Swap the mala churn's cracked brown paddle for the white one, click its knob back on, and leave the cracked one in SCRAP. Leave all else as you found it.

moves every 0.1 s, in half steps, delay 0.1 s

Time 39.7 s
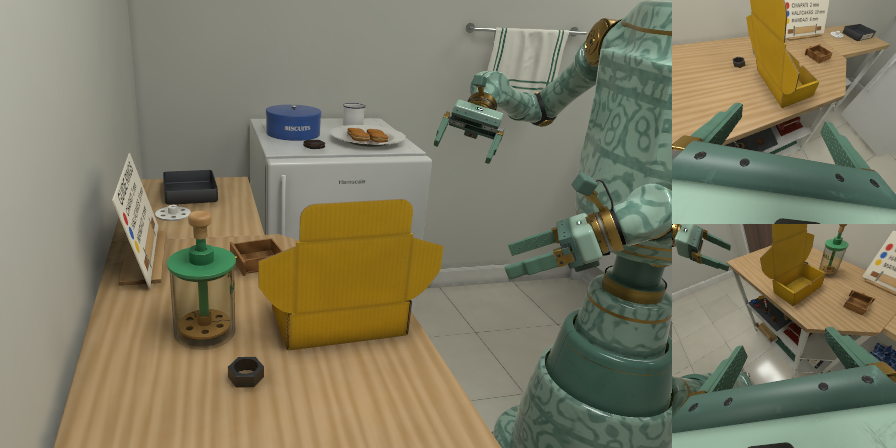C523 R573582563461555426408482535110e646572651 L572596456416550523533512594110e676557402

hold
E490502
E464507
E431513
E402518
E391521
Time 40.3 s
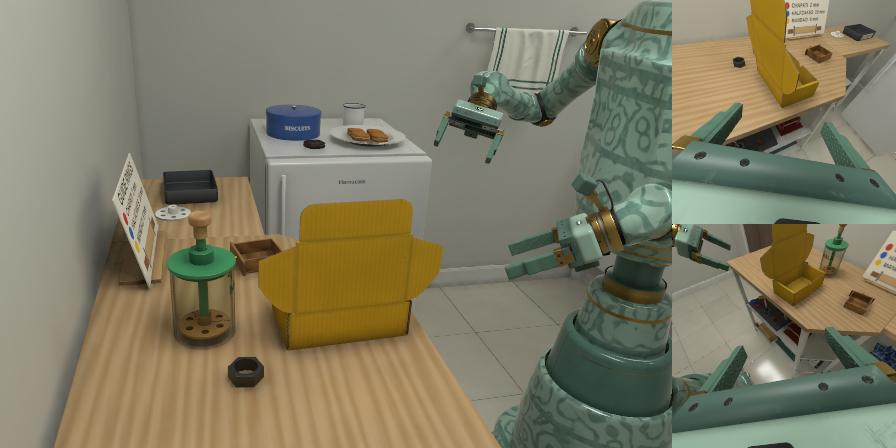C523 R573582563461555426408482535110e646572651 L572596456416550523533512594110e676557402

E400519
E430514
hold
hold
hold
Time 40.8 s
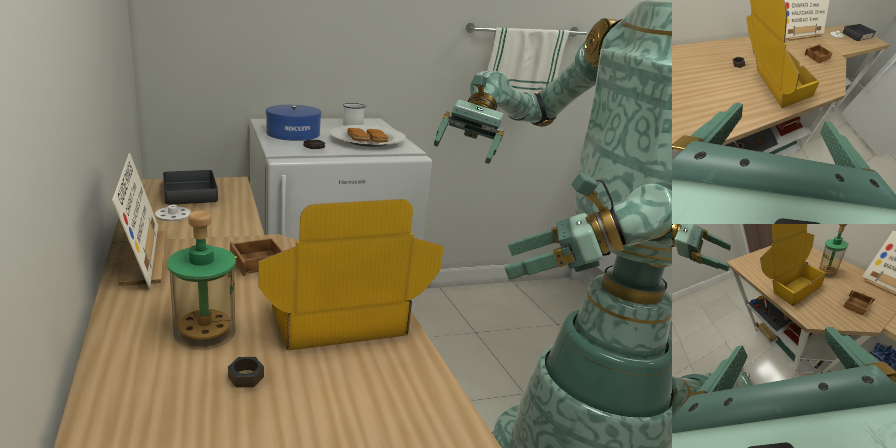C523 R573582563461555426408482535110e646572651 L572596456416550523533512594110e676557402

hold
hold
hold
R488478478498500498495 L483488474502490498496
R475456451496498498487 L461476447504480496491
R463438433496496496500 L445468427504472496500
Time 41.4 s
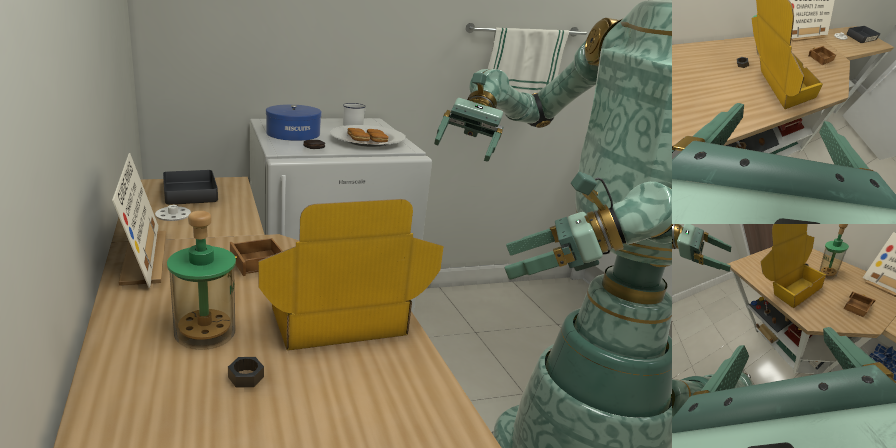C523 R572579560462554425408483535097e644572650 L570594453416550519528511595101e676556402

R461432427494496496493 L442464419504468496495e466492491
R465428425494498496500 L446456421504466494500e462492491
R468428425494498496492 L452448423504466494494
R470426423494496496500 L459440429504464494500
R474426421494496496493 L467434435504464494495
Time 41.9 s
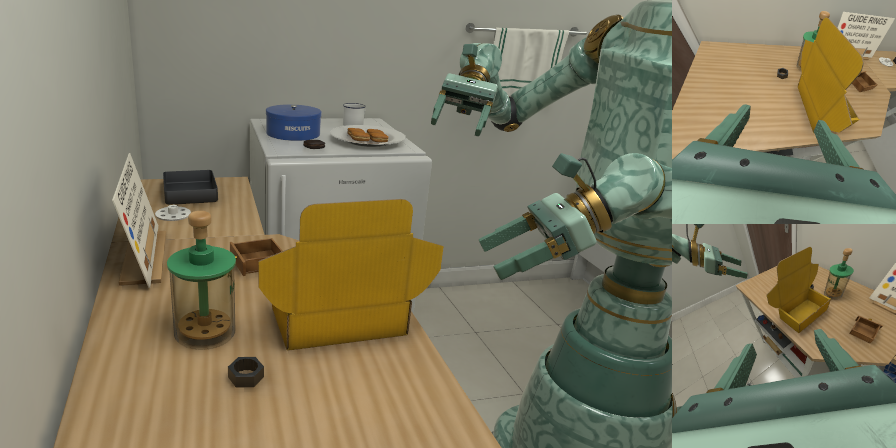C523 R562562541466552422406488533082e618573635 L556583433416554497500506600090e666552399

R480426422494496496500 L475426443504464494500
R484426422492498496492 L483418450504464494494e454474491
R484424422492498496500 L487414454504464494500e452478495
R486422424494496496493 L487414456504466494495e446484501
R485420426494496496500e446452421 L487412456504466496500e438492507
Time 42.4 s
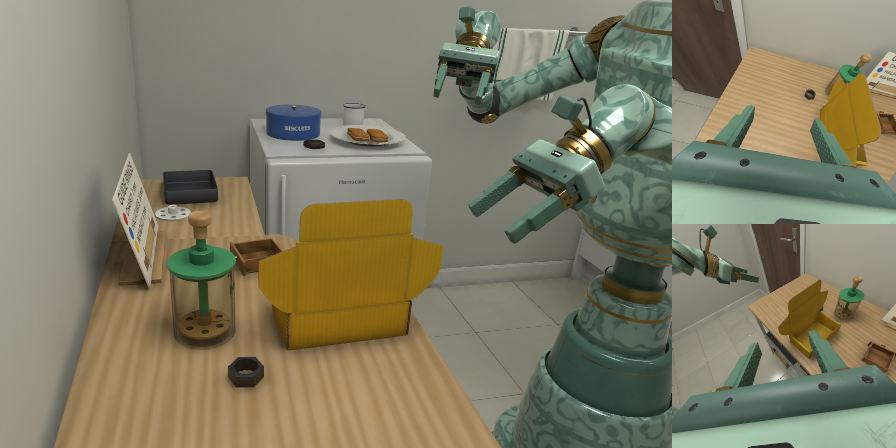C523 R557542520471549418405494530060e597564616 L550562419424559473468502595074e654545396

R487420426494498496493e454450421 L487408456504464496495
R489420428494498496500 L487408458504464494500
R491422432494498498497 L487410460504468494497
R491438446494498498500 L491426468504474496500
R495454460 L494444476502480498500
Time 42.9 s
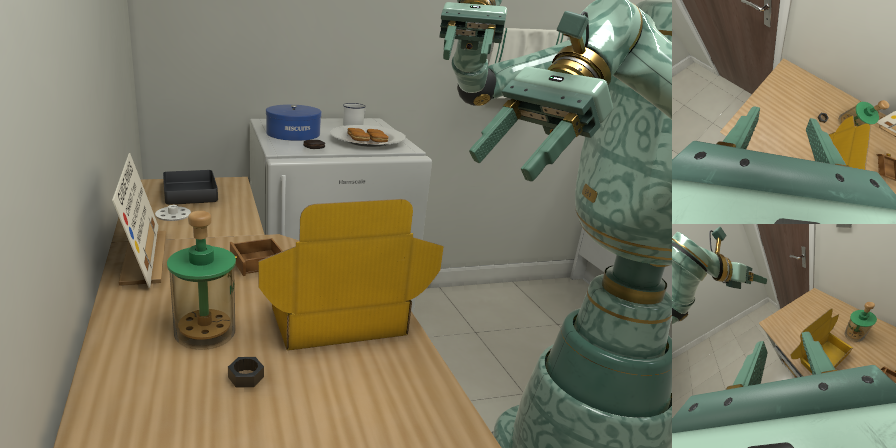C523 R554522501475547415404499528050e585550597 L547540408438564455442500581066e635543400

R498474480496500500500 L498470488
R500490494
hold
R500500502500500500500
hold
R500508500e494498512 L500508500500498500500e502498496
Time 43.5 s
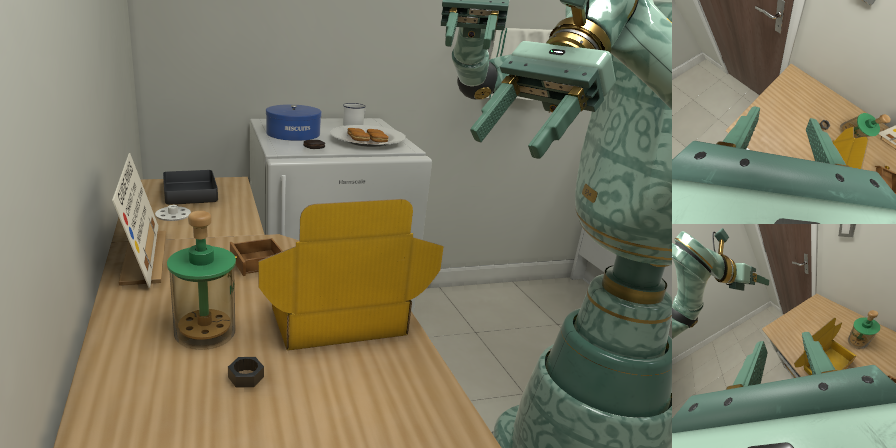C523 R553518497475545414404500528050e584545591 L546535406441565452437500577066e629541402

R500524500e489502526 L500524500e506500488
R498542502e485512534 L498542500e510508484
R498552502e485522534 L498552502e512518484
R500554500500500498500e485528528 L500554500e510526488
R500548500e486528520 L502548500e506530490
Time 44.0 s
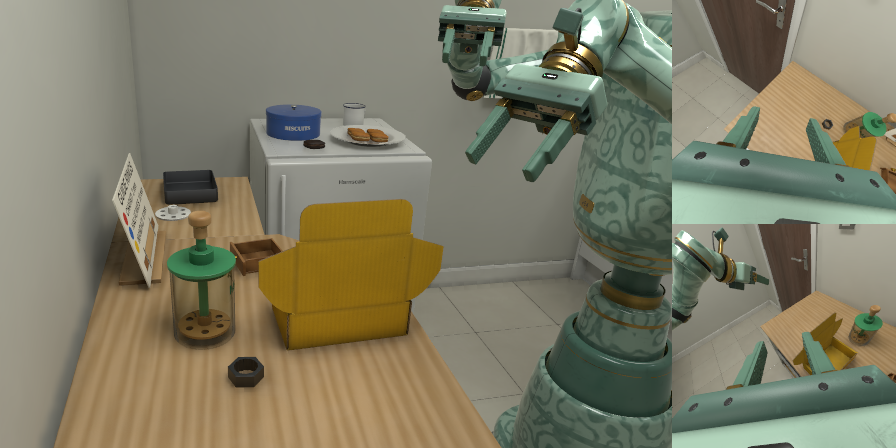C523 R552526497475546414404500528050e581547597 L546543406442565451436500577066e631543399

R502544500e486530516 L502544500e502530492
R502542500e486530514 L500542500e500532492
R502542502e486530516 L502544500e502532492
R502542500e486528516 L502542500e502532492
R504532500e484520514 L504532500e500528494
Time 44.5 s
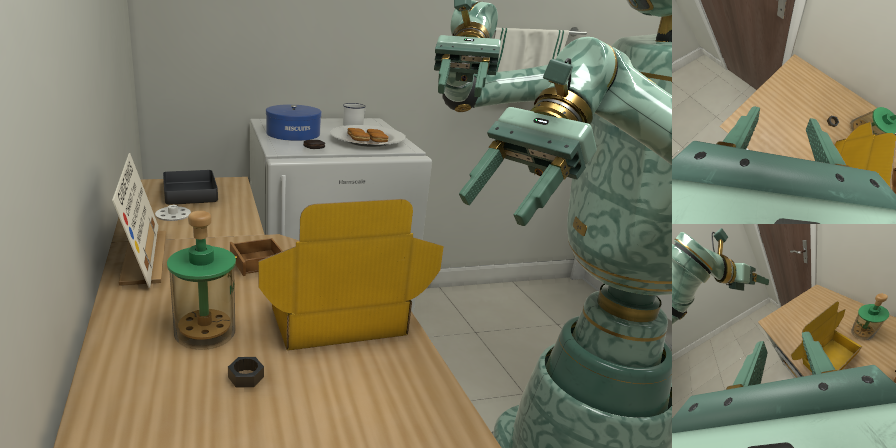C523 R552538497475546415404501528050e577555602 L546556406442565451436500577066e633551397

R504518500e486506512 Le498520496
R504502500500500502500e494496508 L504502500
Re500494504
hold
hold
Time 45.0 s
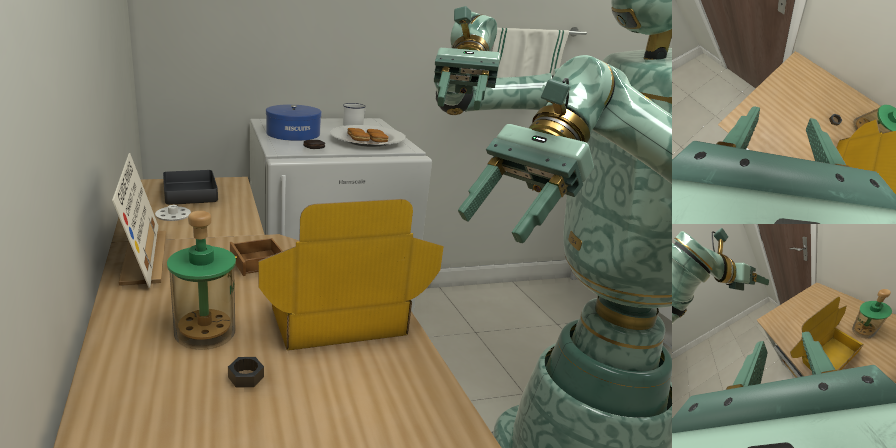C523 R553542497475545414404500528050e575557604 L546560406441565451436500577066e633555395

hold
hold
B502498500
B503496501
B505495502
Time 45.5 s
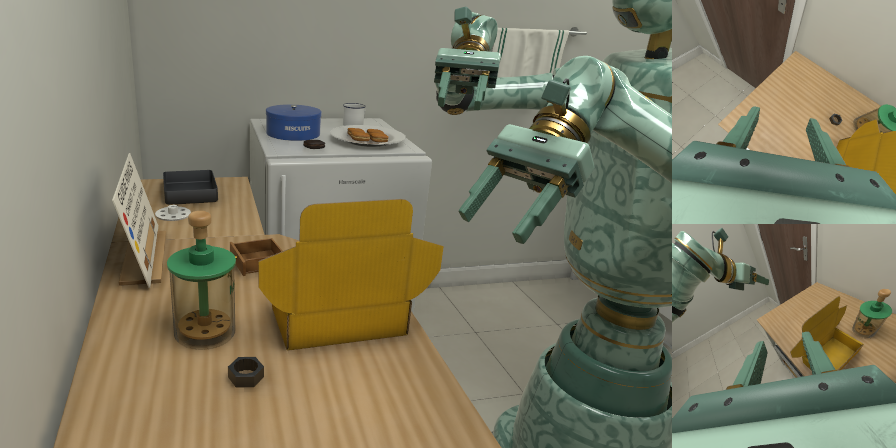C523 R553543497475545415404500528050e575557604 L546560406441565451436500577066e633555396

B507493502
R502500500 B509491502
B510489503
B512487504
B514485504
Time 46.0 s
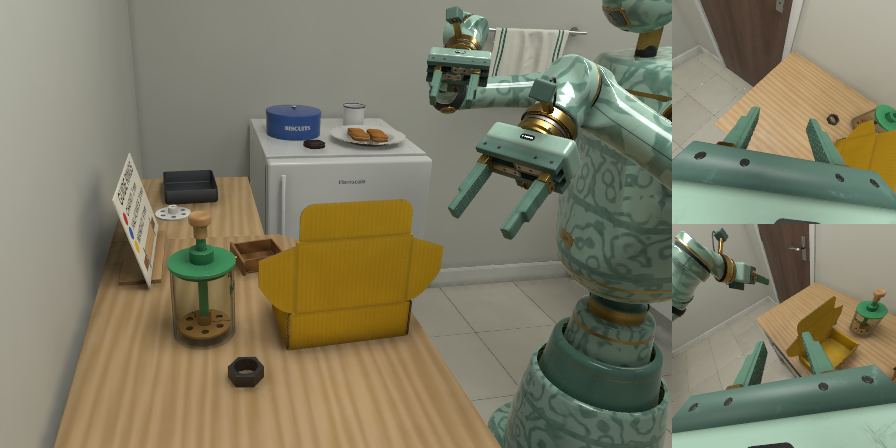C523 R549543500476545414404500527050e570557608 L543560409442565451436500576066e630555399

B515484505
B516483505
B518481505
B520479506
B521478506
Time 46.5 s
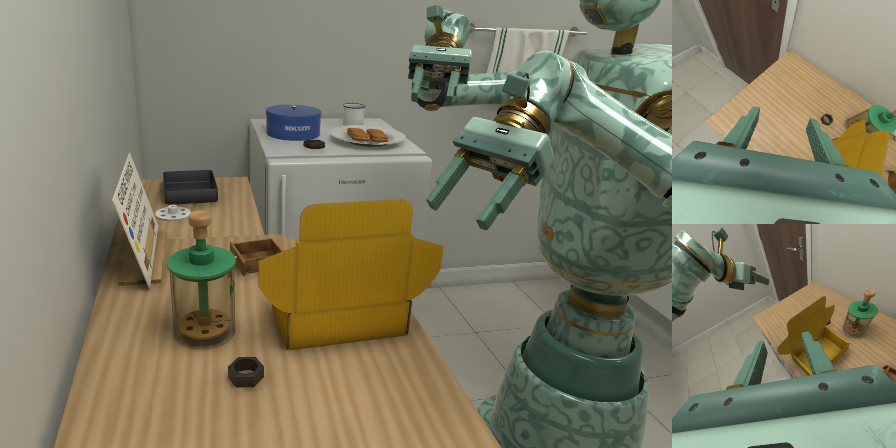C523 R541543506477546414403500525050e560557614 L537560415443565450434500575066e624555407

B522477507
B523475507
B524474507
B525473507
B526473508
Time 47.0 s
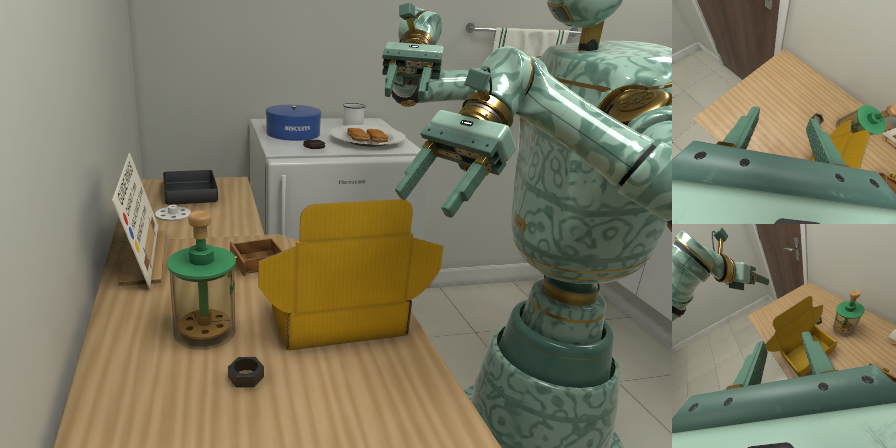C523 R530543515479546413403500523050e546557624 L528560424444565449432500574066e615555418

B527472508
B528471508
B529470509
B529470509
B529469508
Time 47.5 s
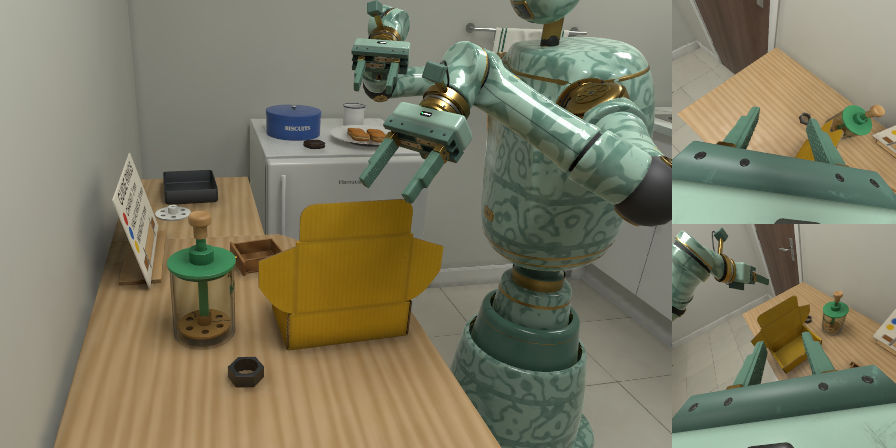C523 R516543526482545413402500520050e529557634 L516560434446565447430500572066e603555431

B529469508
B529469509
B530469509
B530468509
B529469509
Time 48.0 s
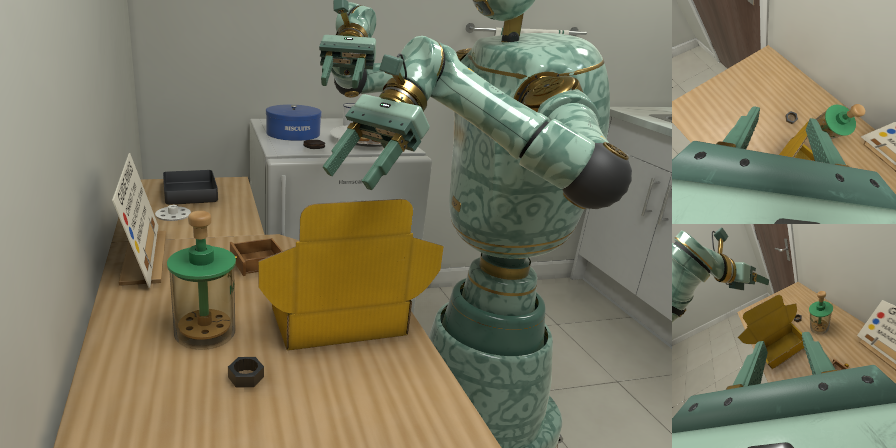C523 R500543537485545412401500517050e510557646 L504560445447565445428500569066e591555445

B529469509
B529470509
B528470508
B527471508
B527471508
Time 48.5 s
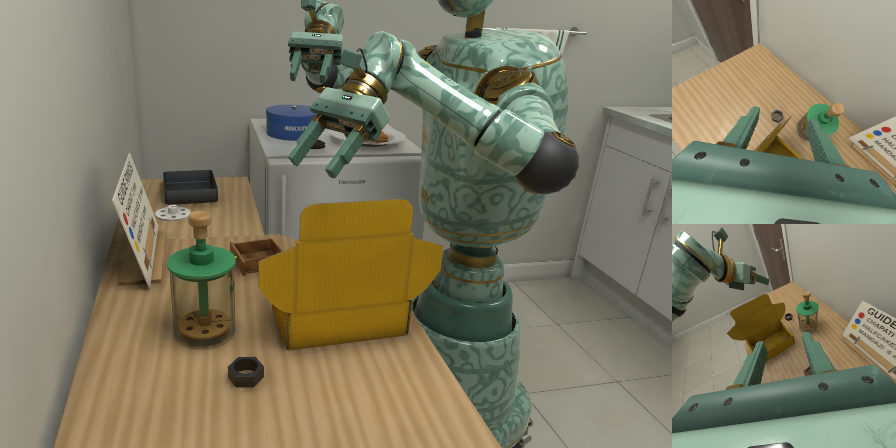C523 R484543547488546412401500514050e491557656 L491560455449565444426500567066e578555458

B526472508
B525473507
B525475507
B524476507
B522477507
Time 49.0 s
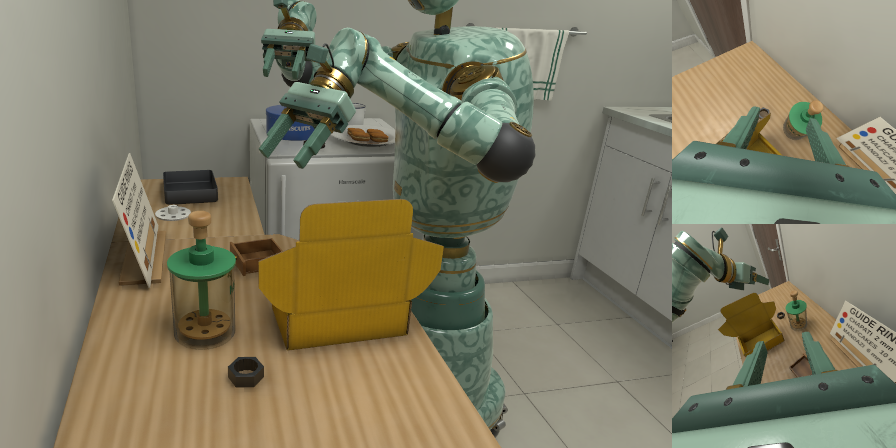C523 R470543556490545411401500511050e473557665 L479560465451565442424500565066e566555469

B520478506
B519479506
B519480506
B517482505
B515484504
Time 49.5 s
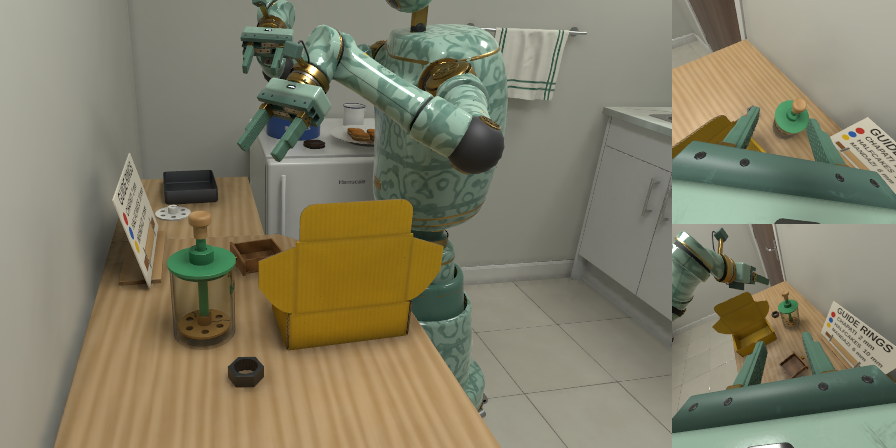C523 R459543562492545411400500509050e459557672 L470560471452565441422500563066e556555478

B514486504
B513487504
B510489503
B508490502
B507492502
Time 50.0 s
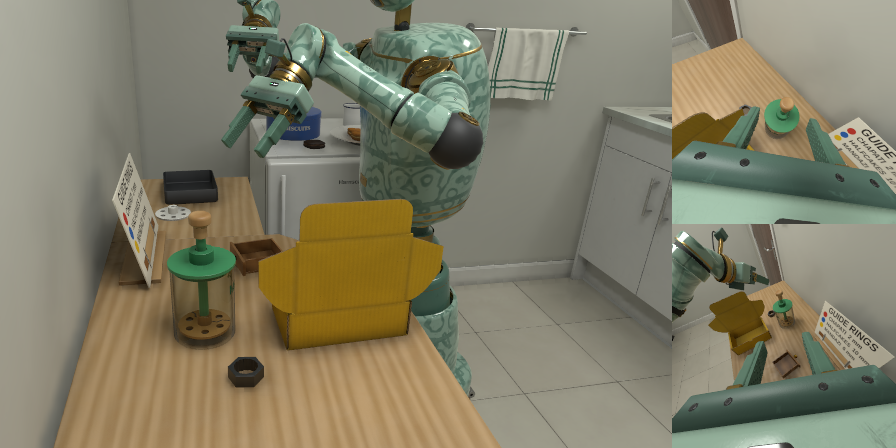C523 R450543566493546411400500507050e450557676 L463560475453565440422500562066e550555484

B506494502
hold
B502499500
hold
hold
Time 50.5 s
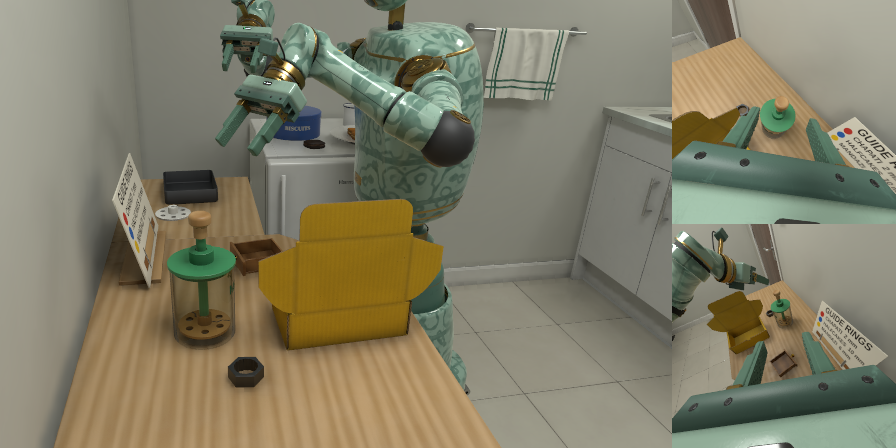C523 R448543568494545411400500507050e447557677 L461560477453565440421500562066e548555485

hold
hold
R469508501500502500500 L495522488500510500500
R434520503500504500500 L488548474502520499500
R407528503500504500500 L482564465502526499500
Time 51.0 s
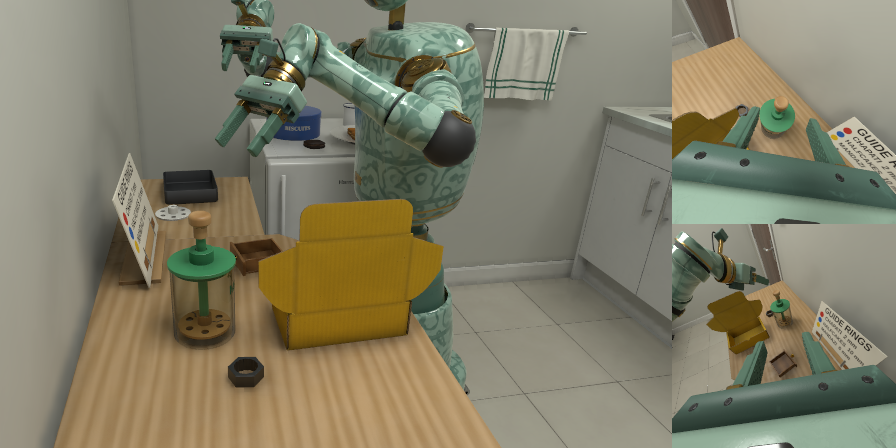C523 R446543568493546411400500507050e447557677 L460562476452565441423500564066e549555485

R399528503500506500500 L482564465500528500500
R394528504 L487554470500524500500
R394530506500506502500 L491538477500518500500
R392532505500506502500 L495520488500510500500
R392532503498508500500
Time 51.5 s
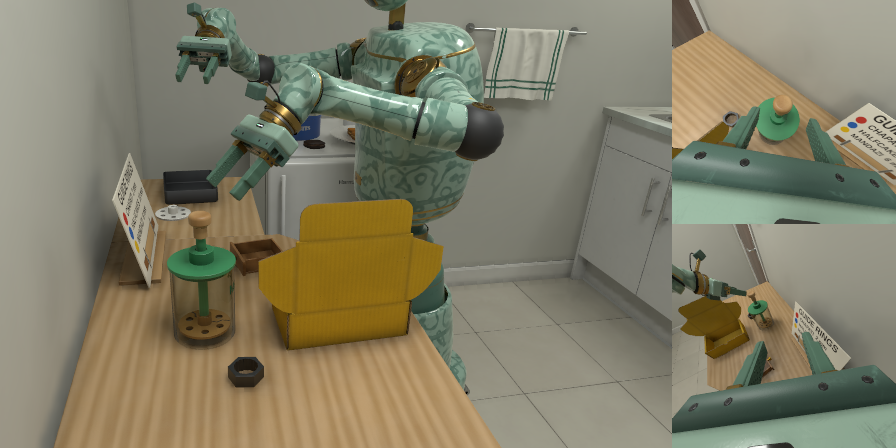C523 R420551569490546412401500511050e447560677 L456576468442566453437500578066e559551485

R397530502
R403528504500506500500 L502500500
R419522503500506502500
R440514502
R467506500
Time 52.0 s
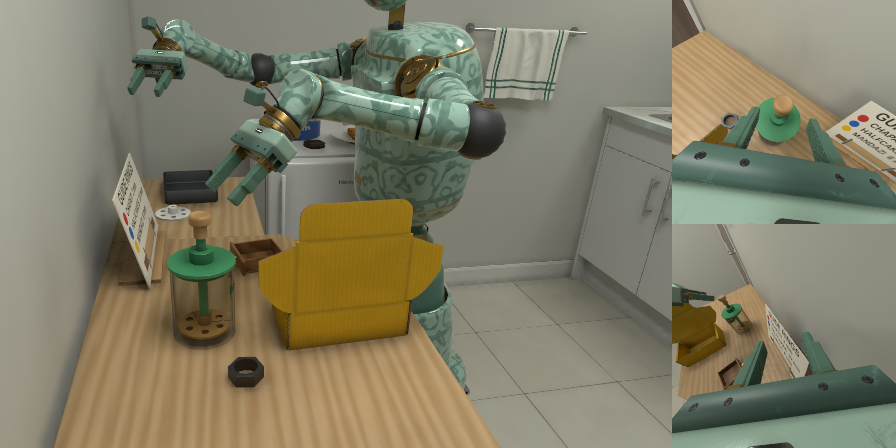C523 R394560570486545412401501516050e448558669 L456577468441566454439500579066e560550485

hold
hold
hold
R502498500500502500500
hold
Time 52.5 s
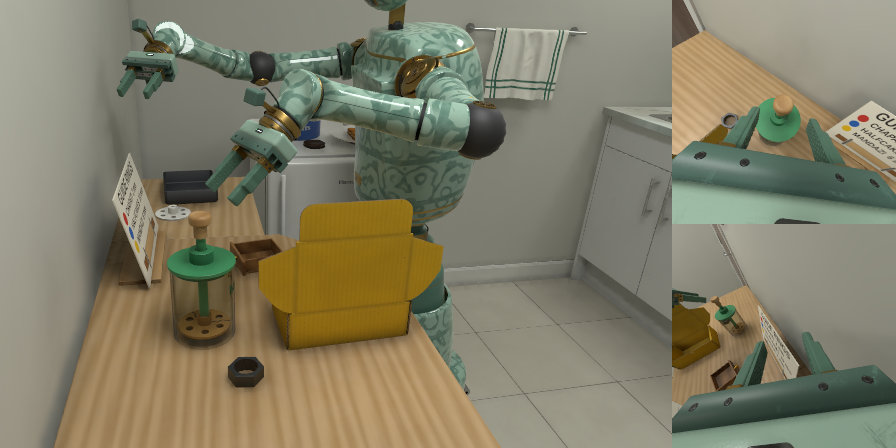C523 R390560570485545412401500516050e448556666 L456577468441566454439500579066e560550485

L495506495
L483518486
L474528479
R500500500 L469532476
L473530477
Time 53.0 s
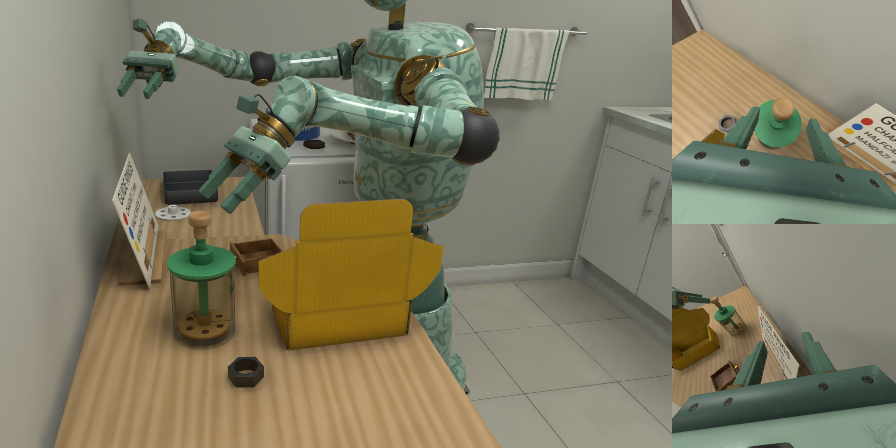C523 R390560569485545412402500517050e448556666 L453581465441566454439500579066e557554485

L477524482
L486516489
hold
hold
L500498500
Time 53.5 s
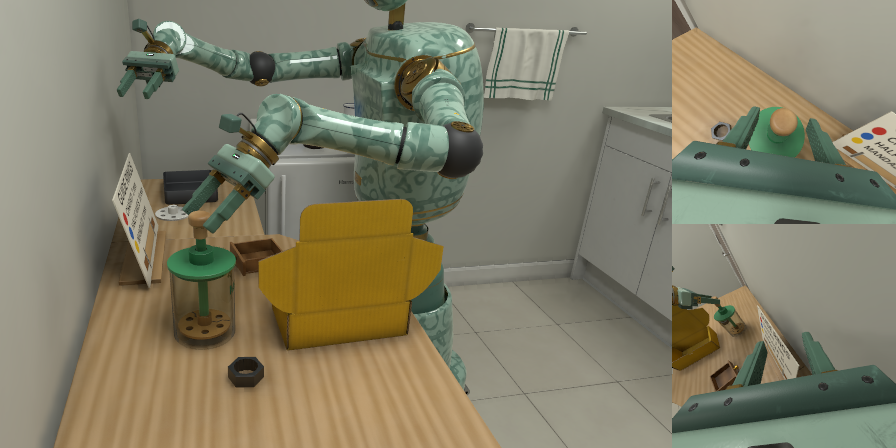C523 R390561569485545412402500517050e448556666 L447586461441566454439500579066e552559486

L500498500500500500460
L500500500500500500460
L502498500500500500460
L502498500500500500490
L502498500500500500490
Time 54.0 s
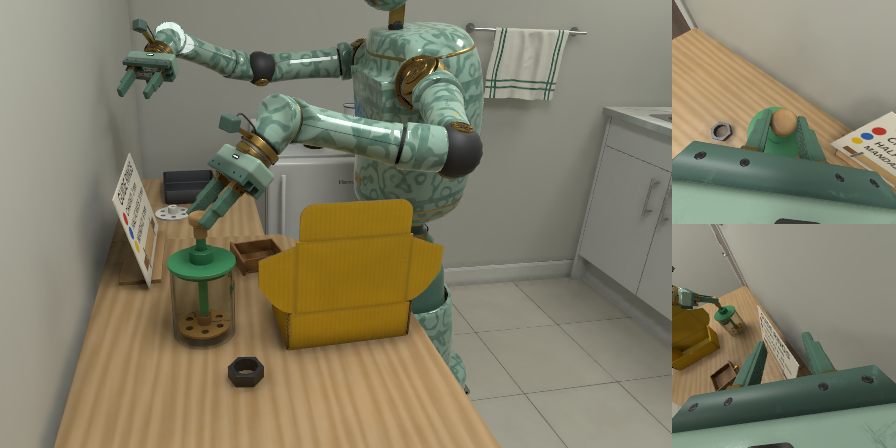C523 R390560569485545412401500517050e448556666 L447586461441566454439500579034e552560486

L502498500500500500490
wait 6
L501496502
hold
hold
hold
L502474500500510502500
L501452502500520502500
L501438502500524502500
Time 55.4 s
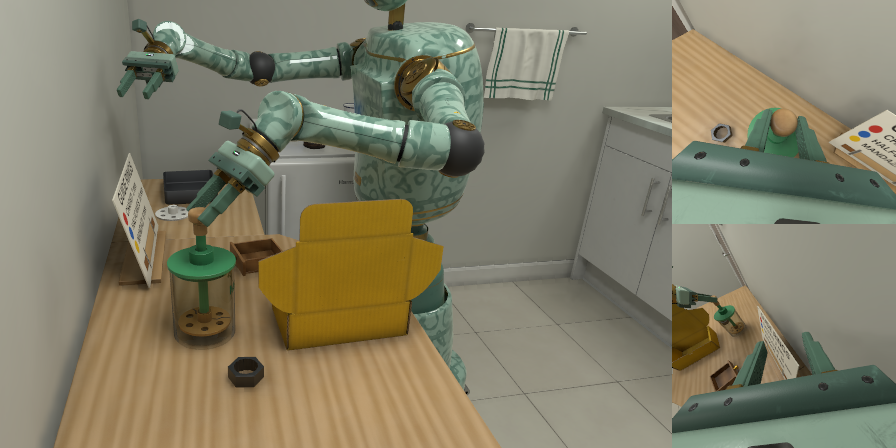C523 R389561569485545412401500517050e448556666 L447583461439566457442500582034e552559486

L501434502500522500500
L502432500500514500500
L500424500
L500422500
L500420502
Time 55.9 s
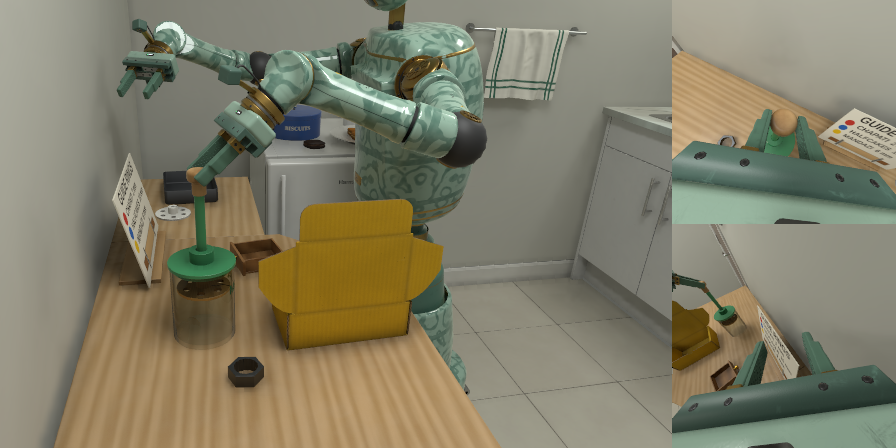C523 R390560569485545412402500517050e448556666 L447566461434567466453500589034e553555485

L500422500
L499426504498500501500
L497436512498504501500
L492448525500506502500
L483470547500510500500
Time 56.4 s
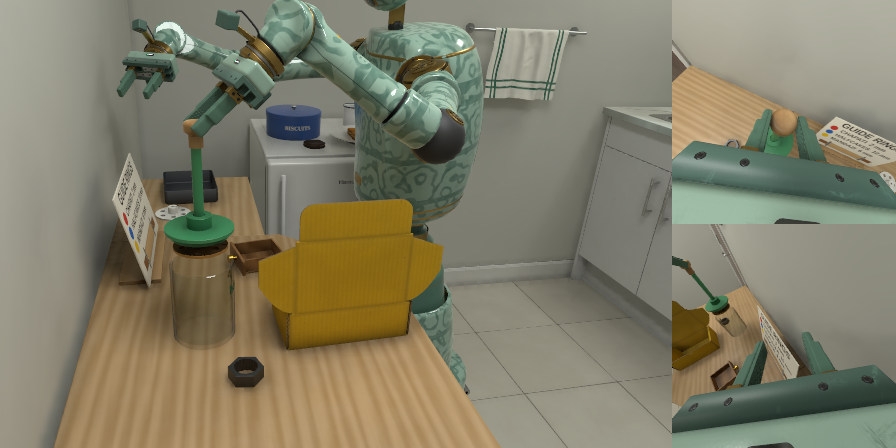C523 R390561569485545412402500517050e448556666 L447548463433566466455500589034e544554486

L471490569500516500500
L464504590500522500500
R504502501 L461508604500526502500
R520522503 L464516611500528502500
R538546503500498500500 L467524611502528500500
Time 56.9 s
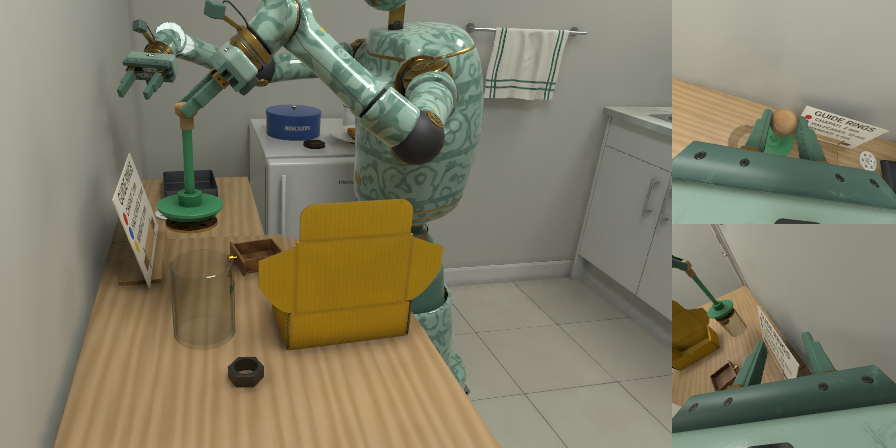C523 R390561569485545412402500517050e448557666 L438548484428566478471501596034e535555487

R550566504 L472532610502526500500
R555576503500498500500e513572532 L477538607500524500500
R556584499500498500500 L480544608500524500500
R553584494500498500500 L481544606500524500500
R547584491500496500500 L483546605500524500500
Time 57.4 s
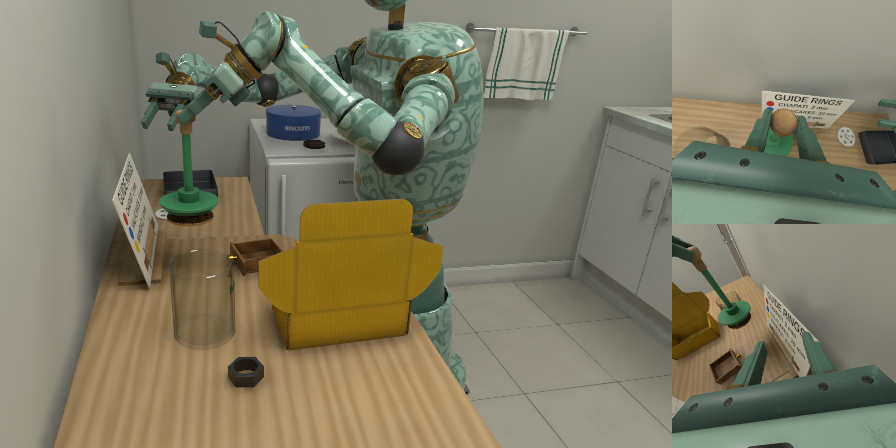C523 R403580569486545412401500516050e451572675 L431558512425566495493500600034e528561490

R544586488 L483546605500526500500
R544578486 L483546605502526500500
R553570486500498500500 L484544601502524500500
R563558486500496500500 L489542590500520500500
R569544488 L493538574500518500500
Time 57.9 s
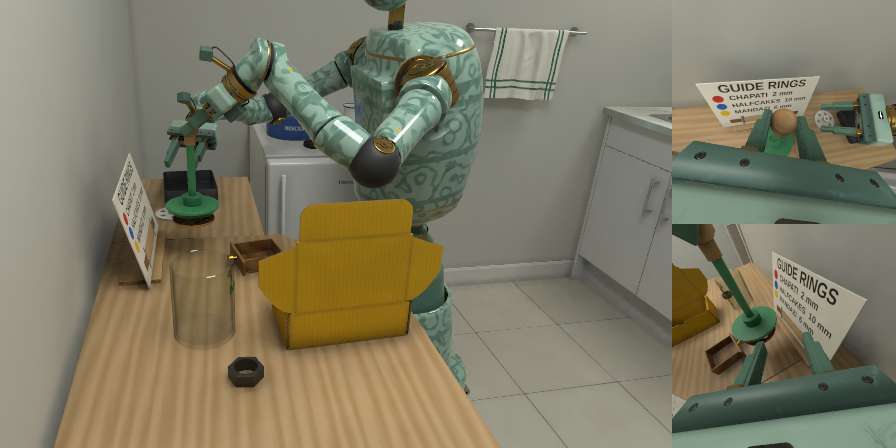C523 R415601566487545412401500514050e457586677 L426571539426566511515500599034e519569496

R560532488500498500500 L495542554500514500500
R547522491 L497550538500508500500
R528510494 L499552520500504500500
L501550506
L502538499e515528506
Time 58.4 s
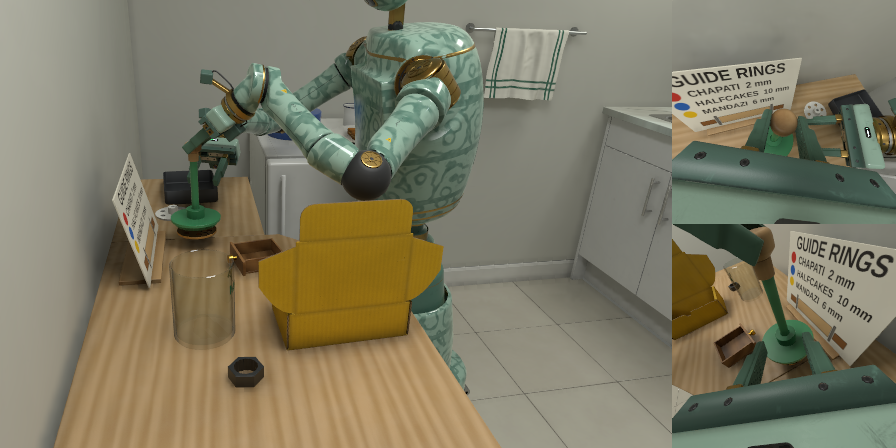C523 R427607563489545411401500513050e461593678 L424584550428567518524500597034e516577501

L502526499e511522505
L502510500
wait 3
L502500500
L501502502
L501506502
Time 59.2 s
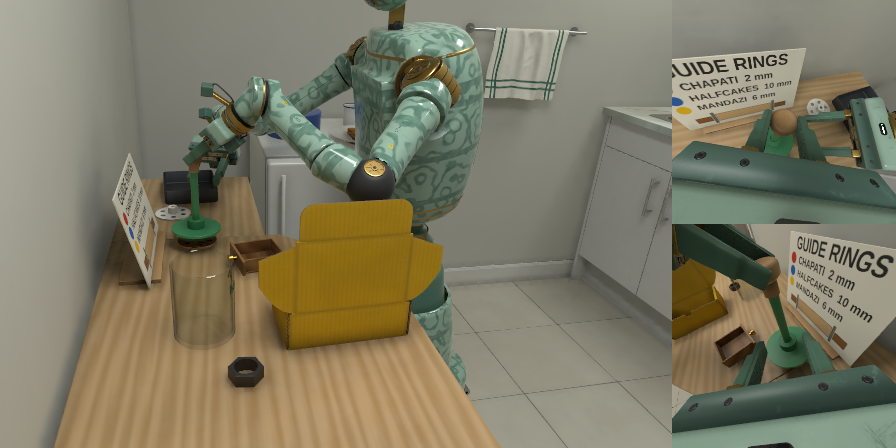C523 R427607563489545411401500512050e461593678 L424588549427566517524500597034e518581501

L502498500
hold
L500498500
hold
hold
hold
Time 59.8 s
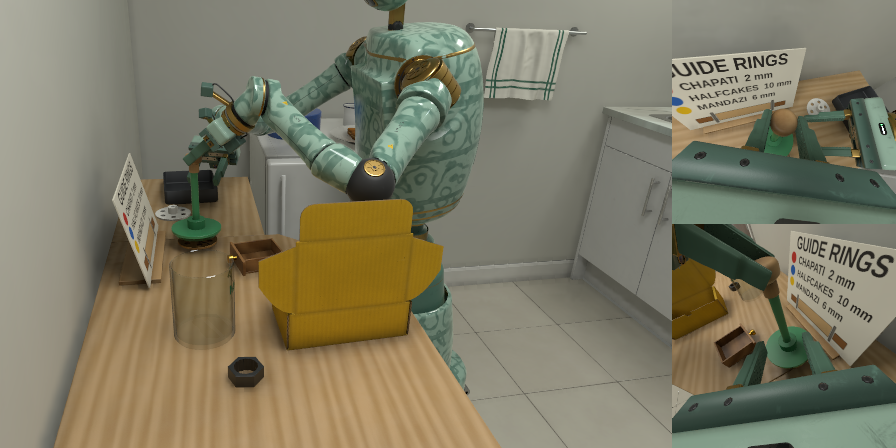C523 R427607563489545411401500512050e461593678 L424588549428567517524500597034e518581501

R501502496
R499516477
R500530457
R497536442
R494534439
R495530443
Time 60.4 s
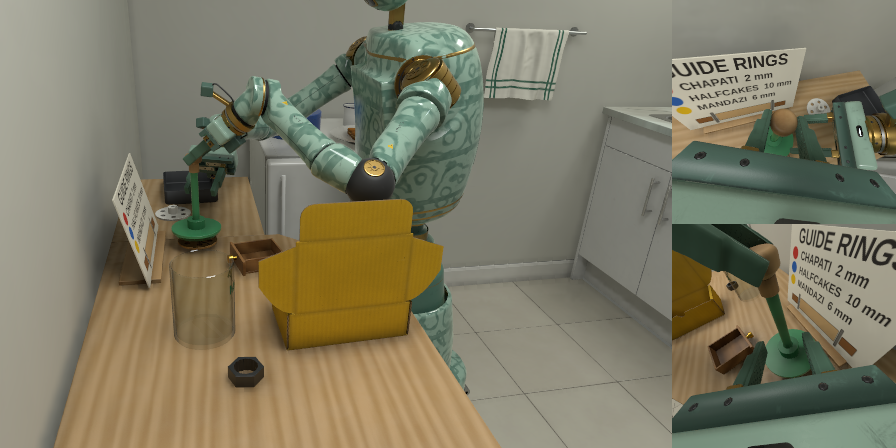C523 R427612556489545411401500512050e462594670 L424588549428567517524500597034e518581501

R497524454
R498512475
R498502491
hold
R502498500500500500460
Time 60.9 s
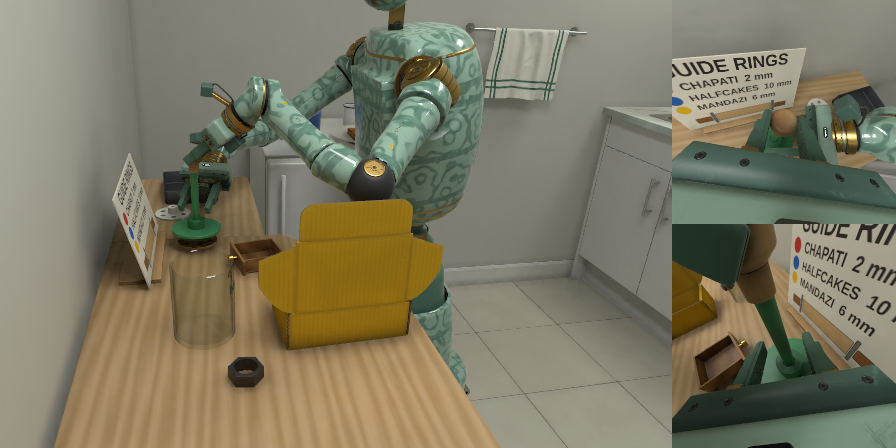C523 R426618546489545411401500512050e464593659 L424588549428567518524500597034e518581501

R502498500500500500460
R501498502500500500460
R500498502500500500480
L501498502500500502500
hold
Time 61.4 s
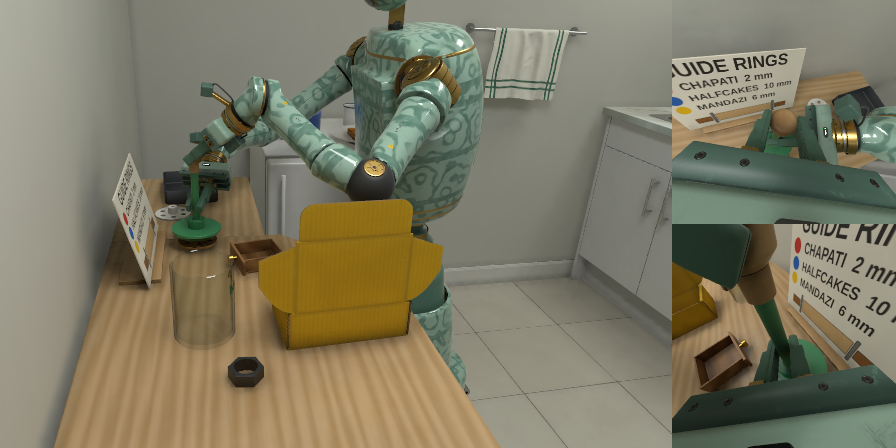C523 R426618546489545411401500512015e464593660 L424588549428567518524500597034e518581501

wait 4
R502498500
hold
hold
L500490500
L500480500
L502474500
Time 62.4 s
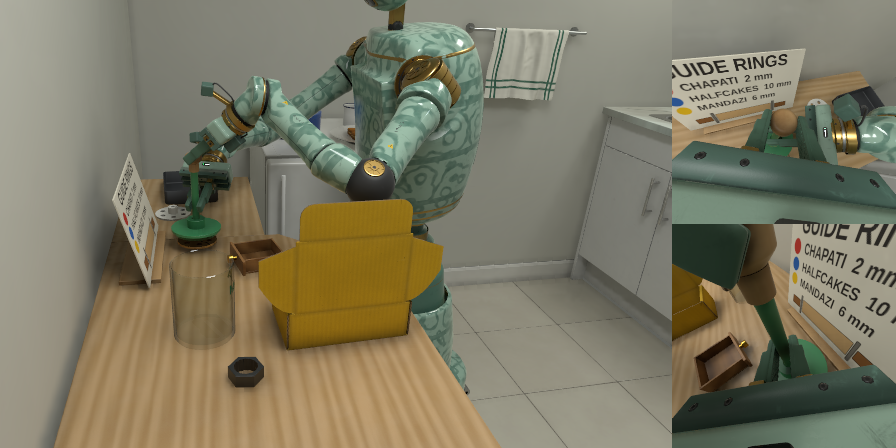C523 R426617546489545411401500512015e464593659 L424588549427567517524500597034e518581501

L502468500
L502466500
L502472500
L502470500
L502468500
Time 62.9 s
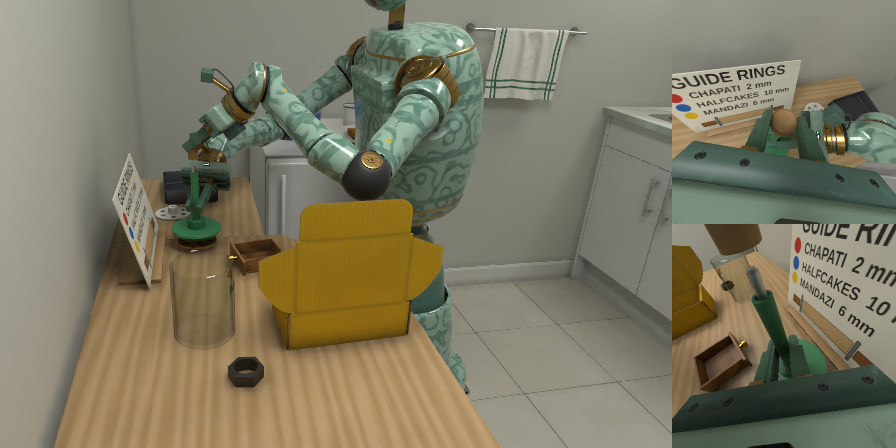C523 R426617546489545412401500512015e464592659 L424581549427566518524500597034e516578501

L500478500
L500492500
hold
hold
L531518497500502500500
L563538492500504500500
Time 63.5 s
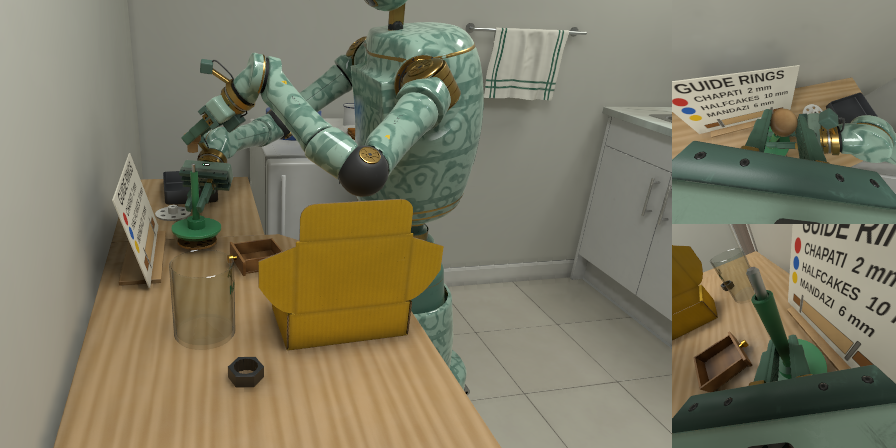C523 R426617546489545412401500512015e464592659 L424577549427566517524500597034e515575501

L583554489500506500500
R502492500500502500500 L584566491
R500468502500508500500 L574582501502506499500e592520483
R500440502500514500500 L560592508
R500424500500514500500 L544596513500504500500
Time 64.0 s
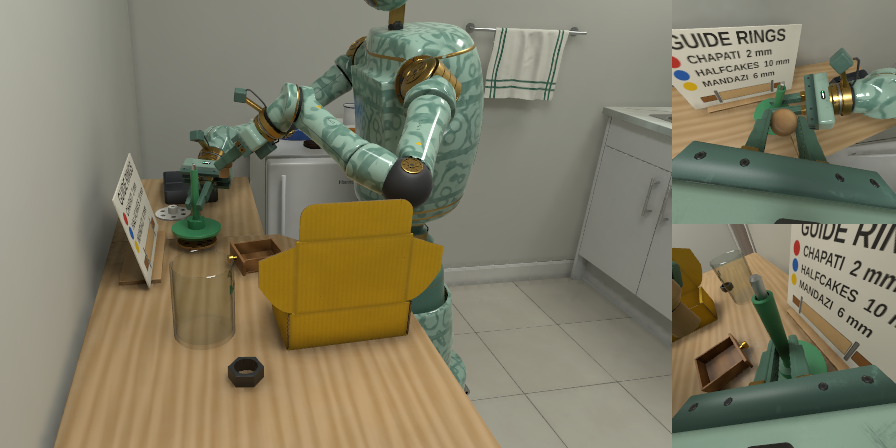C523 R425615546487545412401500515015e464592660 L443592548428566521528500596034e536579493

R500420502500512500500 L533596518500504500500
R500418502 L520588527500506500500
R502418500 L509578541
R502418500 L494560560500504500500
R502416500 L483542572500504500500
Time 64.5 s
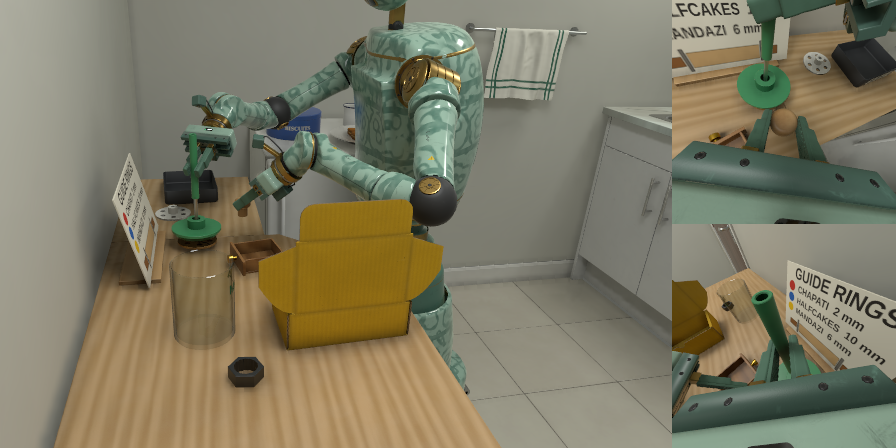C523 R425595546480545413403500523015e459585661 L450616554429566524532500595034e546588497

R501416502 L477524571500504500500e457560553
R504420501 L477512564500504500500e457548551
R504428501 L479510553
R502440500 L482514541500502500500
R502464500 L490530526500502500500
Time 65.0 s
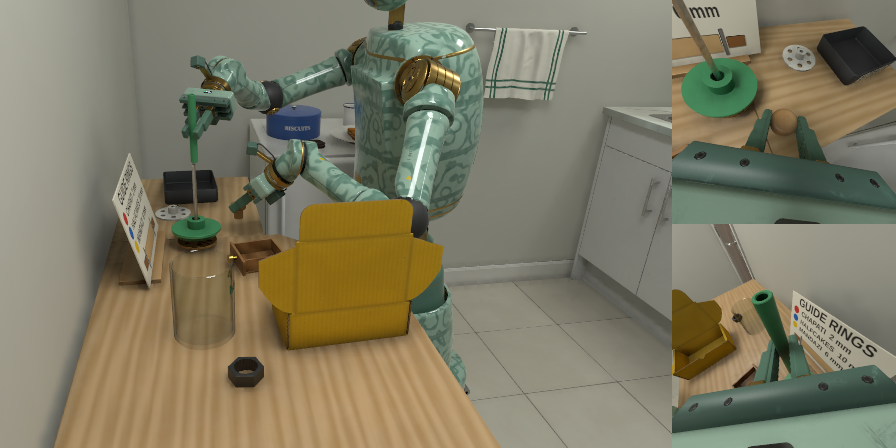C523 R425574546480545413403500523015e454574660 L444623571430566526535500594034e537602509

L495538513
L501536506
L502526500
L502512500
L500504500500500500532
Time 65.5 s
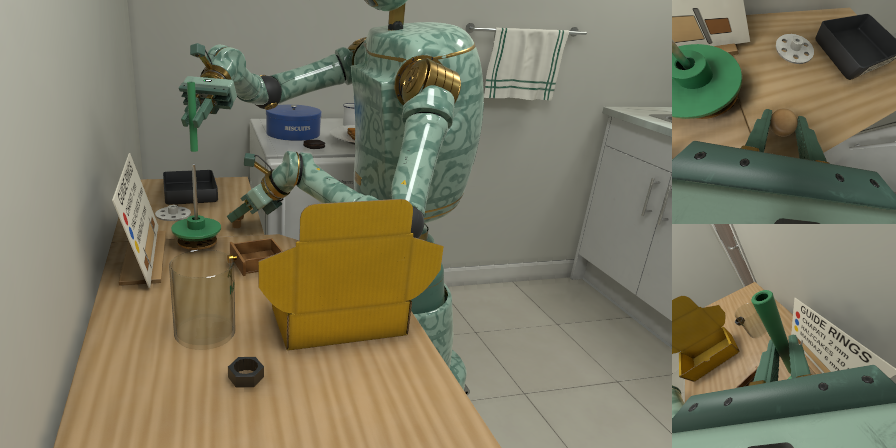C523 R426569546480545413403500523015e453571659 L443632574430566527536500593034e536605513

hold
L502500500
hold
hold
hold
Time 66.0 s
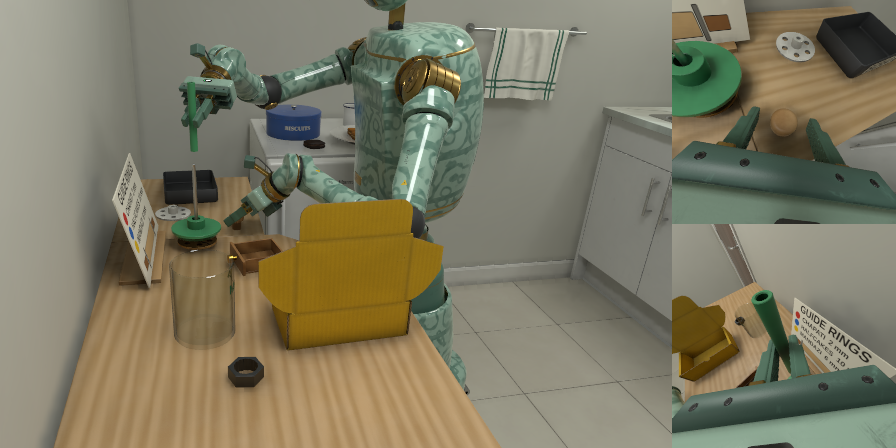C523 R426570546480545413403500523015e453571659 L443633574430566527536500593066e537605514

R475492517 L518482492
R449484533500498502500 L536464486
R431476547500496502500 L540456481
R424476552500496500500 L531458474500498500500e521478472
R419476555 L515460464500496498500e515474473
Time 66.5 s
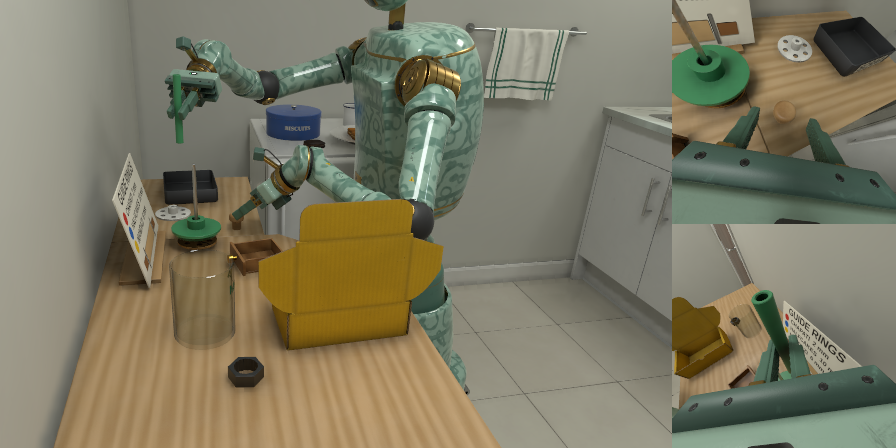C523 R415566554481545413402499521015e451569663 L449626571430566527535500594066e540602509

R419476555500498500500 L498462456500494498503
R424474554500498502500 L481460442499492498500
R426476550500498500500 L469458431499490498500
R441482540500498500500 L464458428499490498500
R459486527 L467460431498490500500
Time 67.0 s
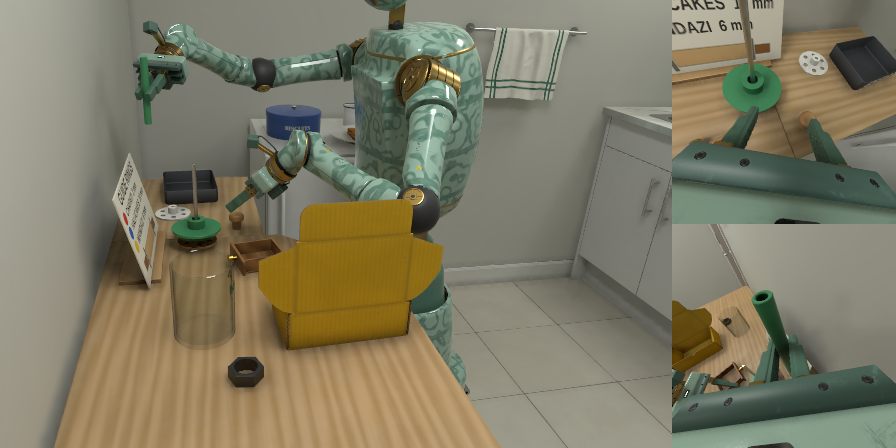C523 R394561567484545412402500518015e449561667 L446615557429567522529500596069e541593501

R478492515 L475466443500492500500
L482474457500494500500
L489486477
hold
hold
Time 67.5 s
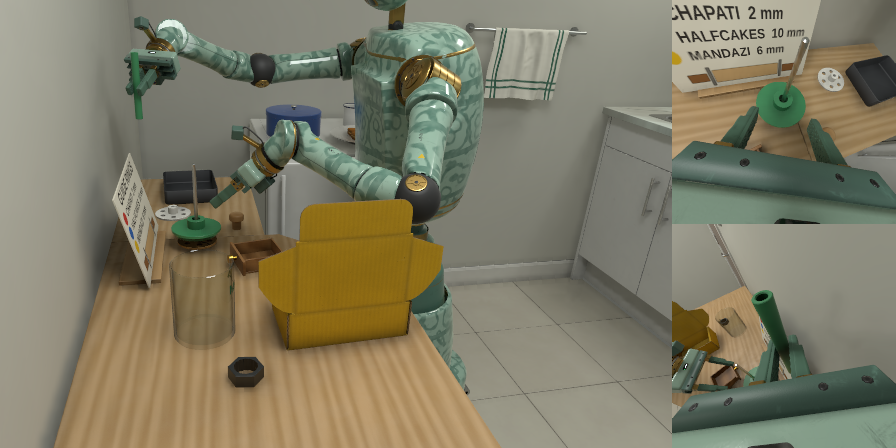C523 R390559570484545412402500518015e448557666 L440609545429568518524500597069e539586497

R502500500500498500500
hold
R502498500
hold
hold
L485516505
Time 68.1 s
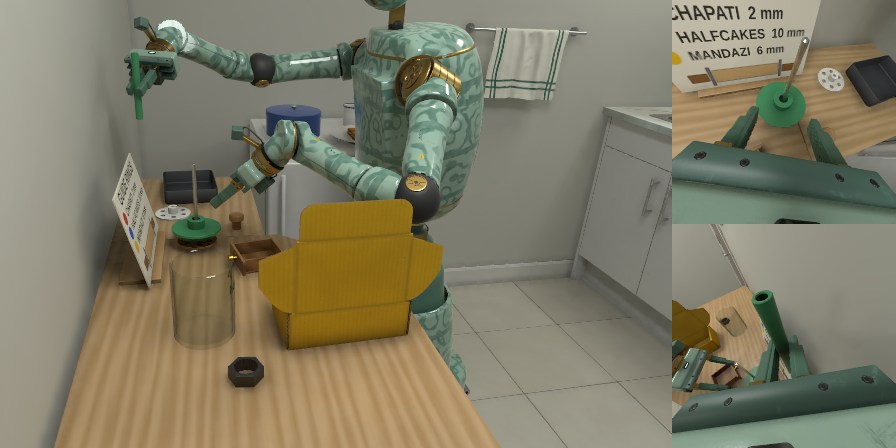C523 R390559570484545412402500517015e448557666 L440609545429568518524500597069e539586497

L467532509
L456540510
L456542510e470536532
L456542510e471534534
L458540511
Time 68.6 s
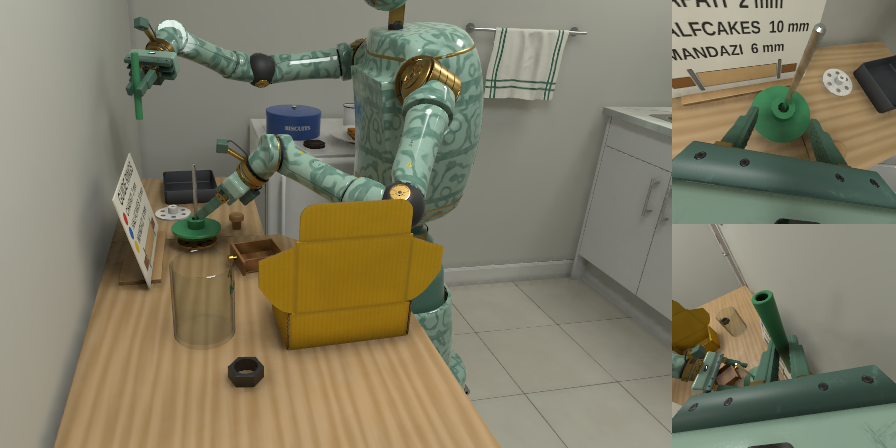C523 R390560570484545412402500517015e448557666 L431618548429568518524499597069e534592502

L463534510
L471528508
L485514505
L496504501
hold
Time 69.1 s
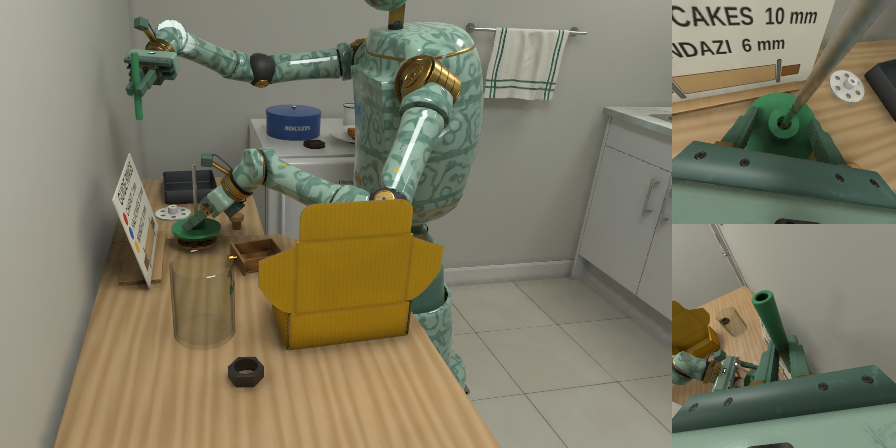C523 R390559570484545412402500517015e448557666 L424625549429568518524500597069e528597508

L502498500500500500460
L502498500500500500460
L500498500500500500460
L500498500500500500462
hold
hold
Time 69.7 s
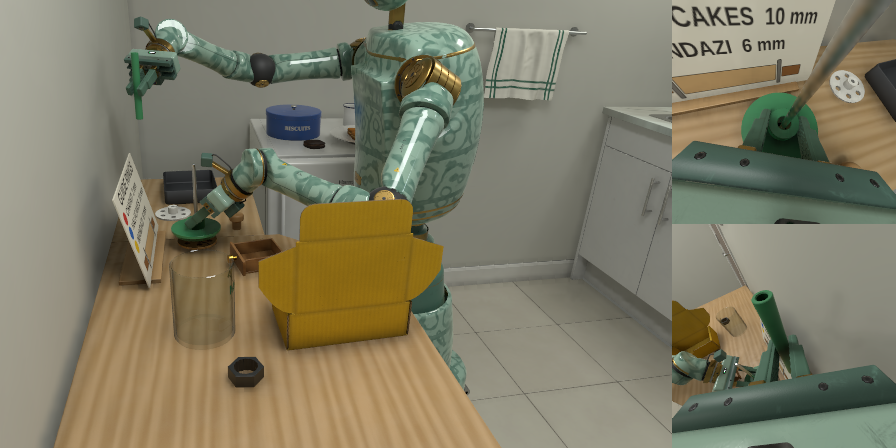C523 R390559570484545412402500517015e448557666 L424625549429568518524500597038e528597508

L502468500
L502436500
L500418500
L500416500e478472487
L500414500e476472488
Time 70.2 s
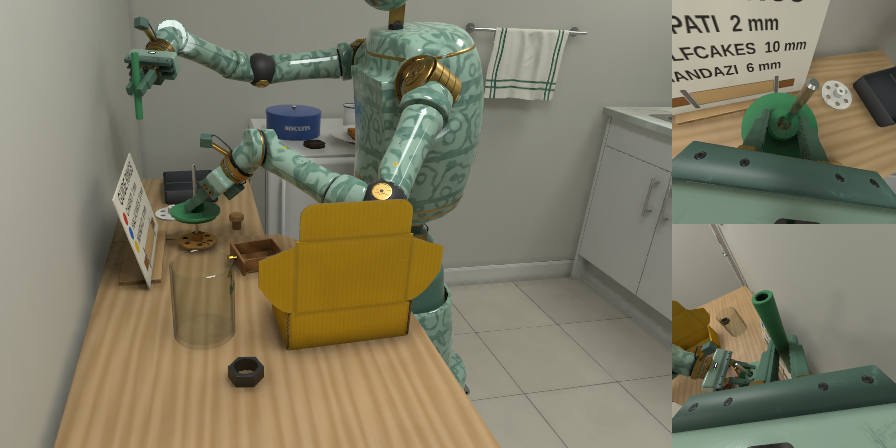C523 R390559570484545412402500517015e448557666 L424613549429568518524500597038e525593506

L502414500e474468490
L502414500
L500414500
L500416500
L500418498
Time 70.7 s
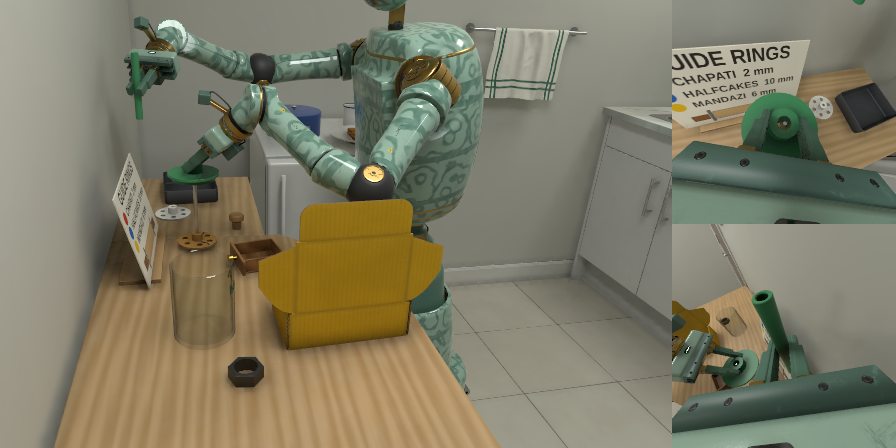C523 R390559570484545412402500517015e448557666 L424591549429568518524500597038e519584503

L502430490500498500500
L503444478500494500500
L504464458500488500500
L507482436500482500500
L511504420500478500500e538500480
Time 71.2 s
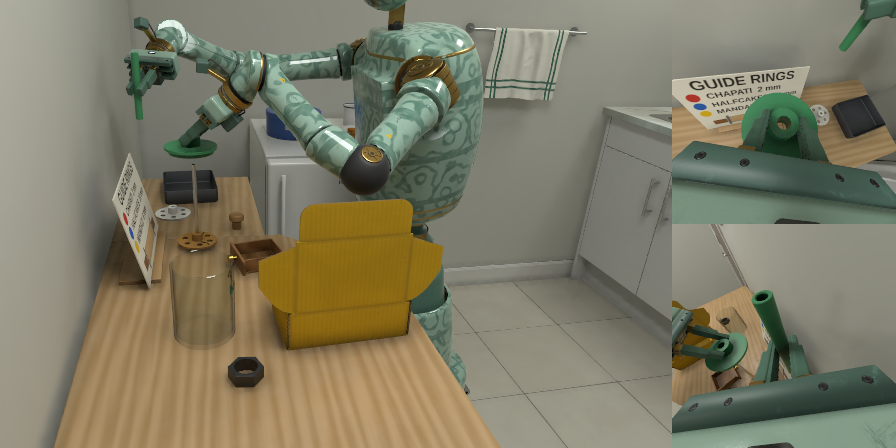C523 R390559570484545412402500517015e448557666 L424576543428568513518500598038e515574500

L514522417500476500500
L514542425500476500500
L516558434498478500500
L518574443498480500500
L521584447500480500500
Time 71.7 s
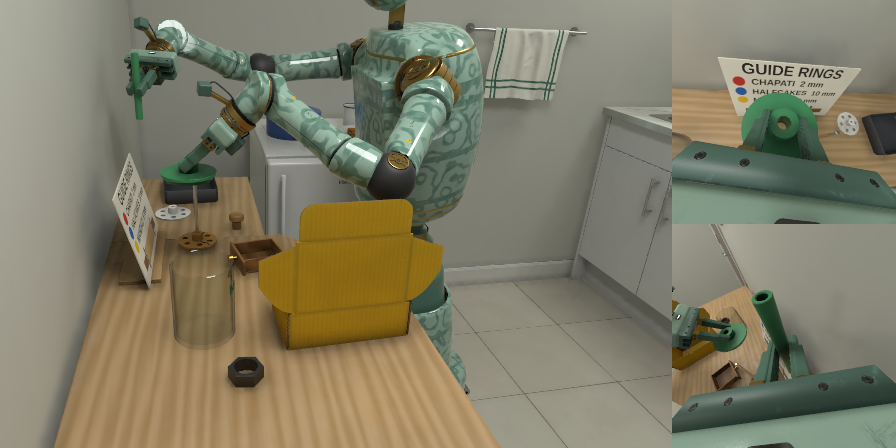C523 R390559570484545412402500517015e448557666 L428586523427568499498500600038e527576495

L523592448500480500500
L523594448500478500500
L522596450500476500500
L522596452500476500500e534534512
L518590457498478500500
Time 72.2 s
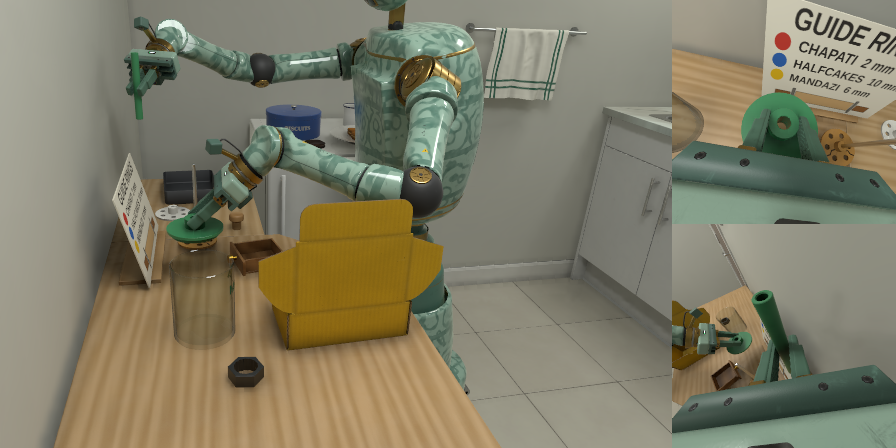C523 R390559570484545412402500517015e448557666 L433611509429568485478499598038e539582494

L514580466498482500500
L509568480500488500500
L506558491
L502544499500498500500
L502530500
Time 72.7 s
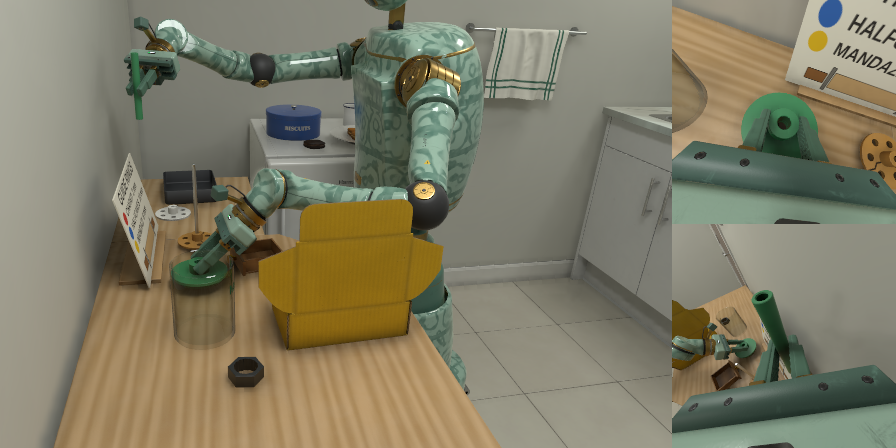C523 R390559570484545412402500517015e448557666 L435630503431568477467499595038e544589498

L501514502
L502502500500500500532
hold
L500500500500500500500
hold
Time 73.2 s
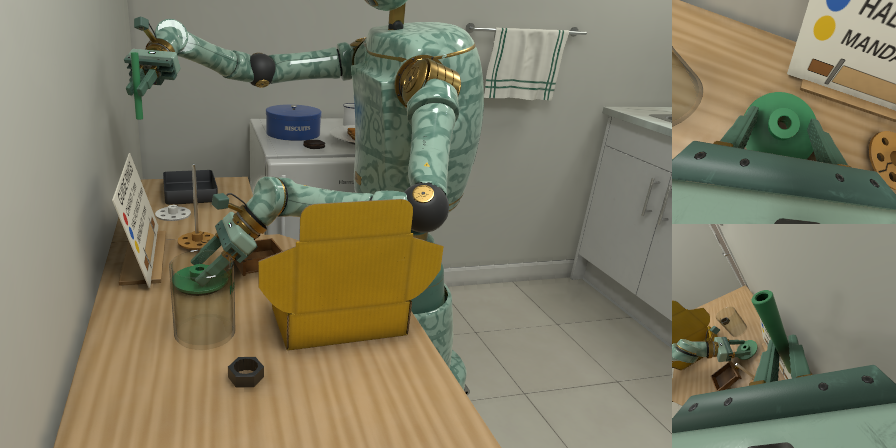C523 R390559570484545412402500517015e448557666 L435633503431568476467500594070e544591499

hold
hold
L521478507
L539460516
L546454523500504500500
L536460529500508500497
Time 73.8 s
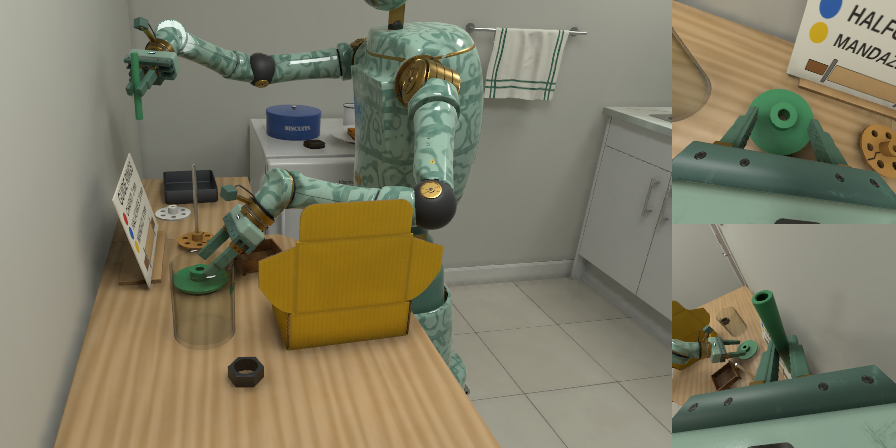C523 R390559570484545412402500517015e448557666 L440628505431568476467500595070e547589497

L519470540500514498500
L506478553500520498496
L496482569500528498500
L491482582500534498496e480508506
L489482590500536498500e475512509
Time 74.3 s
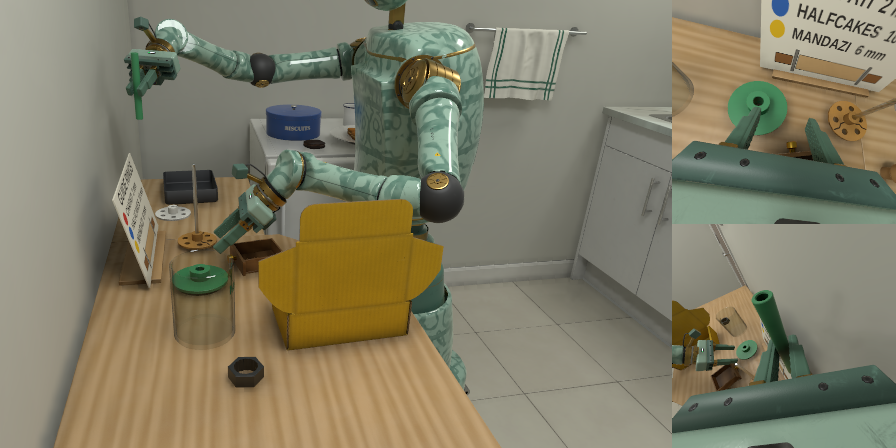C523 R390559570484545412402500517015e448557666 L443621518428569489485500599059e549584494

L489482588500538498497e471510508
L491482588500538498500
L493484583500536498500
L494486568500528498500
L496490550500520498500
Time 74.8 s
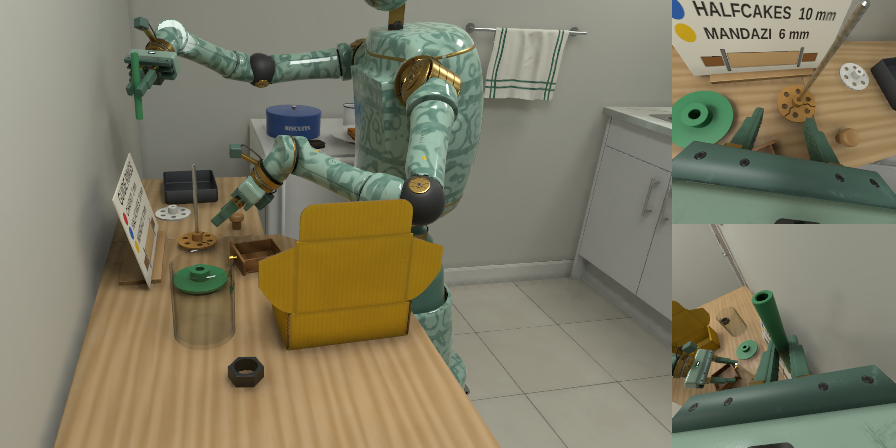C523 R390559570484545412402500517015e448557666 L440617541430570512517500599056e541587497

L497494528502512500500
L500496508502506500497
L502498500500500500497
hold
L500500500500500500500
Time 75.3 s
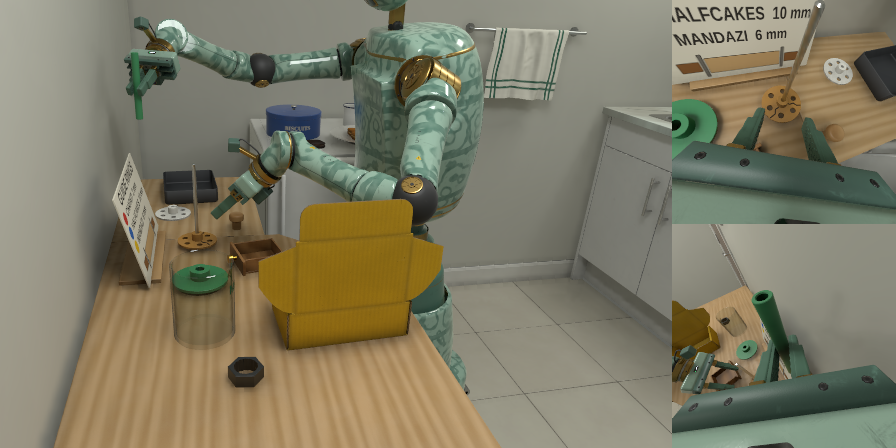C523 R390559570484545412402500517015e448557666 L440616546431571517524500597053e538587497

hold
hold
L502498500
L500500502
L485516505
L470532507
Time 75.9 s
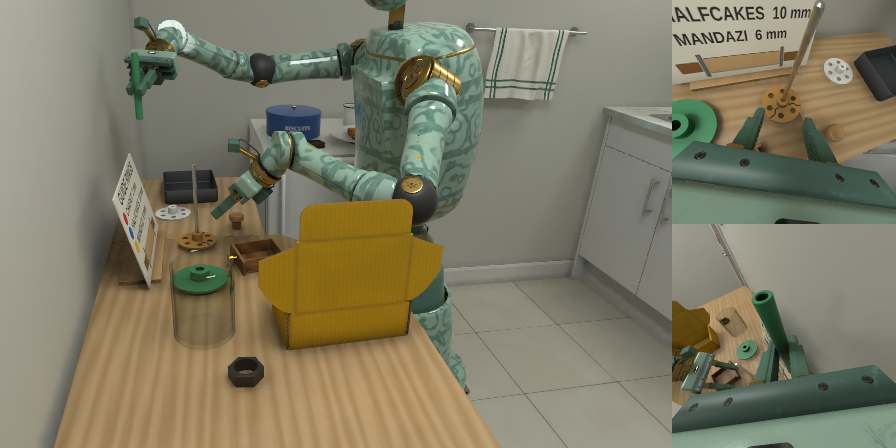C523 R390559570484545412402500517015e448557666 L440616546431571517524500597053e538587498

L461542509
L458544511
L456546510
L458544511
L465538508
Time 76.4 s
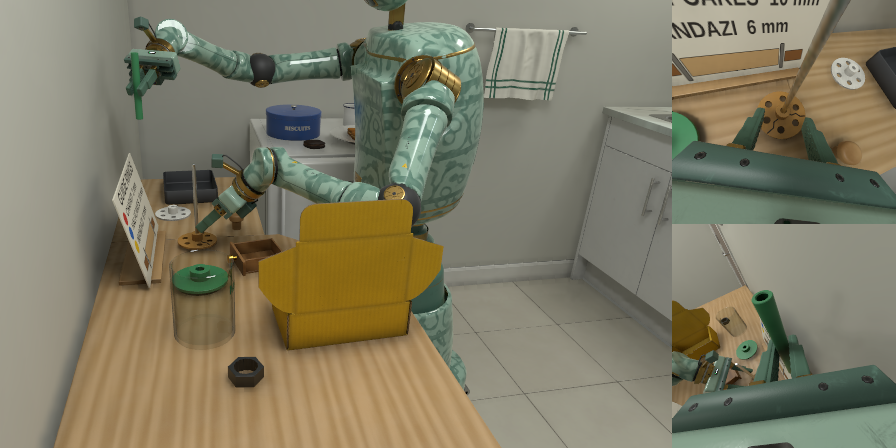C523 R390559570484545412402500518015e448557666 L430627548432571517524500597053e531594504

L472530506
L485516505
hold
hold
L502498500500500500460
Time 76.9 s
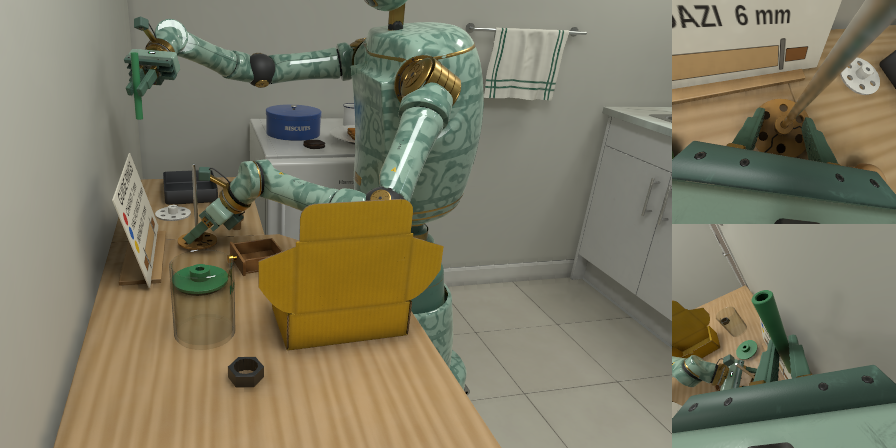C523 R390559570484545412402500517015e448557666 L423634549432571517524500597053e527597509

L502498500500500500460
L500498500500500500465
hold
hold
L502500500
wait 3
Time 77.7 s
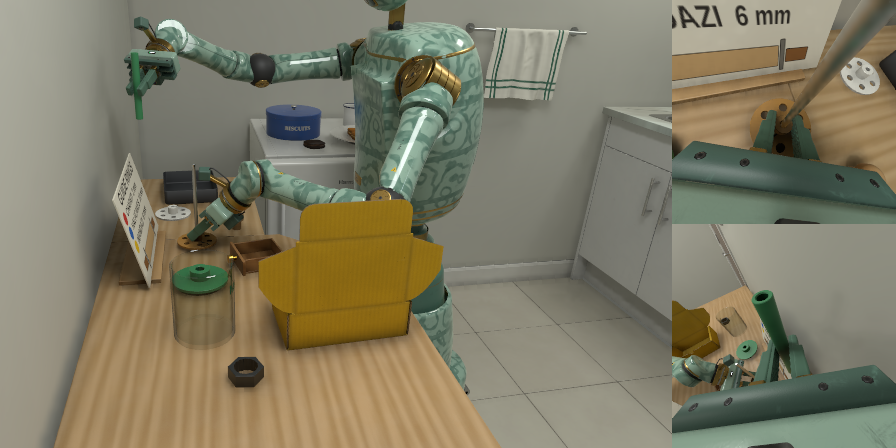C523 R390559570484545412402500517015e448557666 L424634549432571517524500597023e527597509

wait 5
L500470498e499496498
L500440498
L500420500
L501416502
L502414500
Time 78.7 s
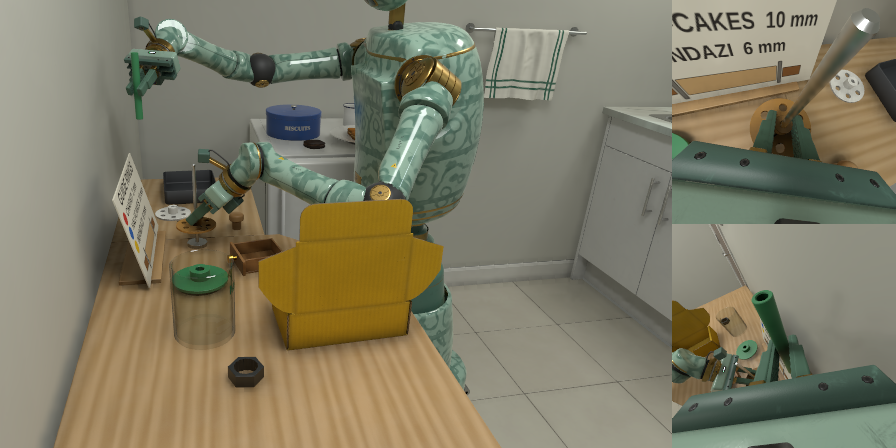C523 R390559570484545412402500517015e448557666 L424621549431571517524500597023e525594507

L500416500
L500416500
L500416500
L500416500e477468493
L500418500
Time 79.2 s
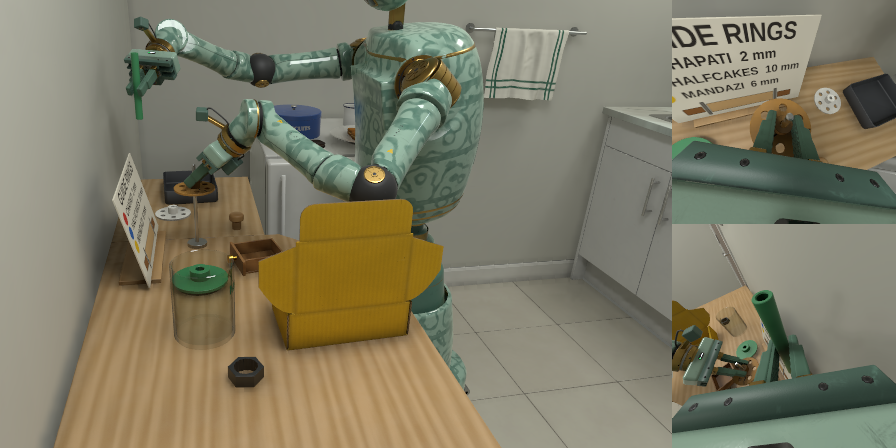C523 R390559570484545412402500517015e448557666 L424600549431571517524500597023e520585503

L502418500
L501424502
L501438515
L501456531500502500500
L502476554500506502500
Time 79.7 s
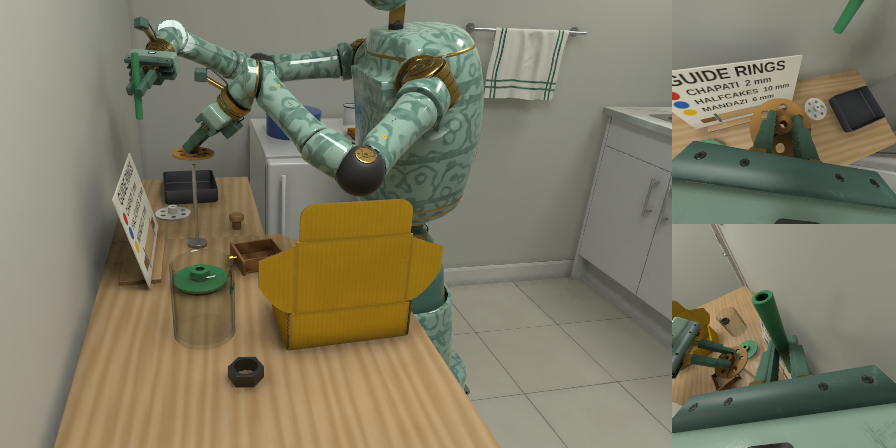C523 R390559570484545412402500517015e448557666 L424581551432571517524499597023e513576502

L502492577500508502500
L504502596500510500500
L505506608500510500500e449514552
L504516612500510500500e449522558
L503528610500512500500
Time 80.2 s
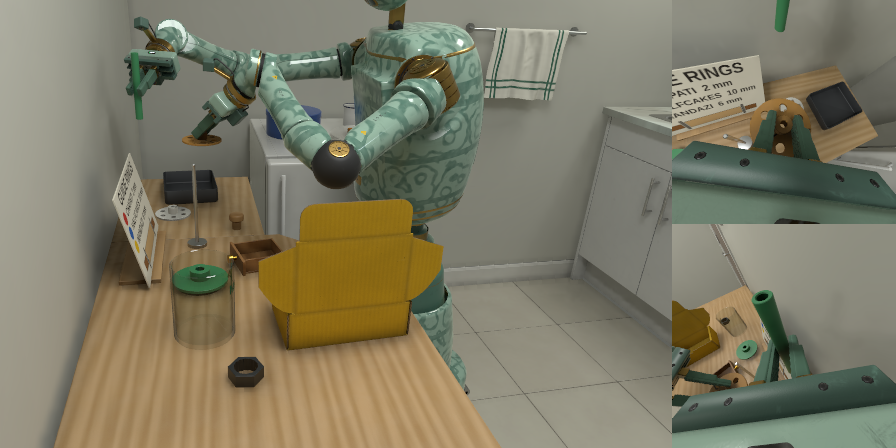C523 R390559570484545412402500517015e448557666 L424580574433571522532500595023e503576510

L499542600500512500500
L495552598502512500500
L490558592502512500500
L483562588502512500500
L471562586500510502500
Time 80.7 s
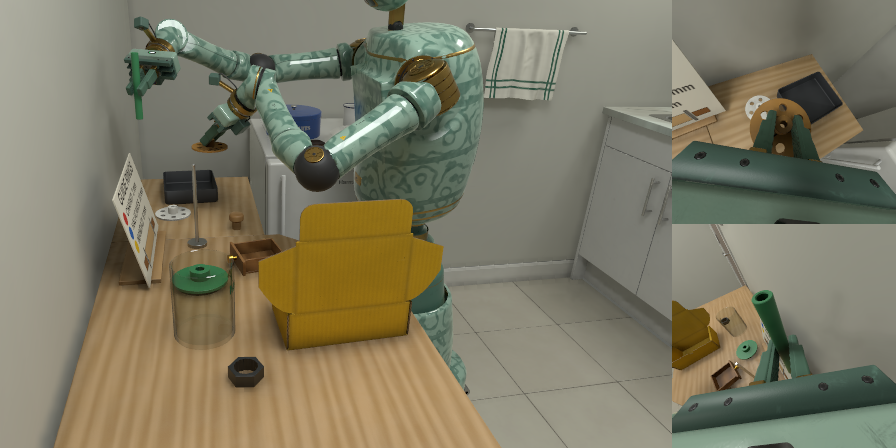C523 R390559570484545412402500517015e448557666 L422593599436571529541500591023e494583526

L462560583500510502500e484528574
L452556581500510500500
L447554578502510500500
L441552574501508502500
L443548569501508502500
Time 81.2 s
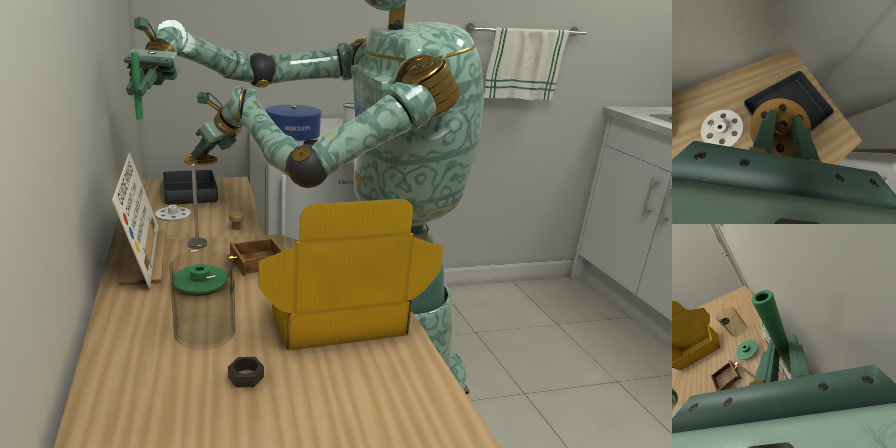C523 R390559570484545412402500517015e448557666 L410609621439571535549499587023e488588545

L452536554500506502500
L466526539500504502500
L481514520
hold
hold
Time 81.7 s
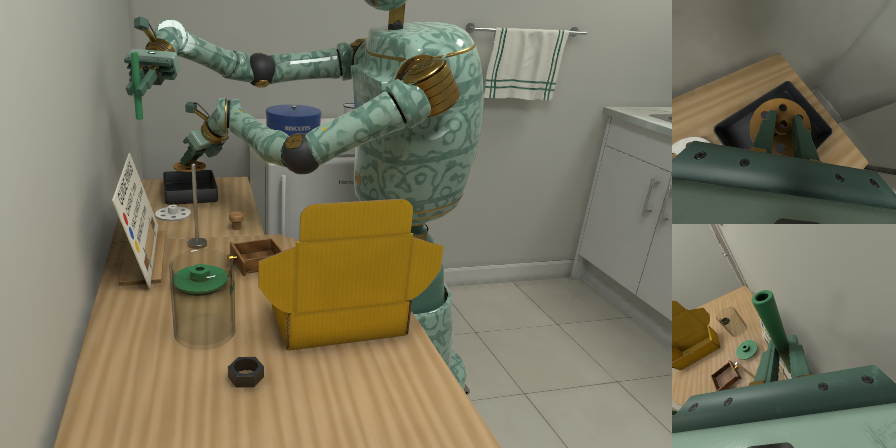C523 R390559570484545412402500517015e448557666 L401616632440571537553500585023e484586560

hold
hold
hold
L500522500
L500546500
L500558500
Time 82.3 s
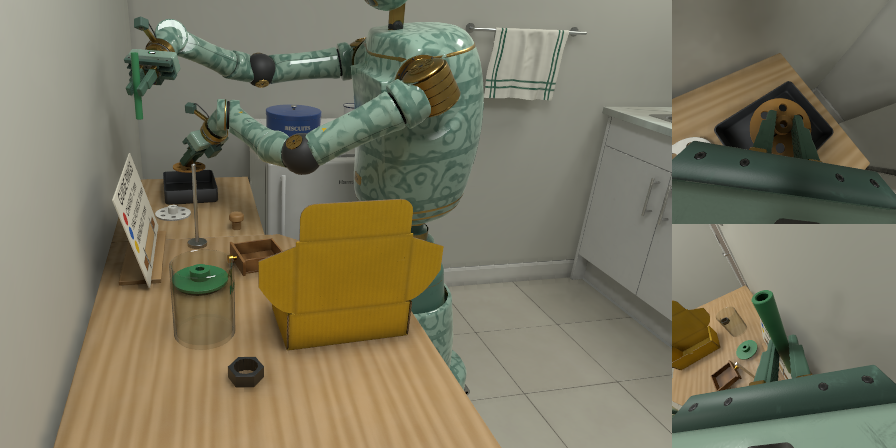C523 R390559570484545412402500517015e448557666 L401618632440571537553500585023e485586560

L500556498
L502548499
L502536499
L502526500
L502518500
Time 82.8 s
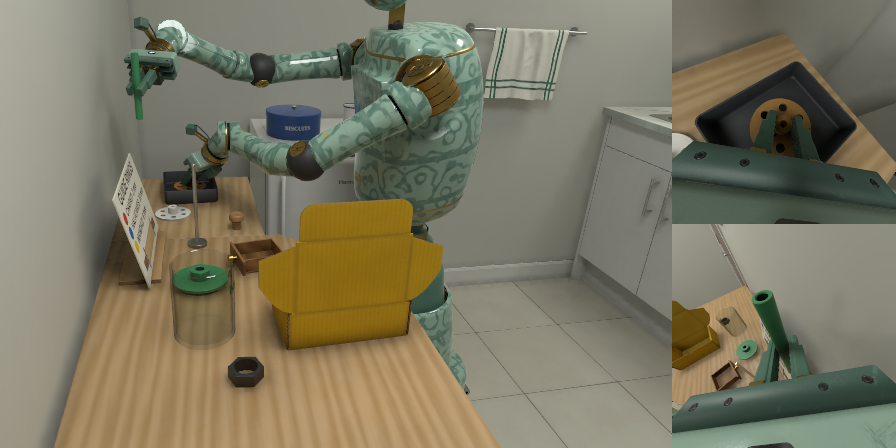C523 R390559570484545412402500517015e448557666 L401631632440571537553500585023e487590562

L500510500
L500502500500500500523
hold
L502498500
hold
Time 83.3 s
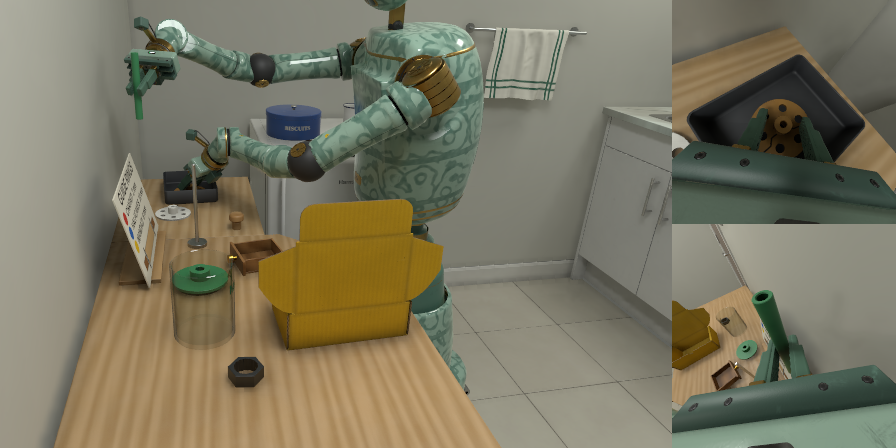C523 R390559570484545412402500517015e448557666 L401634632440571537553500585046e488591563

hold
hold
L519478490
L536458478
L541452465e516516442
L538456453500496500503e517516444
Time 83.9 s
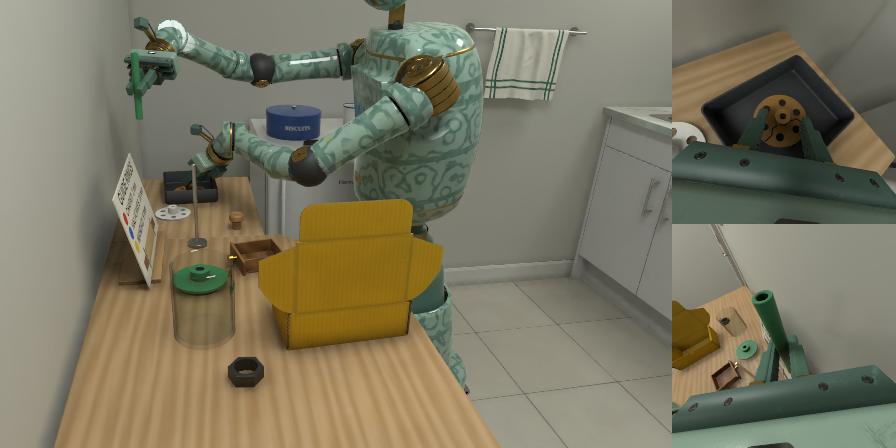C523 R390559570484545412402500517015e448557666 L405629629440570537553500585046e489592558

L529466437500492500500
L518474422502488500500
L508484407501484502500
L502490398501482502504
L496502394501482502500
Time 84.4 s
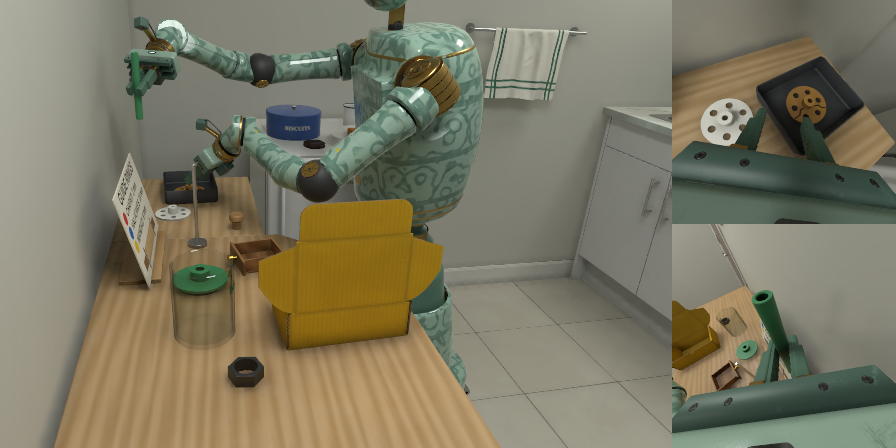C523 R390559570484545412402500517015e448557666 L410622610435569532544500590052e494595541

L493510402501482502500
L494516421500486502500e529508464
L495514443500490502500
L497508470500494500500
L500502490
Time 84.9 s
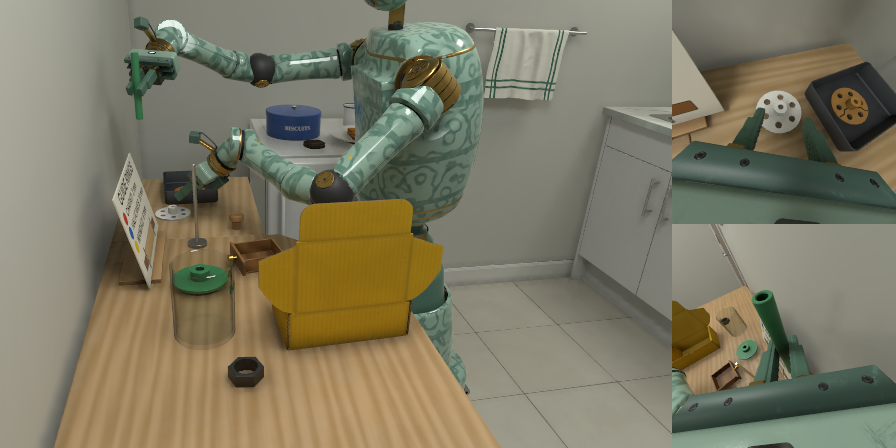C523 R390559570484545412402500517015e448557666 L409625589430568524533500594053e502596529

hold
hold
hold
L486514505
L473530510
L466538514
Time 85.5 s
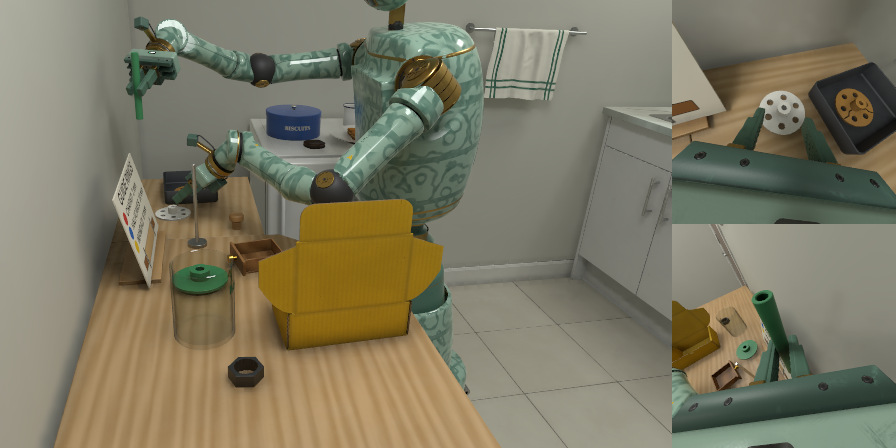C523 R390559570484545412402500517015e448557666 L407627589431568524532500595053e501596529

L466536514
L469532511
L476524507
L486512505
hold
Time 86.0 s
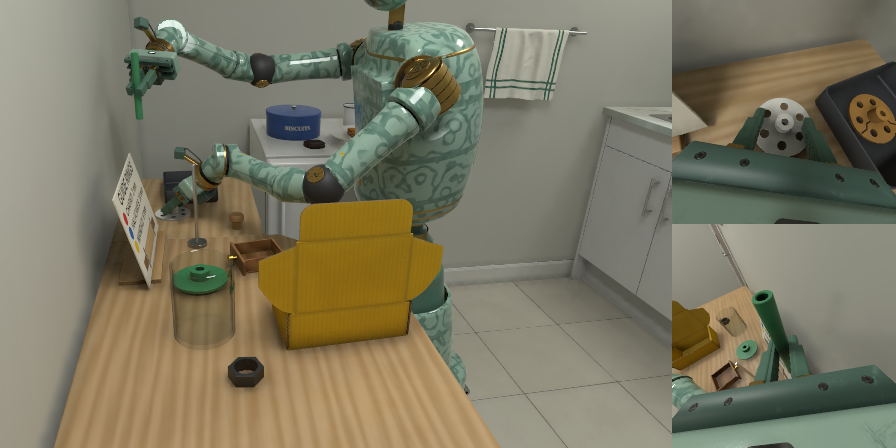C523 R390559570484545412402500517015e448557666 L399635592431568524532500595053e497596537

hold
L502500499500500500460
L502500499500500500460
L502500500500500500460
L500498500
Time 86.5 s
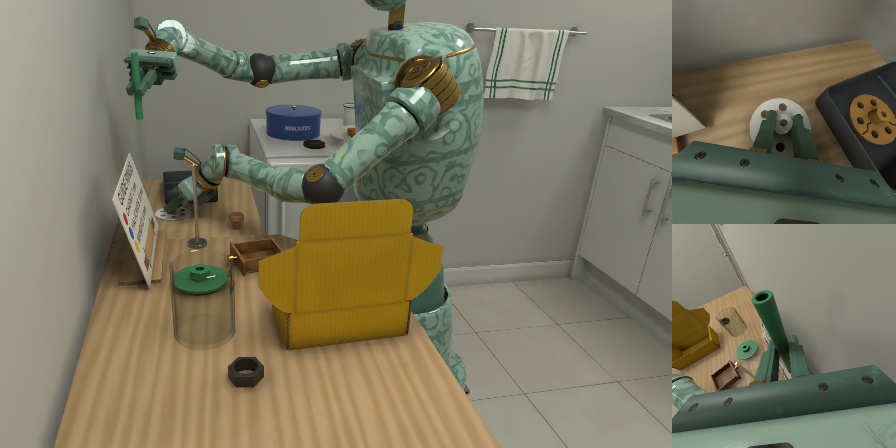C523 R390559570484545412402500517015e448557666 L399635592431568524532500595023e497596538

hold
hold
hold
L502472500
L504448499
L514438493
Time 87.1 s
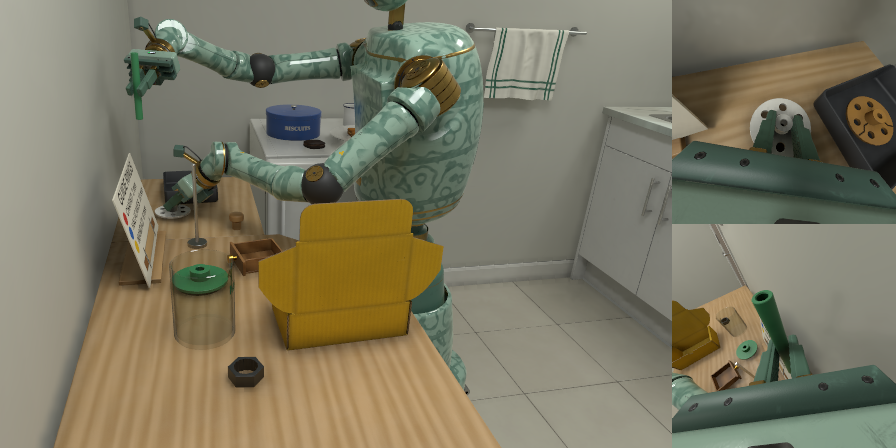C523 R390559570484545412402500517015e448557666 L399632592431568524532500595023e496596537

L528446488500498500500
L542452479
L554458474e531506458
L568456467500498500500
L577454463
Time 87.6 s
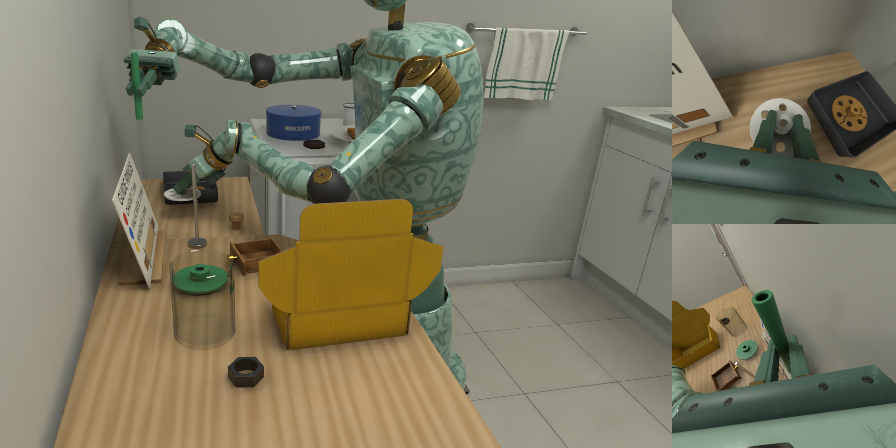C523 R390559570484545412402500517015e448557666 L409619587430568523531500595023e500594529

L580452455500498500500
L578452449500498500500
L575454444500496498500
L574454441
L569456436500498498500
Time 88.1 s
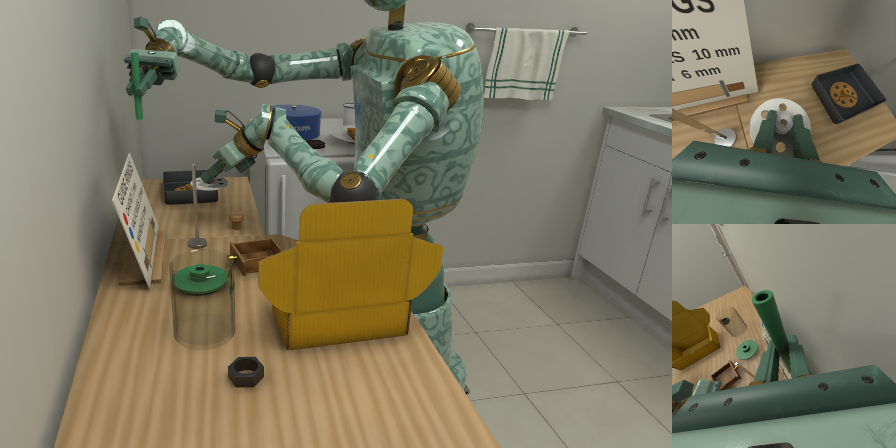C523 R390559570484545412402500517015e448557666 L429607574429568521528500596023e512591512

L564454431500498500500
L552450426500496500500
L540446425e560448448
L524442425500496498500
L511440429
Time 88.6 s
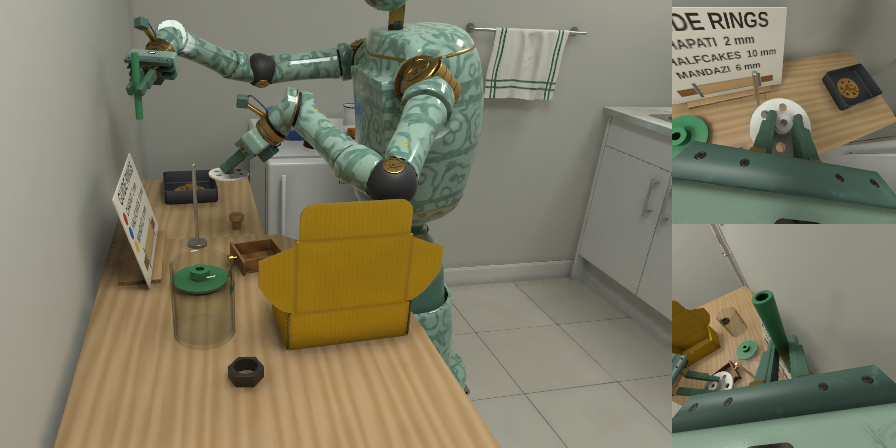C523 R390559570484545412402500517015e448557666 L442594556429568519526500597023e528579496

L502448441500496500500
L500462457
L499478477
hold
L500498500
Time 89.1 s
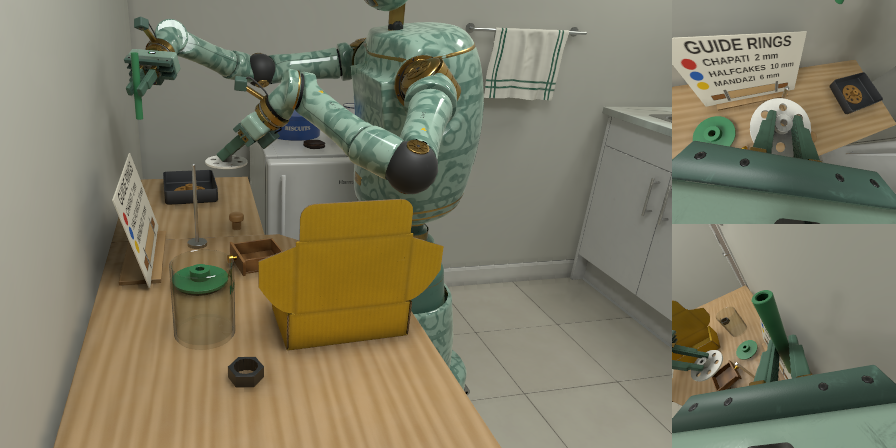C523 R390559570484545412402500517015e448557666 L443584544429568518524500597023e535569490

hold
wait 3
L480500506
L458502511
L447502514
L447502516
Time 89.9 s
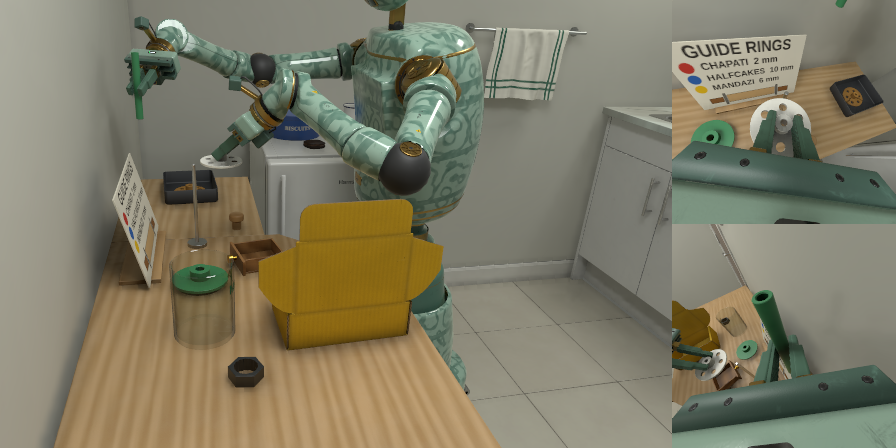C523 R390559570484545412402500518015e448557666 L438584545429568518524500597023e530571492

L447500514
L450502513
L461504509
L476506507
L491502504
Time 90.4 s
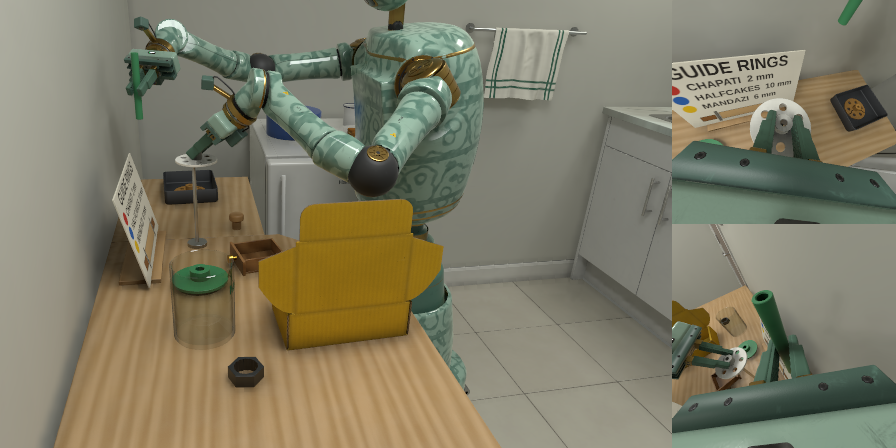C523 R390559570484545412402500517015e448557666 L425585549429568518524499597023e518574498

hold
L502498500
hold
L500500500
L502504500
L502508500
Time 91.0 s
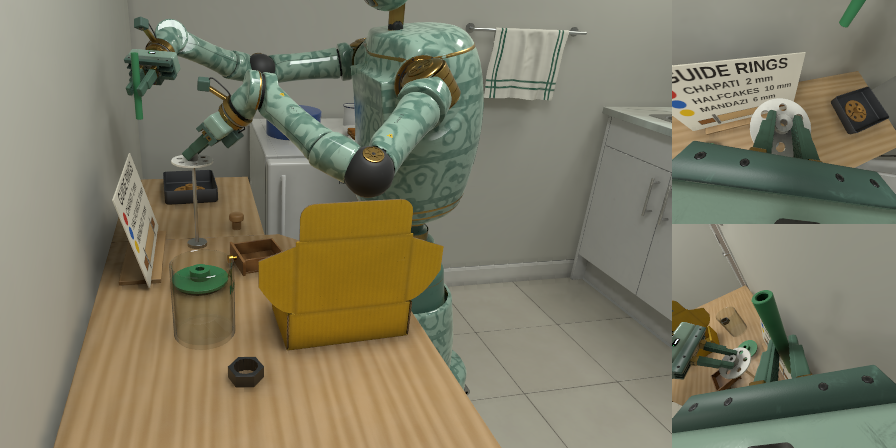C523 R390559570484545412402500517015e448557666 L424586549429568518524500597023e517575499

L502510500
L500508500
L502506500
L502502500
hold
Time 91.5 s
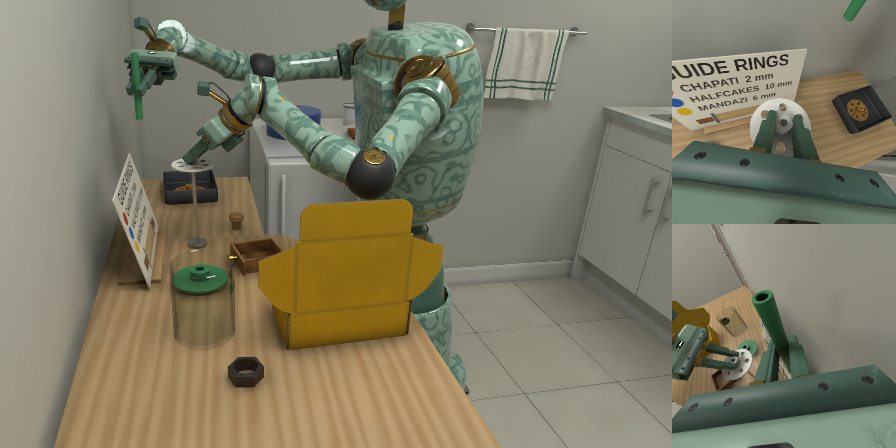C523 R390559570484545412402500517015e448557666 L424588549429568518524500597023e518576499

hold
hold
L500524500
L502552500
L501570502
L502572500
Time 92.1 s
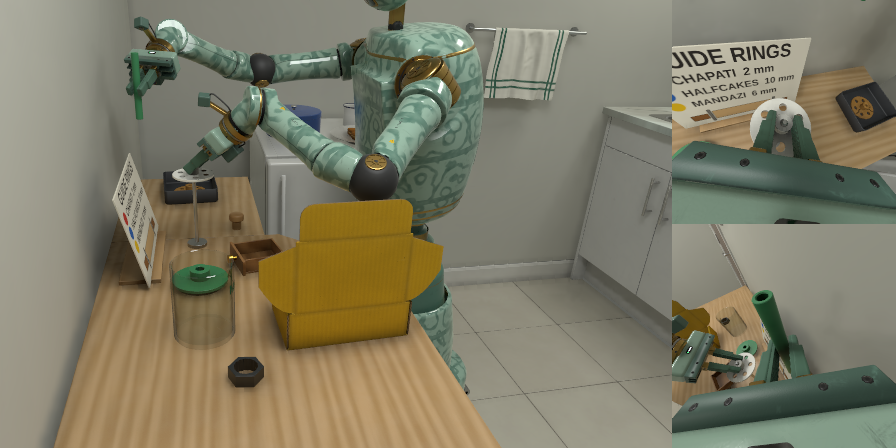C523 R390559570484545412402500517015e448557666 L424595549429568518524500597023e519579500

L502574500
L502572500e520538513
L502572500
L502572500
L501574502
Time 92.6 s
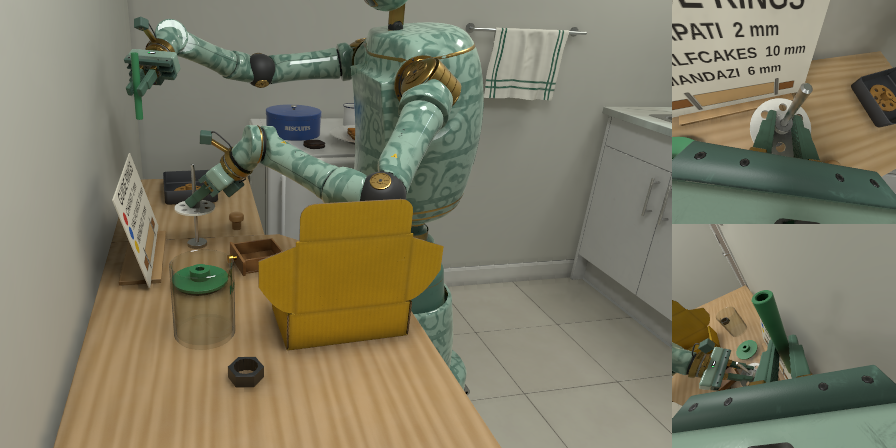C523 R390559570484545412402500517015e448557666 L424615549429568518524500597023e524588502

L501572502
L500558500
L500544500
L502532500
L502524500
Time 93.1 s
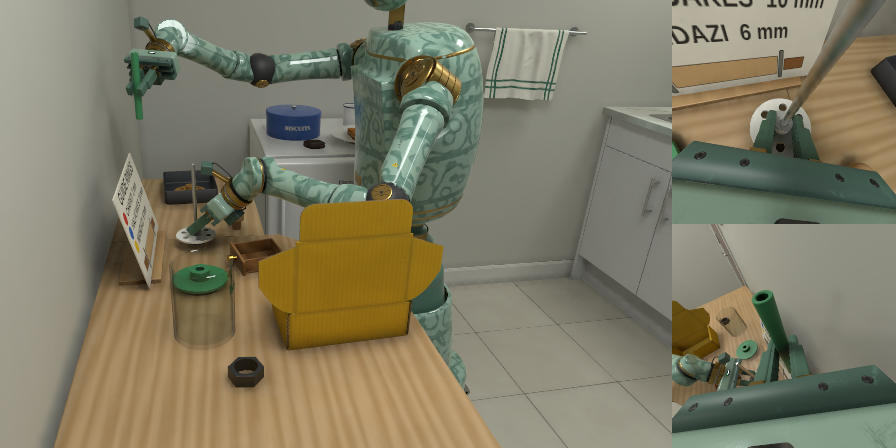C523 R390559570484545412402500517015e448557666 L423631549429568518524500597023e527594506

L502514500
L502504500500500500531
hold
hold
hold
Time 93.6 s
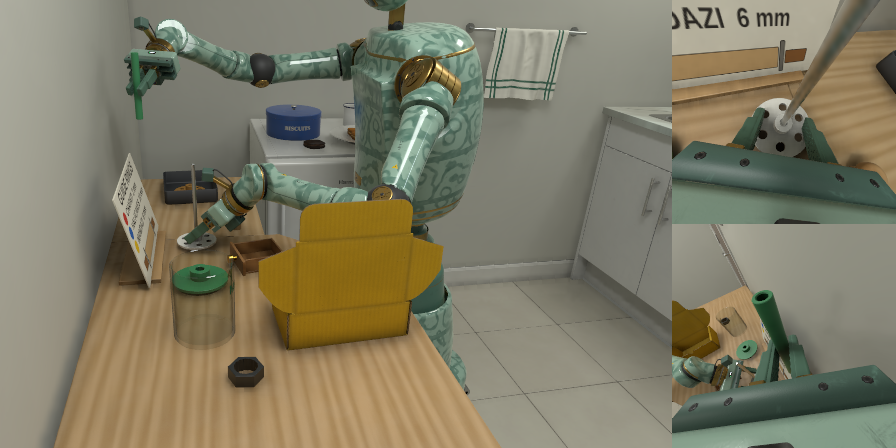C523 R390559570484545412402500517015e448557666 L424633549429568518524500597054e528595506

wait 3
R527506482500502500500 L520480494
R554516463e506536499 L539460491
R578522451500502500500 L550448487501500504500
R585524444500504500500 L552440488503500507500
R586528442 L550428487505500515500
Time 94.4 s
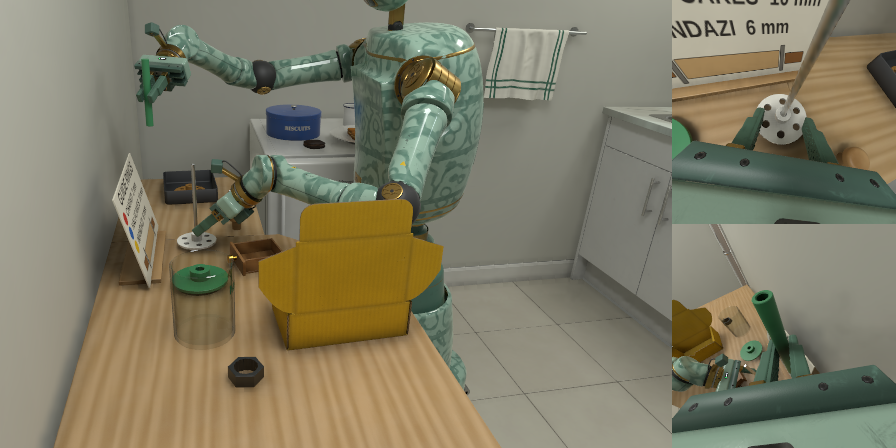C523 R400562563483545412402500519015e449563666 L430627547428567518524500597054e533591502

R586528442498502500500 L548418489505500522500e565466468
R582524448498502500500 L545414490508500527500
R575522452500502500500 L543416492508500529500
R556522464 L534432494505500524500
R537520476500502500500 L524450493504500517500
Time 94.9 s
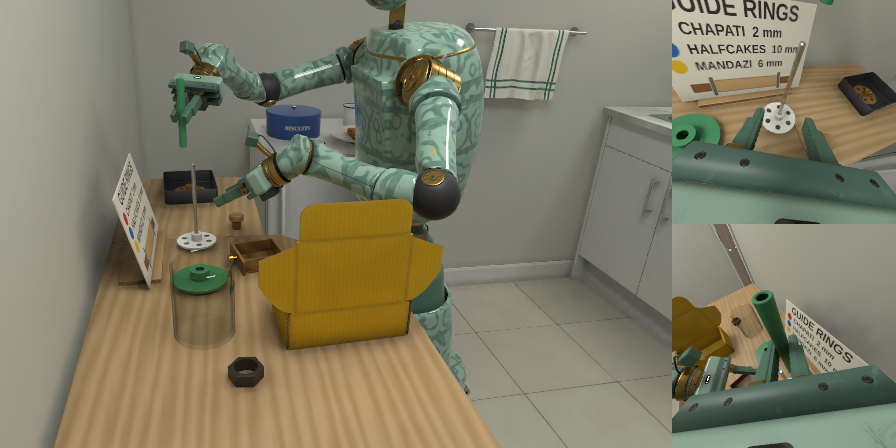C523 R421569549480545413402500522015e452571661 L442606544416551521524500597054e549581493

R517522490 L513472497
R507524497
R502516500
hold
hold
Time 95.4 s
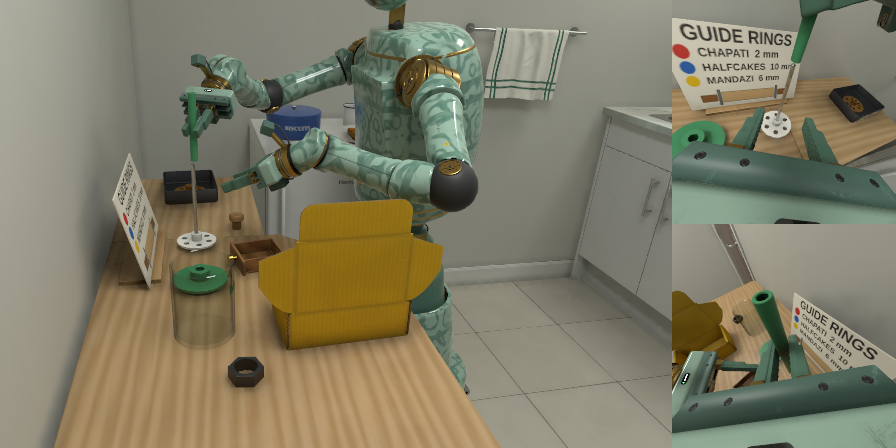C523 R426575546480545413403500523015e454574660 L446600544413544521524500597054e554577491

hold
R498500501
R496502501
R496506501
R500508500
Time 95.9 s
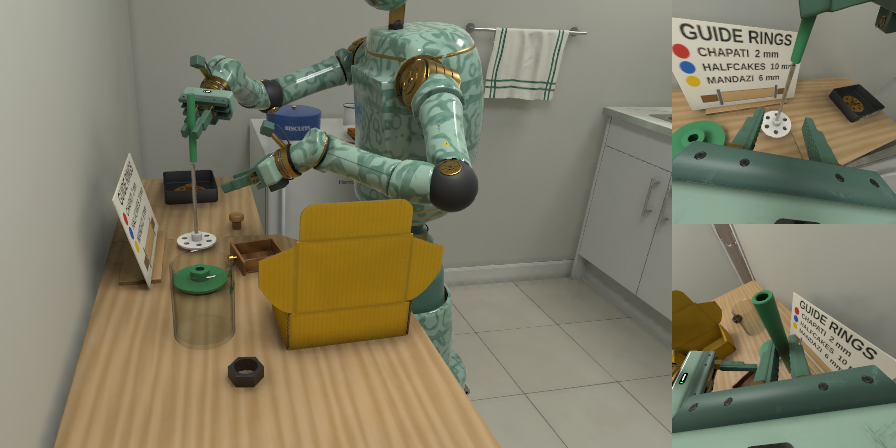C523 R425575546480545413403500523015e454574660 L446600544413544521524500597054e554577491

R500510500
R500510500
R500508500
hold
R502500500
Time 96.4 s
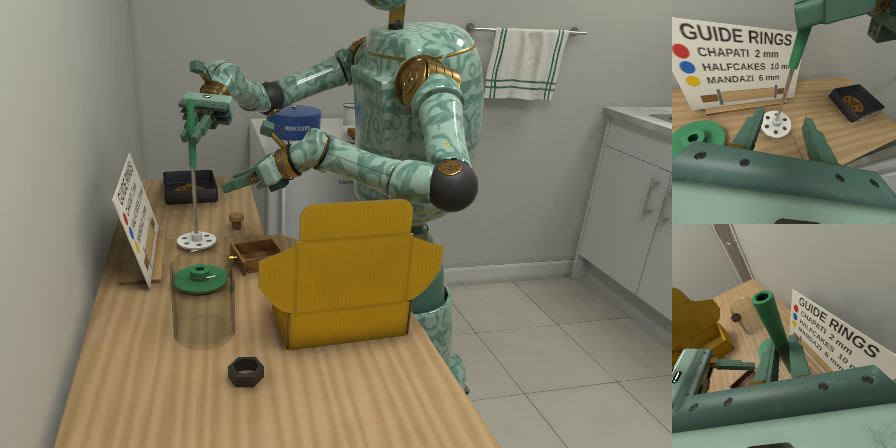C523 R425578546480545413403500523015e455576660 L446600544413544521524500597054e554577491

hold
hold
R500526500
R500556500
R500574502
R500574502
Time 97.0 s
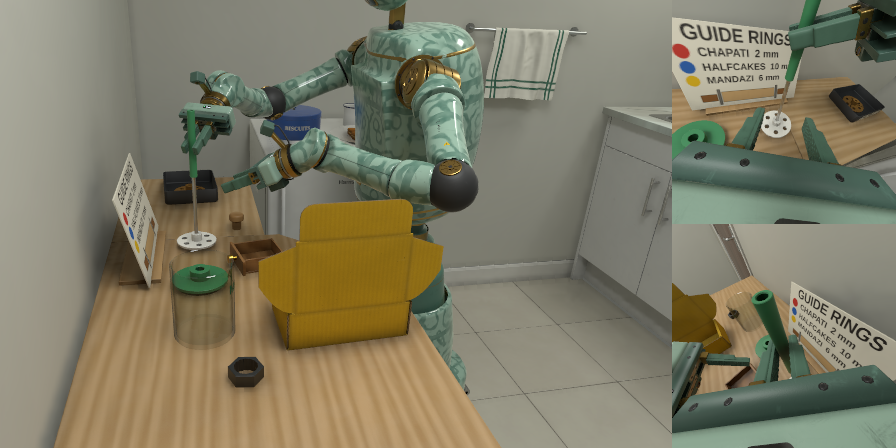C523 R425586546480545413403500523015e456579660 L446600544413544521524500597054e554577491

R502576500
R502576499
R500576500
R500574500
R500564500
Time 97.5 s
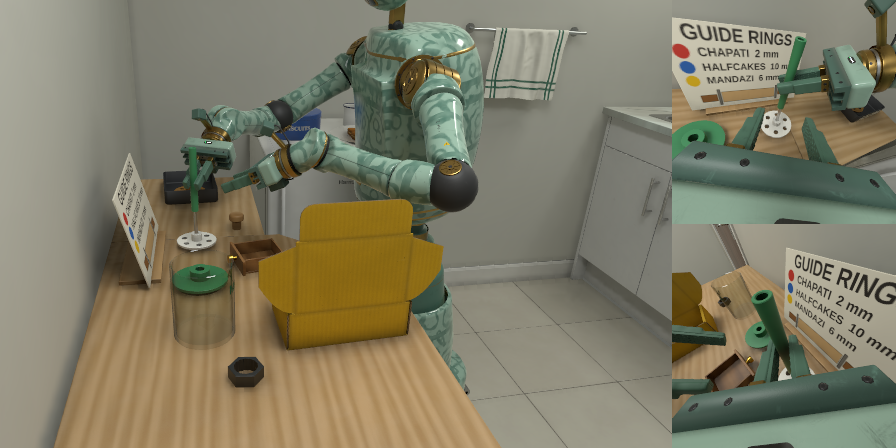C523 R425606546480545413403500522015e461589661 L446600544413544521524500597054e554577491

R500550500
R500536502
R501526502
R502514500
R502504500500500500535
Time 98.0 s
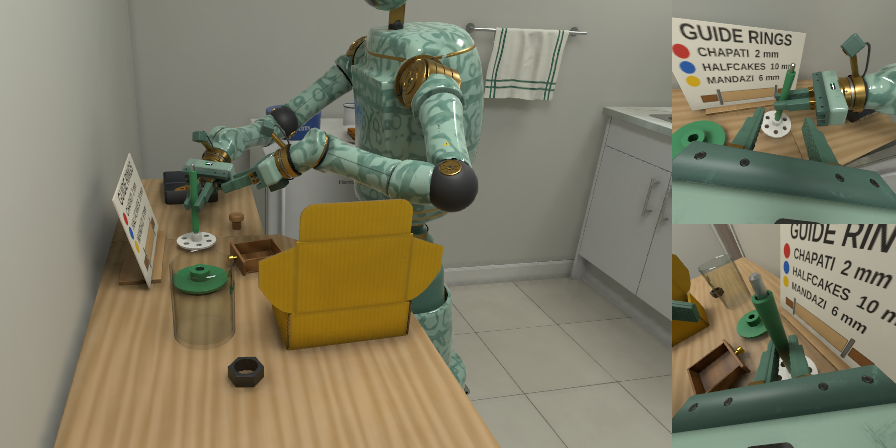C523 R425617546480545413403500522015e465593660 L446600544413544521524500597054e554577491

hold
hold
R500498500
hold
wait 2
R508486527 L501512480501492496503
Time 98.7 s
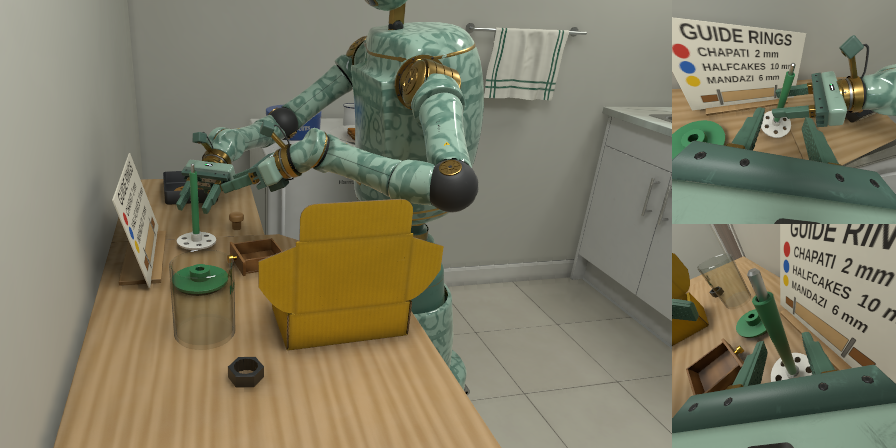C523 R425617546480545413403500522050e465593660 L446600544413544521524500597054e554577491

R512470552 L500526457500482492506
R506460563e489510563 L499536442499474487500
R496454552 L499538436499470485503
R479442538 L500542432502470484500
R461430526500498500500 L500542430500468484503
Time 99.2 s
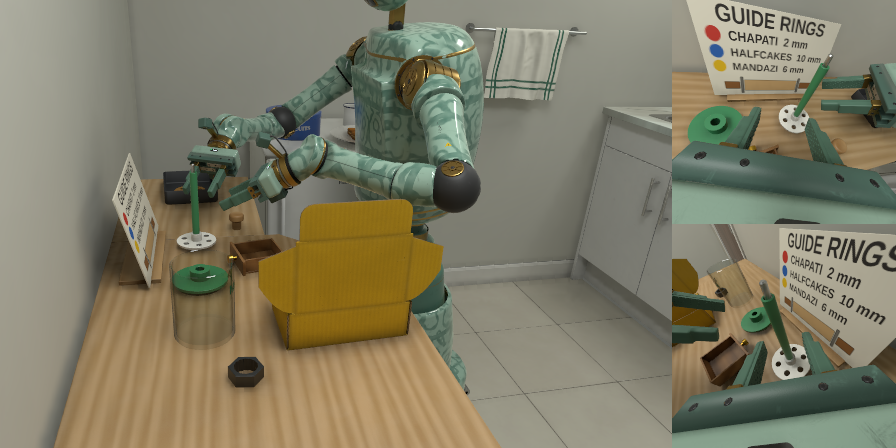C523 R426610556480545413403500523050e463595671 L445606533414551507507498600063e555578491

R447420522 L500542430500468484500
R437414522500496500500 L502542433500470484503
R437410522 L501542434500470484500
R438408520500498500500 L502538439500472484500
R438410520500498500500 L501530451501478488500
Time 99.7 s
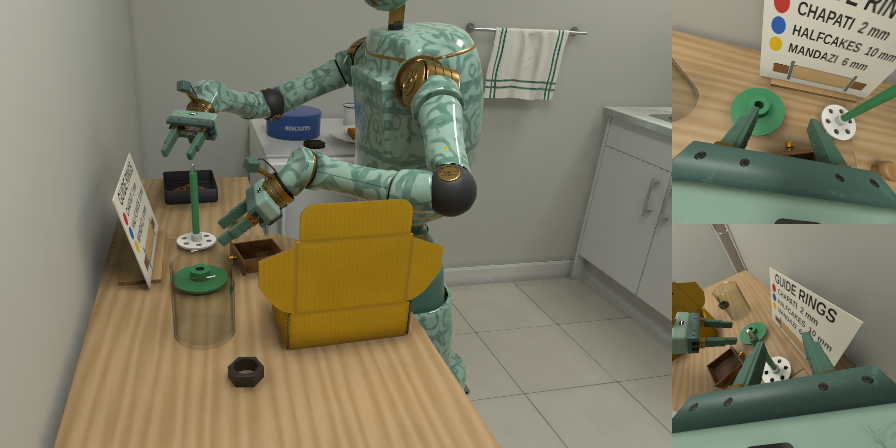C523 R412589563482545413402500521050e454581673 L445618515424563485480498598069e553580492

R436408520500496500500 L502522464500484492500e494516509
R438410520 L503512480499490496500
R442414519
R453430518
R464448512500498500500
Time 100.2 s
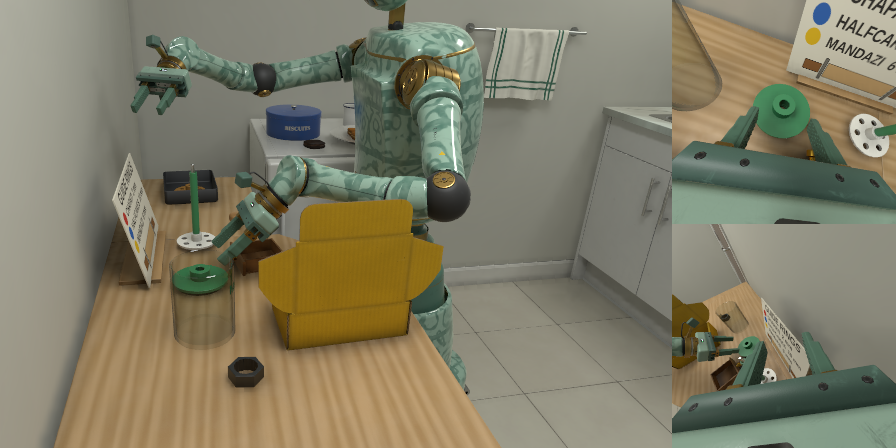C523 R395566568484545412402500518050e449563669 L446623506431568476467500594069e552583494

R480472508
hold
hold
hold
hold
L487512495
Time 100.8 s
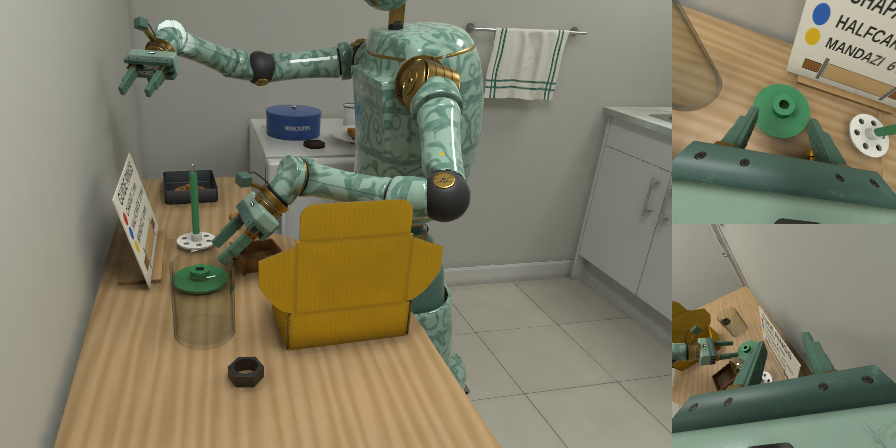C523 R390559569485545412402500517050e448556667 L446623507431568476467500594069e552583494

L471526491
L462536489
L463536489
R502498500 L470532489
L475524492
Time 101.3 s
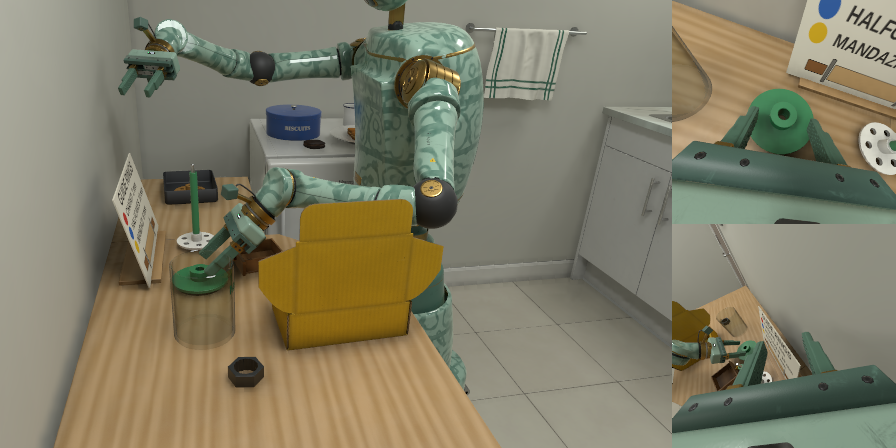C523 R390560569484545412402500518050e448556667 L439630504431568476467500594069e546588497

L486512497
hold
hold
L502498500500500500460
L500500500500500500460
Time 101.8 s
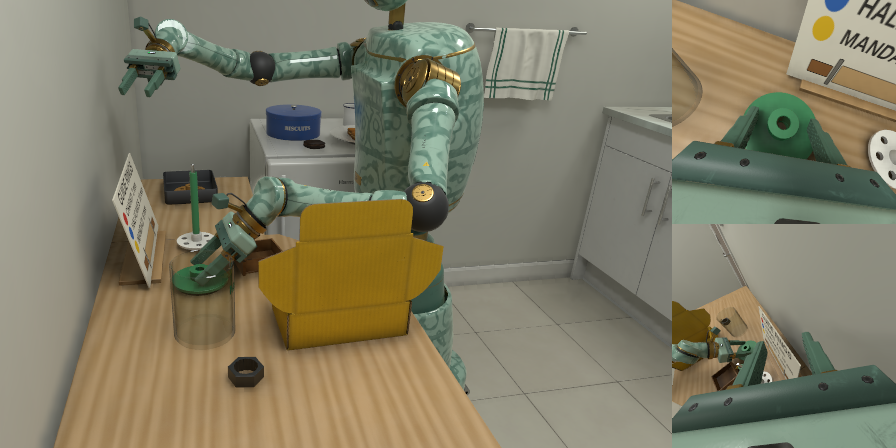C523 R391559569484545412402500517050e448556667 L435633503431568476467500594069e544591499

L500500500500500500460
L502500500500500500462
hold
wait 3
L500470502
L501442504500502500500
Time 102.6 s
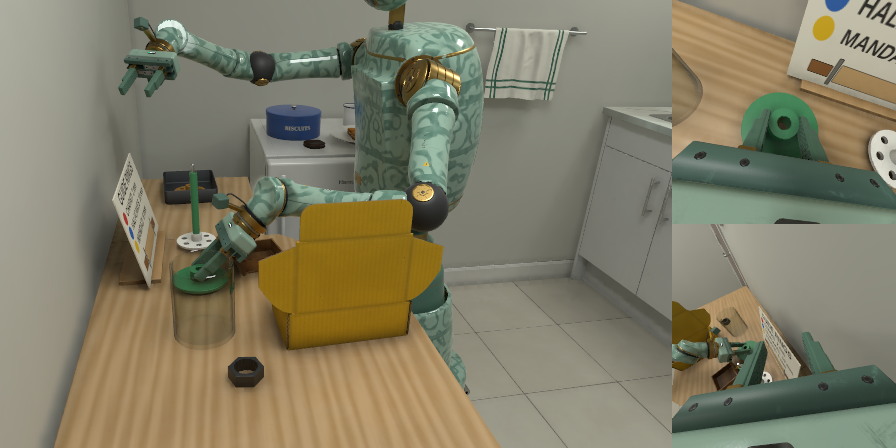C523 R390559569484545412402500517050e448556667 L436633503431568476467500594038e544591499

L504426517500508500500
L508428535500514500500
L512428552500520500500
L513426565500526500500
L517422574500530500500
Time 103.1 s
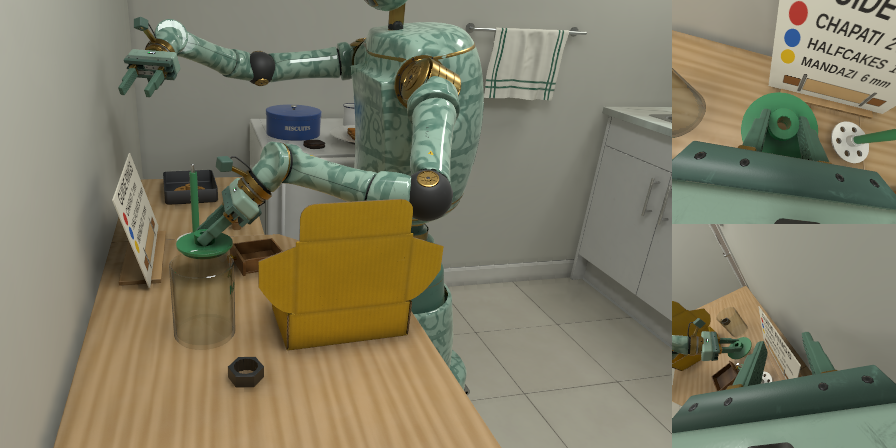C523 R390559569485545412402500517050e448556667 L437615511429568484478500598038e544583494

L518418578500532500500
L517416582502534500500
L518418580502534500500e483480494
L518420578500534500500
L517424576500532500500
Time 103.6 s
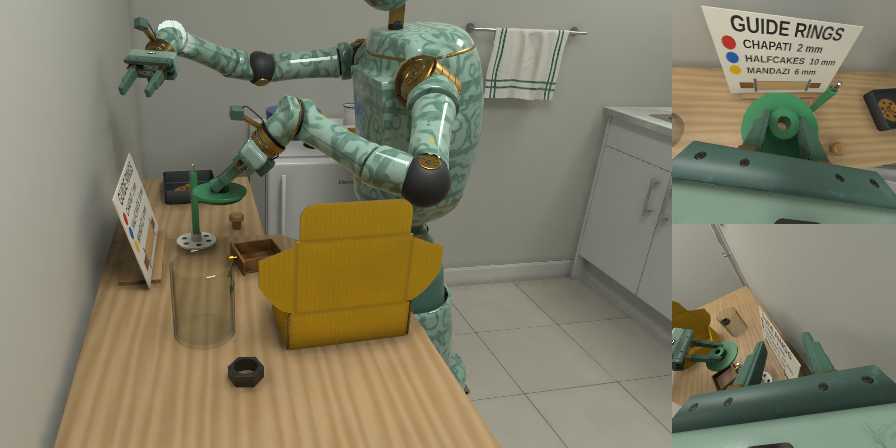C523 R390559569485545412402500517050e448556667 L442594532427568505507500600038e541576491

L514436563500526500500
L512452546502518500500
L506474526502510500500
L504490511
hold
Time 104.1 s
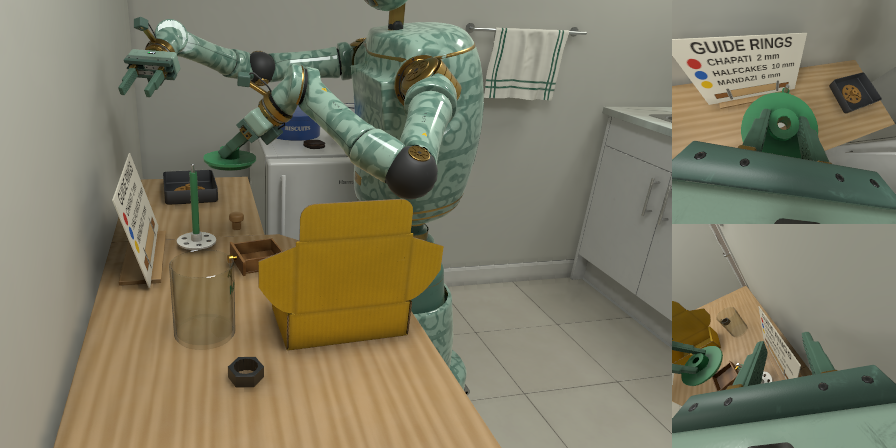C523 R390559569484545412402500517050e448556667 L445582544429568518524500597038e535572491

hold
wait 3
L476498507
L450500513
L435500515
L435500515
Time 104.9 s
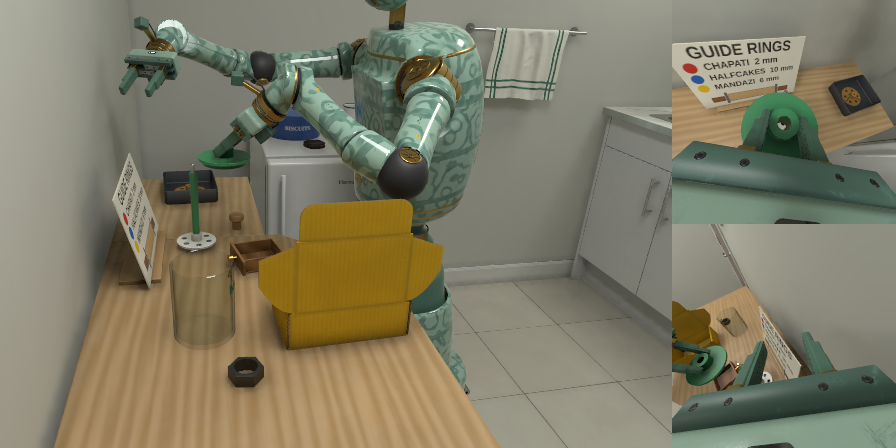C523 R391559569484545412402500518050e448556667 L440582545429568518524499597038e530574493

L439498514
L445500516
L458506511
L476516507
L491524502500500502500
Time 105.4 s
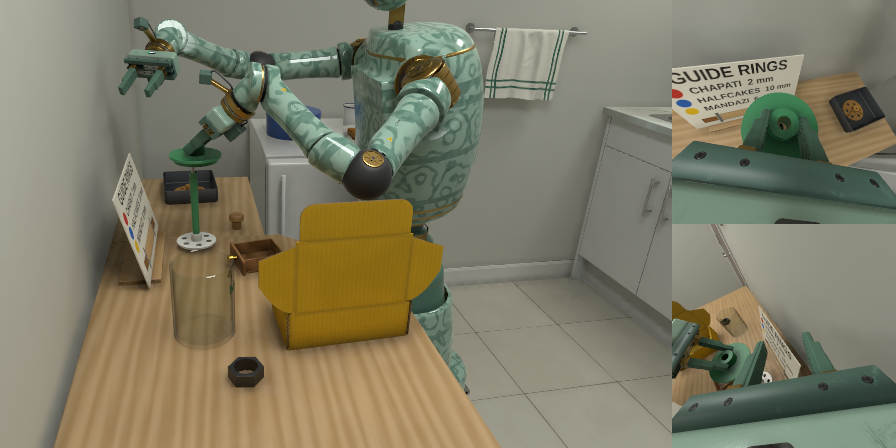C523 R390559569484545412402500518050e448556667 L424583549429569518524499597038e516577501

L500528500
L502518500
hold
hold
hold
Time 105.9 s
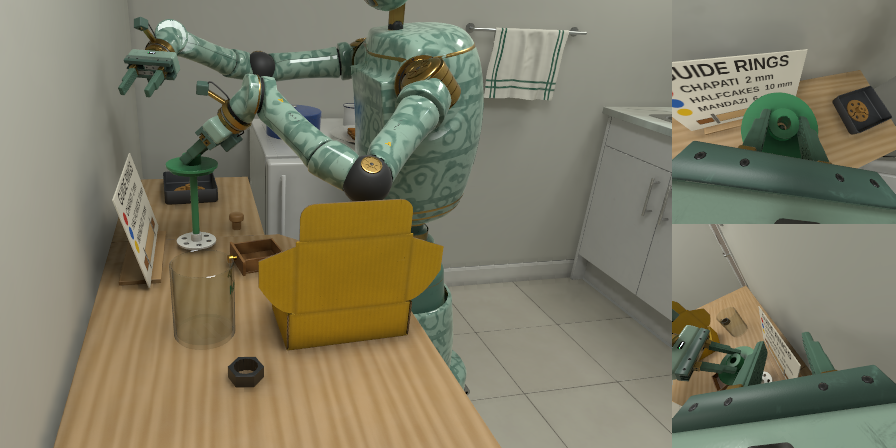C523 R390559569484545412402500517050e448556667 L423588549429568518524500597038e517580502

hold
L500500500
L500504500
L502508500
L502510500
L502508500
L502504500
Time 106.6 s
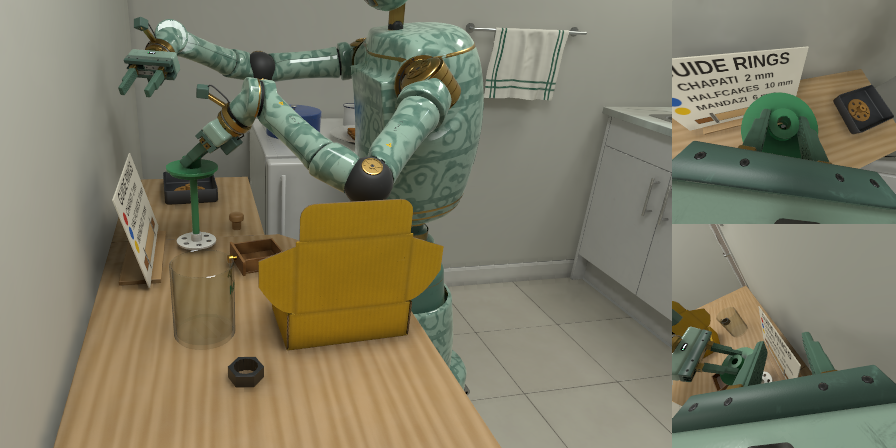C523 R390559569485545412402500517050e448556667 L423590549429568518524500597038e517581502

hold
hold
L500524500e507518506
L500550500e516532510
L502568500
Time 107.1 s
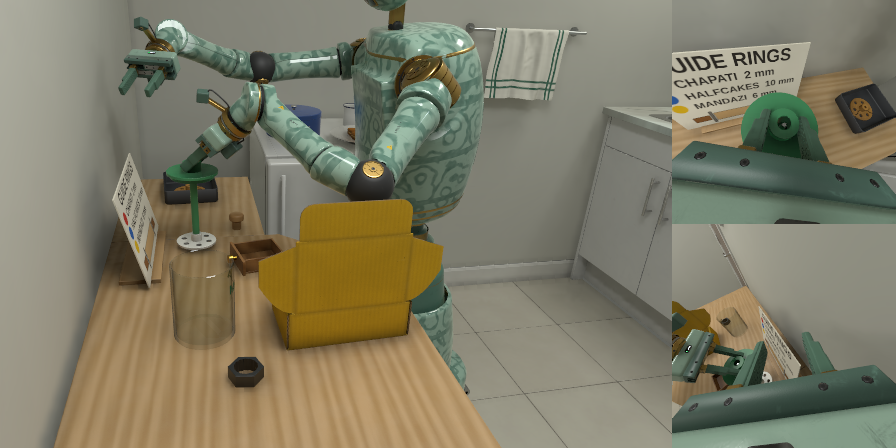C523 R390559569485545412402500517050e448556667 L423594549429568518524500597038e518582502

L502568500
L502570500
L502570500
L502570500
L501566502
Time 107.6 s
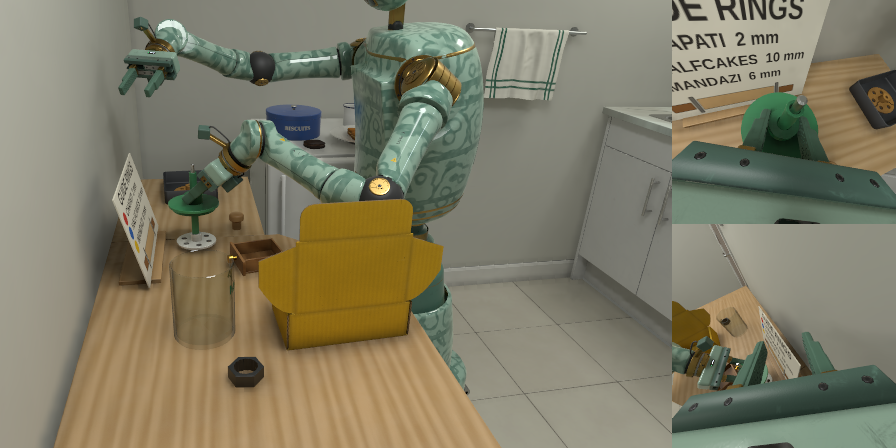C523 R390559569484545412402500517050e448556667 L423612549429568518524500597038e524590505

L501554502
L502540500
L502528500
L502522500
L502512500
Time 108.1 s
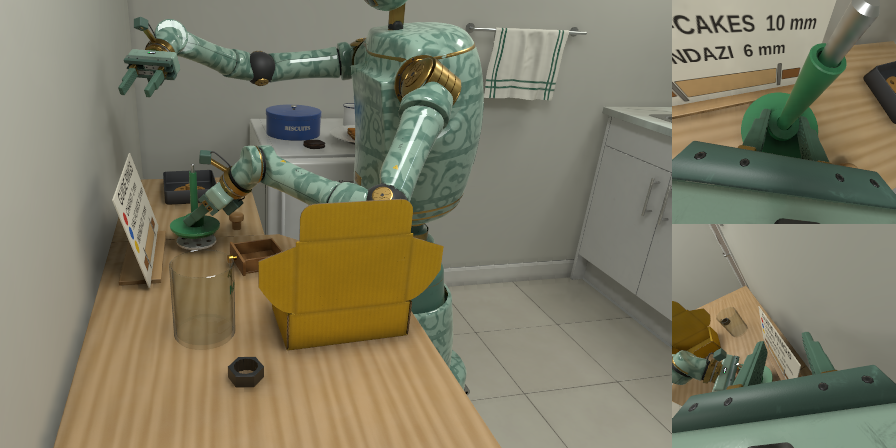C523 R390559569484545412402500517050e448556667 L423625549429568518524500597038e527595507

L502504500500500500532
hold
hold
hold
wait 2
L520480494e514496491
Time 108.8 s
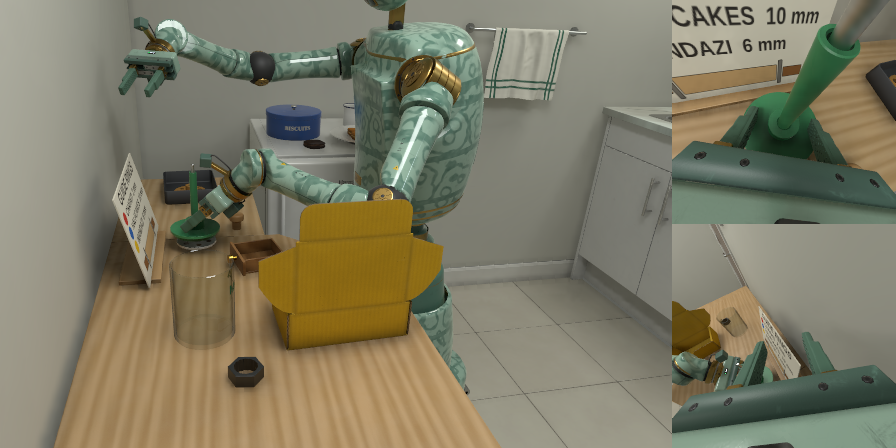C523 R390559569485545412402500517050e448556667 L423626549429568518524500597070e527596507

L537464490
L548458495
L549466503500502500500
L547480517500504500500
L546494533502506500497
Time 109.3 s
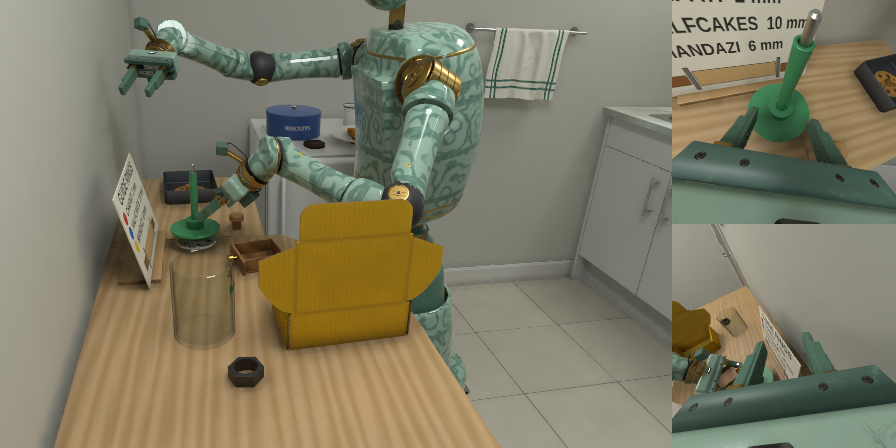C523 R391559569485545412402500517050e448556667 L433618548429568518525500597070e533592503

L552508551501508502500
L559514563500510502500
L561516570500510502500e525528514
L558516567501510502500e524530518
L547514554501508502500e521524517
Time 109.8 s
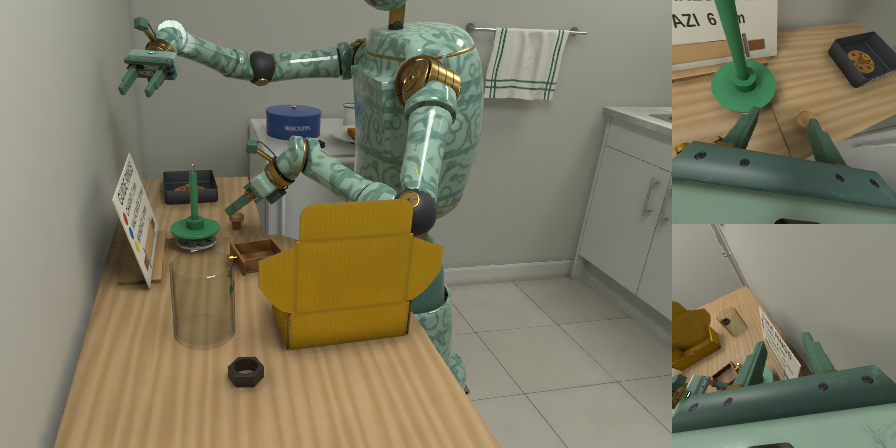C523 R391559569485545412402500517050e448556667 L447621563429567524532500595067e540595503

L534510539502506500500e514516511
L520504521500504500500
L508502508
hold
hold
hold
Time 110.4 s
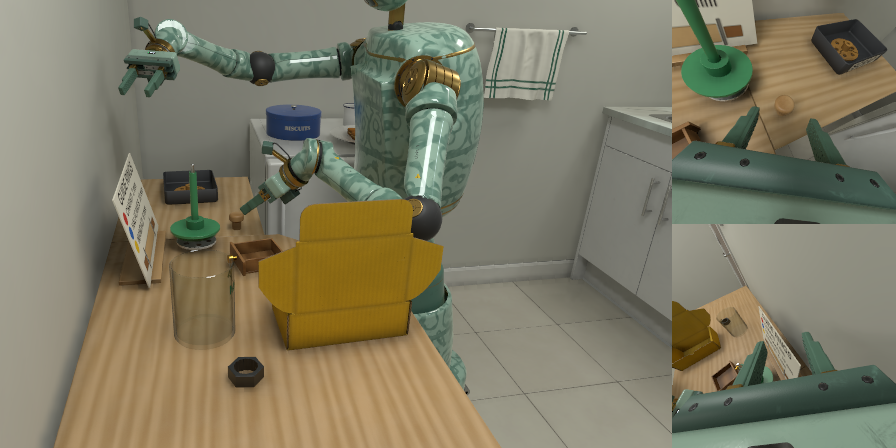C523 R390559569485545412402500517050e448556667 L453623570430566527535500593067e543599506

L486512507
L472528512
L463536516
L464534514
L470528513
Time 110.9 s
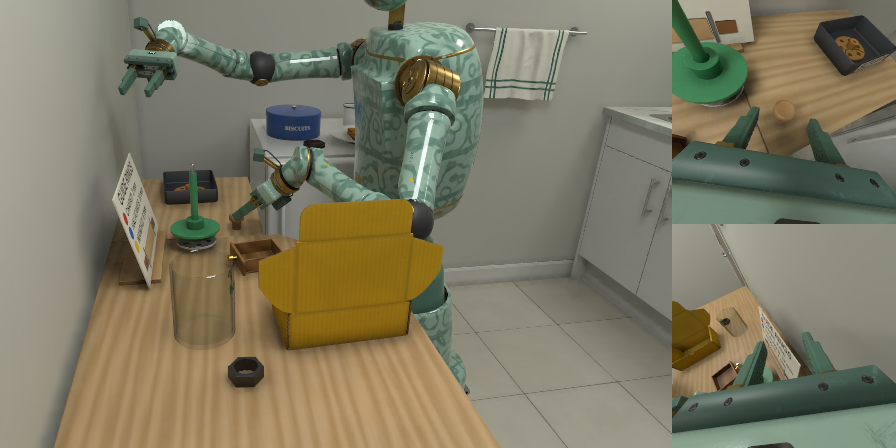C523 R390559569484545412402500518050e448556667 L447628572430566527536500593067e540602509

L477522511
L488512505
L496504501
hold
L502498500500500500460
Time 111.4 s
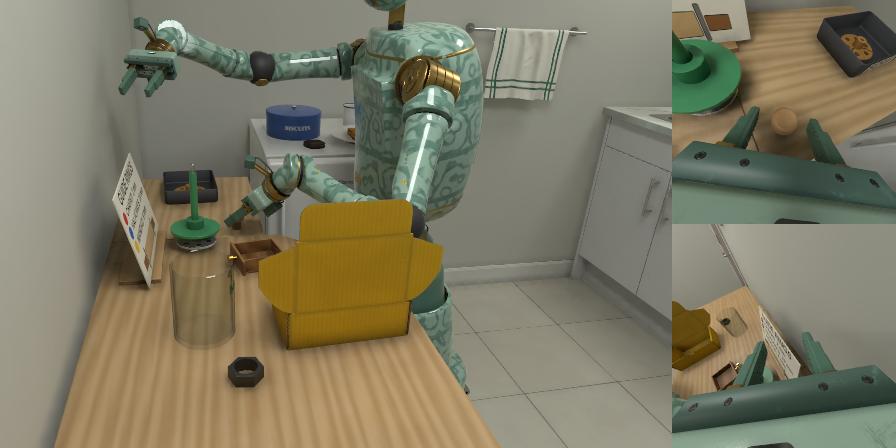C523 R390559569484545412402500517050e448556667 L443633574430566527536500593067e537605513

L502498500500500500460
L502500500500500500460
L500500500500500500465
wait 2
L500472500
L500446498
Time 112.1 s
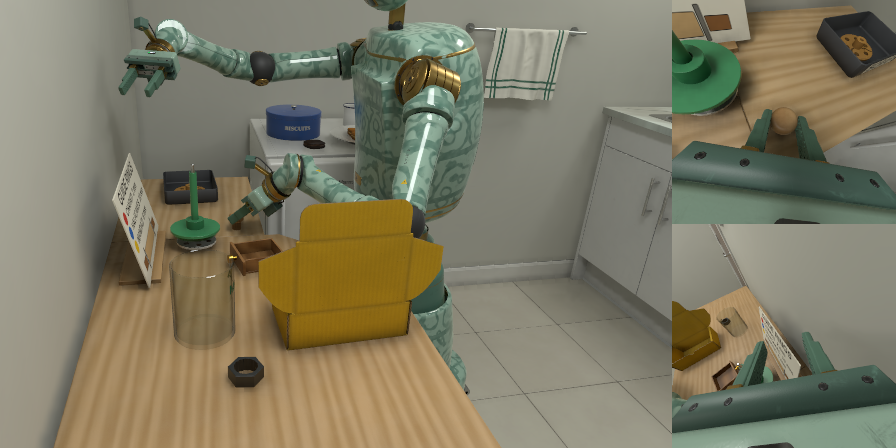C523 R391559569484545412402500517050e448556667 L443632574430566527536500593034e536605513

L499430487500498500500e483480486
L497430477e486476482
L495426462500496500500
L493424453500494500500
L492422447500494500500
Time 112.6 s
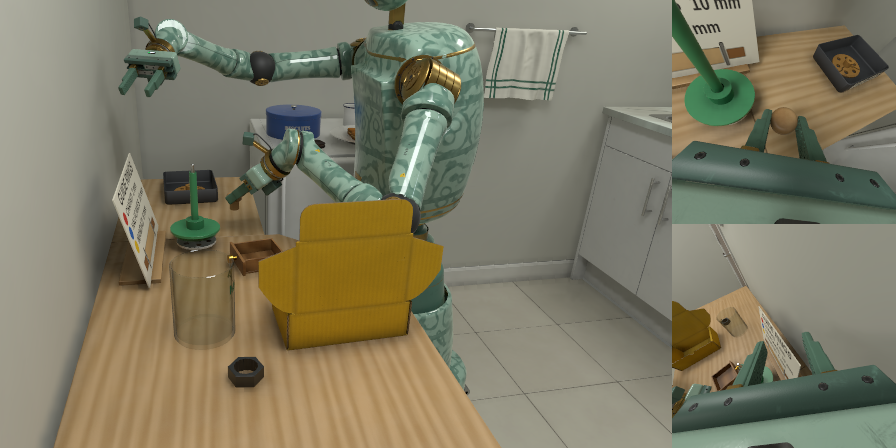C523 R390559569484545412402500517050e448556667 L443616569430566526534500594034e533599508

L491418442500492500500
L491416442500492500500
L491418442500492500500
L491422444500494500500e494452474
L492426447500494500500e497458479
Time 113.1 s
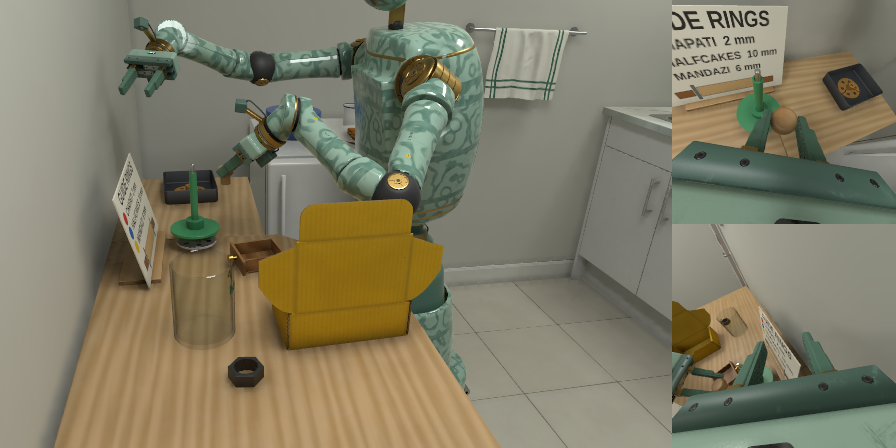C523 R390559569484545412402500517050e448556667 L440595555428566521528499596034e530585498

L493440459
L495454470498496501500
L497476485
L499492494500498500500
hold
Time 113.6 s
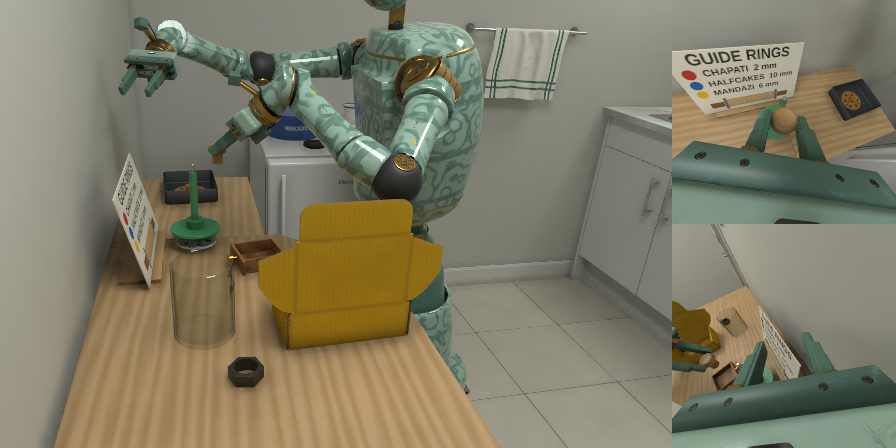C523 R390559569484545412402500517050e448556667 L439581545427566518524500597034e530576494

L502498500
L501498502
hold
hold
hold
L478500507
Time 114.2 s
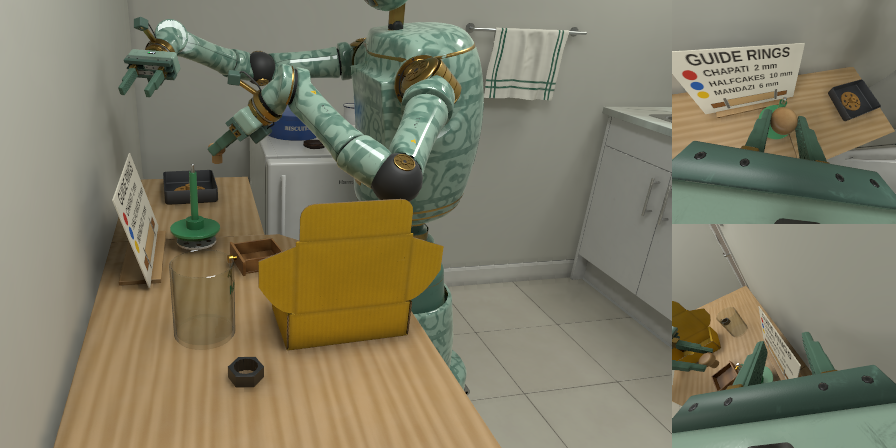C523 R390559569484545412402500517050e448556667 L439581545427566518524500597034e529576494

L456502512
L443504515
L443504515
L456504512
L473506508
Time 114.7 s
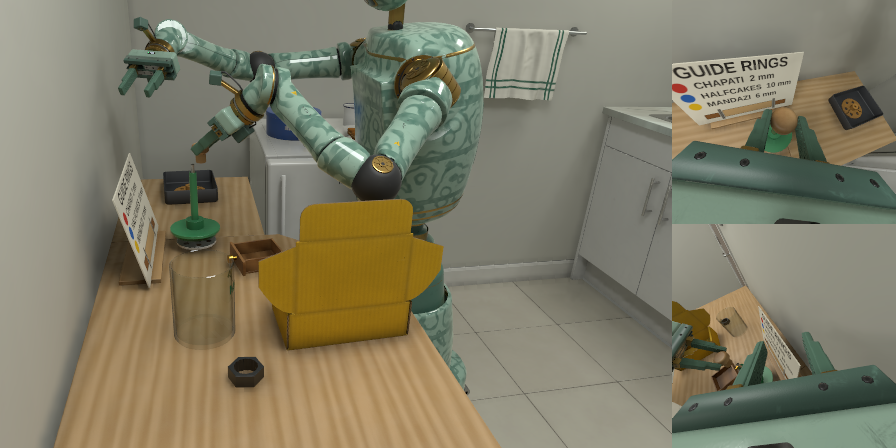C523 R390560569484545412402500518050e448556667 L428582548428567518524499597034e520579500

L487504503
hold
hold
hold
L502502500
L502506500
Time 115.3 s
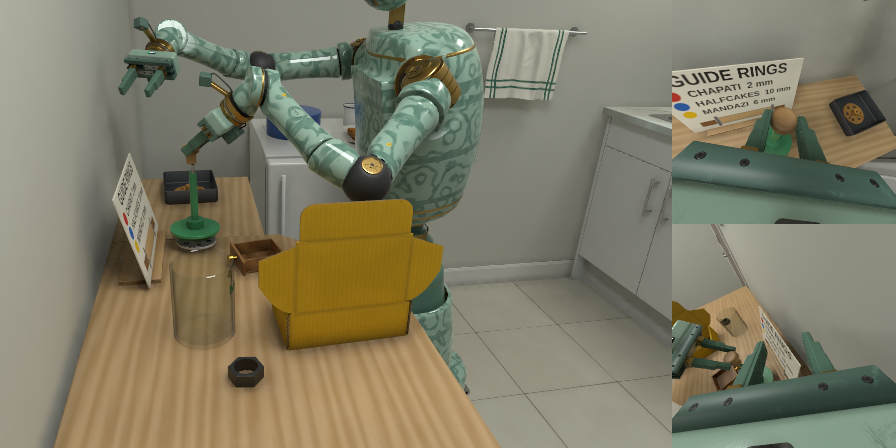C523 R390559569484545412402500517050e448556667 L424583549427566518524500597034e517580502

L502508500
L502508500
L500510500
L500510500
L502506500
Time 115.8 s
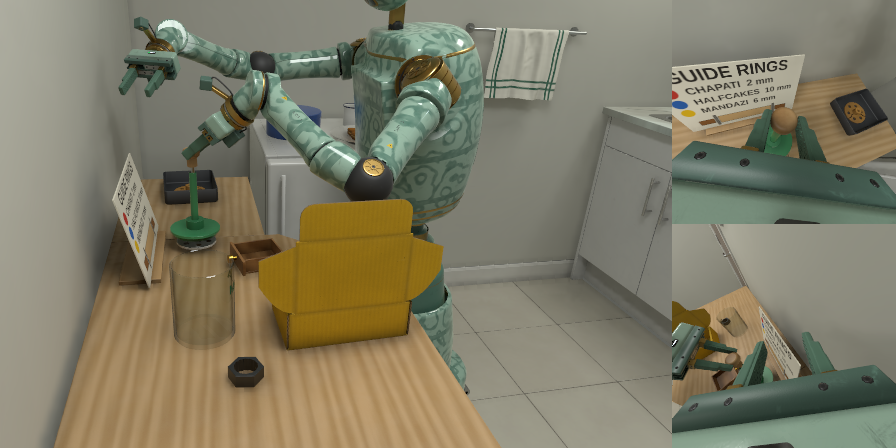C523 R390559569484545412402500517050e448556667 L424585549427566518524500597034e518581502

L502502500
hold
hold
L500508500
L501514502
L501518502
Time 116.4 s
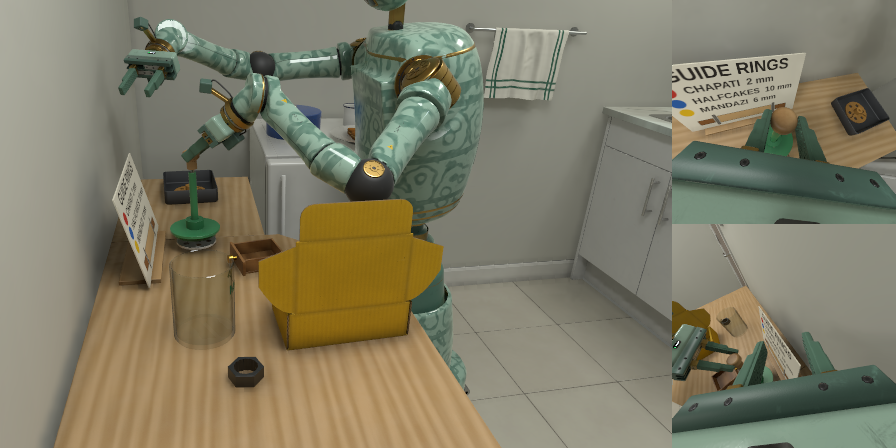C523 R390559569484545412402500517050e448556667 L424587549427566518524500597034e518582502

L500514500499500498500
L500520500
L498526501
hold
hold
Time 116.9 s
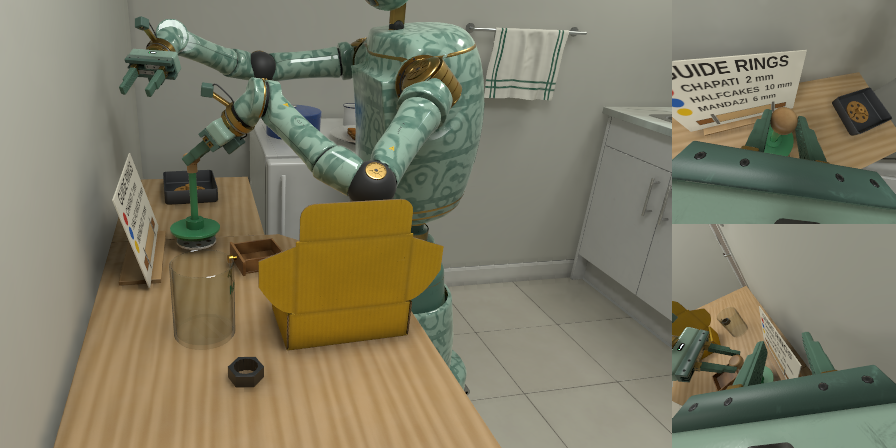C523 R391559570484545412402500517050e448556667 L424588549426565518524500597034e519583502

hold
L498510500
L500492500501500496500e493498503
L498474500
L500454500
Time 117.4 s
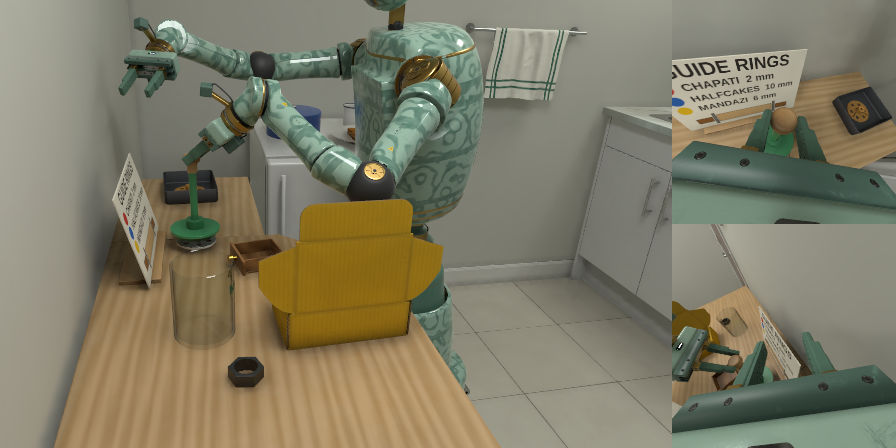C523 R390560569485545412402500517050e448556667 L424588549428567518524499597034e518583502

L504440493500498502500
L507440481500496502500
L509448463500492502500
L513458446500486500500
L518458422500480500500
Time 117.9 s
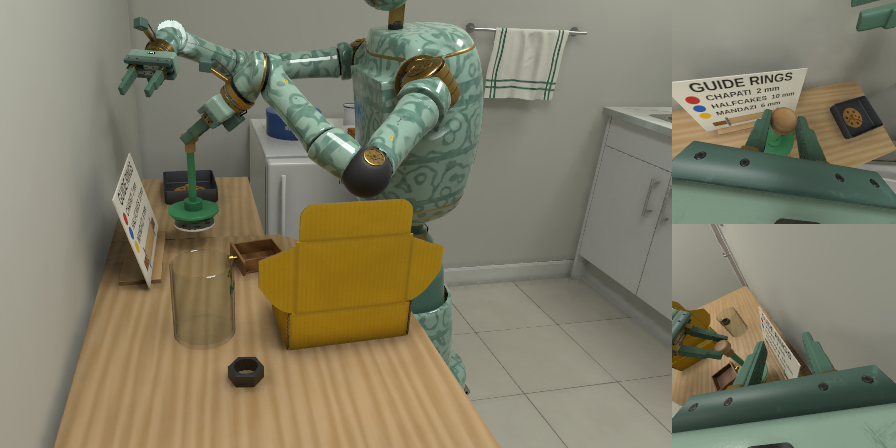C523 R390559569485545412402500517050e448556667 L425575543426566515519500598034e516576500

L521454404500476500500
L522450398500474502500e537468472
L522450398500474502500e534470477
L523448396498472500500
L524446397498472500500
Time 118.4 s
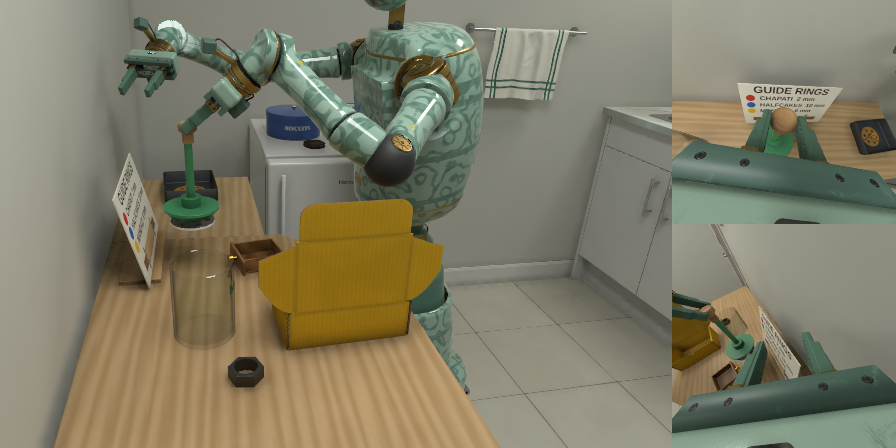C523 R390559569485545412402500517050e448556667 L430563518425566499498499600034e525567493

L526446399500470500500
L526444399500470502500
L526448397500468502500
L529456394498466500500
L534470393498464500500
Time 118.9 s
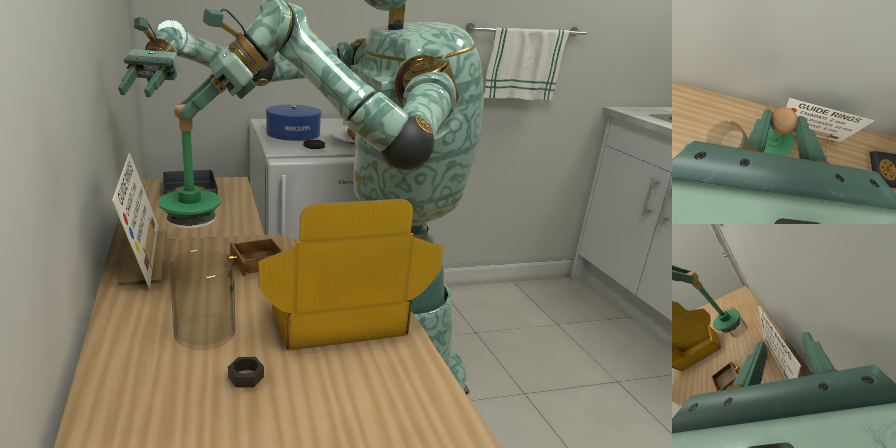C523 R390559569484545412402500517050e448556667 L437550491428566478471499596034e532558489

L538482392498462500500
L536492400500464502500
L533500411500468502500
L526508434500478500500
L519516455498484500500
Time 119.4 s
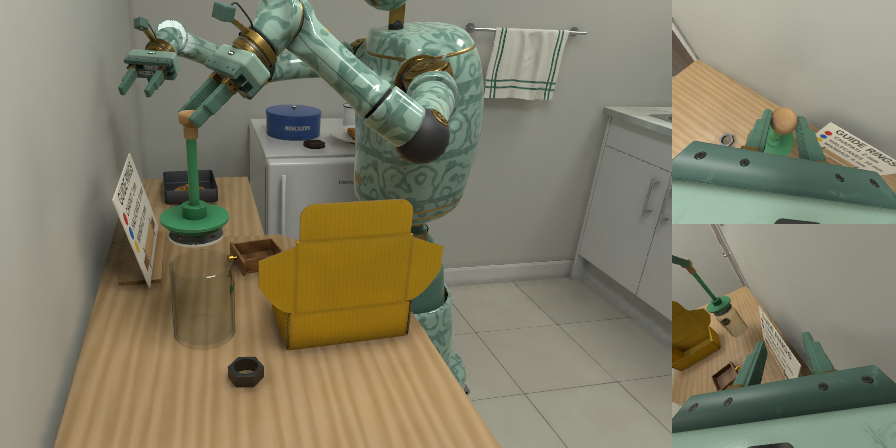C523 R390559569485545412402500517050e448556667 L446548465438566458443499582034e537554487

L511526480
L505530495
L502520500500500500500
hold
hold
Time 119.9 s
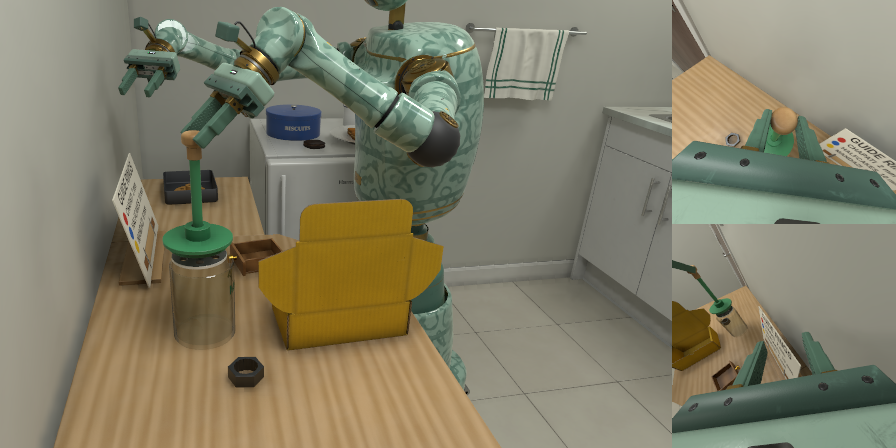C523 R390559569485545412402500517050e448556667 L447554461440566455439500579034e542555486

hold
hold
hold
L501496502
hold
hold
L503496503
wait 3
L502500500
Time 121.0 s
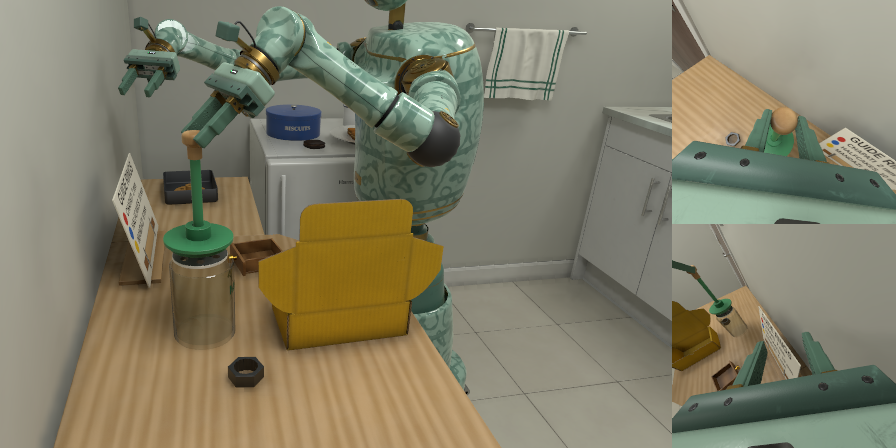C523 R390559569485545412402500517050e448556667 L447553461441566455439500579034e542555486

L501502502
L503504503
L503506503
L503506503
L501506502
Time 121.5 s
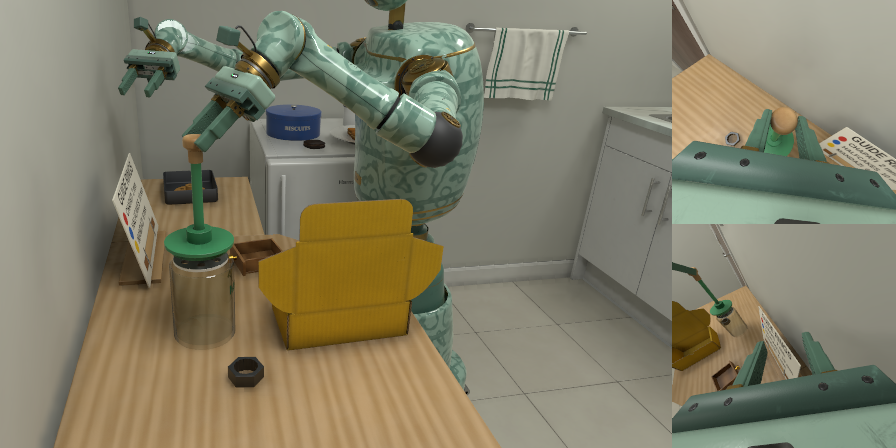C523 R390559569485545412402500517050e448556667 L448555461440566455439500579034e543555486

L502508500
L502508500
L503506503
L503506503
hold
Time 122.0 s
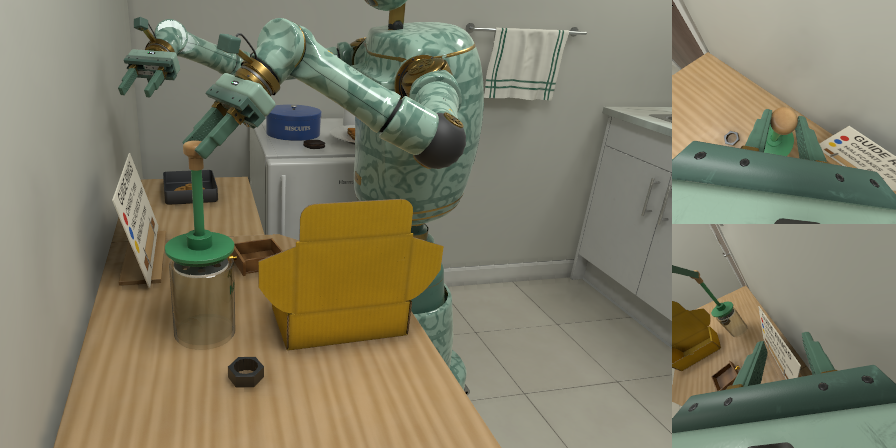C523 R390559569485545412402500517050e448556667 L448558461440566455439500579034e544556486

hold
hold
L501514502
L501532502
L502540500
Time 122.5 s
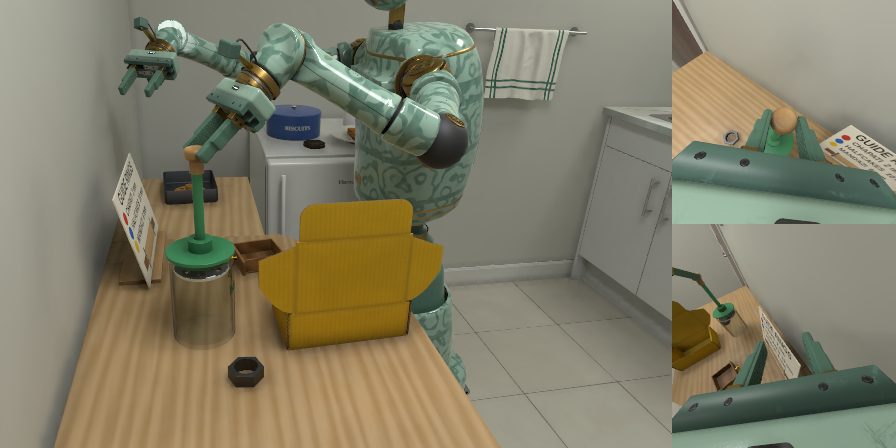C523 R390559569485545412402500517050e448556667 L448561461440566455439500579034e545556486

L502540500
L501552502
L501564502
L501570502
L502566500
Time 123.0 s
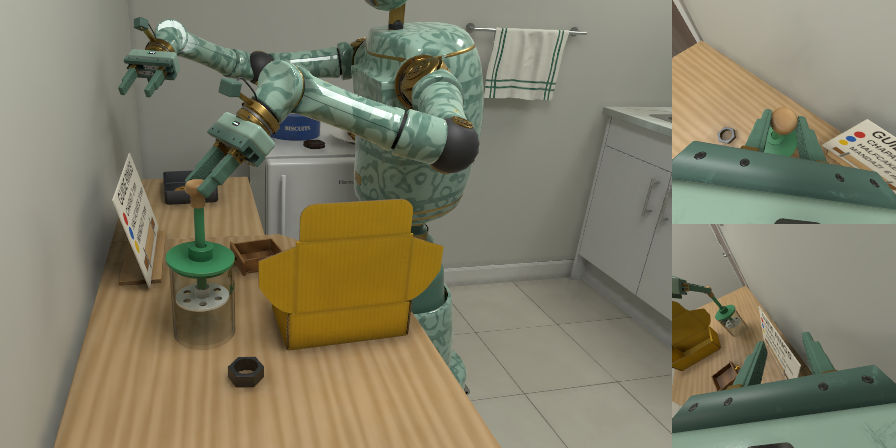C523 R390559569485545412402500517050e448556667 L447575461440566454439500579034e550557486

L504552501
L503534503
L501514502
L501502502
hold
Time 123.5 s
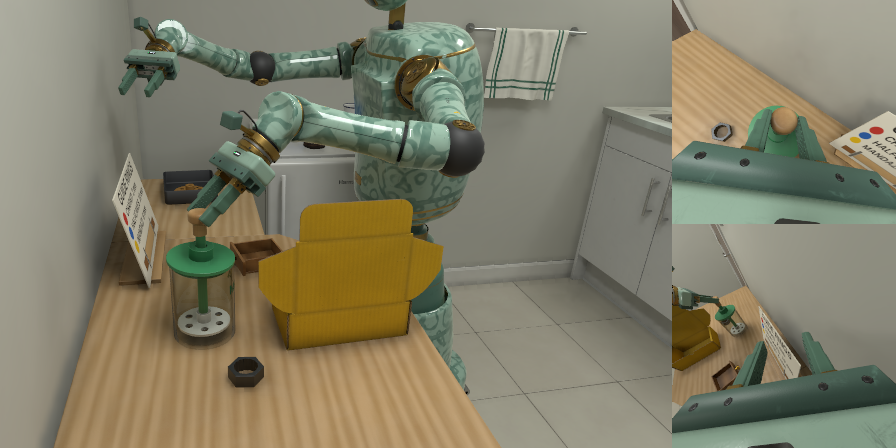C523 R390559569484545412402500517050e448556667 L448585461440566454439500579034e552559486

hold
hold
L506498499
L509498496
hold
hold
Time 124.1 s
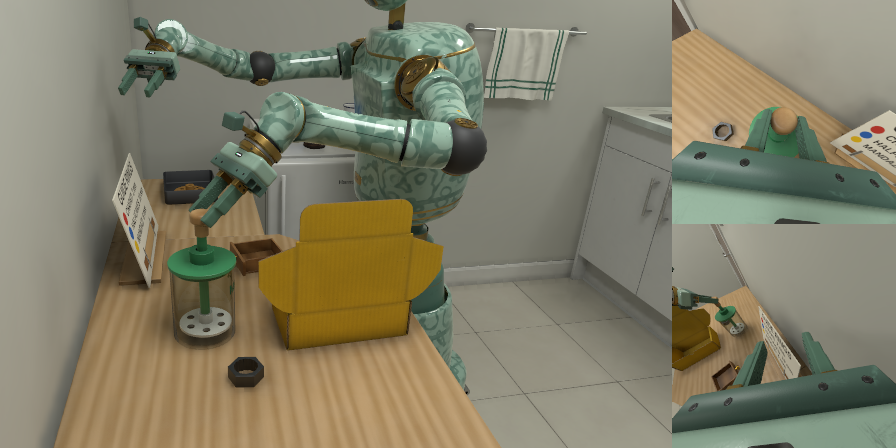C523 R390559569485545412402500517050e448556667 L449585461440566455439500579034e553558486

L500496502
L497496503
hold
hold
hold
L501504502
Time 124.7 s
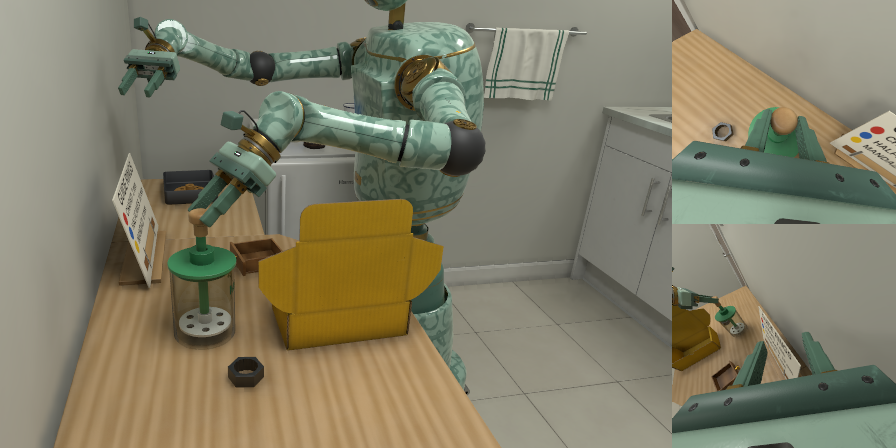C523 R390559569485545412402500517050e448556667 L448585461441566454439500579034e553558486

L501510502500500500540
L502508500500500500540
L502502500500500500529
hold
L503496503
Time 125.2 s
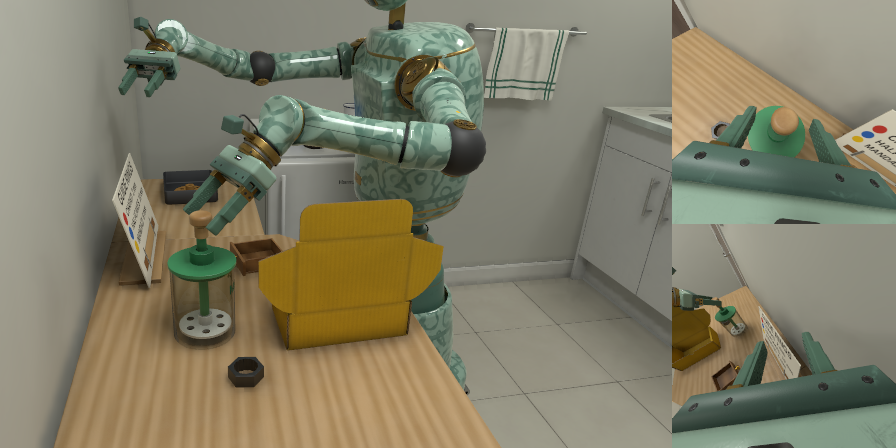C523 R390559569484545412402500517050e448556667 L448587461441566454439500579075e553559486

L516480512
L531464524
L542454531
L546450533
L548446532
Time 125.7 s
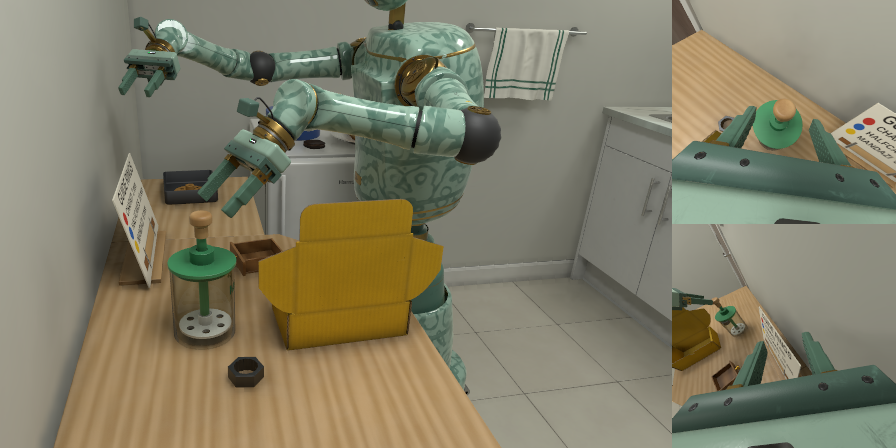C523 R391559569485545412402500517050e448556667 L455580466440566454439500579075e558553485

L553440529
L558438526
L558438524
L549448518
L534462512
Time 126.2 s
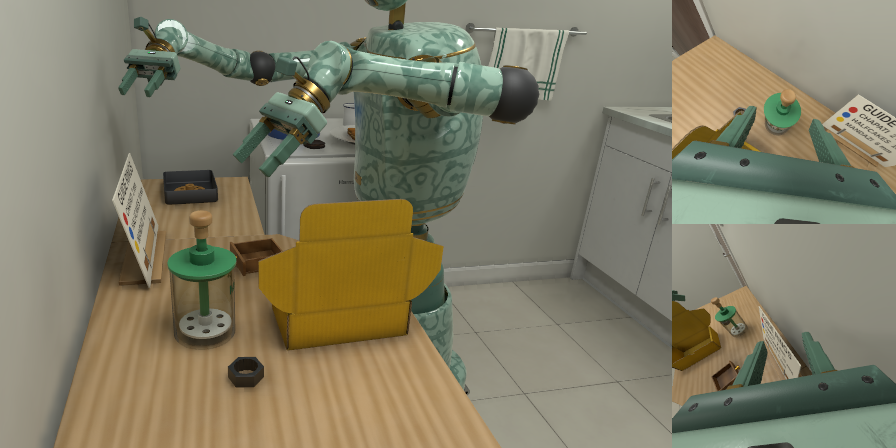C523 R391559569485545412402500517050e448556667 L468564473440566454439500579075e571536488

L517480506
hold
L502498500
hold
hold
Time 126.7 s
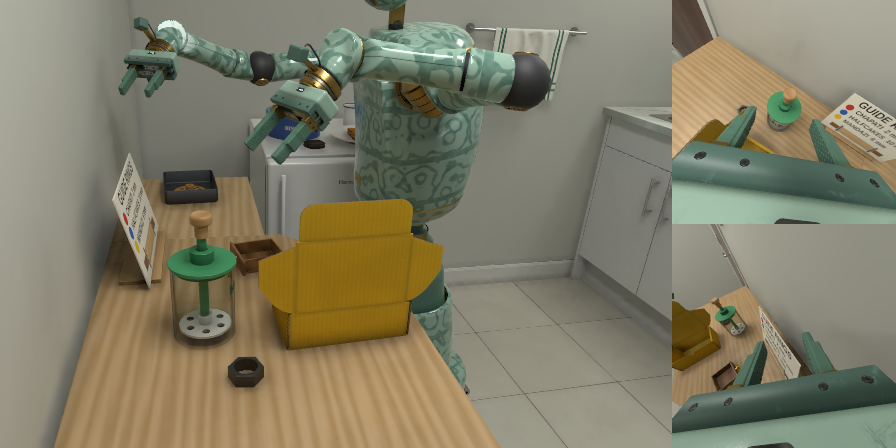C523 R390559569485545412402500517050e448556667 L472561474440566454439500579075e576531490

hold
hold
hold
hold
hold
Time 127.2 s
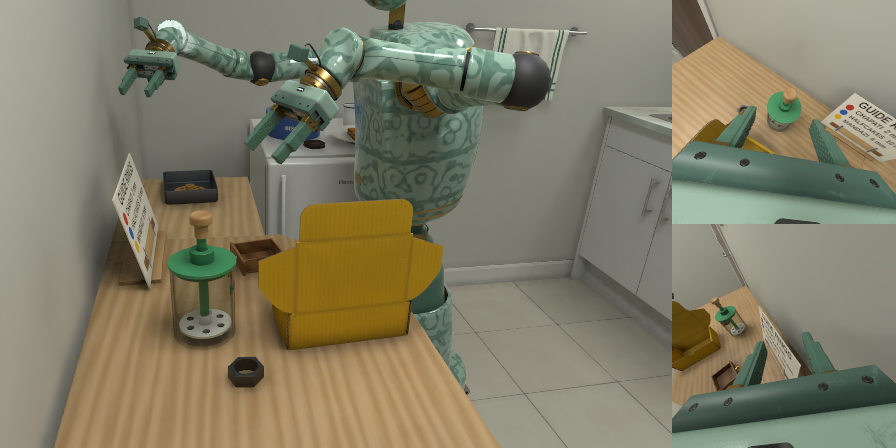C523 R390559569484545412402500517050e448556667 L472561474440566454439500579075e576531490

done
